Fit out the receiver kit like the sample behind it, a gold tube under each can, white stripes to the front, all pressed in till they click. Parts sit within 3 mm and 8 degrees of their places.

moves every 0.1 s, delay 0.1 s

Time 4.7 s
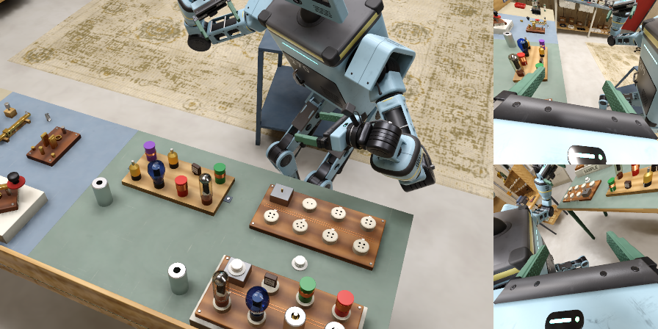C546 R479702604547543423413538468110e451750676 L539708489426532559564504577110e620750485

hold
R500497500e501494507 L500497500e503495500
R500490500e503483518 L500490500e509485499
R501483501e504472523 L501482500e512475499
R501477501500500501500e503466522 L501476501e511470499
R500473500e502462520 L500473500499500501500e509468498
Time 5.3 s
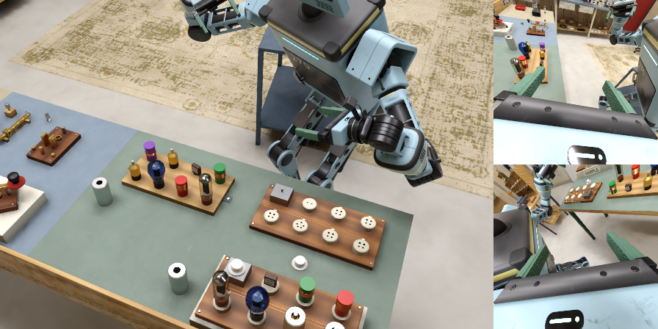C546 R479697605547543423413538468110e452742683 L539702489426532559564504577110e623743484

R500475500e503466516 L500476500e507471499
R500478500e504471514 L500479500500500500500e506474500
R500480500e505473513 L500481500e505476501
R499482500e507474513 L500482500e506476502
R499488499e509478514 L500488499501500499500e507478504
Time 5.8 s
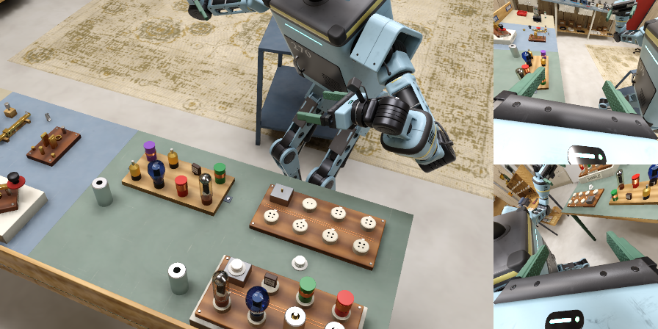C546 R479683605547543423413538468110e453724691 L540689490426532559564505577110e627728484

R499497499500500499500e508486512 L499497499e506488503
Le503497501
hold
hold
hold
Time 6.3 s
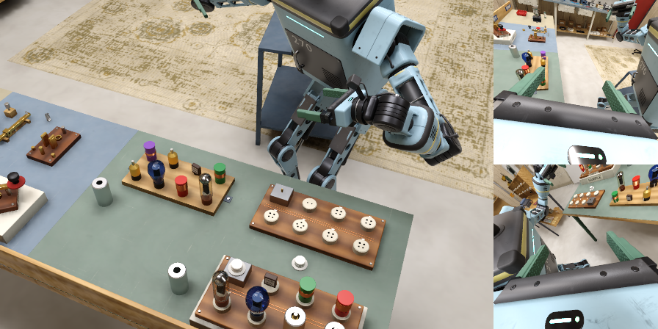C546 R479682604548543423414539468110e456718696 L539687489426532559564504577110e629722485

hold
L500500500 B502497502
B506492504
B510487507
B514482510
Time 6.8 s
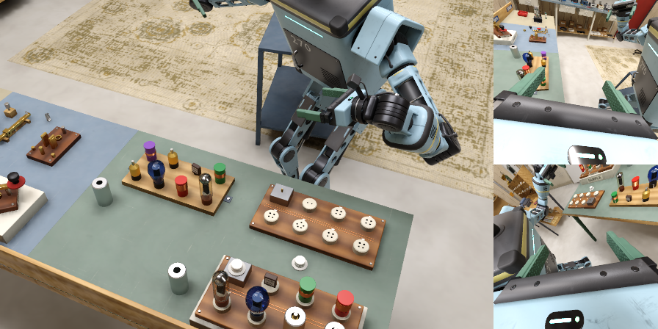C546 R477682604548543424414538467110e454717696 L538687490426532559563504578110e628722486

B517478513
B520474516
B522470517
B524468518
B526466520
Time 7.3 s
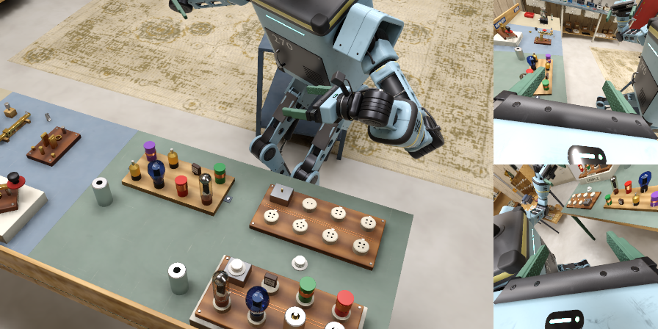C546 R460682603552543426416539462110e434717693 L528687492422532554559504581110e619722493

B527465521
B527465520
B527466519
B526467519
B523470518
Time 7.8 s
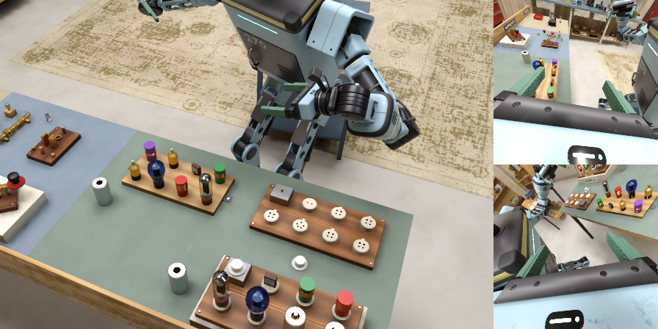C546 R437682599558543431419539456110e405717687 L514687493418532548552504585110e605722501

B521473516
B518476514
B515480512
B511485509
B507490505
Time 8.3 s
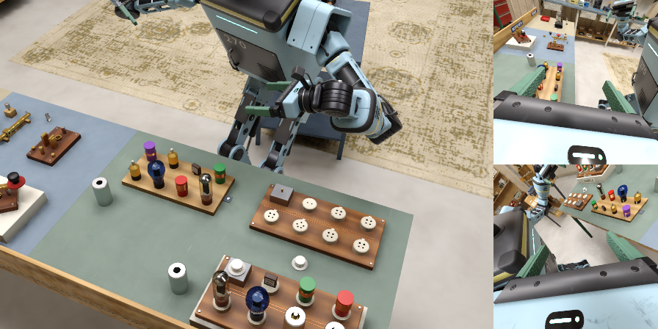C546 R422682595562543434422539451110e383717680 L504687494416532544547504588110e594722507

B503495502
hold
hold
hold
hold
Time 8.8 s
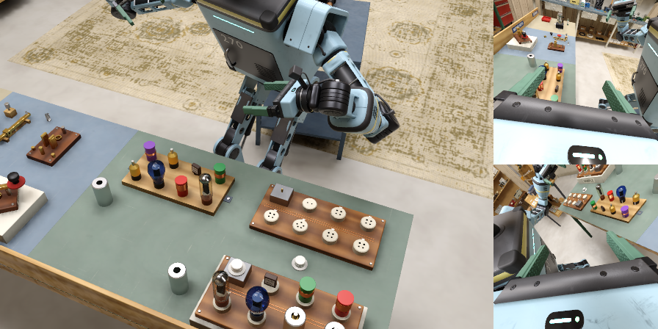C546 R420682594562543434422539451110e379717679 L503687494416532543547504588110e592722508

hold
L493504501500497499500
L485508503500494497500
L476513505501490495500
L468517507501486493500
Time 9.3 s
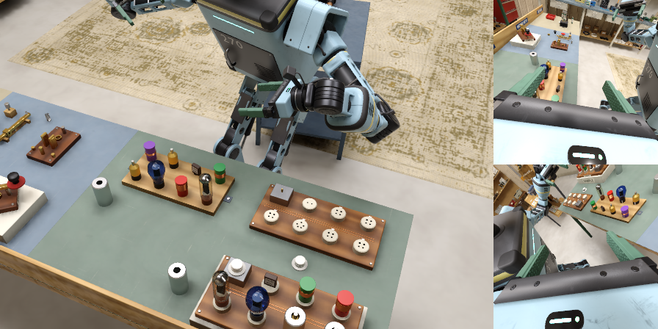C546 R420682594562543434422539451110e379717679 L498690495414535538541502591110e592722508

L463520508501484493500
L461521508501484493500
L461521508501483492500
L462521508501483492500
L464521509501483492500
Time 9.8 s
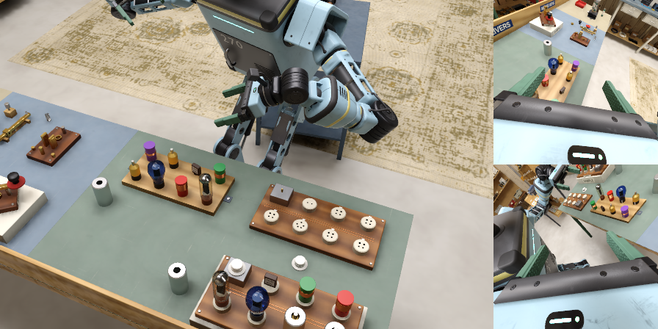C546 R420682594562543434422539451110e379717679 L477701498412547512511496599110e589719505

L467520510501483492500
L470518511501483492500
L474518512501484492500
L476520515501484492500
L477522520501483492500
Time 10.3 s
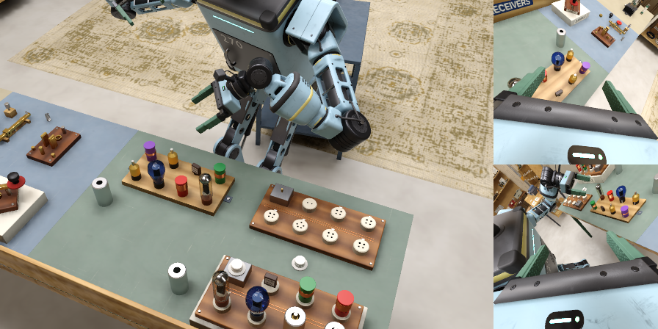C546 R420682594562543434422539451110e379717679 L461712504421560487479494598110e569722499

L482522526501483493500
L488522530501483493500
L495520529501484492500
L500518527501484492500e460495503
L501520525501487494500e470486499
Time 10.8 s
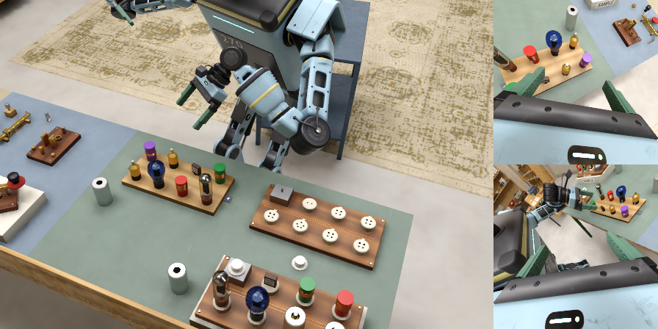C546 R420682594562543434422539451110e379717679 L453725518438571465449497586110e542727500

L501523523501490495500e478487499
L501525515e490492500
L500522507500499499500e502494497
L501515502e504494496
L500506500e503494497
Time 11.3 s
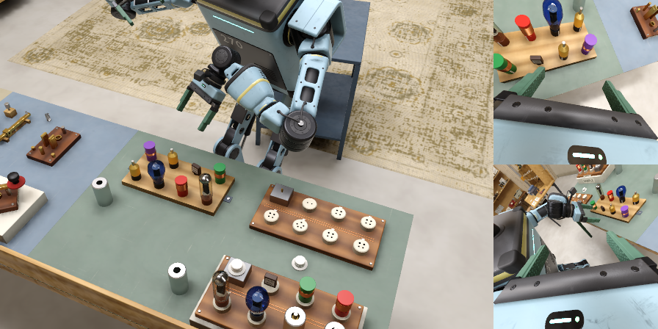C546 R420682594562543434422539451110e379717679 L453736527447574458438500579110e533722499

Le501496498
hold
L500501500
hold
L500500499500500500460
L497500494502498498460e500491497
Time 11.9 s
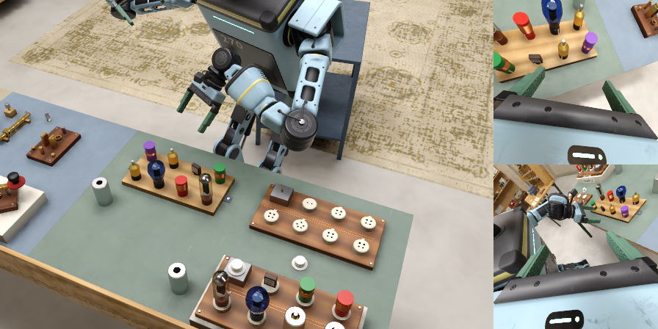C546 R420682594562543434422539451110e379717679 L453737527447574459439500579110e534720498

L493501487503497496460e498483495
L487502478505495494462e496484496
L483502470507493492500
L481502469508493491500
L482504470508493490500
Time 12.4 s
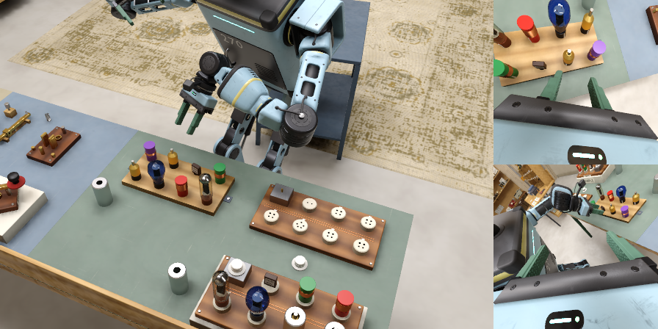C546 R420682594562543434422539451110e379717679 L448738517457581461433500574048e532714497

L484508472507493492500
L486516476505495495500
L491528485
L497537495
L500533500
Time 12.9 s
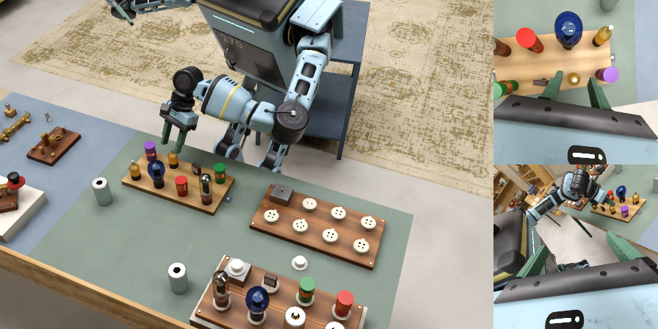C546 R420682594562543434422539451110e379717679 L440746504471590468426500567048e527714498

L500523501
L500514501500500500500
L500507500
hold
hold
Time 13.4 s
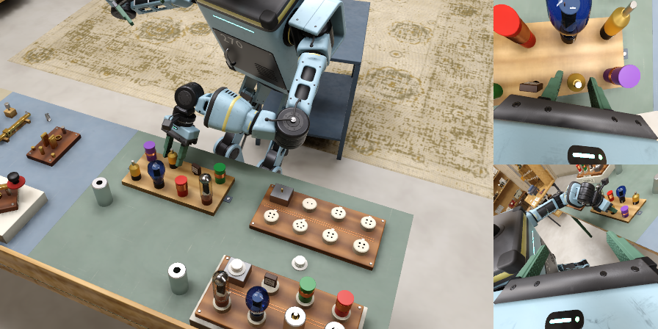C546 R420682594562543434422539451110e379717679 L440757504471590467426500567048e528720500

hold
L500500500500500500468
hold
hold
hold
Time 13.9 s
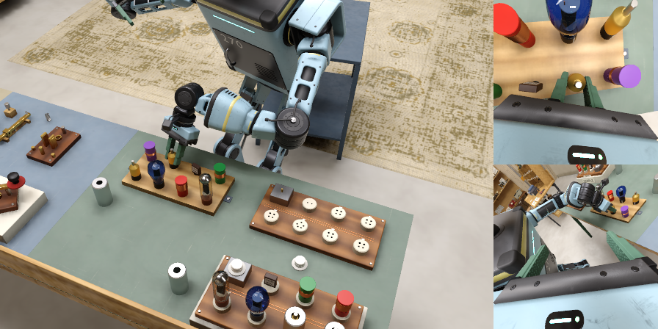C546 R420682594562543434422539451110e379717679 L440758504471590467426500567028e528720500

L500495500
L500486500
L503474498
L509463495
L519461489
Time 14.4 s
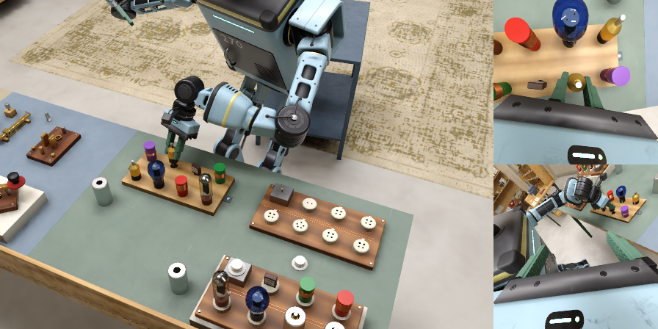C546 R420682594562543434422539451110e379717679 L441749503471590467426500567028e528717499

L530467481
L538477475500497500500
L543486472500492500500e540488490
L545492472500490499500
L546495472500491499500
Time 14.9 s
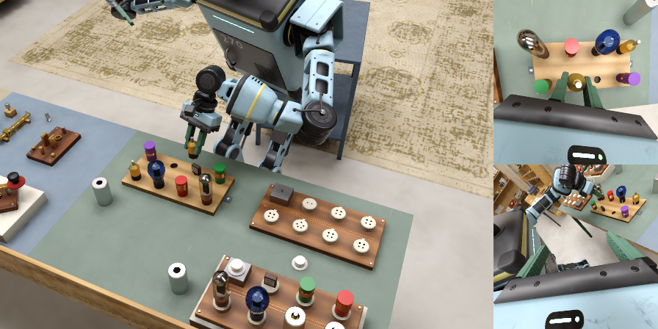C546 R420682594562543434422539451110e379718679 L461735491473590465421500561028e544709493

L546497472500493500500
L546498472500493500500
L545498471500493500500
L545498472500494499500
L545497472500494499500
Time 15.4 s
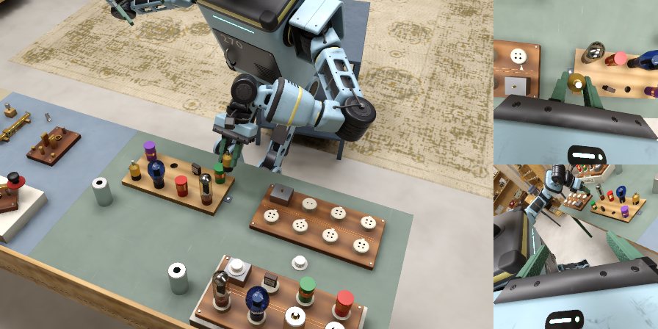C546 R420682594562543434422539451110e379717679 L487734476479590462413500549028e569706494

L546497472500494500500
L546498471500494500500
L546498471500494500500
L545497472500494500500
L545497472500494500500
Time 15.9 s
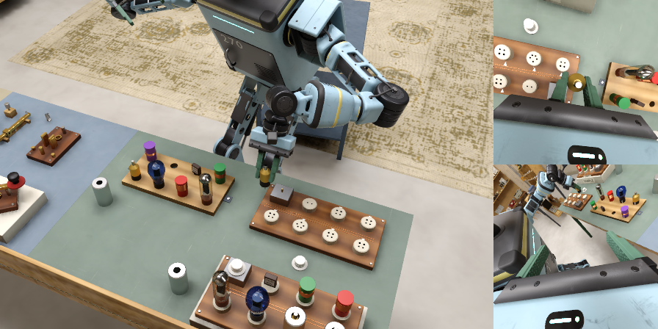C546 R420682594562543434422539451110e379717679 L512732461483590460408500539028e592700502

L546498472500494500500
L546498472500493500500
L546497472500493500500
L546497472500494499500
L546497472499494499500
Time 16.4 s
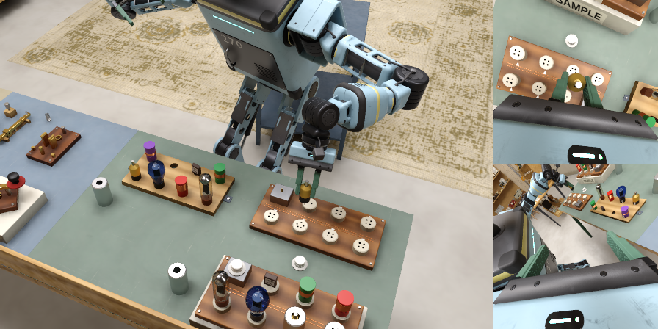C546 R420682594562543434422539451110e379717679 L538730446488590458404500528028e606693511

L546498472499493500500
L546500472500492500500
L546502472500491500500
L543509474500493500500
L539519477
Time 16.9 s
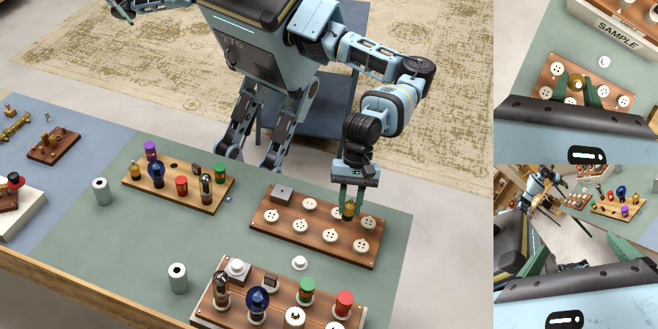C546 R420682594562543434422539451110e379717679 L564730431494590457401500514028e612688516

L528525483499499499500
L513525493
L503519499
L500510500500500500500
L499504500
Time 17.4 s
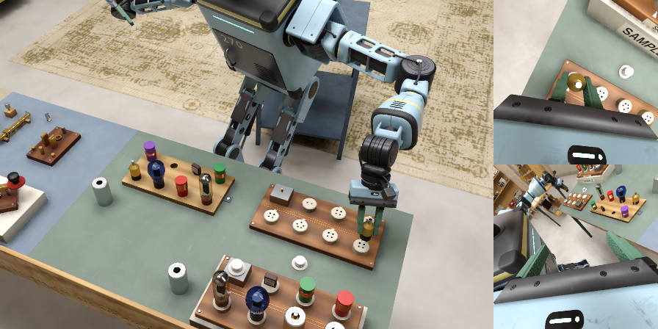C546 R420682594562543434422539451110e379717679 L574742425496590456401501512028e613688517

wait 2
L500500501
hold
L500500500
hold
L499504500
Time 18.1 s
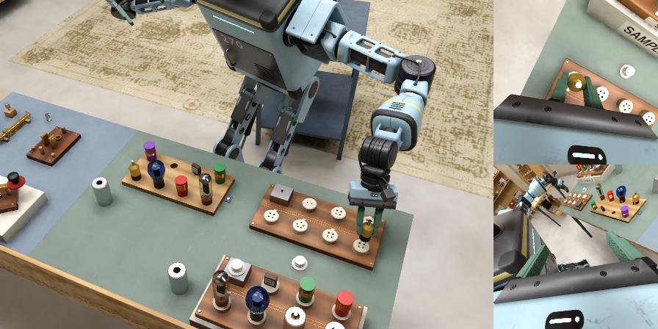C546 R420682594562543434422539451110e379717679 L574743426495590456401501512028e612689517

L499512502500500501500
L499515502
L500510501
L500507501
L500507501
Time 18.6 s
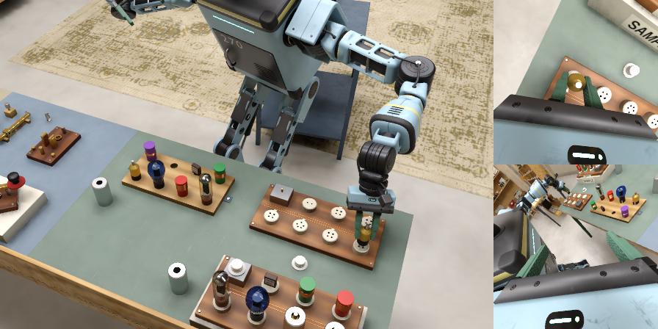C546 R420682594562543434422539451110e379717679 L573748426495590456401500512028e612689517

L500508500
L500509500501500500500
L500507500
L500505500
L500503501
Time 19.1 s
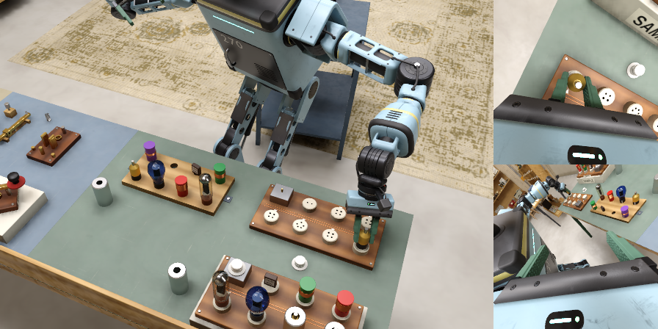C546 R420682594562543434422539451110e379717679 L573751426495590456401500512028e612690516

hold
hold
L500507499
L499510499
L499514498
L499517498
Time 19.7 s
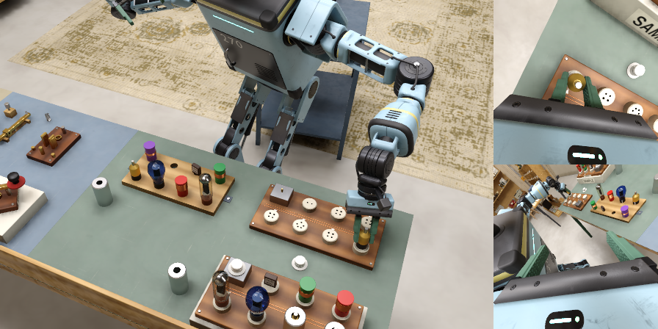C546 R420682595562543434422539451110e379717679 L573752426495590456401500512028e612690516

L499517498
L499516498
L499511499
L500506500
L500502500
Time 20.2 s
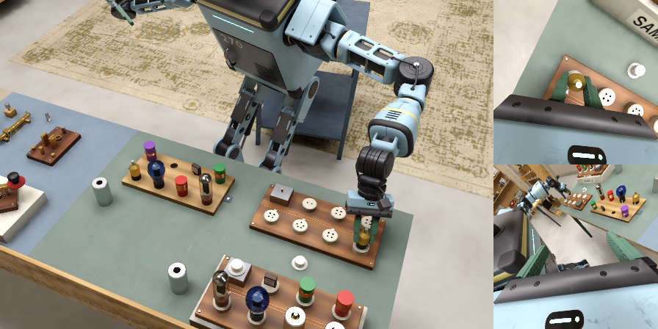C546 R420682595562543434422539451110e379718679 L573752426495590456401500512028e612690516

L500500501
L499499501
hold
hold
L500499501501500500516
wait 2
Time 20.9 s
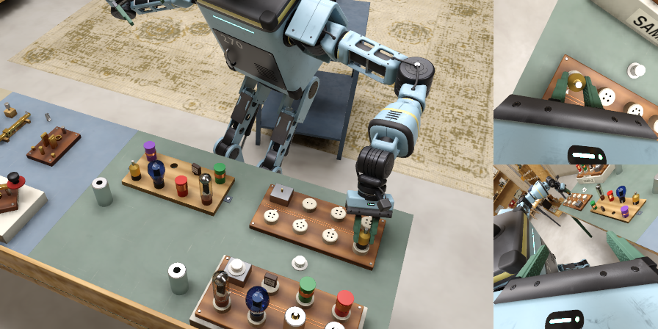C546 R420682594562543434422539451110e379717679 L573752426495590456401500512032e612690517

hold
L500495499
L500486499
L500476500
L500469500
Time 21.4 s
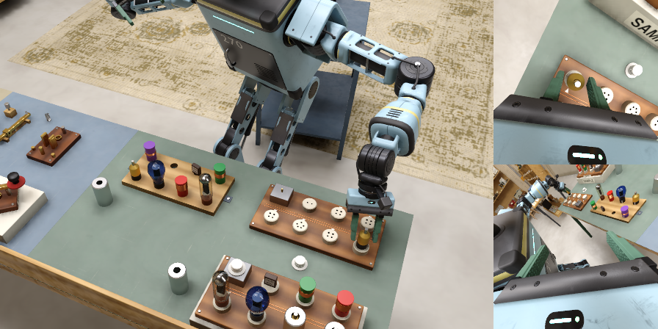C546 R420682594562543434422539451110e379717679 L573749426495590457401500512044e612689517

L498462499
L496456499
L485465497500500500508
L467489494
L455510492
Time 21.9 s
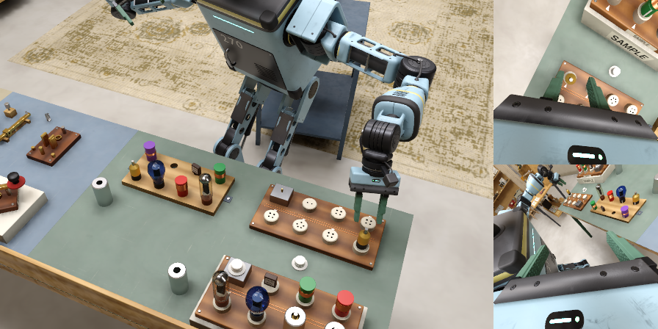C546 R420682594562543434422539451110e379717679 L571728426494590457401500512047e611689515

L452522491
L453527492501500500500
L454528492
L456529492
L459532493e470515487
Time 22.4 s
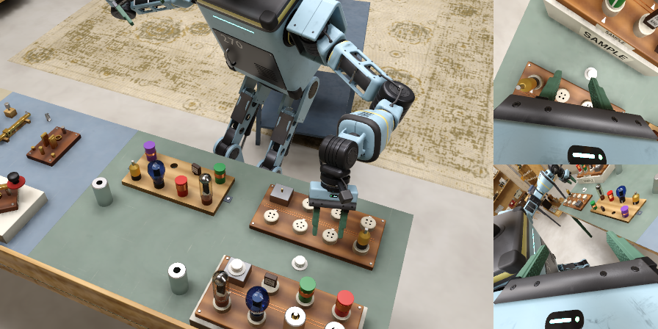C546 R420682594562543434422539451110e379717679 L545739421494591458401499512052e595702503

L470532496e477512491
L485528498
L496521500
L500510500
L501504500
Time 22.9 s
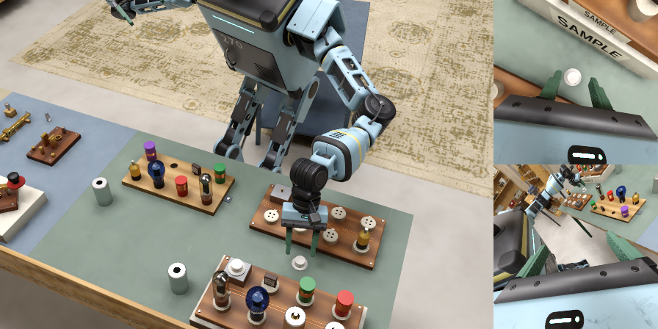C546 R420682594562543434422539451110e379717679 L532755418494591458401500512052e584709500

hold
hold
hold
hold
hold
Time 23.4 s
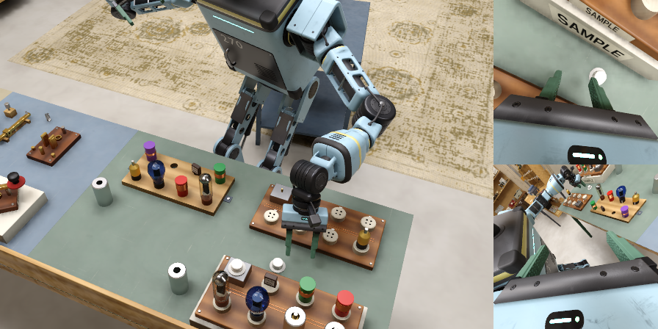C546 R420682594562543434422539451110e379717679 L532756418494591458401499512052e585709500

hold
L492497499500502500500
L483494498500503499500
L472491496500505499500
L466491496500507500500
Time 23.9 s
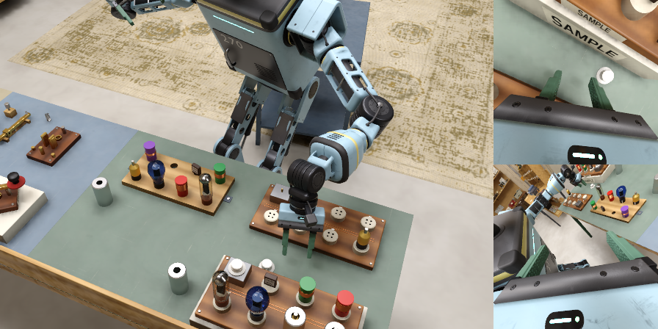C546 R420682594562543434422539451110e379717679 L529755418494591458401500514052e582709499

L474498497500505500500
L487507498
L496508499
L500504500
hold
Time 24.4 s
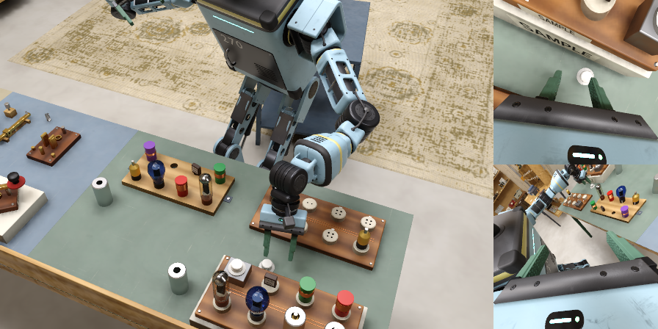C546 R420682594562543434422539451110e379717679 L518755416491591459402500521052e573711496

hold
L493499499499501500500
L487500498499502500500
L483507499500503500500
L484515498500503500500
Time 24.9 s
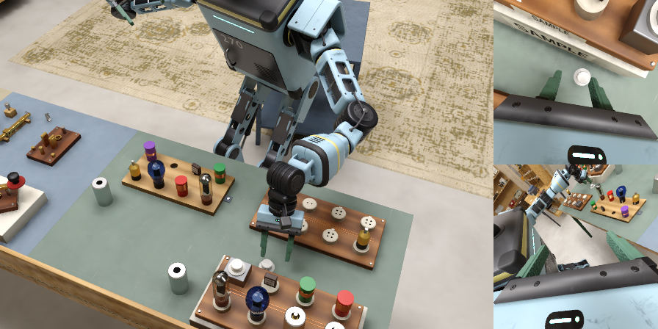C546 R420682594562543434422539451110e379717679 L515755415491590458403500522052e571711496

L490519499
L497519500
L500513500
L501507500
hold
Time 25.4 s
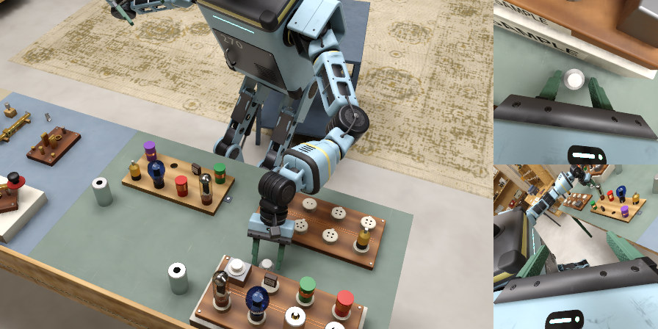C546 R420682594562543434422539451110e379717679 L511763415490590458403500525052e567715496

hold
hold
L500500500500500500462
hold
hold
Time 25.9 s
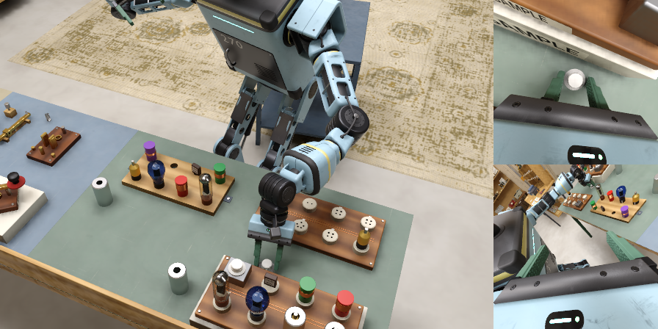C546 R420682594562543434422539451110e379717679 L511764415490590458403500525035e567715496

hold
hold
hold
L501495502
L501488506
L504481516
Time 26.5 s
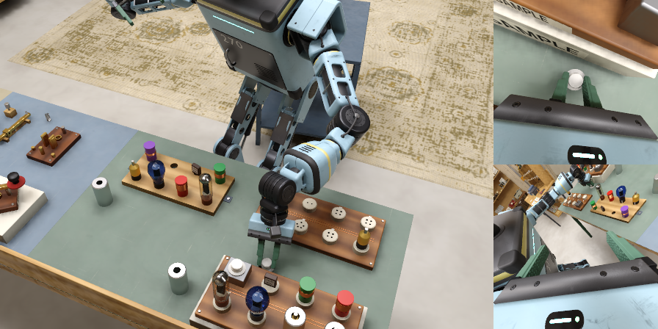C546 R420682594562543434422539451110e379717679 L511763416490590458403500525026e567715496

L507477530
L511476541500500501500
L512477546
L512479548501501500500
L511481549
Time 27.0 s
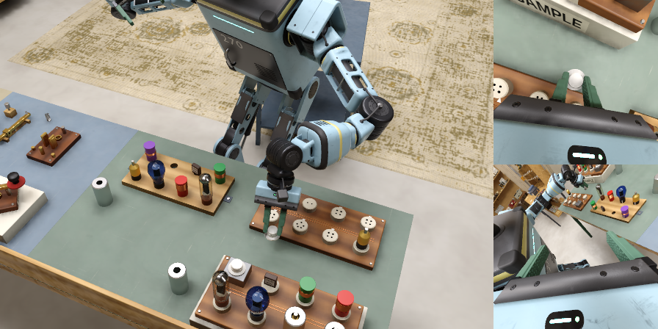C546 R420682594562543434422539451110e379717679 L515750435489590457403500525026e583710499

L512482550
L512482550
L512485550501501500500
L512489550
L510499540
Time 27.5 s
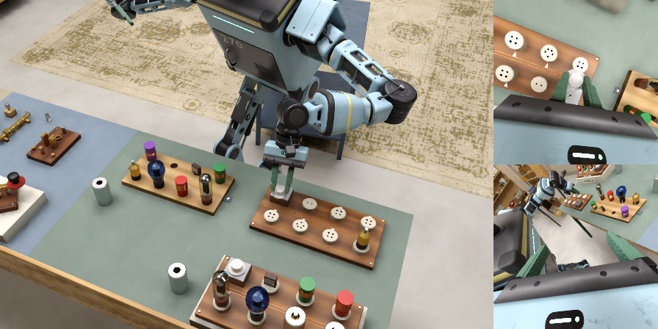C546 R420682594562543434422539451110e379717679 L521741463488590458404500527026e599701506

L505512522
L502516508
L500510501
L500504500500500501500
hold
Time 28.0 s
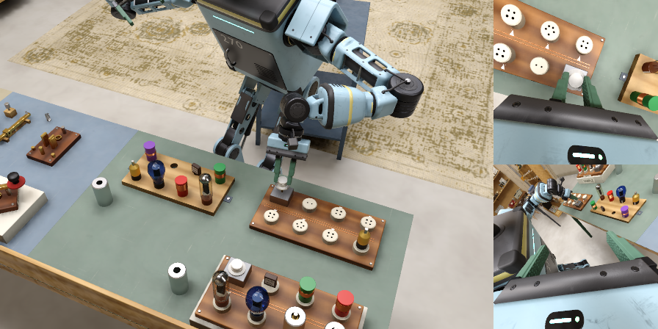C546 R420682594562543434422539451110e379717679 L523745471488590458404500527026e604698510

L500501500
hold
L500500500
hold
hold
L500503499500500499500
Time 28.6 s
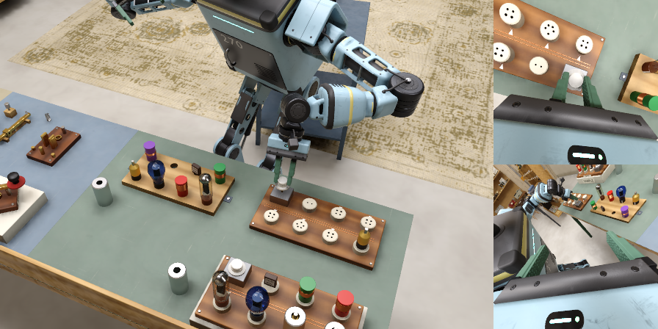C546 R420682594562543434422539451110e379717679 L523745471488590458404500527026e605698510

L500507498
L500508499500500499500
L500506500
L500507500
L500508500
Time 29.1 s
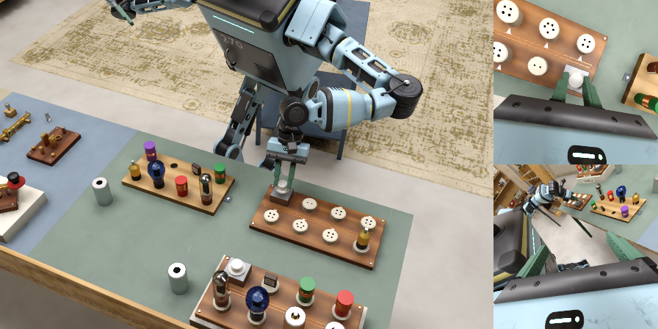C546 R420682594562543434422539451110e379717679 L523749471489590458404501527026e604699510

L500507500
L500505500
L500504500
L500504500
hold
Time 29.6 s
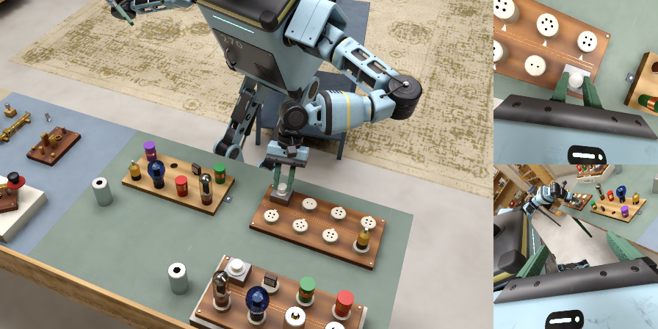C546 R420682594562543434422539451110e379717679 L523752471489590458404501527026e604700510

hold
hold
L500507499
L500512498
L500517497
L500520497
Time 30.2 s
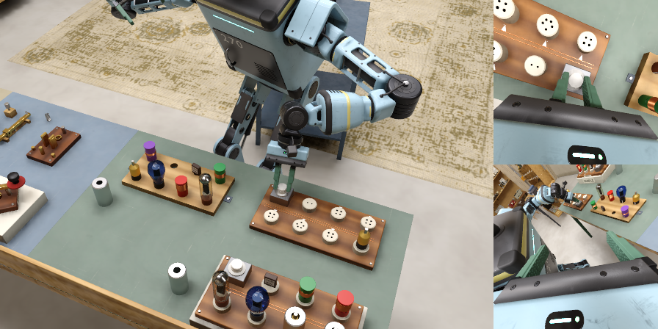C546 R420682595562543434422538451110e379717679 L523752471489589457404501527026e604700510

L500520497
L500518497
L500512498
L500505499
L500500500
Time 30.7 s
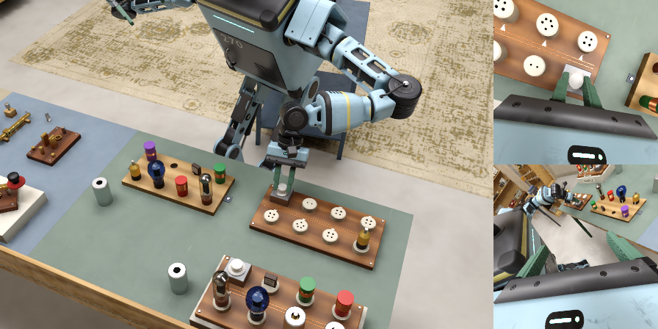C546 R420682595562543434422539451110e379718679 L523753470489589457404501527026e604700510

L500497500
L500496500
hold
hold
L500496500500500500516
hold
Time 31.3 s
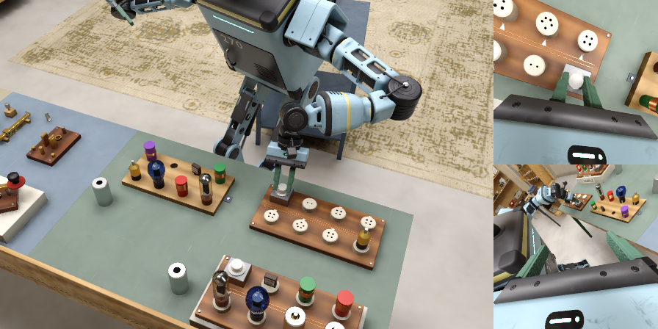C546 R420682594562543434422539451110e379717679 L523753471489590458404501527026e604701510

hold
hold
L500497501
L500488500
L493478503e494497495
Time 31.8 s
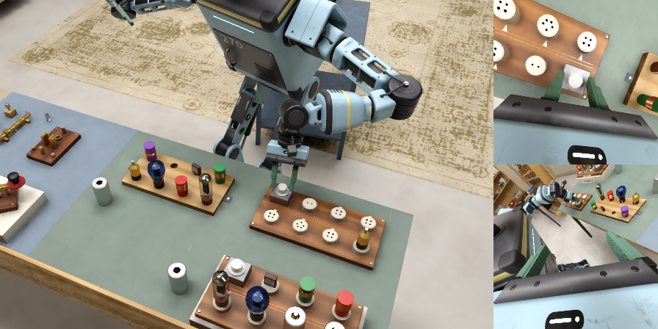C546 R420682594562543434422539451110e379717679 L523750471489590458404501527042e604700510

L480472509
L467474513500503500505
L458483517501508499500
L453490519501511499500
L451495521501511500500
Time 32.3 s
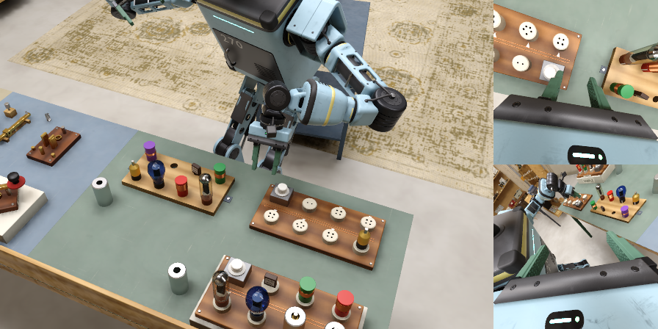C546 R420682594562543434422539451110e379717679 L507738477486591460406501534047e592705502

L450498521501510500500
L450499521501509500500e449511488
L451500521501509500500e451507491
L451502521500511500500
L452508520500511500500
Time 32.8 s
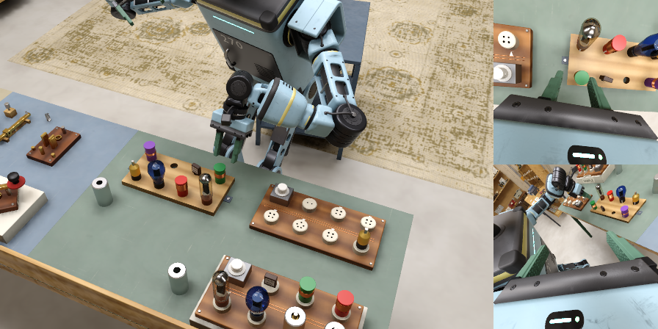C546 R420682594562543434422539451110e379717679 L480737488480592465414500551047e564713495

L455516519501509500500
L463527516501505500500
L474538511
L486540506
L496533503
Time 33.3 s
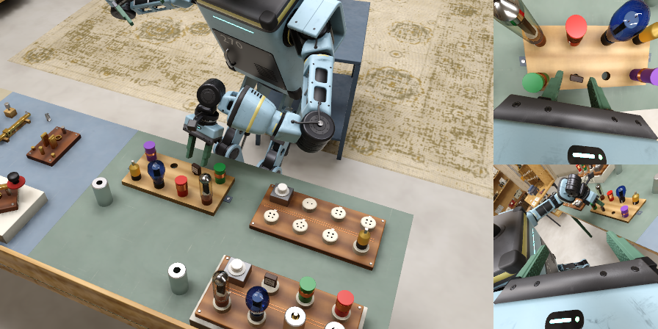C546 R420682594562543434422539451110e379717679 L459751496477592469420500561047e544720496

L500522501
L501512500
hold
L500501500
hold
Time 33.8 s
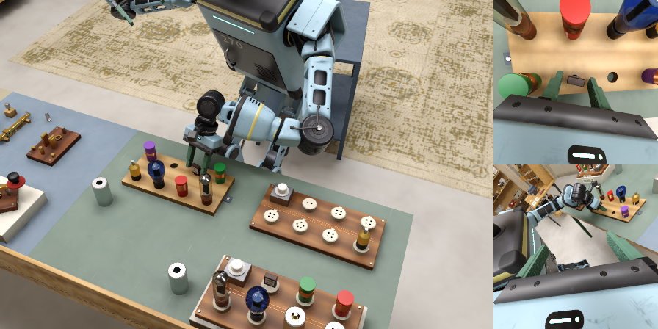C546 R420682594562543434422539451110e379717679 L459760496476592468420500560047e545725498

L500500500500501500500
hold
hold
L500499499
L500498499500500500468
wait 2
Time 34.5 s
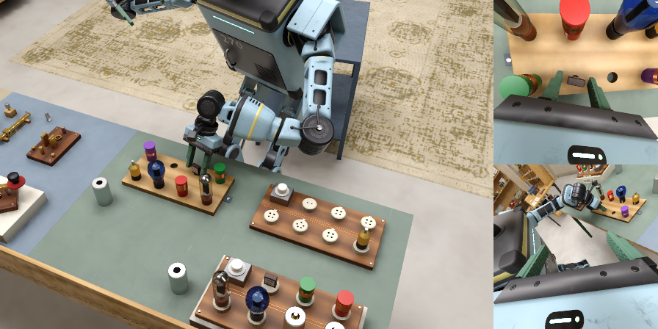C546 R420682594562543434422539451110e379717679 L459759496476592469421500561040e545725498

hold
L500498500
L500491500
L500482500
L503469498
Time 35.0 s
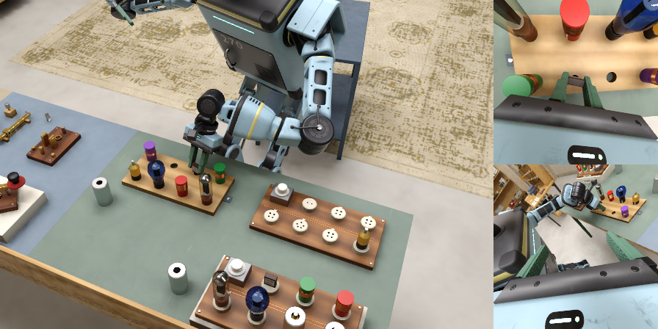C546 R420682594562543434422539451110e379717679 L459758496476592469421500561028e545724498

L507459496
L518459492
L529464488500499500500
L539474483500496500500
L544485480500494500500
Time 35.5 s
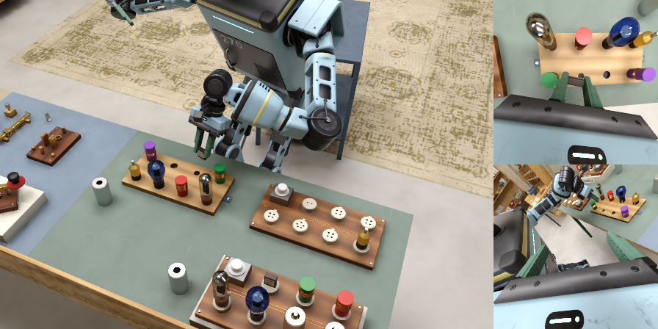C546 R420682594562543434422539451110e379717679 L467738493476592468421500561028e550715494

L547495479500494500500e549488502
L548501479500494499500
L548504479500495499500
L548505479501496500500
L548504479500495500500
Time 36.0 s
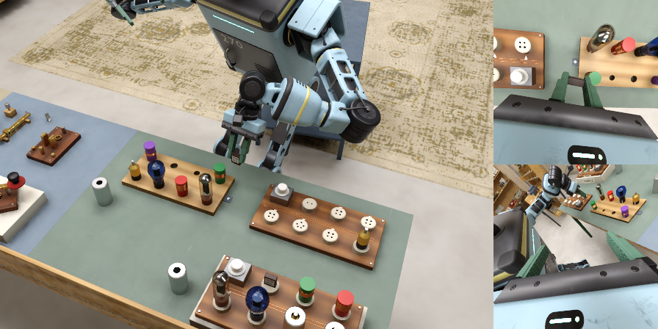C546 R420682594562543434422539451110e379717679 L493735482480592466415501552028e576709497

L548505479500495500500
L548505480500495500500
L548505480500495500500
L548506480500494500500
L548507479500493500500
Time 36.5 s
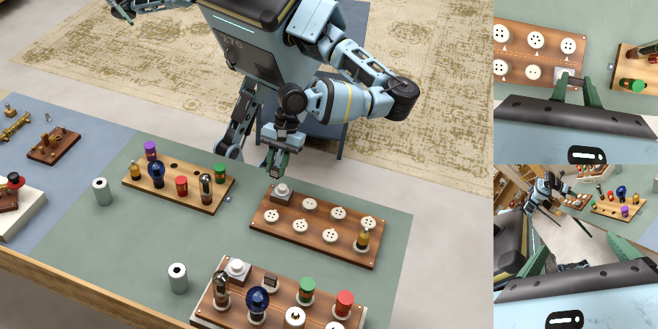C546 R420682594562543434422539451110e379717679 L520737471483592464410500544028e603698509

L546511480500495499500
L541516483
L526520489
L510520496
L502514499
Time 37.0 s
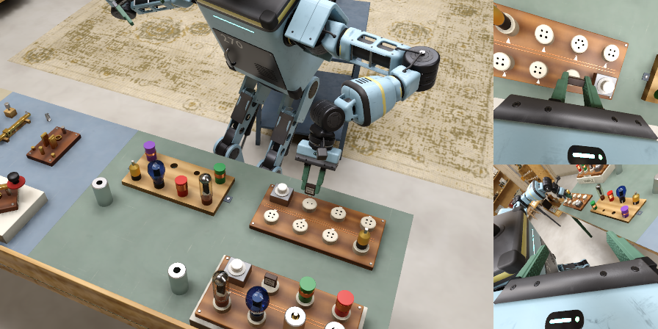C546 R420682594562543434422539451110e379717679 L542744462486592463407501538028e615683520

L500506500
L500502501
hold
hold
hold
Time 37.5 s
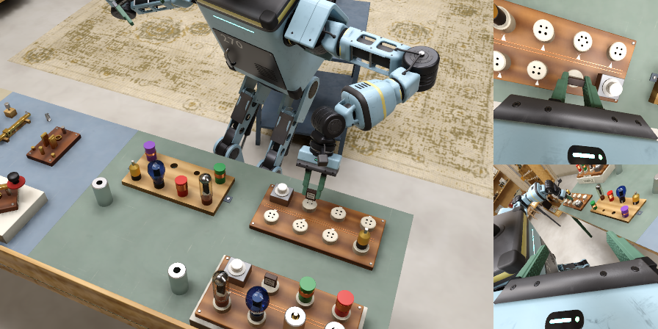C546 R420682594562543434422539451110e379717679 L542748462486592463407501538028e615684520

L499501501500501501500
L499503501
L500505501
L500506501
L500507501
L500508500
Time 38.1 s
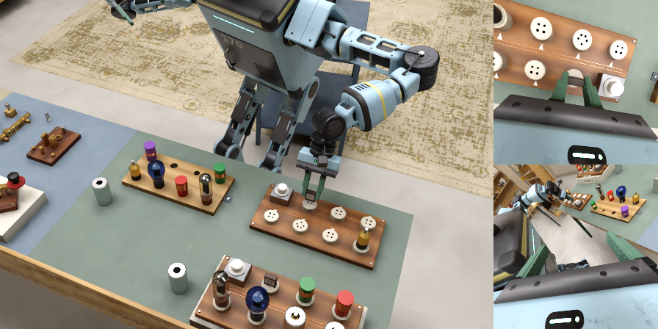C546 R420682594562543434422539451110e379717679 L542750462485592463408500538028e615684520

L500508500
L499507501
L499504501
L500504501500501500500
hold
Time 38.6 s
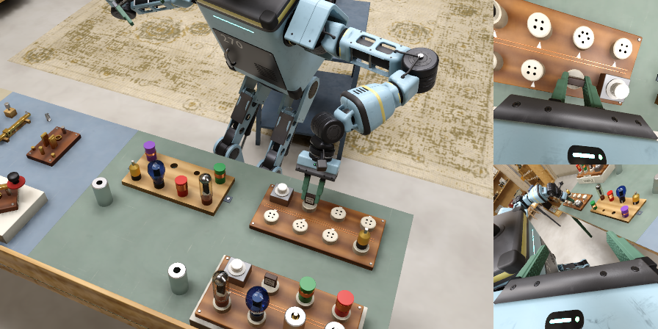C546 R420682594562543434422539451110e379717679 L542753462485591462408500538028e615685520

hold
hold
L499508500
L499513499
L499517498
L498521498
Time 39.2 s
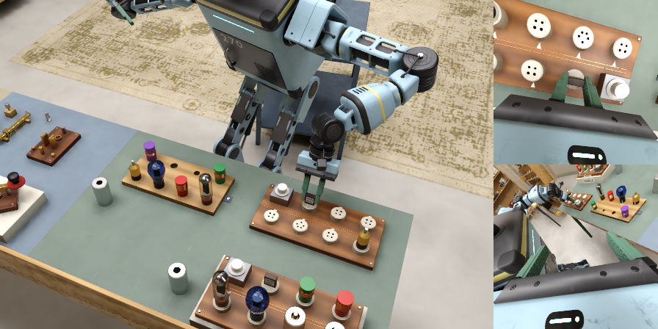C546 R420682595562543434422539451110e379717679 L542754462485591462408501539028e615685520

L498521498
L498520498
L499514499
L499507500
L499503501
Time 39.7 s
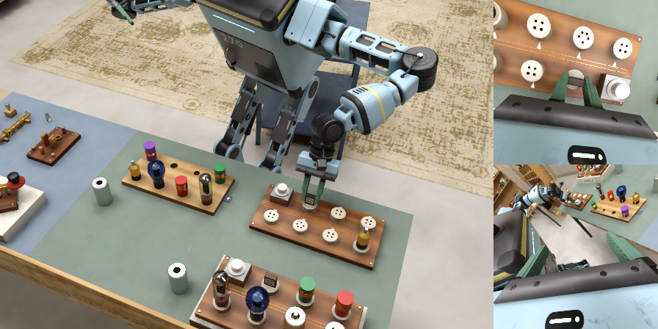C546 R420682595562543434422539451110e379718679 L542754462484591461408501539028e615685520

L499499501
hold
hold
L499499501501500500515
hold
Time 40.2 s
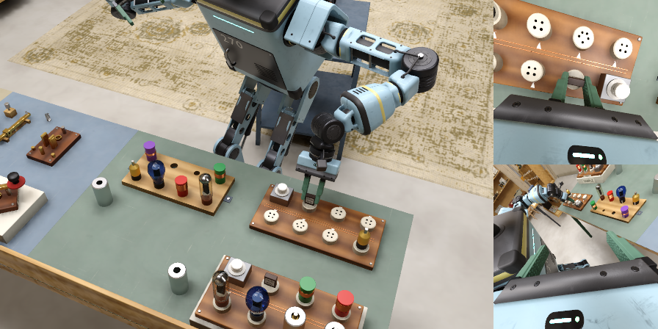C546 R420682594562543434422539451110e379717679 L542754462485591462408501539028e615684520

hold
L500499500501500500500
L501498500
L501492500
L500482500e503500503
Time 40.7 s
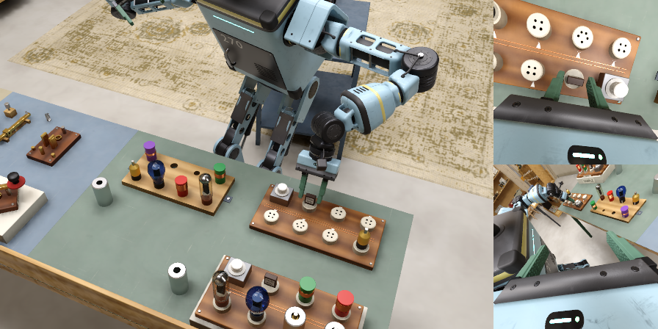C546 R420682594562543434422539451110e379717679 L542753462484591463408500539043e615684520

L497471501
L491463503500500500511
L480463508
L467468513500499500500
L458478516500495500500
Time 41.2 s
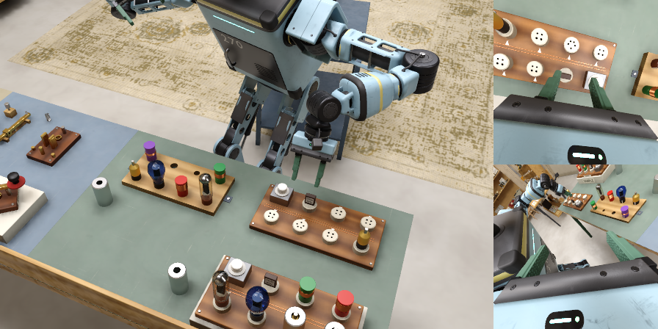C546 R420682594562543434422539451110e379717679 L536735465484591463408500539054e615685519

L454487517500491500500
L453494519500490500500
L452497520500492500500
L452499520500493500500
L452500520500493500500e443510478
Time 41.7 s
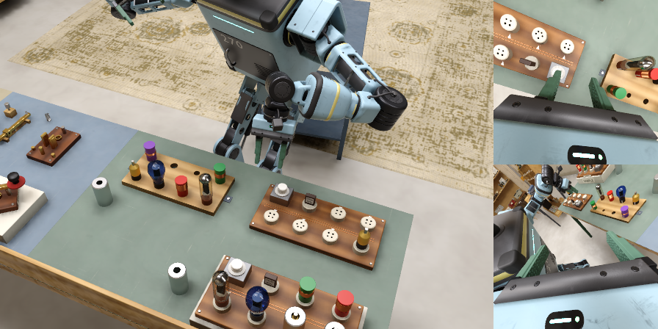C546 R420682594562543434422539451110e379717679 L510730475489591461403499525054e591703502

L452503520500492500500e446495481
L454506520500491500500e447489485
L456515519500493500500e452489490
L460523517500496500500e460491494
L472534512500498500500e473503499
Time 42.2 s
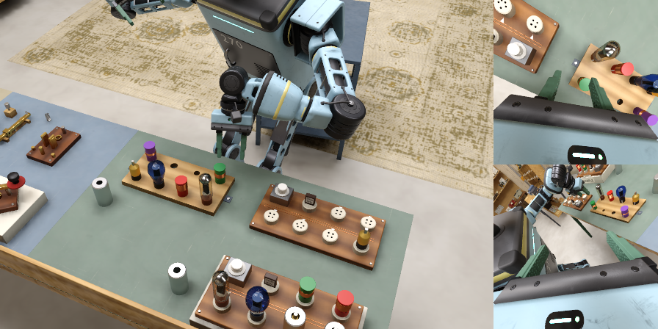C546 R420682594562543434422539451110e379717679 L484735485496591460401500510054e562703492

L484542507e487515502
L493539503
L498529502
L500516501
L500507500
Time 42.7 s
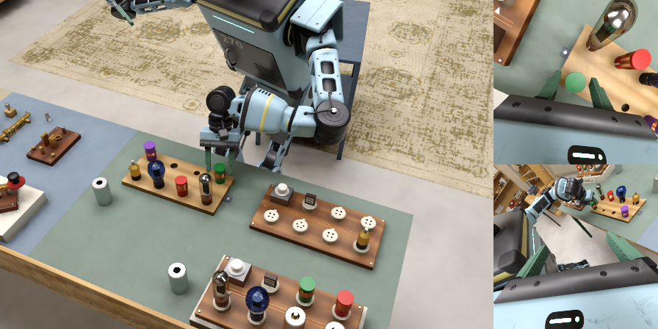C546 R420682594562543434422539451110e379717679 L478753488496592460400500509054e554708493

hold
hold
hold
L501500500500500500468
hold
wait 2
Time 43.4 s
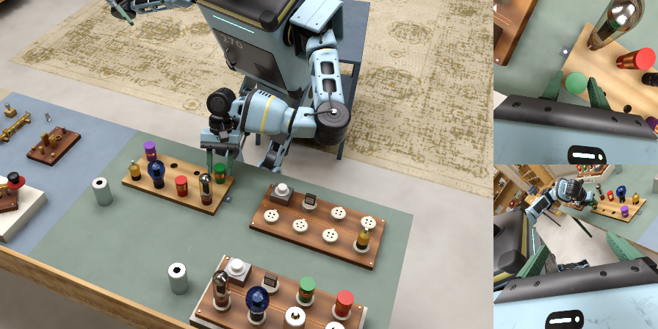C546 R420682594562543434422539451110e379717679 L478754488496592460400500509040e554709493

hold
hold
L500496500
L500487500
L503475498
L508464496
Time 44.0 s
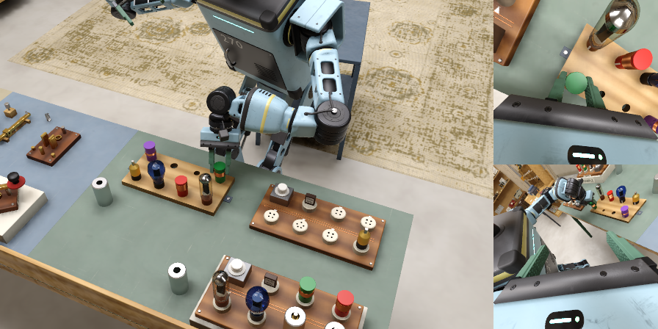C546 R420682594562543434422539451110e379717679 L478752488496592460400500509034e554708493

L518461492
L531466487500501500500
L540476483500505500500
L545485480500509500500e556485510
L546492480500511500500e559486515
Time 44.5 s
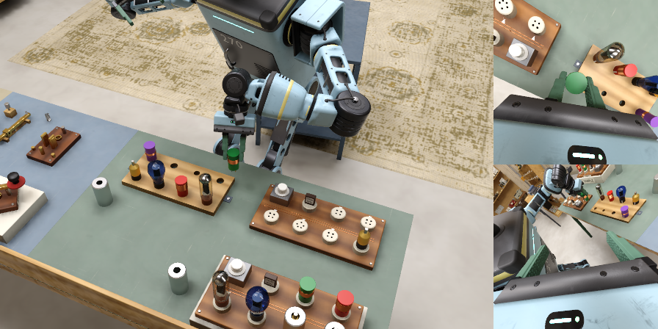C546 R420682594562543434422539451110e379717679 L491734482494591460401499513034e568699493

L546495480500509500500e557489520
L547497480500507499500e554490524
L547497479500507499500
L547499480501507500500
L548497479500507500500
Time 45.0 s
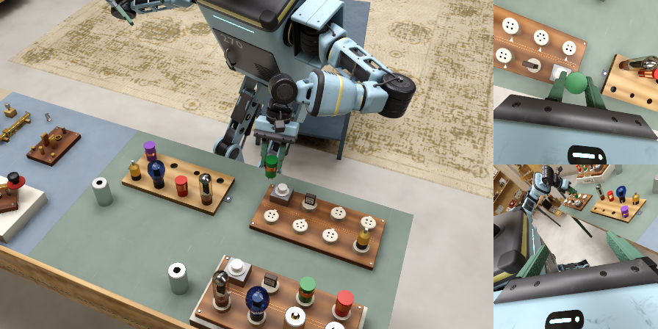C546 R420682594562543434422539451110e379717679 L517731472488591461404500529034e598693505

L548497479500508500500
L548498480500508500500
L547499480499509500500
L547502480499511499500
L545510481500509499500e516496522
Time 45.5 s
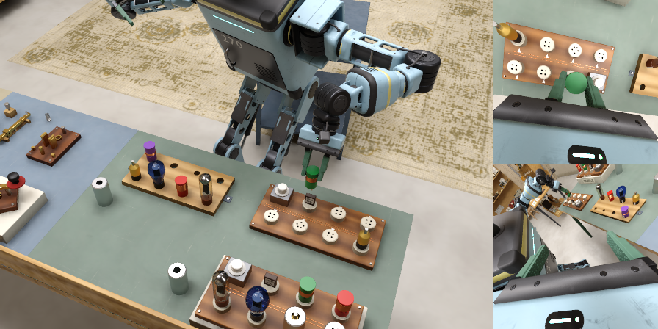C546 R420682594562543434422539451110e379717679 L544729461482591464410500544034e617685523

L540520483
L528524488
L514525495
L503519499
L500510500
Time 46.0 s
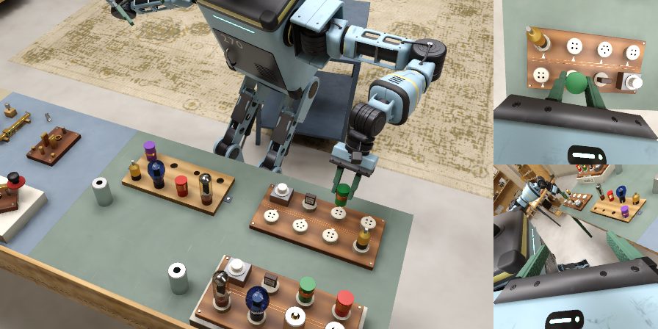C546 R420682594562543434422539451110e379717679 L562739454480591465414500551034e623684531

L500503500
L500501500
L500501500
hold
hold
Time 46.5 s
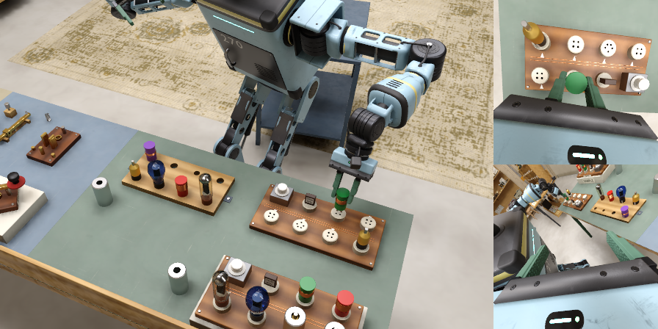C546 R420682594562543434422539451110e379717679 L562742454480591465414500551034e622684530

hold
L500502501
L500505501500501501500
L500506500
L500506500
L499507500
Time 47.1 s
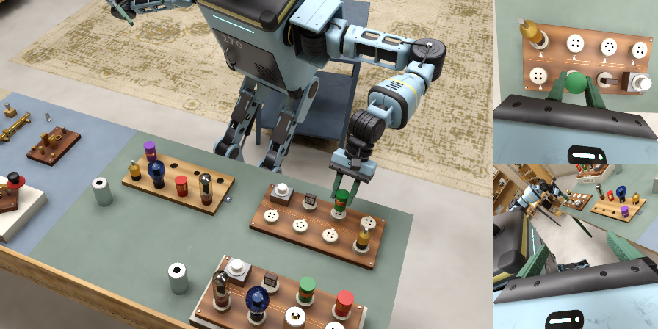C546 R420682594562543434422539451110e379717679 L562744454479591465414500552034e623684531

L500508500
L500508500
L500507500
L500505501
L500504501
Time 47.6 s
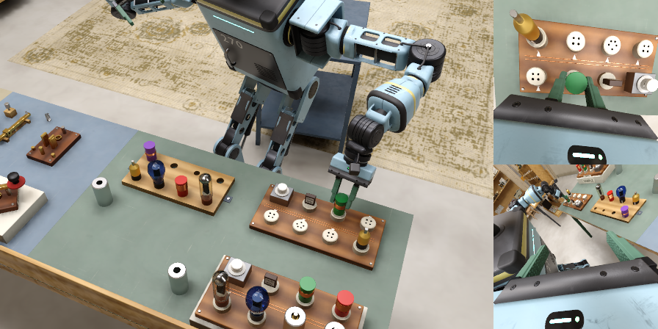C546 R420682594562543434422539451110e379717679 L562748454479591465414500551034e622684530

hold
hold
hold
L499507499
L499512499
L499516498
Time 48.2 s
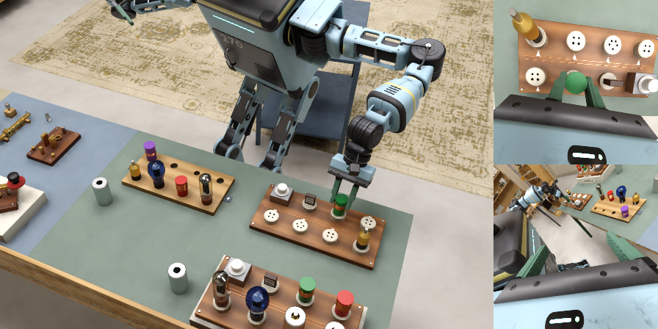C546 R420682595562543434422539451110e379717679 L562749454479591464414500551034e622684530

L498519498
hold
hold
L499513499
L499507500
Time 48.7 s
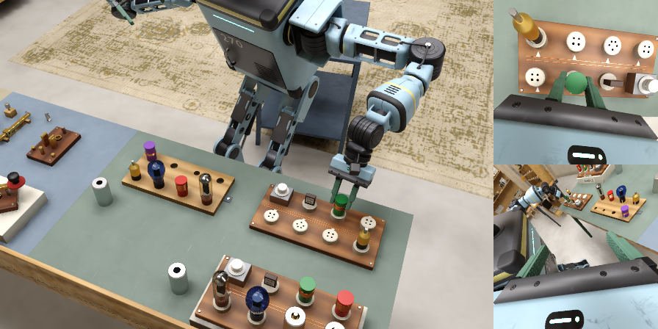C546 R420682595562543434422539451110e379717679 L562749454478590463414500551034e622684530

L500503501
L500499501
hold
hold
L499499500500500500516
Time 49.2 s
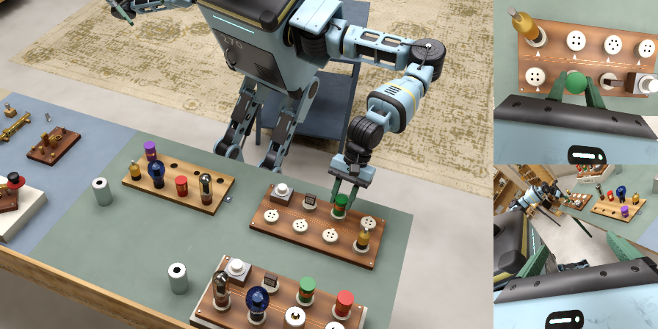C546 R420682594562543434422539451110e379717679 L562749454479591465414500551034e622684530

hold
L500499501
hold
L500498500
L500491499
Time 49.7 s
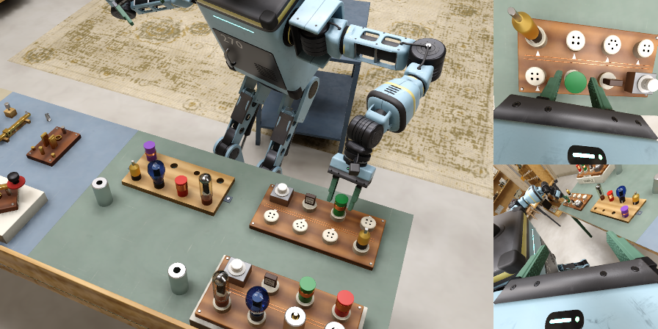C546 R420682594562543434422539451110e379717679 L562748454479591465414500551050e622683530

L500482500
L500470500
L497462500e500502500
L487460503e497504495
L474463507500500500497e492506487
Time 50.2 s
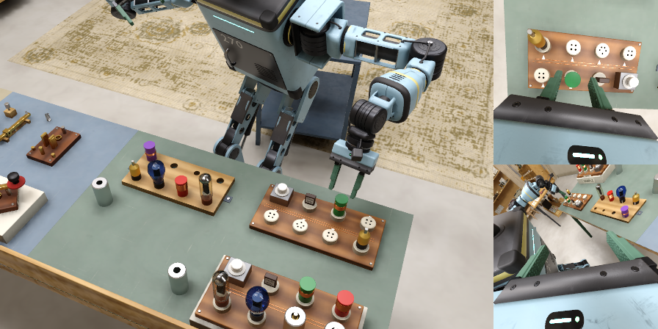C546 R420682594562543434422539451110e379717679 L560733454479591465414500551050e623683531

L461476510500499500500
L452490512500498500500
L449499514500498500500
L449500514499498500500
L449501514499498500500
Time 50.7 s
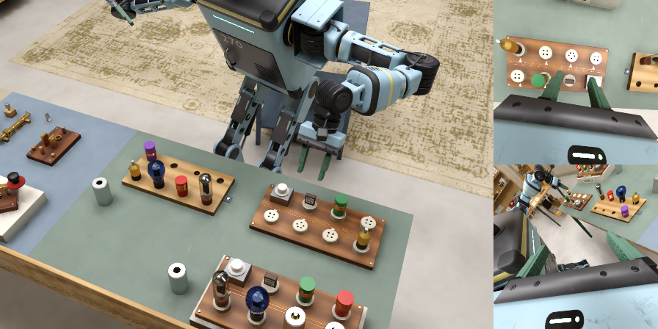C546 R420682594562543434422539451110e379717679 L537725460480591464413500549047e615687519

L449501514
L449501514500499501500
L449501513500498501500
L449501513499498500500
L449501514499498500500
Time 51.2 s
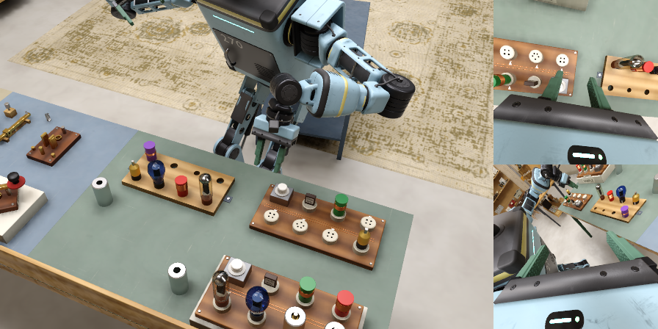C546 R420682594562543434422539451110e379717679 L508725467480591463411500546047e595693502

L449501514e451505481
L449501514499499501500e450502484
L449500514499498501500
L449501514
L449499513499499500500
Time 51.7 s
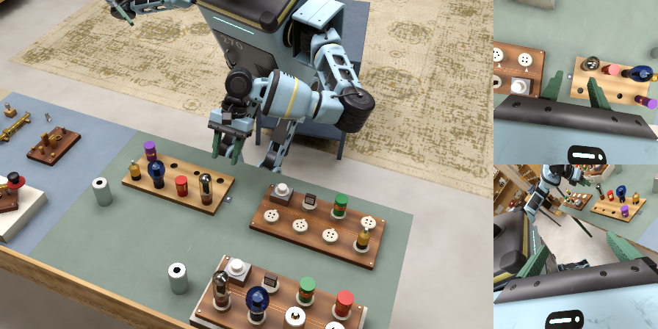C546 R420682594562543434422539451110e379718679 L479726474481590461410500543047e566696492

L450501514499498500500
L449501514
L449501514499499501500
L449500514499499501500
L450501514499498501500
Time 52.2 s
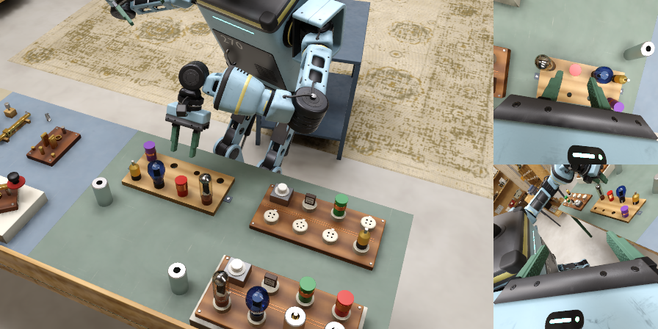C546 R420682594562543434422539451110e379717679 L451726481482590460409500540047e536697492

L450501514
L449501513499499501500
L450504513499498501500
L453511513
L463525510
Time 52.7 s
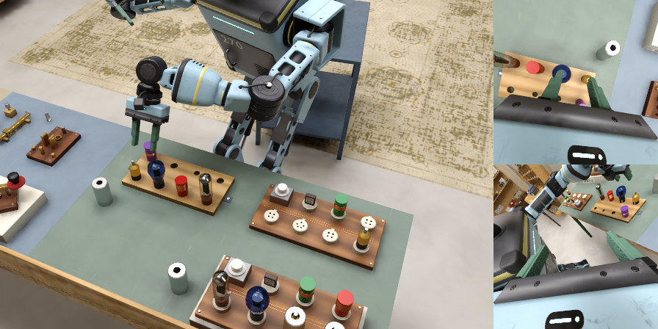C546 R420682594562543434422539451110e379717679 L423728489483589458407500537047e509695502

L475539506
L487549503
L496550501
L501541499
L501529499
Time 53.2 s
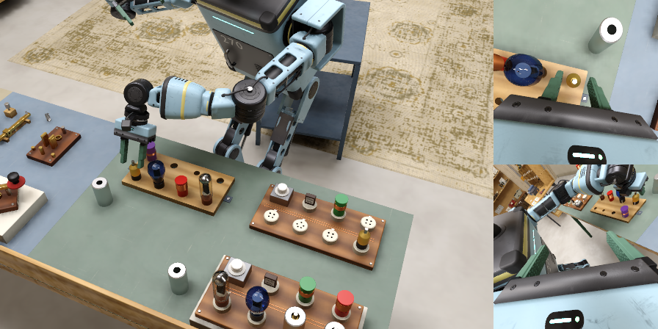C546 R420682594562543434422539451110e379717679 L413751491483589458407500537047e498704511

L500517500
L500508501
hold
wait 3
L501500499
L501500499500500500469
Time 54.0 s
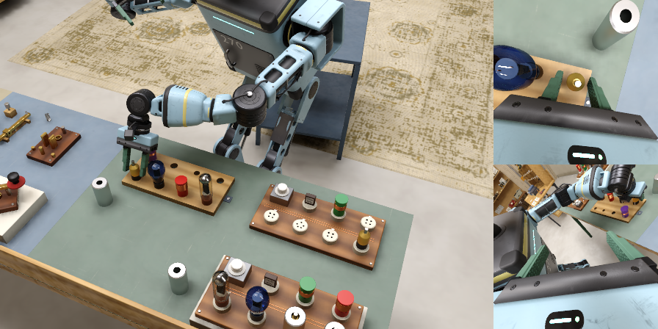C546 R420682594562543434422539451110e379717679 L413757491483589458407500537047e499708511

hold
hold
hold
L500499500
L500491500
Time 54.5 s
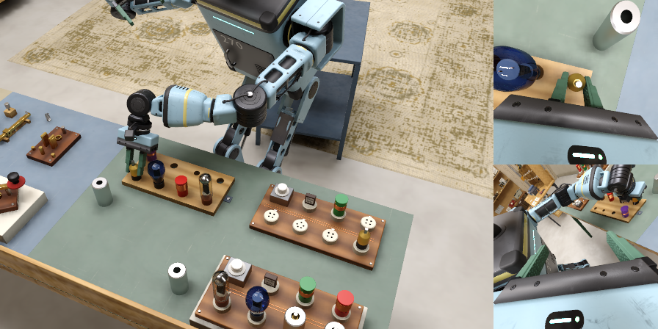C546 R420682594562543434422539451110e379717679 L413757491483589458407500537028e499708511

L500479500
L500465500
L501454499
L503448498
L507447497
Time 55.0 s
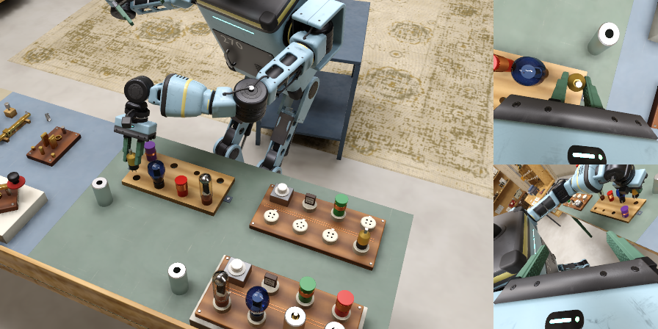C546 R420682594562543434422539451110e379717679 L413743490483589458407499537028e499701510

L517451493500499500500
L528458488
L538471483500502499500
L545483480500504499500
L549495479500503500500e548501476
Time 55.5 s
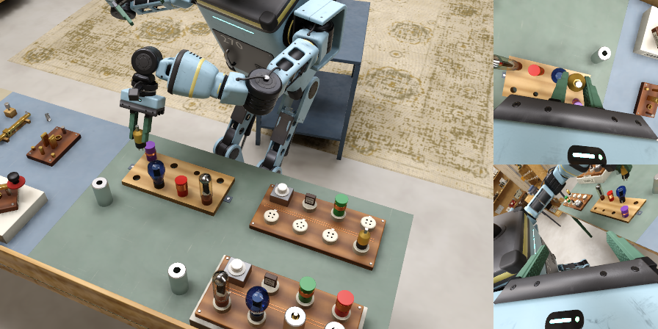C546 R420682594562543434422539451110e379717679 L426718486482589458408499538028e509690502

L550503478501503500500e552504479
L550506478501503499500
L549508479500503499500
L549507479500503500500
L550507479500503500500
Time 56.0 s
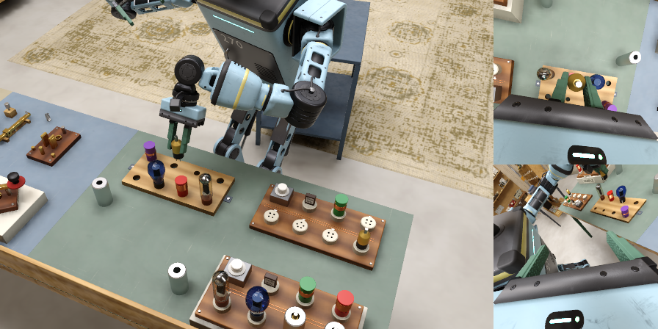C546 R420682594562543434422539451110e379717679 L453719474480589459410500544028e537693492

L550506478500503500500
L549506478500503500500
L550507479501502499500
L550507479501502499500
L549506479500503500500
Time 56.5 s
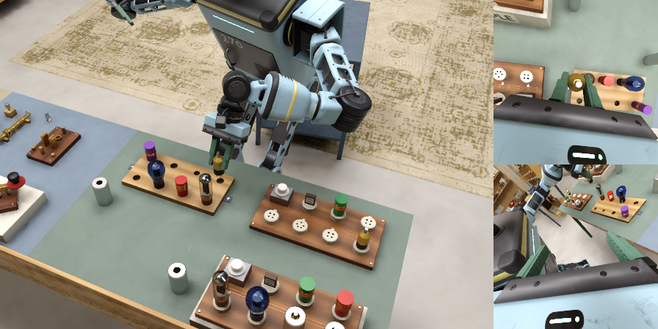C546 R420682594562543434422539451110e379717679 L481722463478589460413500549028e567696492

L550506478500503500500
L550507478500503500500
L550507478500502500500
L550507479500502500500
L550506479500503500500
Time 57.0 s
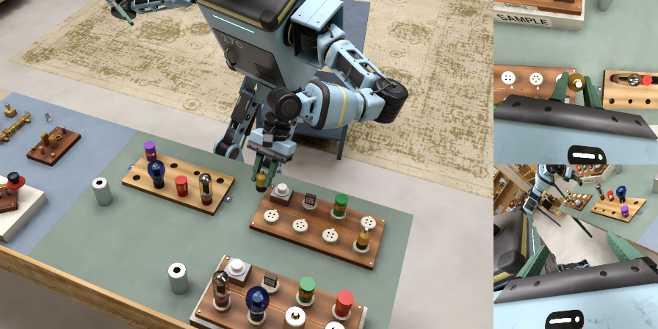C546 R420682594562543434422539451110e379717679 L509726452475589461415500553028e592695501

L550506479500503500500
L549508479500503500500
L549511479500503500500
L548514479499504500500
L544521481
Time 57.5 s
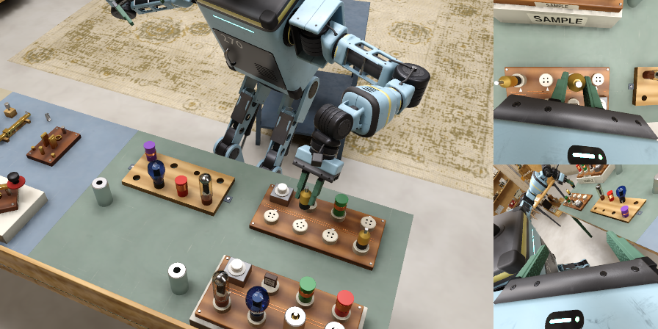C546 R420682594562543434422539451110e379717679 L537730441473589463419500558028e608690512

L537528485
L522529491
L508526497
L501516500
L500507501
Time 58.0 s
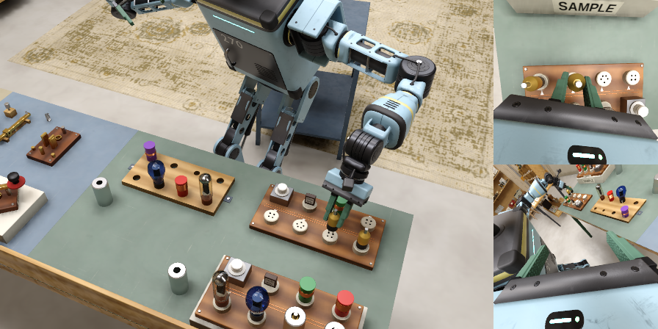C546 R420682594562543434422539451110e379717679 L553744434472588462420500560028e612689517

hold
L500500500
hold
hold
L500501500501500500500
L500503501
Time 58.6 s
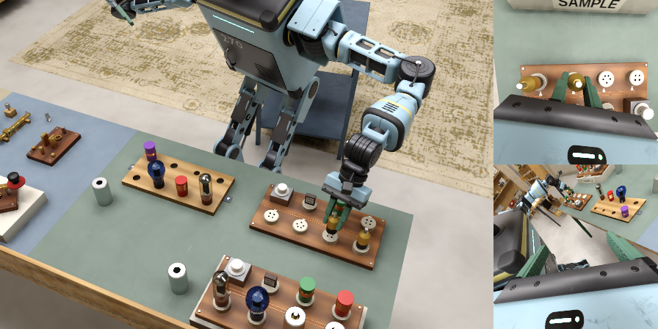C546 R420682594562543434422539451110e379717679 L553746434472588463420500560028e612689517

L500504501501501500500
L500505500
L500507500
L500509501
L500508501
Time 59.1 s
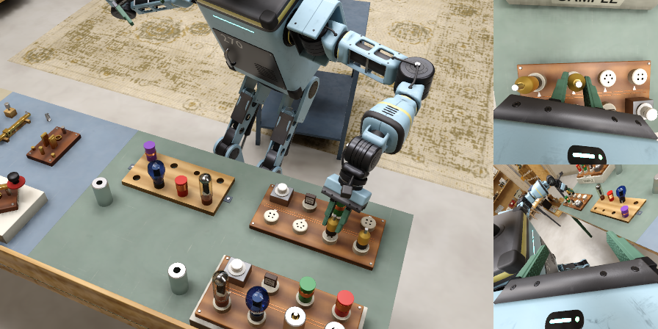C546 R420682594562543434422539451110e379717679 L553749434472589464421499561028e612690516

L500507500
L500506500
L500505500
hold
hold
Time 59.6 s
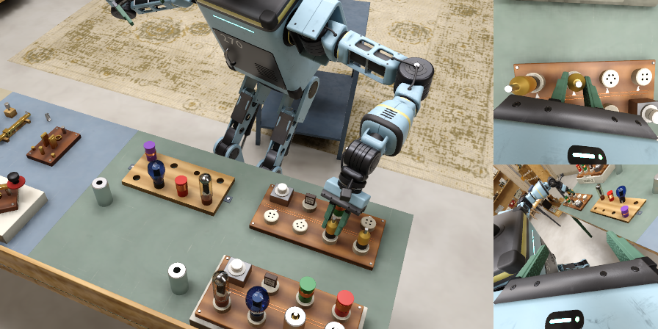C546 R420682595562543434422539451110e379717679 L553751434472589464421500561028e612690516

hold
L499507499
L498510499
L498514498
L498517498
L498517498
L498516498501500499500
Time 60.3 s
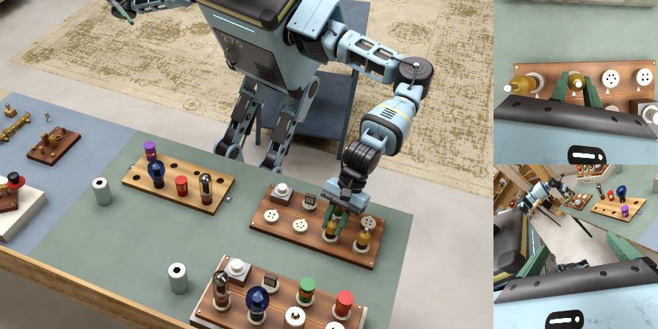C546 R420682595562543434422538451110e379717679 L553751434472588463420500560028e612690516

L499511498
L499506499
L499502500
L500500500
L499499500
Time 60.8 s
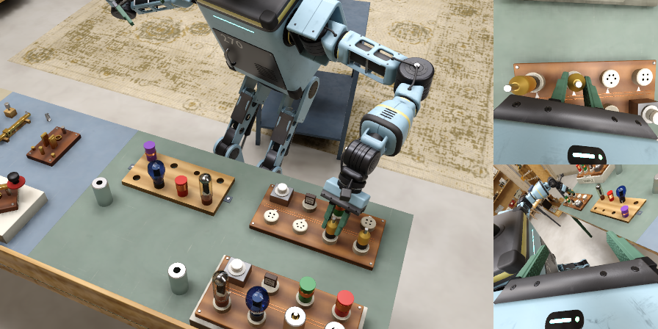C546 R420682594562543434422539451110e379717679 L553751434472589463420500560028e612690516

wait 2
L499499500500500500516
hold
L500499500
hold
L501496500
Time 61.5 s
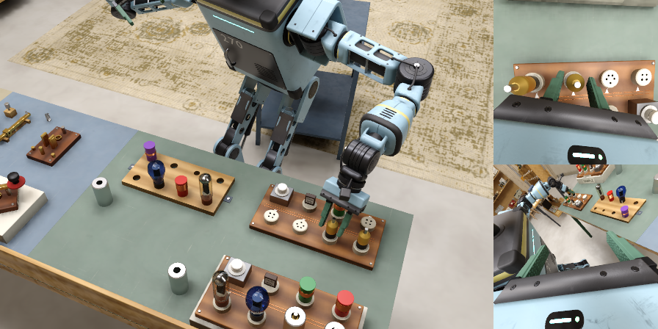C546 R420682594562543434422539451110e379717679 L553751434472589463420500560044e612690516

L500487500
L500477500
L500469499
L498462500
L495456502
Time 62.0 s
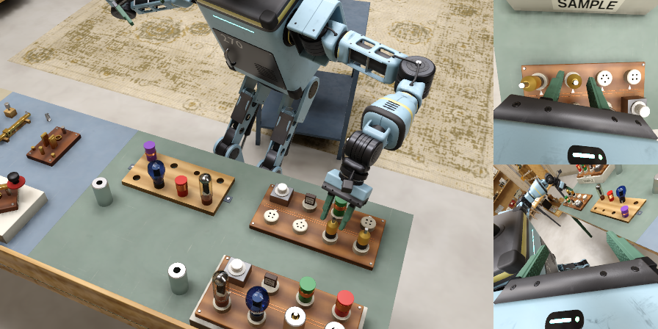C546 R420682594562543434422539451110e379717679 L553742434472589463420500560044e612689517

L485457506501500500510
L470466512
L458478516
L452489519500500499500
L450495521
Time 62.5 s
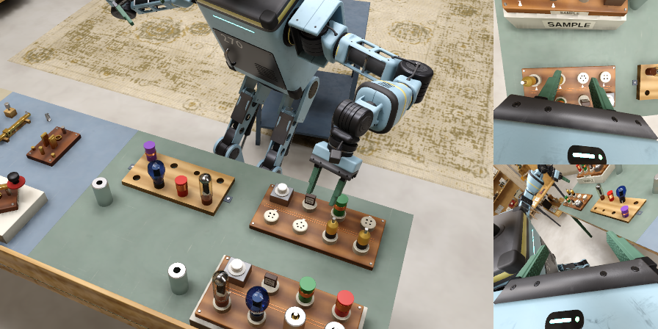C546 R420682594562543434422539451110e379717679 L541722439472589464420499561054e608690513

L450497521501500500500e473507480
L450497520501500500500
L450496520
L451497521501500499500
L451497521
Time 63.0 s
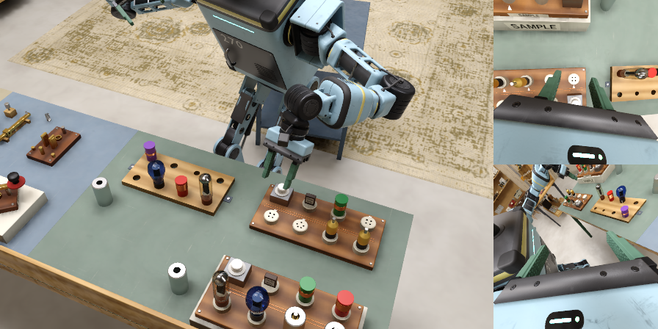C546 R420682594562543434422539451110e379717679 L513720450473590465420500560054e593695502

L450497521
L450497521
L450498521501500500500e454499488
L451500520
L455509519
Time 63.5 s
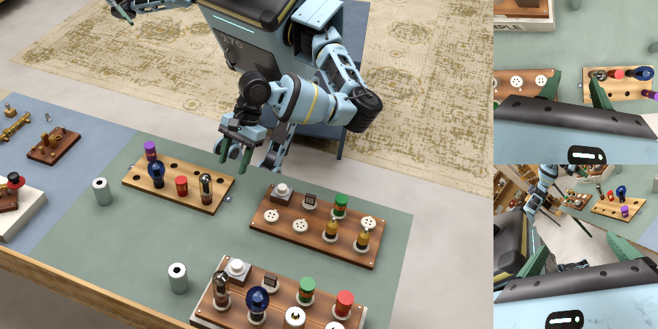C546 R420682594562543434422539451110e379717679 L485718461474591467420499560054e569697493

L463526516501501500500
L476540510
L490548504500500500500
L498546501
L500536501
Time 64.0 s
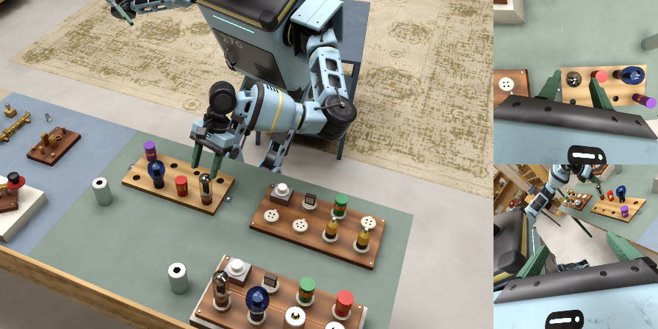C546 R420682594562543434422539451110e379717679 L468734468475591468420499560054e556704492

L500523500
L500512500
hold
hold
hold
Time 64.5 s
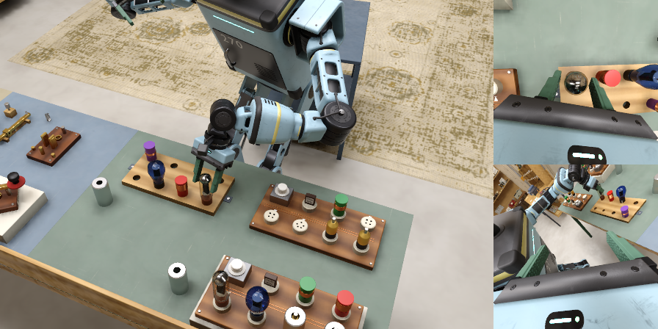C546 R420682594562543434422539451110e379717679 L468746468474591467420499560054e557710493

L500500500
hold
L501498499
L501496498500500500468
hold
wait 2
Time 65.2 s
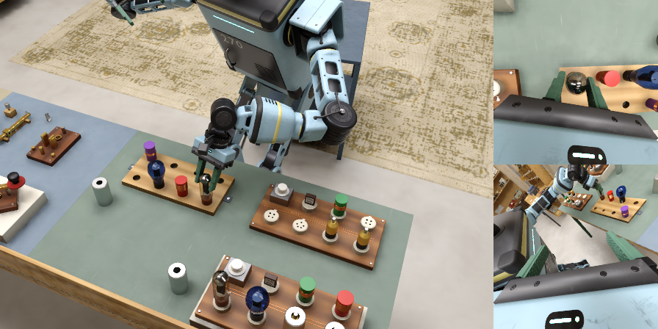C546 R420682594562543434422539451110e379717679 L468745467474591467420499560035e557709493

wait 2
L500499500
L500492500
L502484500
L512479496
L523477491500499500500
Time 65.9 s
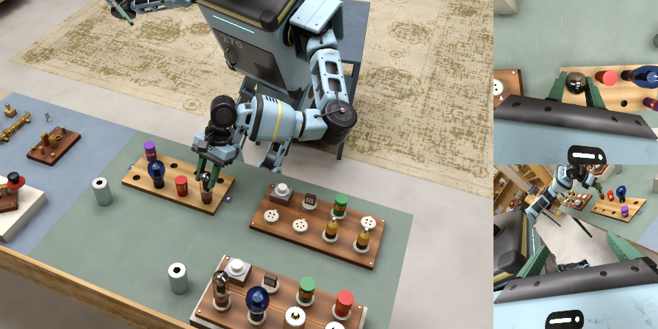C546 R420682594562543434422539451110e379717679 L469741467474591467420499560034e557708493

L533481487500494500500
L540488484500489500500
L544492483500488500500e534489505
L546493483500488500500
L546494483500487500500
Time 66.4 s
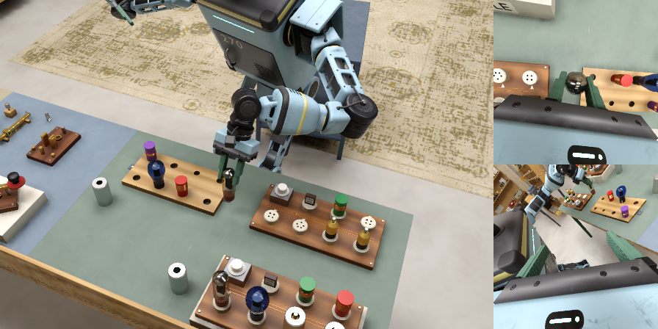C546 R420682594562543434422539451110e379717679 L488732460479591464413499549034e572702494

L545495483500487500500
L543495483500490500500
L538496485500494499500
L525503491500497499500
L511511496
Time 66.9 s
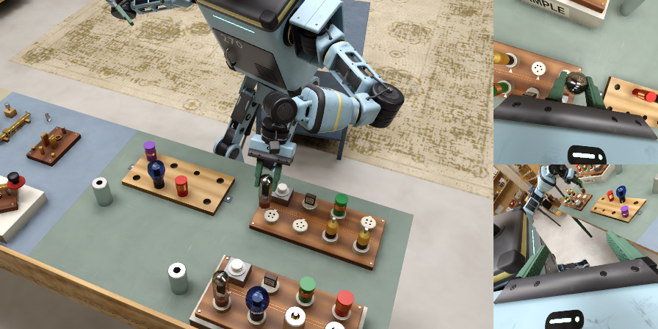C546 R420682594562543434422539451110e379717679 L512729452486591460405499531034e589698500

L502510499
L500505500
hold
L500501500
hold
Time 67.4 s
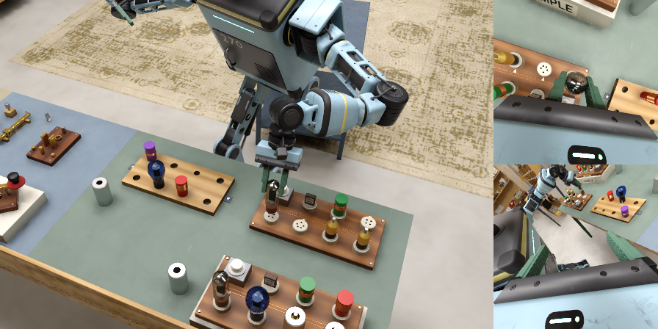C546 R420682594562543434422539451110e379717679 L515733451487591460405500530034e591698501

hold
hold
L501502500501500501500
L501505500
L501506500
L500506501
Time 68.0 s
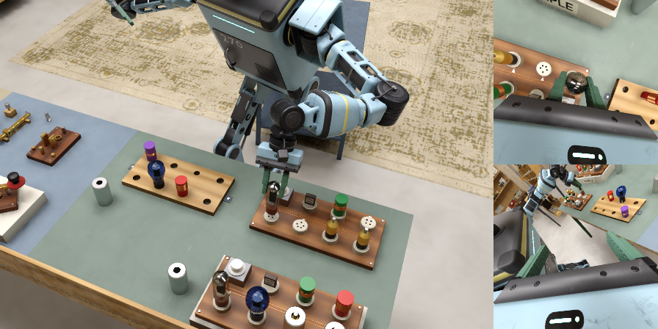C546 R420682594562543434422539451110e379717679 L515735451486591461405499530034e592699501

L500507501
L500508500
L500509500
L499507500
L499505500
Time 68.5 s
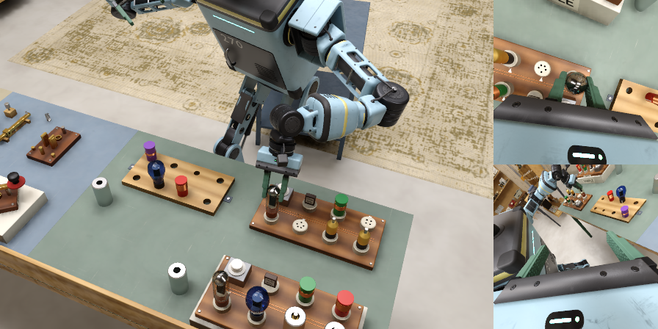C546 R420682594562543434422539451110e379717679 L515739451486591461405499530034e592700502

L499504500
L500504500
hold
hold
L499507499
L499510499
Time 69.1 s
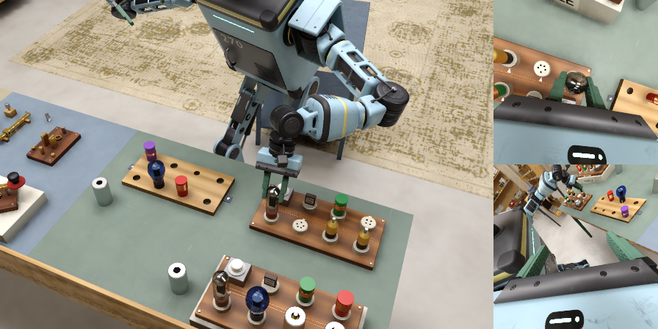C546 R420682595562543434422539451110e379717679 L515739451486591461405499530034e592700502

L499514498
L499517497
hold
hold
L500511498
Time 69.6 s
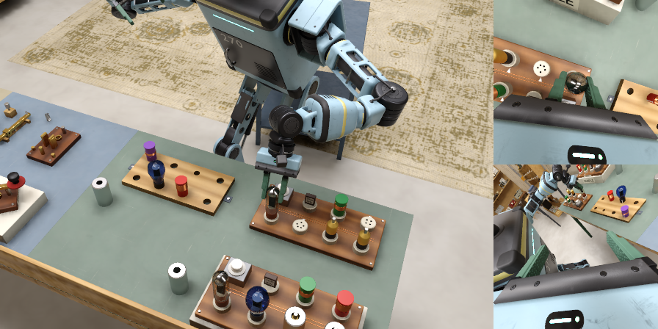C546 R420682595562543434422538451110e379717679 L515740451487591460405499530034e592700502

L500505499
L500502499
L500499500
hold
L500498500
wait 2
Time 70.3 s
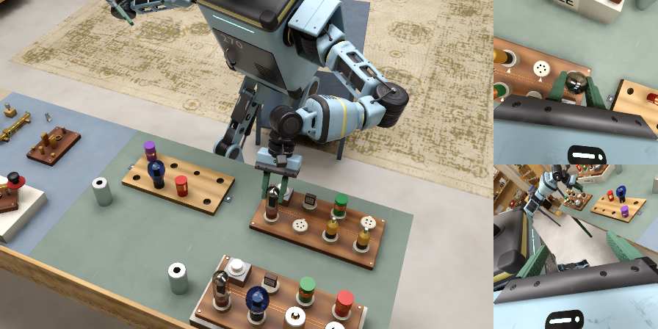C546 R420682594562543434422539451110e379717679 L515740451487591460405499530034e592700502

L500498500501500501516
hold
hold
hold
L500496500
L500487500
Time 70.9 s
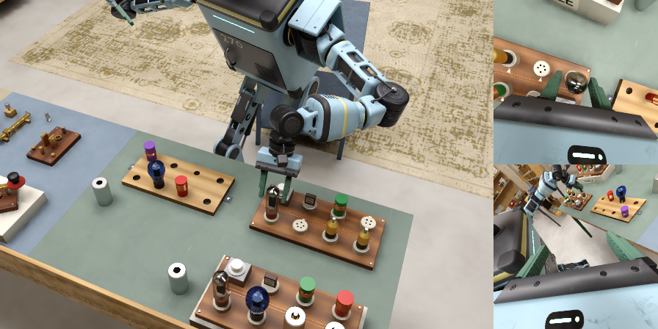C546 R420682594562543434422539451110e379717679 L515739451486591461405499530050e592700502

L500476500
L499468500
L490467504500501499504e489490493
L475470510500503499500e477493488
L462481515499506500500
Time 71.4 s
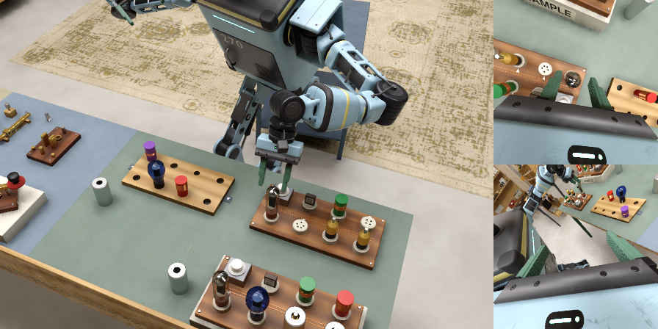C546 R420682594562543434422539451110e379717679 L513726452486591461405498531051e589697500

L453496518499508500500
L449505520500509500500
L449508520500509500500
L449509520499508501500
L449509521499508501500
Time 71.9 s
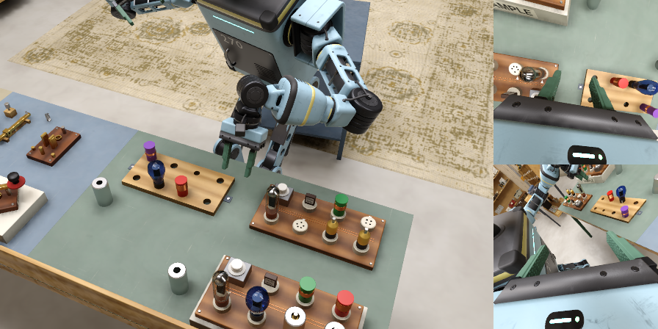C546 R420682594562543434422539451110e379717679 L488723461481591463410499545054e569699493

L449509521500509500500
L449509521500509500500
L452515520499508500500
L457524518499508501500
L468535513500506501500e479513505
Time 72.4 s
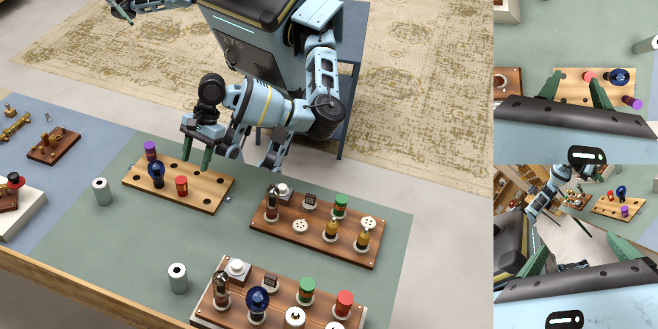C546 R420682594562543434422539451110e379717679 L460729472475590466419500558054e546703492

L483545507
L494545503
L499537501
L500524500
L500512500
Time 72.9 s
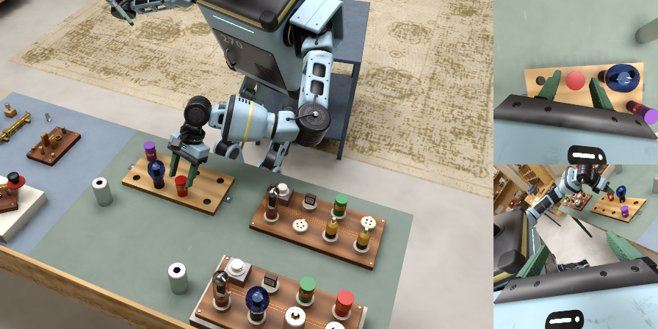C546 R420682594562543434422539451110e379717679 L450750475473590467422499562054e541712494

L500504500
hold
hold
L500500500500500500468
hold
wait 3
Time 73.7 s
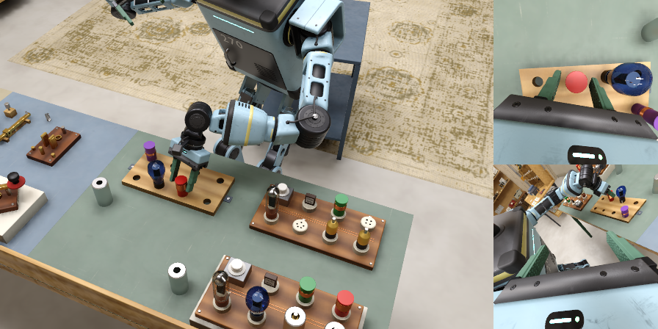C546 R420682594562543434422539451110e379717679 L450754475473590467422499562054e541714495

hold
hold
hold
L500498500
L500491500
L500481500
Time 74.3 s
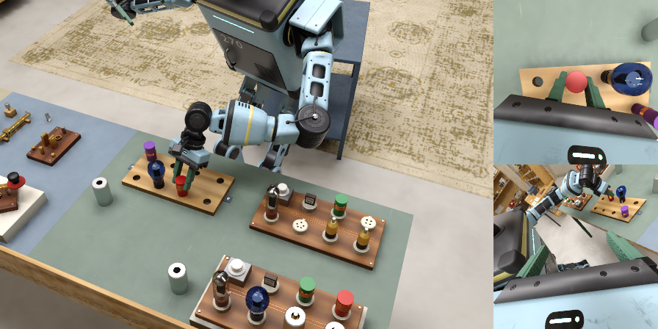C546 R420682594562543434422539451110e379717679 L450753475473590467422499562034e541714495

L501468500
L503457499
L509453497
L517453495
L526458493
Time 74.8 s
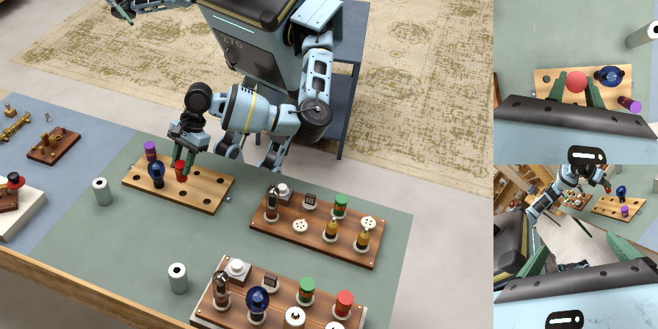C546 R420682594562543434422539451110e379717679 L452735475472590467422499562034e541706493

L534465491500498500500
L541474489500492500500
L546482488500487500500
L549490488500487499500e538492501
L551494487500489499500
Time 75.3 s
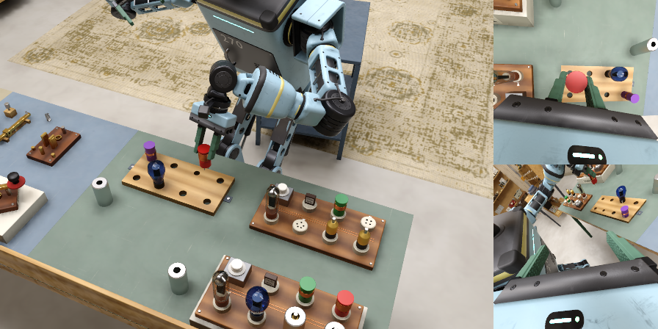C546 R420682594562543434422539451110e379717679 L472717470476590464415499553034e555698491

L551496486501491500500
L551497487501491500500
L551496487500491500500
L551496487500491500500
L552496487500491499500
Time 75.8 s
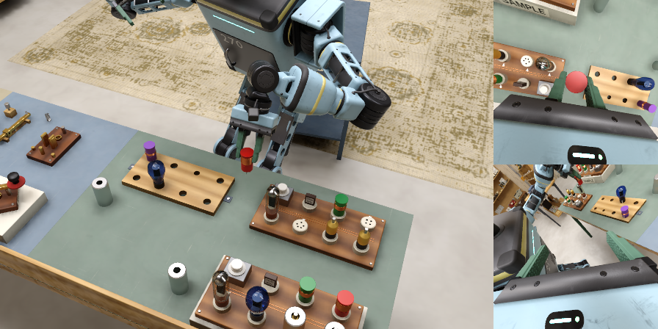C546 R420682594562543434422539451110e379717679 L500715464483590460407499537034e579695495

L551496487500492499500
L551496487500492500500
L552496487500491500500
L552496487500491500500
L551496487500491500500
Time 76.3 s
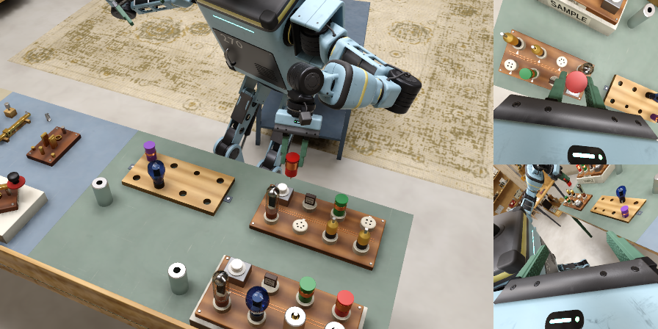C546 R420682594562543434422539451110e379717679 L529712457490590458402499521034e601691507

L551495487500491500500
L551497487501491500500
L552499487500489500500
L551502488500488499500e518492521
L548510489500489499500e516496520
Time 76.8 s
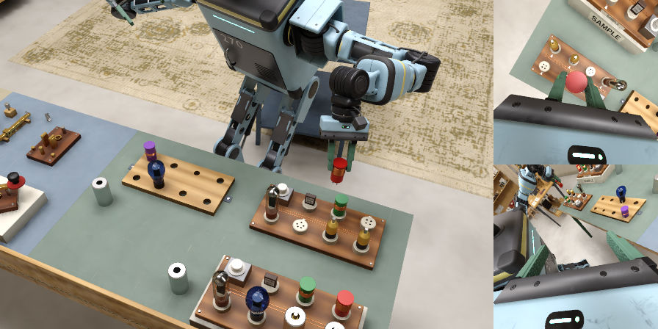C546 R420682594562543434422539451110e379717679 L558710451497590457400498502034e616684521

L543519489500492500500e514494520
L535531491500496500500e513492520
L527541494e510495516
L517546497e506497510
L508546499e502501503
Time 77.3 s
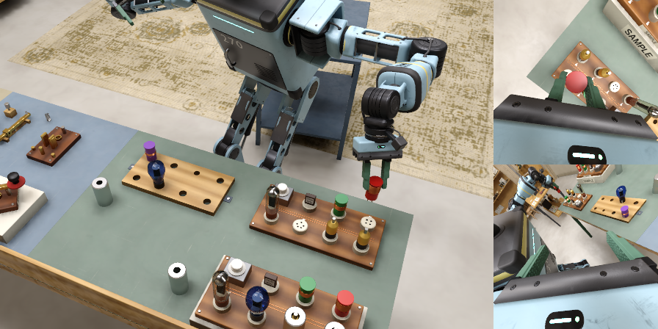C546 R420682594562543434422539451110e379717679 L580724446503590457400499490034e623681531

L502538500
L500526500
L500515501
L500506500
hold
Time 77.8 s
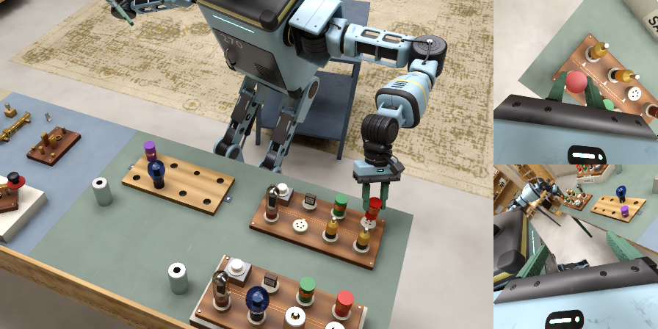C546 R420682594562543434422539451110e379717679 L582742445503590457400499490034e623682531

hold
L500500500
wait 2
L499501501
L499503502500499500500
L499505502
L500505501
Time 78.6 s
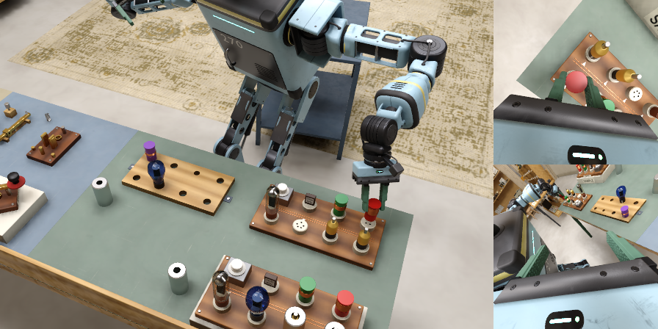C546 R420682594562543434422539451110e379717679 L582743446503590457401499490034e623682531

L500507500
L500508500
L500508500
L500507500500500501500
L500505500
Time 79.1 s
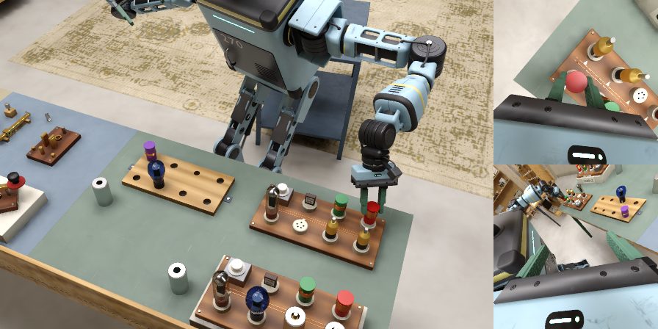C546 R420682594562543434422539451110e379717679 L582747446504590457401499489034e622682531

L500504500
hold
hold
hold
L500507499
L500512498
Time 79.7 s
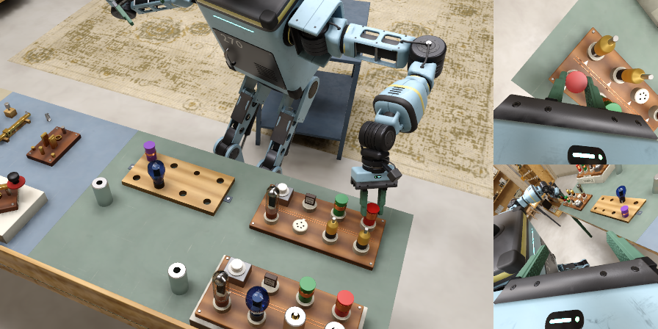C546 R420682594562543434422539451110e379717679 L582748446503590457401498489034e622682531

L500516498
L500520498
L500521498
L500519499
L500513499
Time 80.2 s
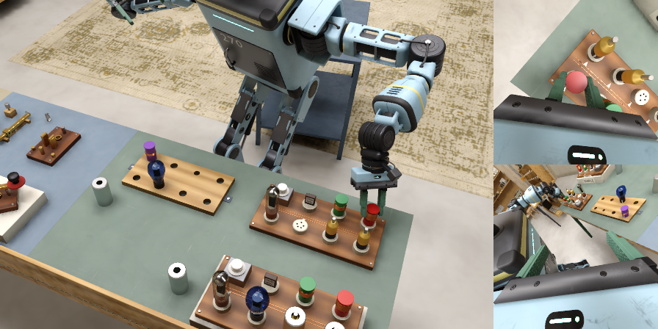C546 R420682595562542434422539451110e379717679 L582748445503589454401498489034e622682530

L500507500
L500503501
L499499501
hold
hold
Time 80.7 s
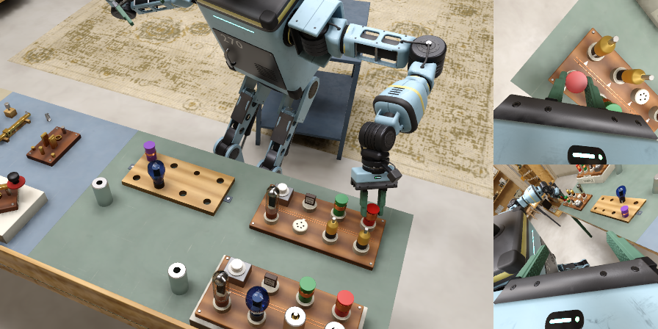C546 R420682594562543434422539451110e379717679 L582748445503590457401498489034e622682531

hold
L499499501501500500516
hold
hold
L501500500
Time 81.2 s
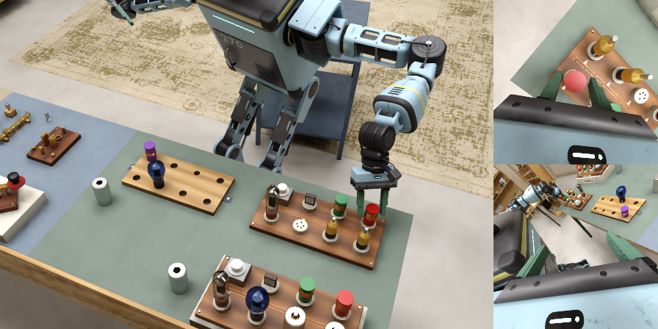C546 R420682594562543434422539451110e379717679 L581748446503590457401498489050e622682530

L501495499
L500486500
L500475500
L499464500
L492460502500500500519
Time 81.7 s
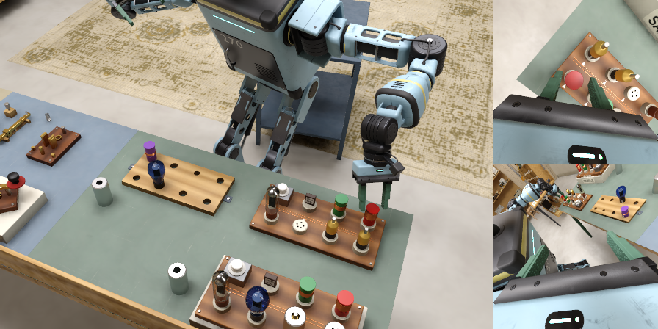C546 R420682594562543434422539451110e379717679 L582740446503590457401498489050e623681531

L479460506e496505493
L465469509500502499500
L453485512499504499500
L448497514500505500500
L447500514500504500500
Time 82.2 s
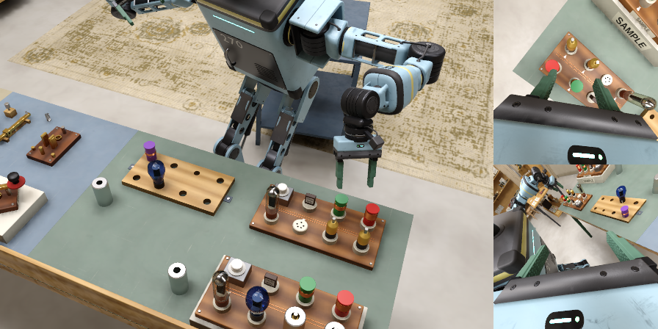C546 R420682594562543434422539451110e379717679 L564725450502590457400499493069e620683527

L447501514500504500500
L447501514500504500500
L447501514500503500500
L447501514500503500500
L448501514500504500500e463512473
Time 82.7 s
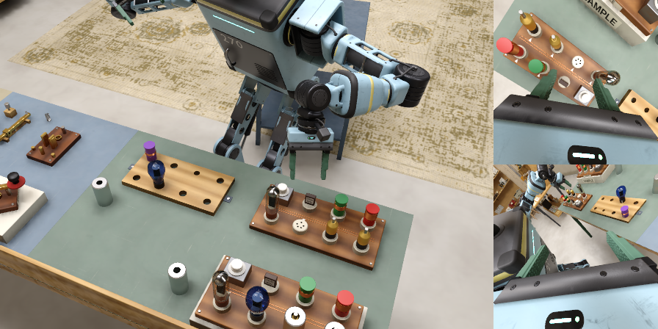C546 R420682594562543434422539451110e379717679 L535725458499590457400499500069e606691511

L448501515500504500500
L448501515499504500500
L447501514500504500500
L447501514500504500500
L447501515500504500500
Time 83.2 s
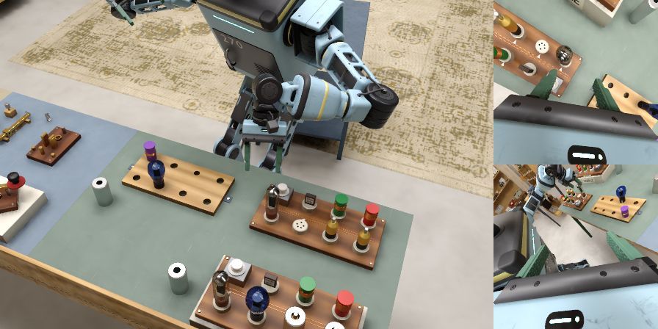C546 R420682594562543434422539451110e379717679 L505725465496590457400499508069e583697497

L448501515500503500500
L448501514499503501500e452499492
L447501514499504501500e454491495
L448501514500504500500e453491498
L448501515500504500500
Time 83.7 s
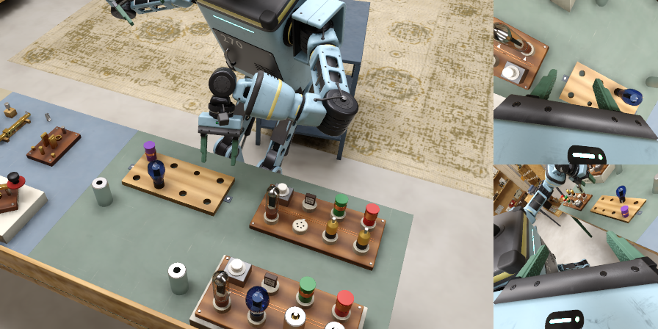C546 R420682594562543434422539451110e379717679 L476726472493590457401499514069e556698491

L448502515500504500500
L448500514500504500500
L448500514499504500500
L448505514499504501500
L450512514500504501500
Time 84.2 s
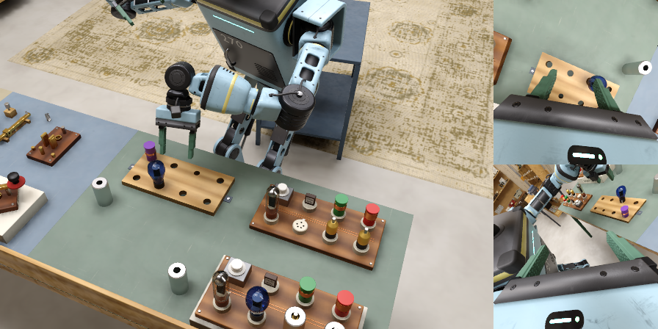C546 R420682594562543434422539451110e379717679 L446727480491590457402500521069e528696494

L462524511500503500500
L478540507
L491544502
L498536500
L500524500
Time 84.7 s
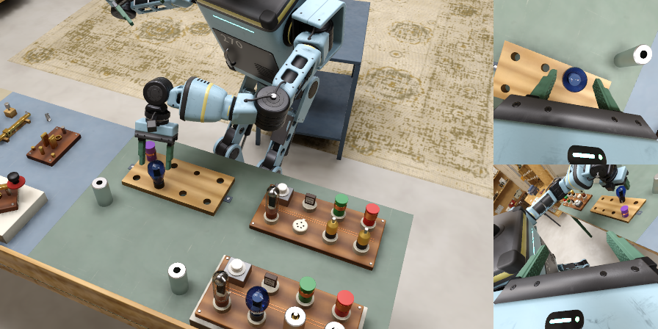C546 R420682594562543434422539451110e379717679 L432744483489590458403500524069e513703501

L500512500
L500504500
L501501500
hold
L500500500
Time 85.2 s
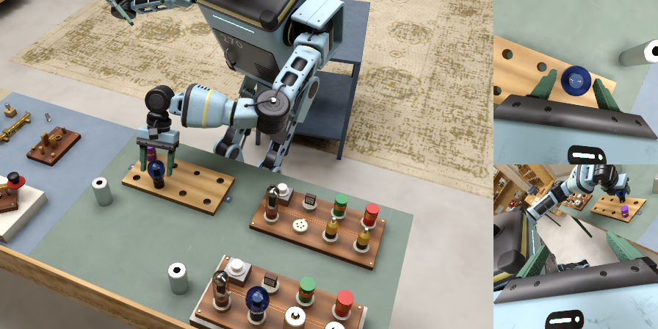C546 R420682594562543434422539451110e379717679 L432749483489590457403500525069e514706501

hold
L500500500500500500468
hold
hold
hold
hold
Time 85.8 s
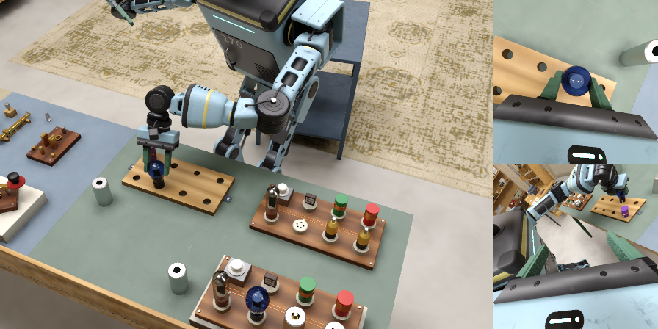C546 R420682594562543434422539451110e379717679 L432749483489590457403500525050e514706501

hold
L500495500
L500486500
L507476497
L521470491
L533470485500503500500
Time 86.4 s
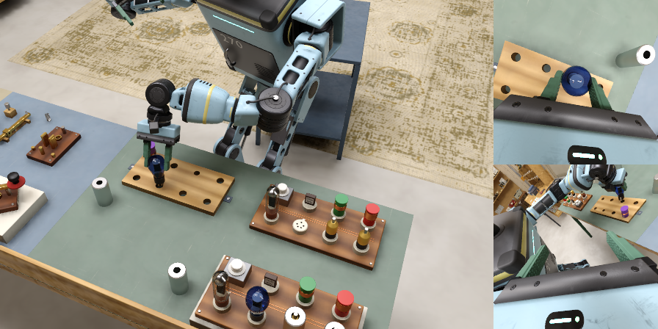C546 R420682594562543434422539451110e379717679 L434741483489590457403500525049e515704500

L540473482500507500500
L544477481500509500500
L545478481500509500500
L545479481500508500500e551487490
L545480481501507499500e549488494
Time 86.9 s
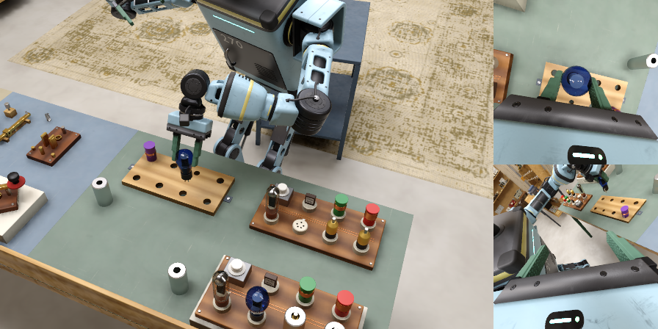C546 R420682594562543434422539451110e379717679 L458727473482589459408499538049e538698492

L546480481501507499500
L545479480500507500500
L545480480500507500500
L546480481500507500500
L546480480500507500500
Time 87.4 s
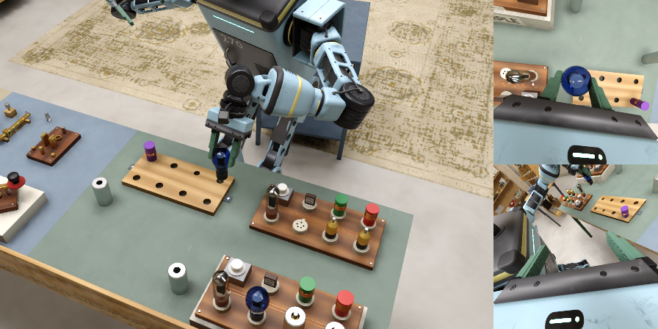C546 R420682594562543434422539451110e379717679 L483716463477590462414499551049e565693492

L545479480500507500500
L545479480500507500500
L546480481500507499500
L547482481500508499500
L547485480500510500500
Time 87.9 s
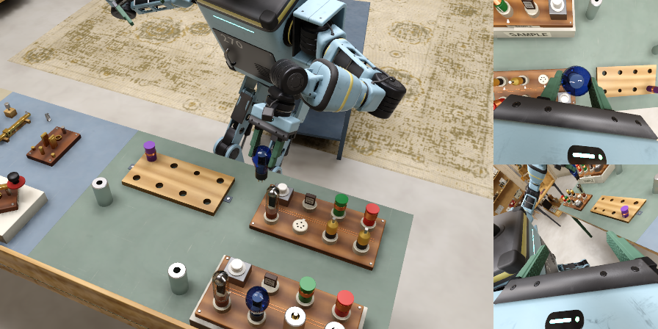C546 R420682594562543434422539451110e379717679 L509705453472590465422500562049e586689498

L546497480500509500500
L543513481500506500500
L535530485500504500500
L522543491
L511551496
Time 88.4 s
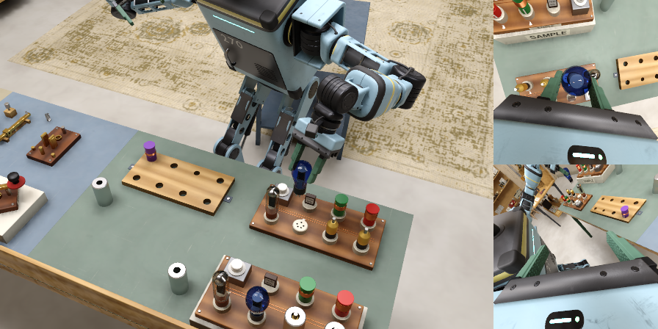C546 R420682594562543434422539451110e379717679 L532711444467589469430499572049e602689507

L504553499
L501546500
L500535501
L500522501
L500510500
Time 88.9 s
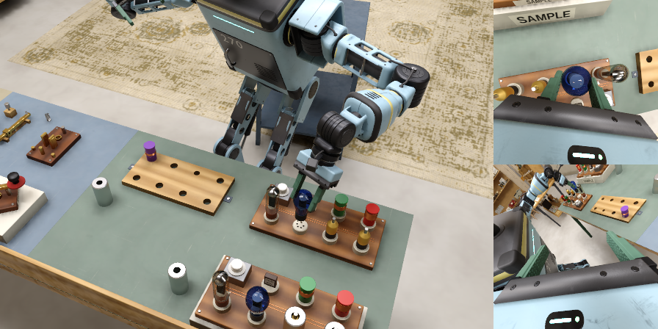C546 R420682594562543434422539451110e379717679 L533735443468590469430500572049e607691512

L500503500
hold
hold
L500500500
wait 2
L502504501
L503507502
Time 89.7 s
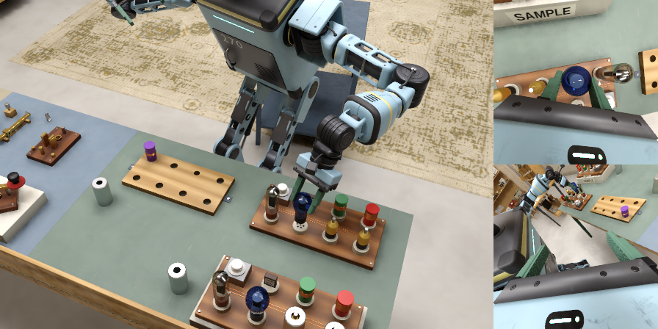C546 R420682594562543434422539451110e379717679 L533737443468589469430500572049e607692512

L502507502
L500506501
L500507500
L500508500
L500508500
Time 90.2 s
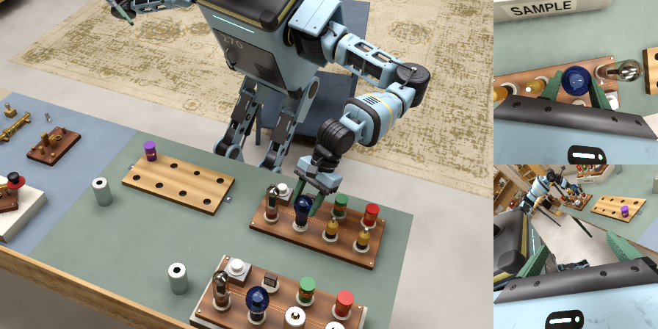C546 R420682594562543434422539451110e379717679 L534740443468589469430500572049e608692512

L500507500
L500506500
L500504500
hold
L500504500
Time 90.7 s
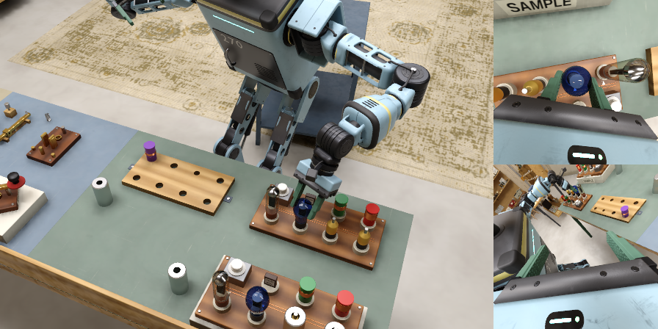C546 R420682595562543434422539451110e379717679 L534743443468589469430500572049e608692512

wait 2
L499507500
L499510499
L499514499
L499517499
L499517499
L499516499
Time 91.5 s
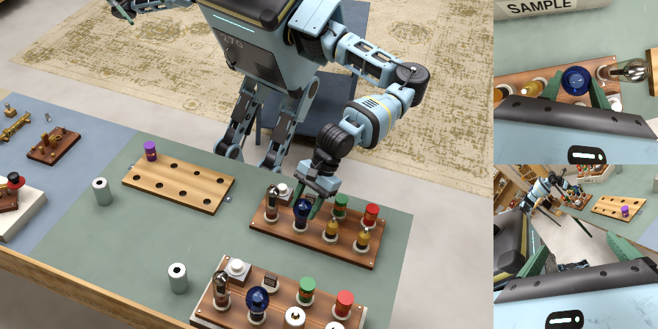C546 R420682595562543434422538451110e379717679 L534743443467588467430500571049e608692513

L499511500
L500506500
L500502501
L500500501
L500499501
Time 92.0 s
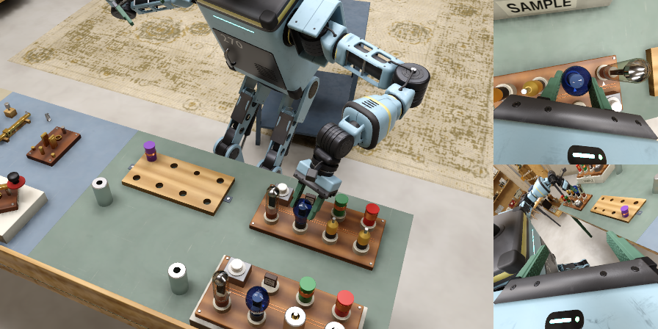C546 R420682594562543434422539451110e379717679 L534743443468589468430500572049e608692513

hold
hold
L500499500501500499516
hold
hold
hold
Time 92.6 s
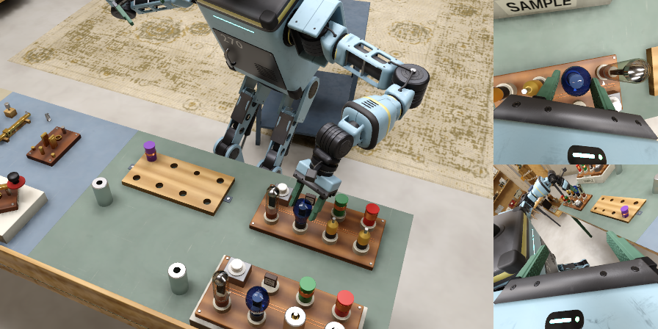C546 R420682594562543434422539451110e379717679 L534743443468590469430500572065e608692512

L501495500
L500487500
L500478500
L499470500
L494464503
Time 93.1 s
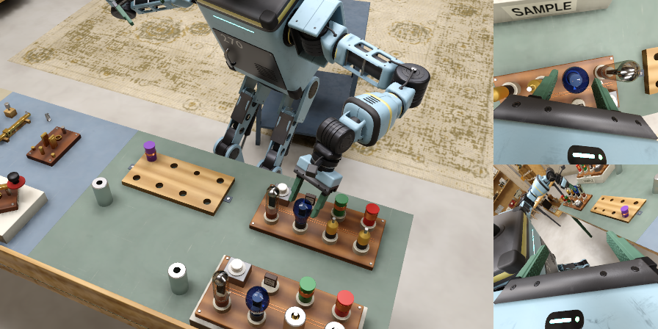C546 R420682594562543434422539451110e379717679 L534738444469590469430500572065e608692512

L484461507e492495491
L471467512500501500505
L460478517500502500500
L454491521500503500500
L452498522500504500500
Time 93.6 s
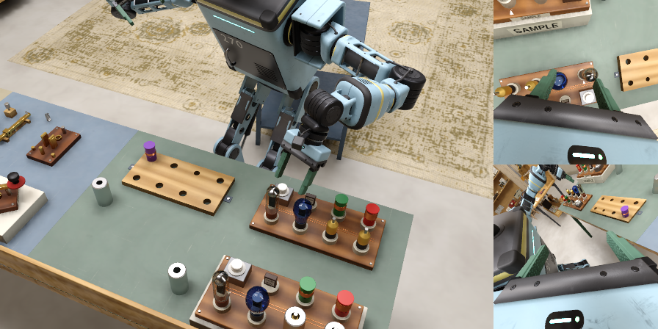C546 R420682594562543434422539451110e379717679 L522720449468590470431500573070e601690507

L452504522500504500500
L452506522500504500500
L452506522500504500500
L452506522500503500500e465504486
L452507522500503500500e462503487
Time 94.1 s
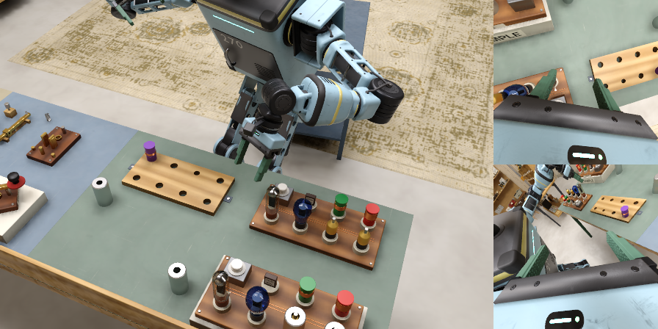C546 R420682594562543434422539451110e379717679 L495721460466590472437500577070e584694497

L453506522500503500500e460504489
L453506522500503500500e458504491
L452506521500503500500
L452506522500503500500
L453506522500503500500
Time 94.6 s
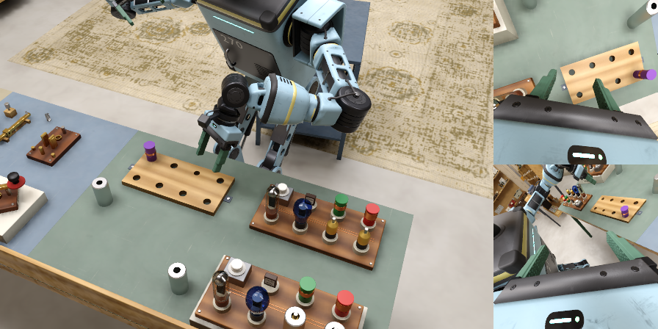C546 R420682594562543434422539451110e379717679 L468725472465590474441500581070e561696491

L453506522500503501500
L453506522500504501500
L453507521500504500500
L452507521500503500500
L452507522499503500500
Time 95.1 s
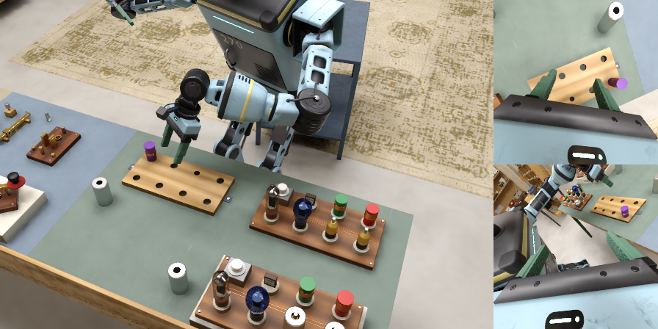C546 R420682594562543434422539451110e379717679 L442729483463590477447500585070e536698492

L453507522499505500500
L455510521500505501500
L456514520500502501500
L467518516
L482520509
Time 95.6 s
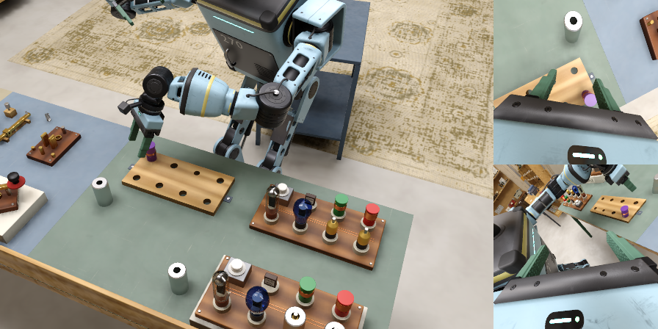C546 R420682594562543434422539451110e379717679 L416734494462590479452500588070e511699501

L494516502
L500508499
hold
hold
hold
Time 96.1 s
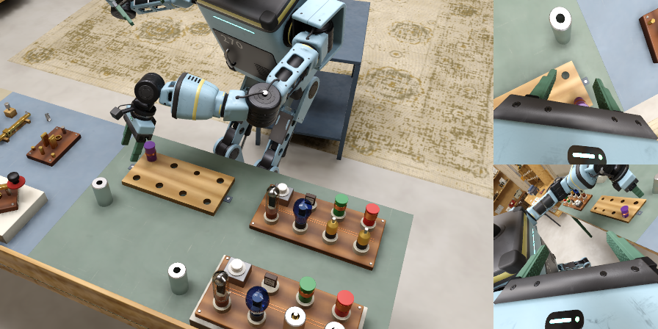C546 R420682594562543434422539451110e379717679 L411741497462590479452500588070e507702504

L500500500 B504500500
B516501500
B532502500
B545502500
B551502500
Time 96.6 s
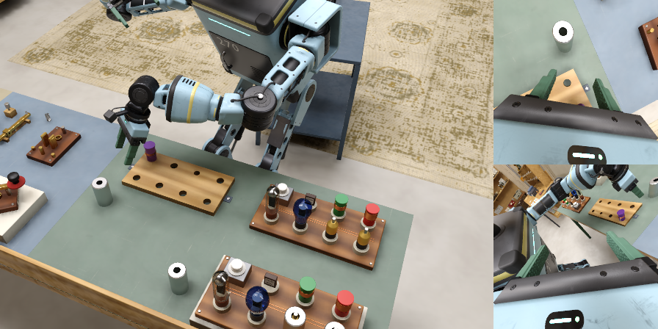C546 R415681588562543434422538451110e375717674 L406740490462590479452500588070e503702498

B550502501
B541502501
B527501500
B511500500
hold
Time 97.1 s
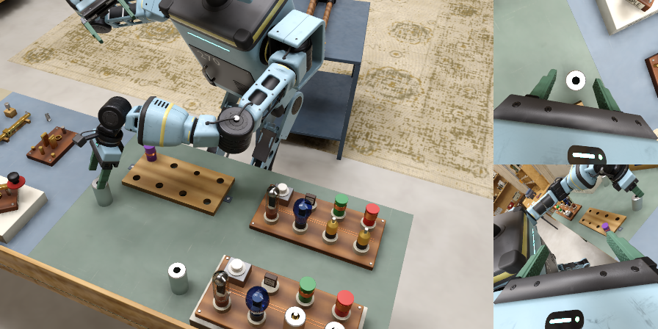C546 R401682568562543435422539451110e361717654 L392741470462590479452500588070e489702479

hold
hold
hold
hold
hold
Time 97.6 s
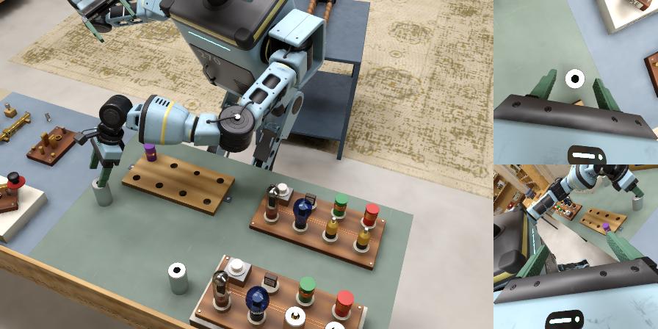C546 R401682569562543435422539451110e361717654 L393741472462590479452500588070e489702479

hold
L499505500
L498511499
L498519500
L498523500
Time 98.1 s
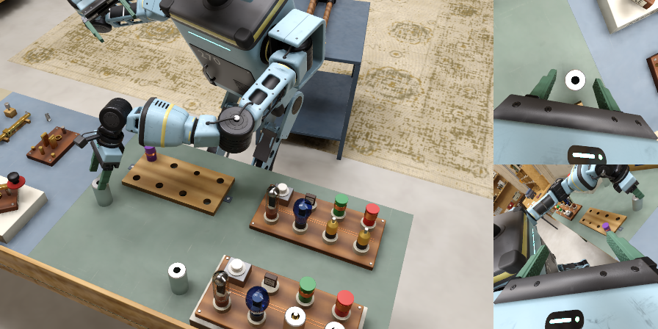C546 R401682569562543435422539451110e361717654 L392744471462590479452500588070e489703479

L499522500
L500517500
L500510500
L500505500
hold
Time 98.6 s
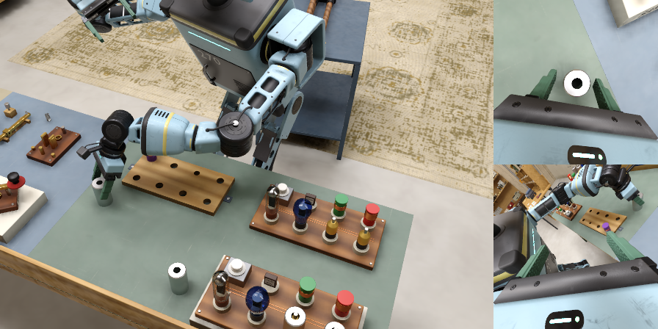C546 R402682569562543435422539451110e361717654 L392753471462590479452500587070e489708481

hold
L500500500
hold
hold
L500499501
L501499502500500500462
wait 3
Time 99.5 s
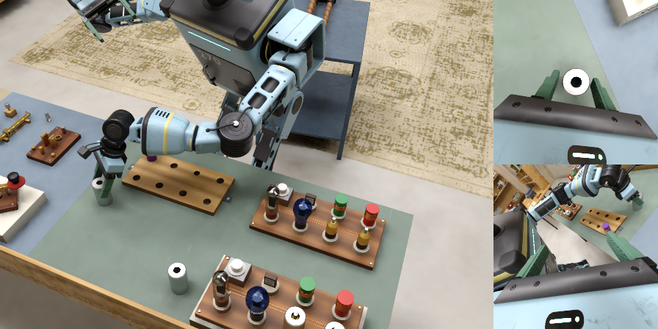C546 R402682569562543435422539451110e361717654 L392753472462590479452500588053e489708480

hold
hold
L500499499
L501492499
L505482499
L517474496
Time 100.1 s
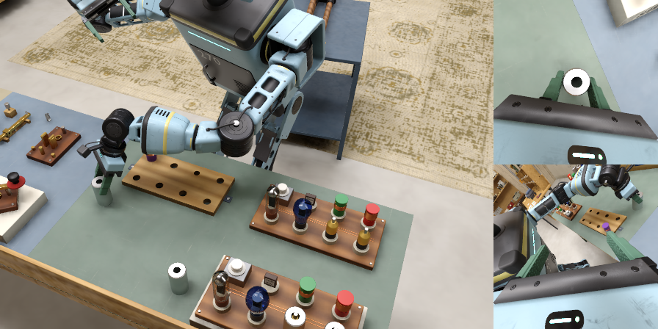C546 R401682569562543435422539451110e361717654 L392751472462590479452500588045e489708480

L530471492
L540473489500496500500
L546478488501492500500
L548482488501491500500
L549485487500492500500
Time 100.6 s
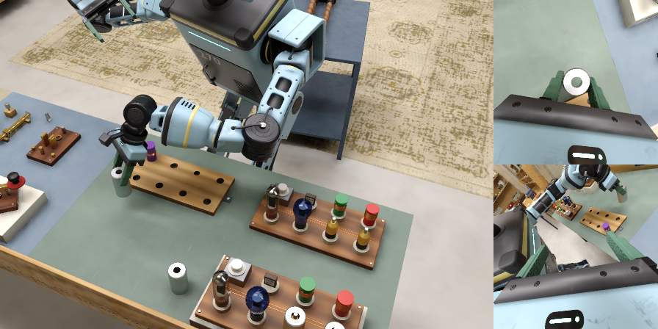C546 R402682569562543435422539451110e361717654 L412737467463590476445500584045e505703472

L550486487500493499500
L550486487501493499500
L550487487501493500500
L550487487500493500500
L550487487500493499500e545490499
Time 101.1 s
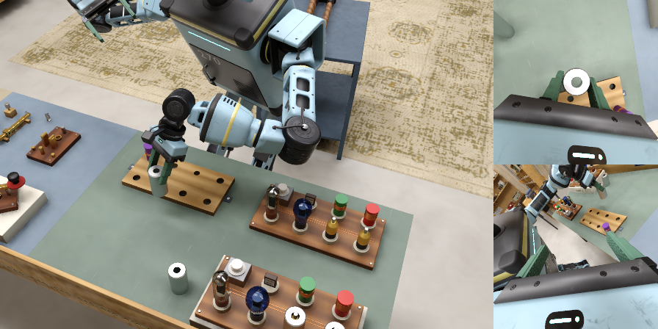C546 R401682569562543435422539451110e361717654 L440729461466590471434500575045e529700466

L550486487500493499500
L549486487500494500500
L549487487501494500500
L550487487501493500500
L550486487500493500500
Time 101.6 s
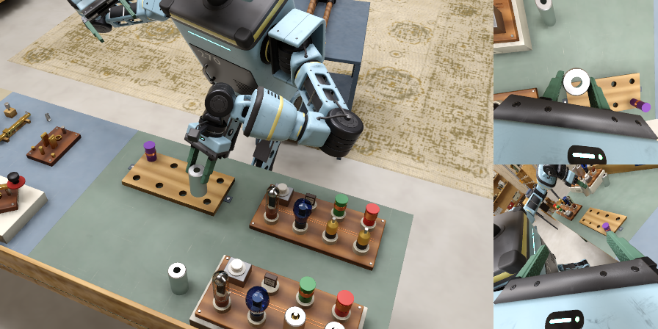C546 R402682569562543435422539451110e361717654 L468721454470590468425499567045e554696469

L550486487500494499500
L549486487500494499500
L549487487500493500500
L549487487500493500500
L550486487500494500500
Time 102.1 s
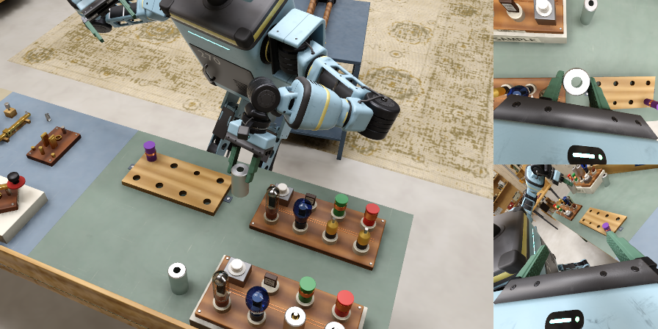C546 R401682569562543435422539451110e361717654 L496714448475590464418500557045e578691479

L550486487500494500500
L550487487500493500500
L549487487500493499500
L550487487500493499500e522494525
L550488487500492500500e520497525
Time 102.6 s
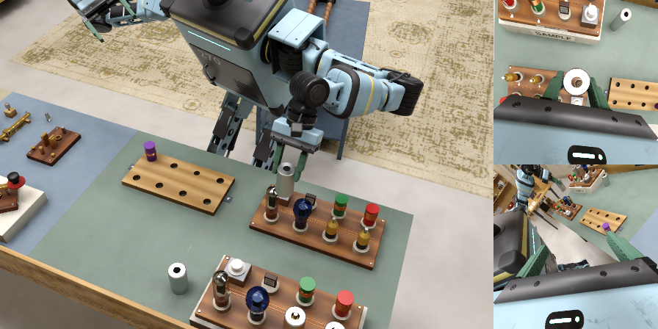C546 R402682569562543435422539451110e361717654 L523706441480590461411500546045e596685495

L550494487500491500500
L549503488500491500500
L543518489500494500500
L535530491
L522538495e510500520
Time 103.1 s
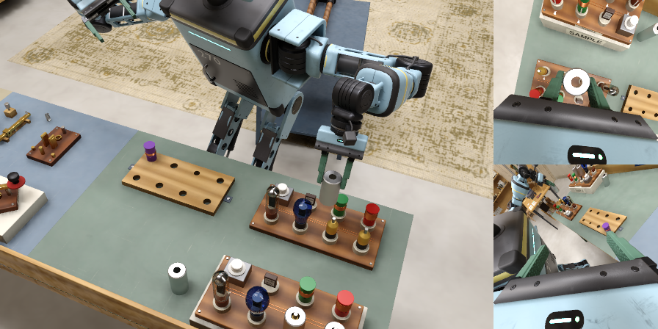C546 R402682569562543435422539451110e361717654 L549709435484590459406499534045e607683510

L510539498e506503512
L503530500
L500519500
L499513500
L500509500
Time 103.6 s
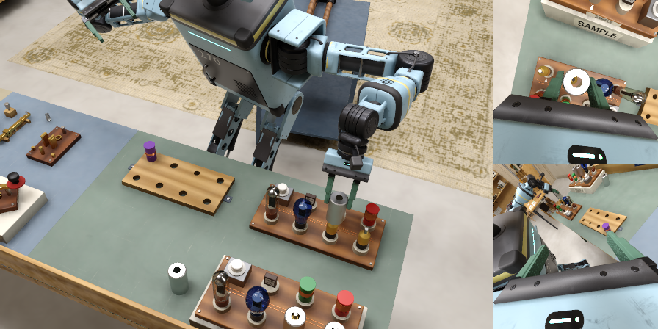C546 R402682569562543435422539451110e361717654 L554725434485590459406499534045e610683516

L500506501
L500503500
L500502500
hold
hold
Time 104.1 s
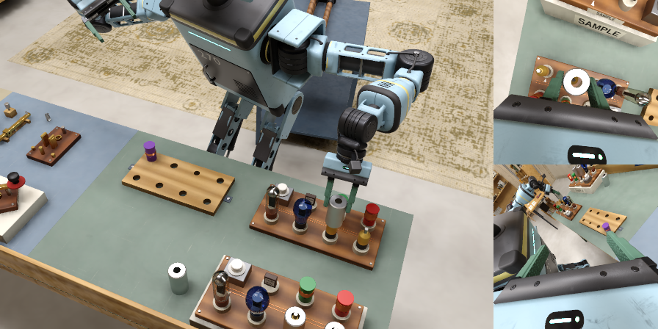C546 R402682569562543435422539451110e361717654 L554728434485590459406499534045e610683517

hold
L500508501
L499517502500500499500
L500523502
L500524501
L500525501
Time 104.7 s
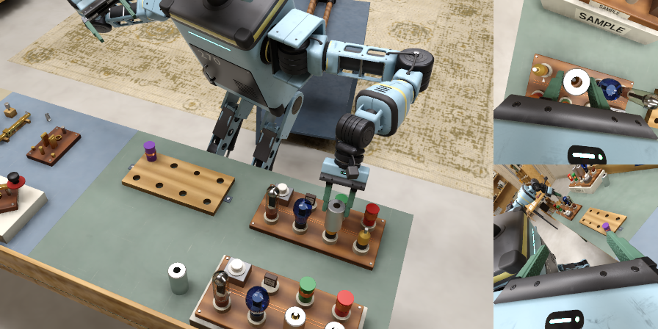C546 R402682569562543435422539451110e361717654 L554734435486590459406500534045e610683517

L499524501
L500517500e500504499
L500511500
L500510500
L500510500
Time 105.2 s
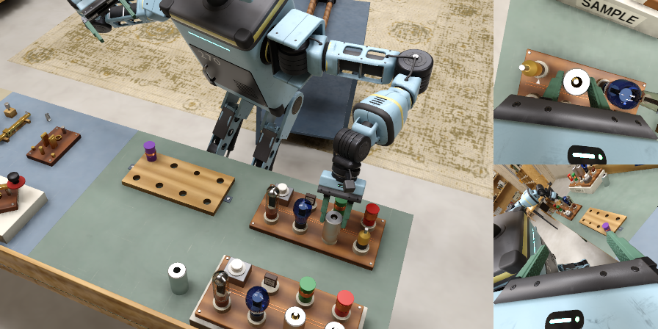C546 R402682569562543435422539451110e360717654 L553745435485590458406500534045e609684516

L500508500
L500505500
hold
L500503500
hold
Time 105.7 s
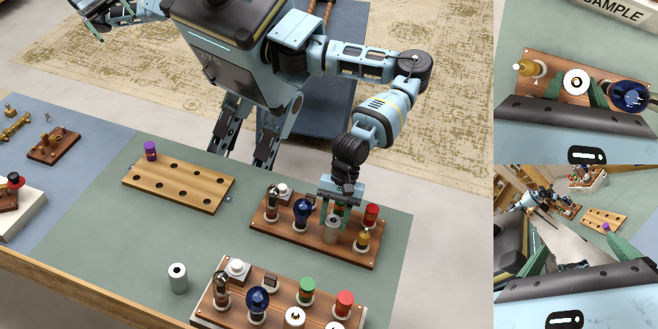C546 R401682569562543435422539451110e360717654 L553748435486590458406500533045e609683515

hold
L500507499
L500511498
L499515498
L499518497
L499518497
hold
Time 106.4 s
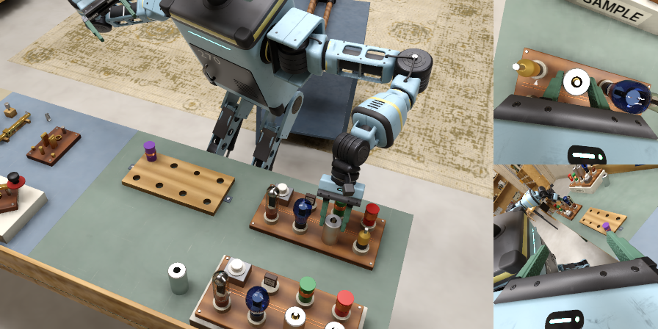C546 R402682570562543434422538451110e361717654 L554748435485589457406500533045e609683515

L499512499
L500506500
L500502500
L500499500
L499498500
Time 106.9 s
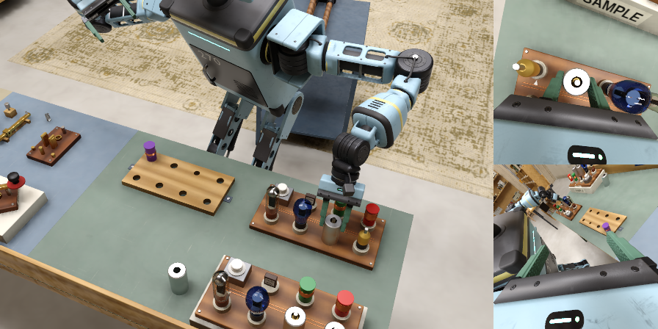C546 R402682569562543435422539451110e360717654 L554748435485589457406500533045e609683516

hold
hold
L500498501501500500515
hold
hold
L500500500
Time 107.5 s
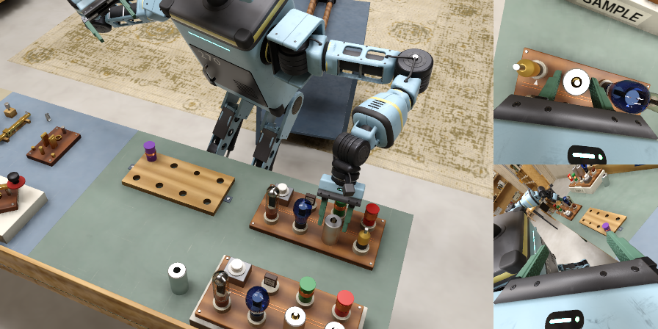C546 R401682569562543435422539451110e360717654 L553748435485589458406500533060e609683516

L500496499
L500487500
L500475500
L499464500e501502502
L491460497501500499510e499504495
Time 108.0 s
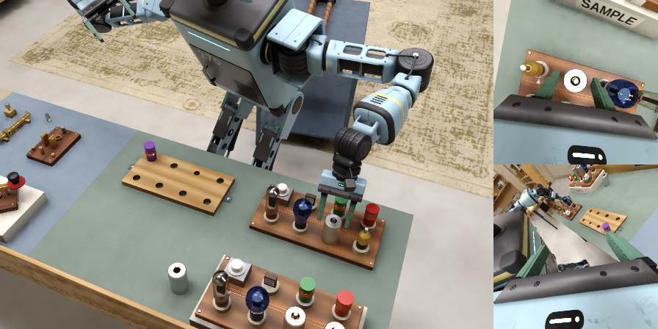C546 R402682569562543435422539451110e360717654 L554742435485590458406500533060e610682516

L478461492e492504481
L465472488500501500500e484505469
L454488485499503500500e478507462
L449500483
L448504482500502500500
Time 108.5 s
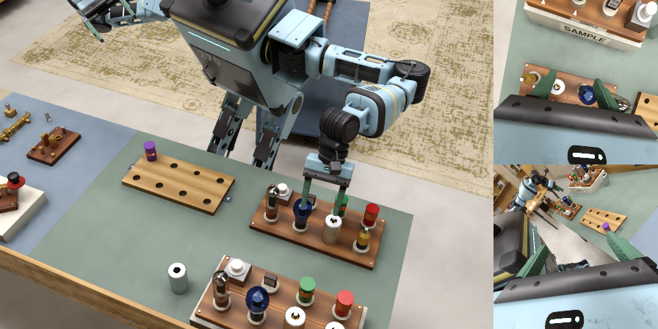C546 R402682569562543435422539451110e360717654 L539725430484590459407500536070e603685504

L448505483500502500500
L448505483499502500500
L448505483499502500500
L449505483499502501500e460506471
L449505484499503501500
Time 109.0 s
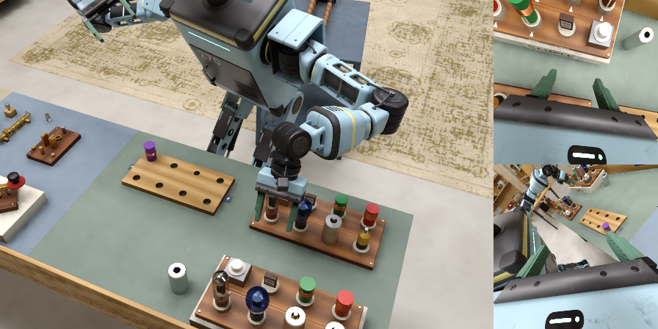C546 R402682569562543435422539451110e360717654 L510728420483590459408500539070e583692482

L448504483
L448506483499502500500
L449504483499502500500
L449504483499502500500
L448504483499503500500
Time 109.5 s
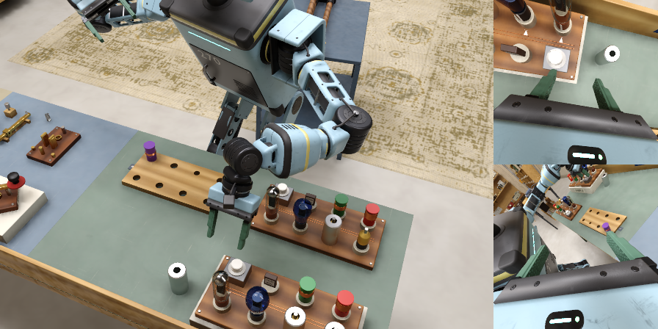C546 R402682569562543435422539451110e361717654 L482731410481590460410500543070e558695469

L450507484
L452512484499502500500
L464517487
L482521493499501501500
L495519497
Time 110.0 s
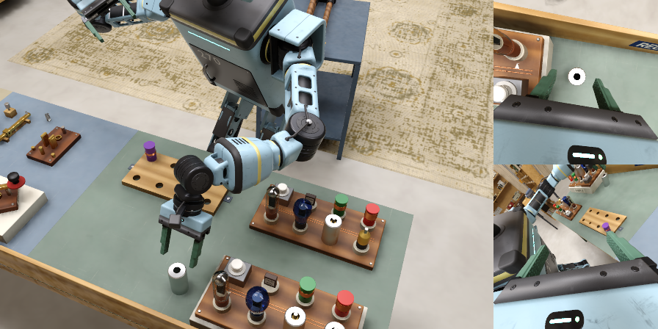C546 R401682569562543435422539451110e361717654 L456736401480590460411500546070e530697466

L500511499
hold
hold
hold
hold
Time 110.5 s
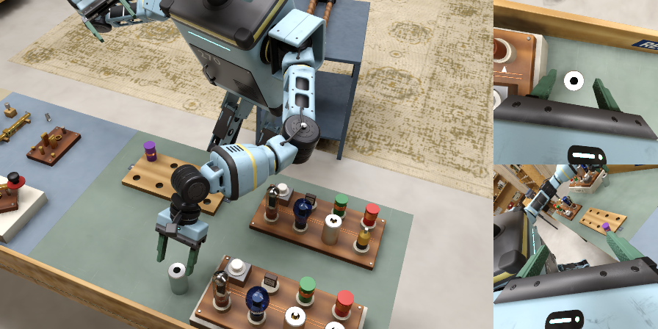C546 R401682569562543435422539451110e361717654 L455741400479589460412500547070e529700466

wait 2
L500510501
L501519501
L501525500
L500524500
L500517501
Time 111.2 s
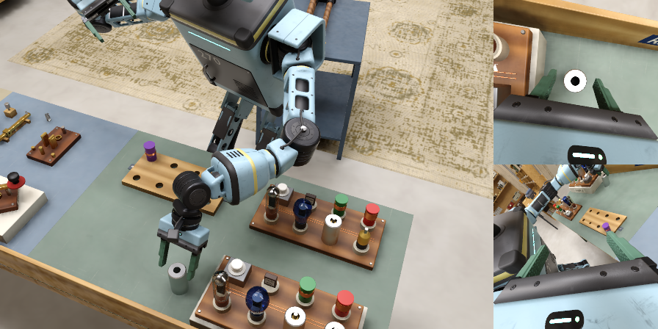C546 R402682569562543435422539451110e361717654 L455748400479589460411500547070e529703467

L500507500
L500502500
hold
hold
hold
L500500500500500500462
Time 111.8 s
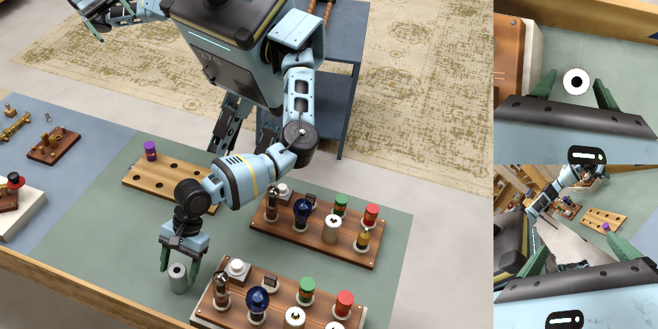C546 R402682569562543435422539451110e361717654 L455753400479589460412500547070e529705467

hold
hold
hold
hold
hold
L500495500
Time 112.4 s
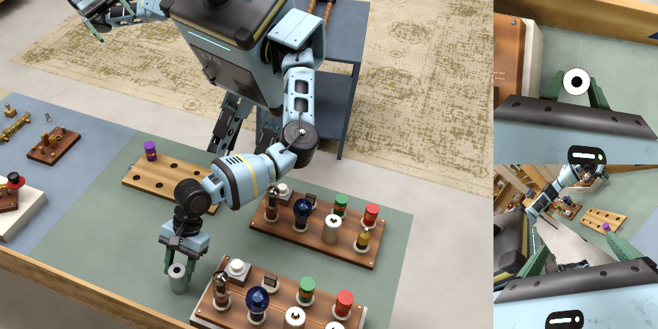C546 R402682569562543435422539451110e361717654 L455753400479589460412500547045e529705467

L500486500
L500473500
L500461500e500479497
L503452500
L508449501
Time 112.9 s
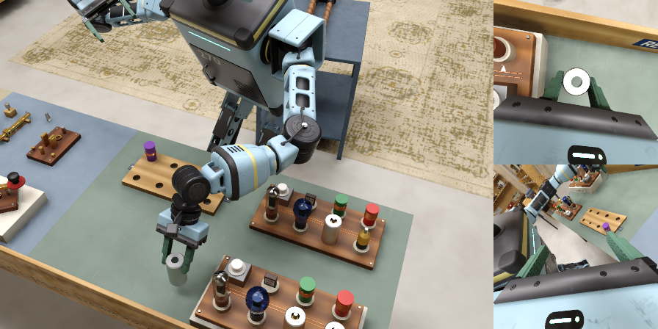C546 R402682569562543435422539451110e361717654 L455739400479589460412500547045e529699466

L516452503
L526457505
L536466507500496500500
L542477508500489500500
L546488508501486500500
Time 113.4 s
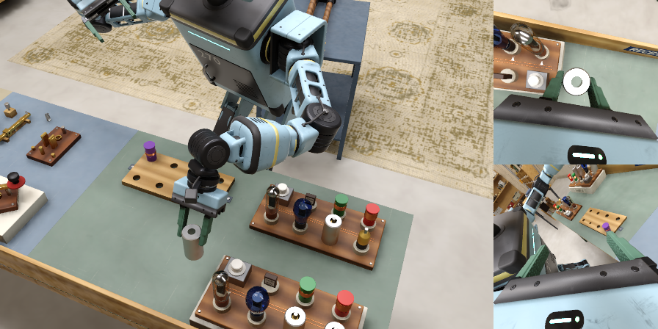C546 R402682569562543435422539451110e361717654 L469716404480589458410500543045e539690466

L550495509501487500500
L553499510500488500500
L553501510500489500500
L553502510501490500500
L553502510501490500500
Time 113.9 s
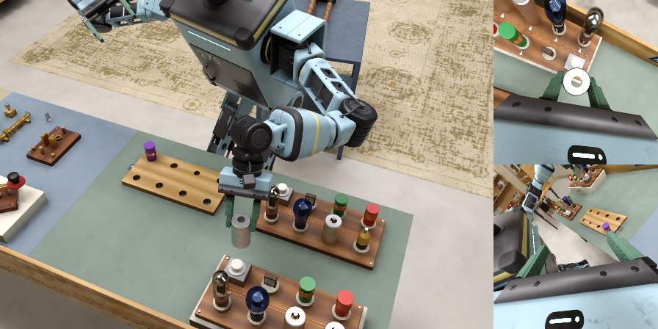C546 R402682569562543435422539451110e361717654 L497714410490589455402500520045e562689471

L552501510500489500500
L552501510500489500500
L553501510501490500500
L553501510501490500500
L553502510500490499500
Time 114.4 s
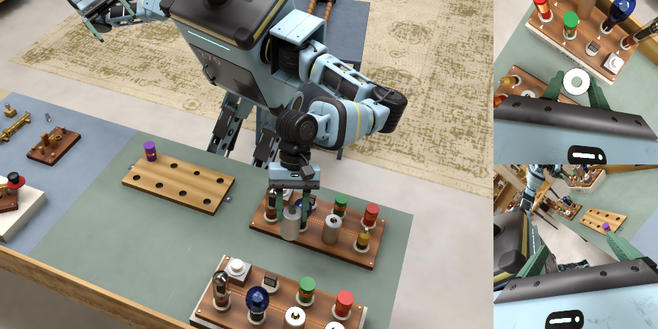C546 R402682569562543435422539451110e361717654 L526715416499589454400499500045e584689483

L553501511500490499500
L552501511500489500500
L551502510500487500500e525498528
L550503510500486500500e520500526
L548504509500488500500
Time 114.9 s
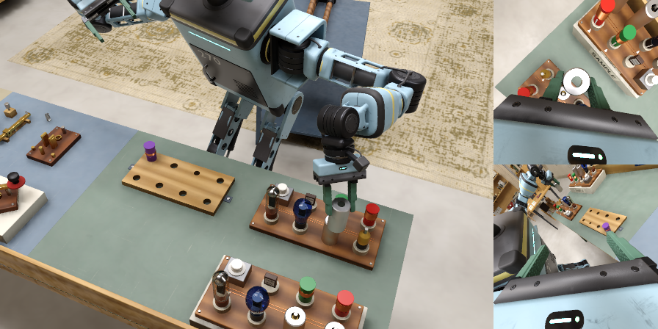C546 R402682569562543435422539451110e361717654 L555716422510589455402500478045e600686499

L542510508501492500500
L535518507
L524521505
L510518503
L501514501
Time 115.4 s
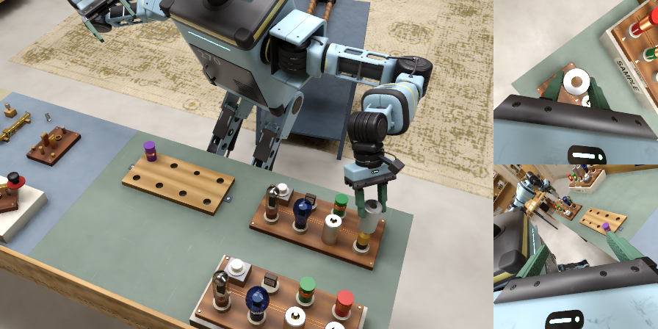C546 R402682569562543435422539451110e361717654 L574724427514589457405500468045e608685513

L499510500
L500507500
L500505499
hold
L500501500
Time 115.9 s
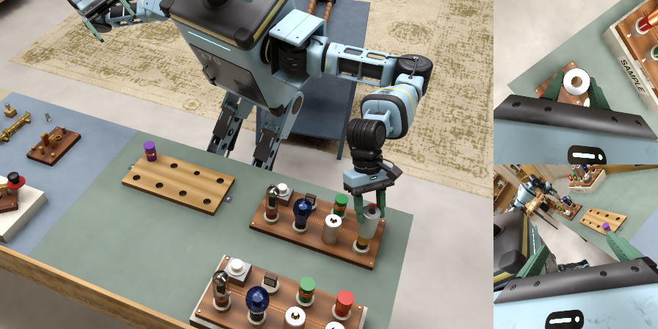C546 R402682569562543435422539451110e361717654 L574728426514589457405500469045e608685513

hold
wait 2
L500509501
L500518502499500499500
L500522501e502503503
L500523501e500503500
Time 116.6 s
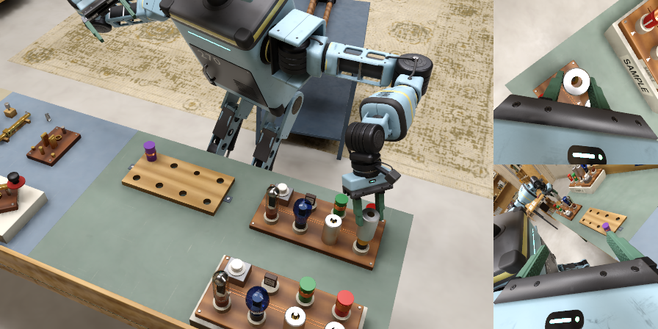C546 R402682569562543435422539451110e361717654 L574733427515589456405500469045e609685514

L500523500e499503498
L500522500
L500516500
L500512501
L500510500
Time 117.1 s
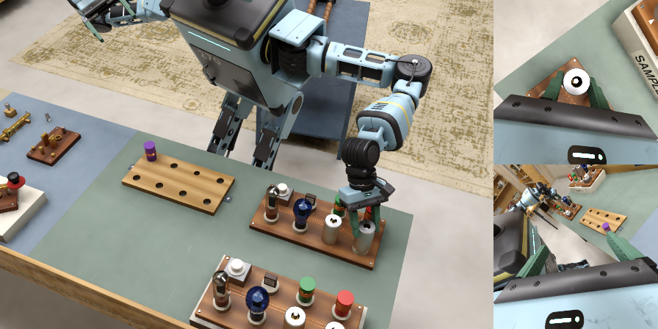C546 R402682569562543435422539451110e361717654 L574744427515589456405500468045e608686513

L500510500
L500508500
L500505500
hold
hold
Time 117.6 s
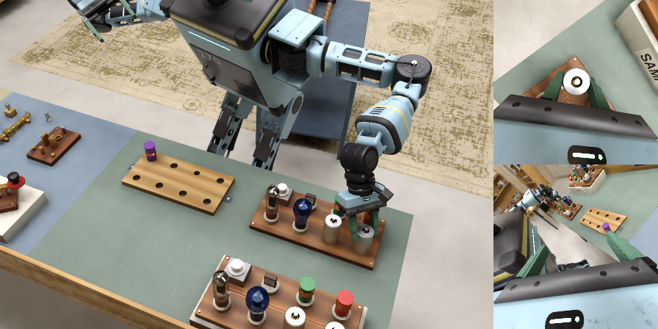C546 R401682570562543435422539451110e361717654 L574748427515588456405500468045e608686513

hold
L500507499
L501512498
L501516498
L501519498
L501520498
L501518498
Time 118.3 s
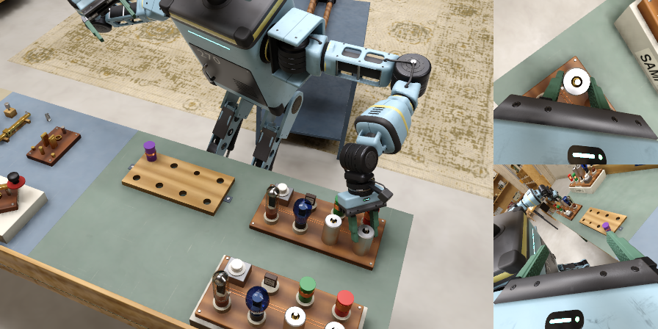C546 R401682570562542434422539451110e361717654 L574749426515588454405500469045e608686513

L501513499
L500507500
L500503501
L499500501
L499499501503500500500
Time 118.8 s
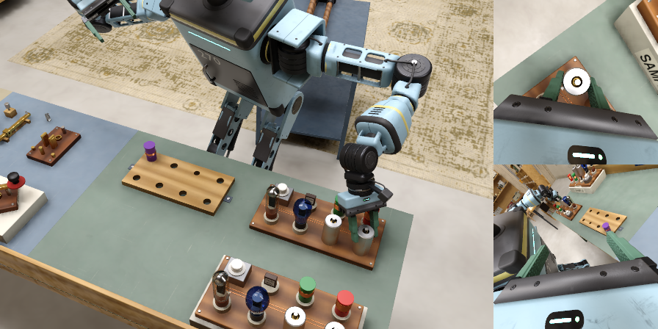C546 R402682569562543435422539451110e361717654 L574749426515588454405500469045e608685513

hold
L499499501502500500500
hold
L500499501502500500515
hold
hold
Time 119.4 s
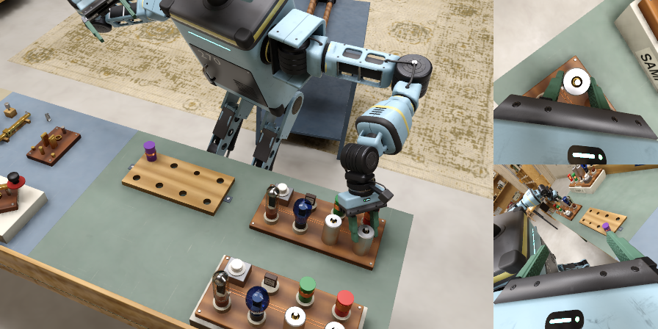C546 R402682569562543435422539451110e361717654 L574749426514588455405500469049e608685513

hold
L500499500500500500500
L500493500
L500485500
L500477501
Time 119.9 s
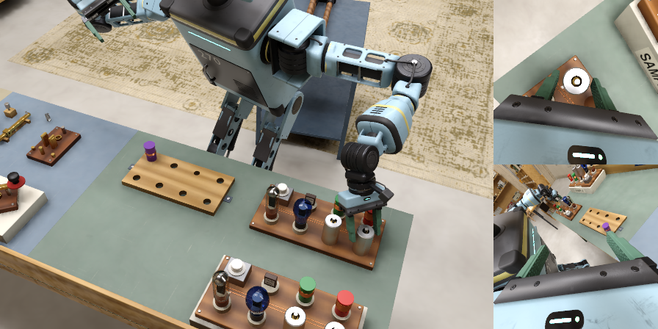C546 R402682569562543435422539451110e361717654 L574747427514589456405500469060e608685513

L499471503500500500540e502502504
L496468513500500500540
L492470525500500500540
L489478535500500500530
L487487541
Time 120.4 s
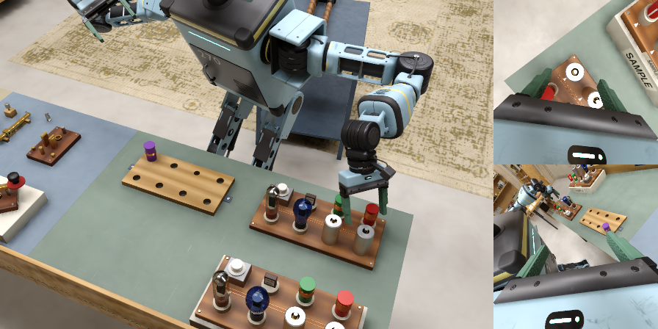C546 R402682569562543435422539451110e361717654 L572732433514589456405500469094e610685518

L488492541e507500521
L489495538e505502518
L491497529
L494498519
L497500509
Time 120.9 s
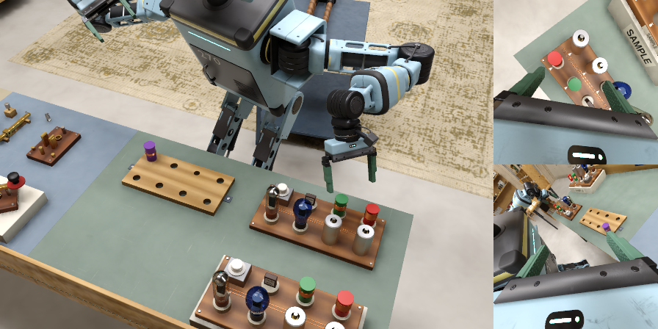C546 R402682569562543435422539451110e361717654 L565727453514589456405500469110e614684528

hold
hold
hold
hold
hold
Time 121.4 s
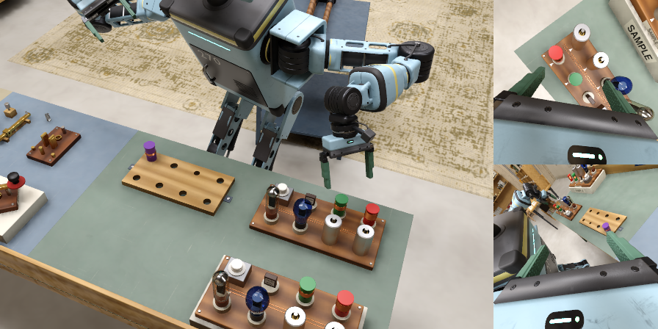C546 R402682569562543435422539451110e361717654 L564727455514589456405500469110e614684530

hold
hold
hold
hold
hold
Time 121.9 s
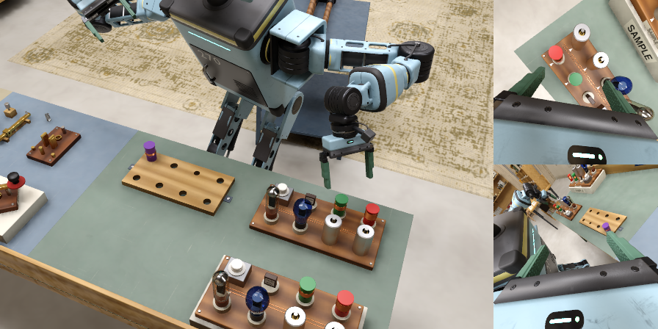C546 R402682569562543435422539451110e361717654 L564727455514589456405500469110e614684529

done
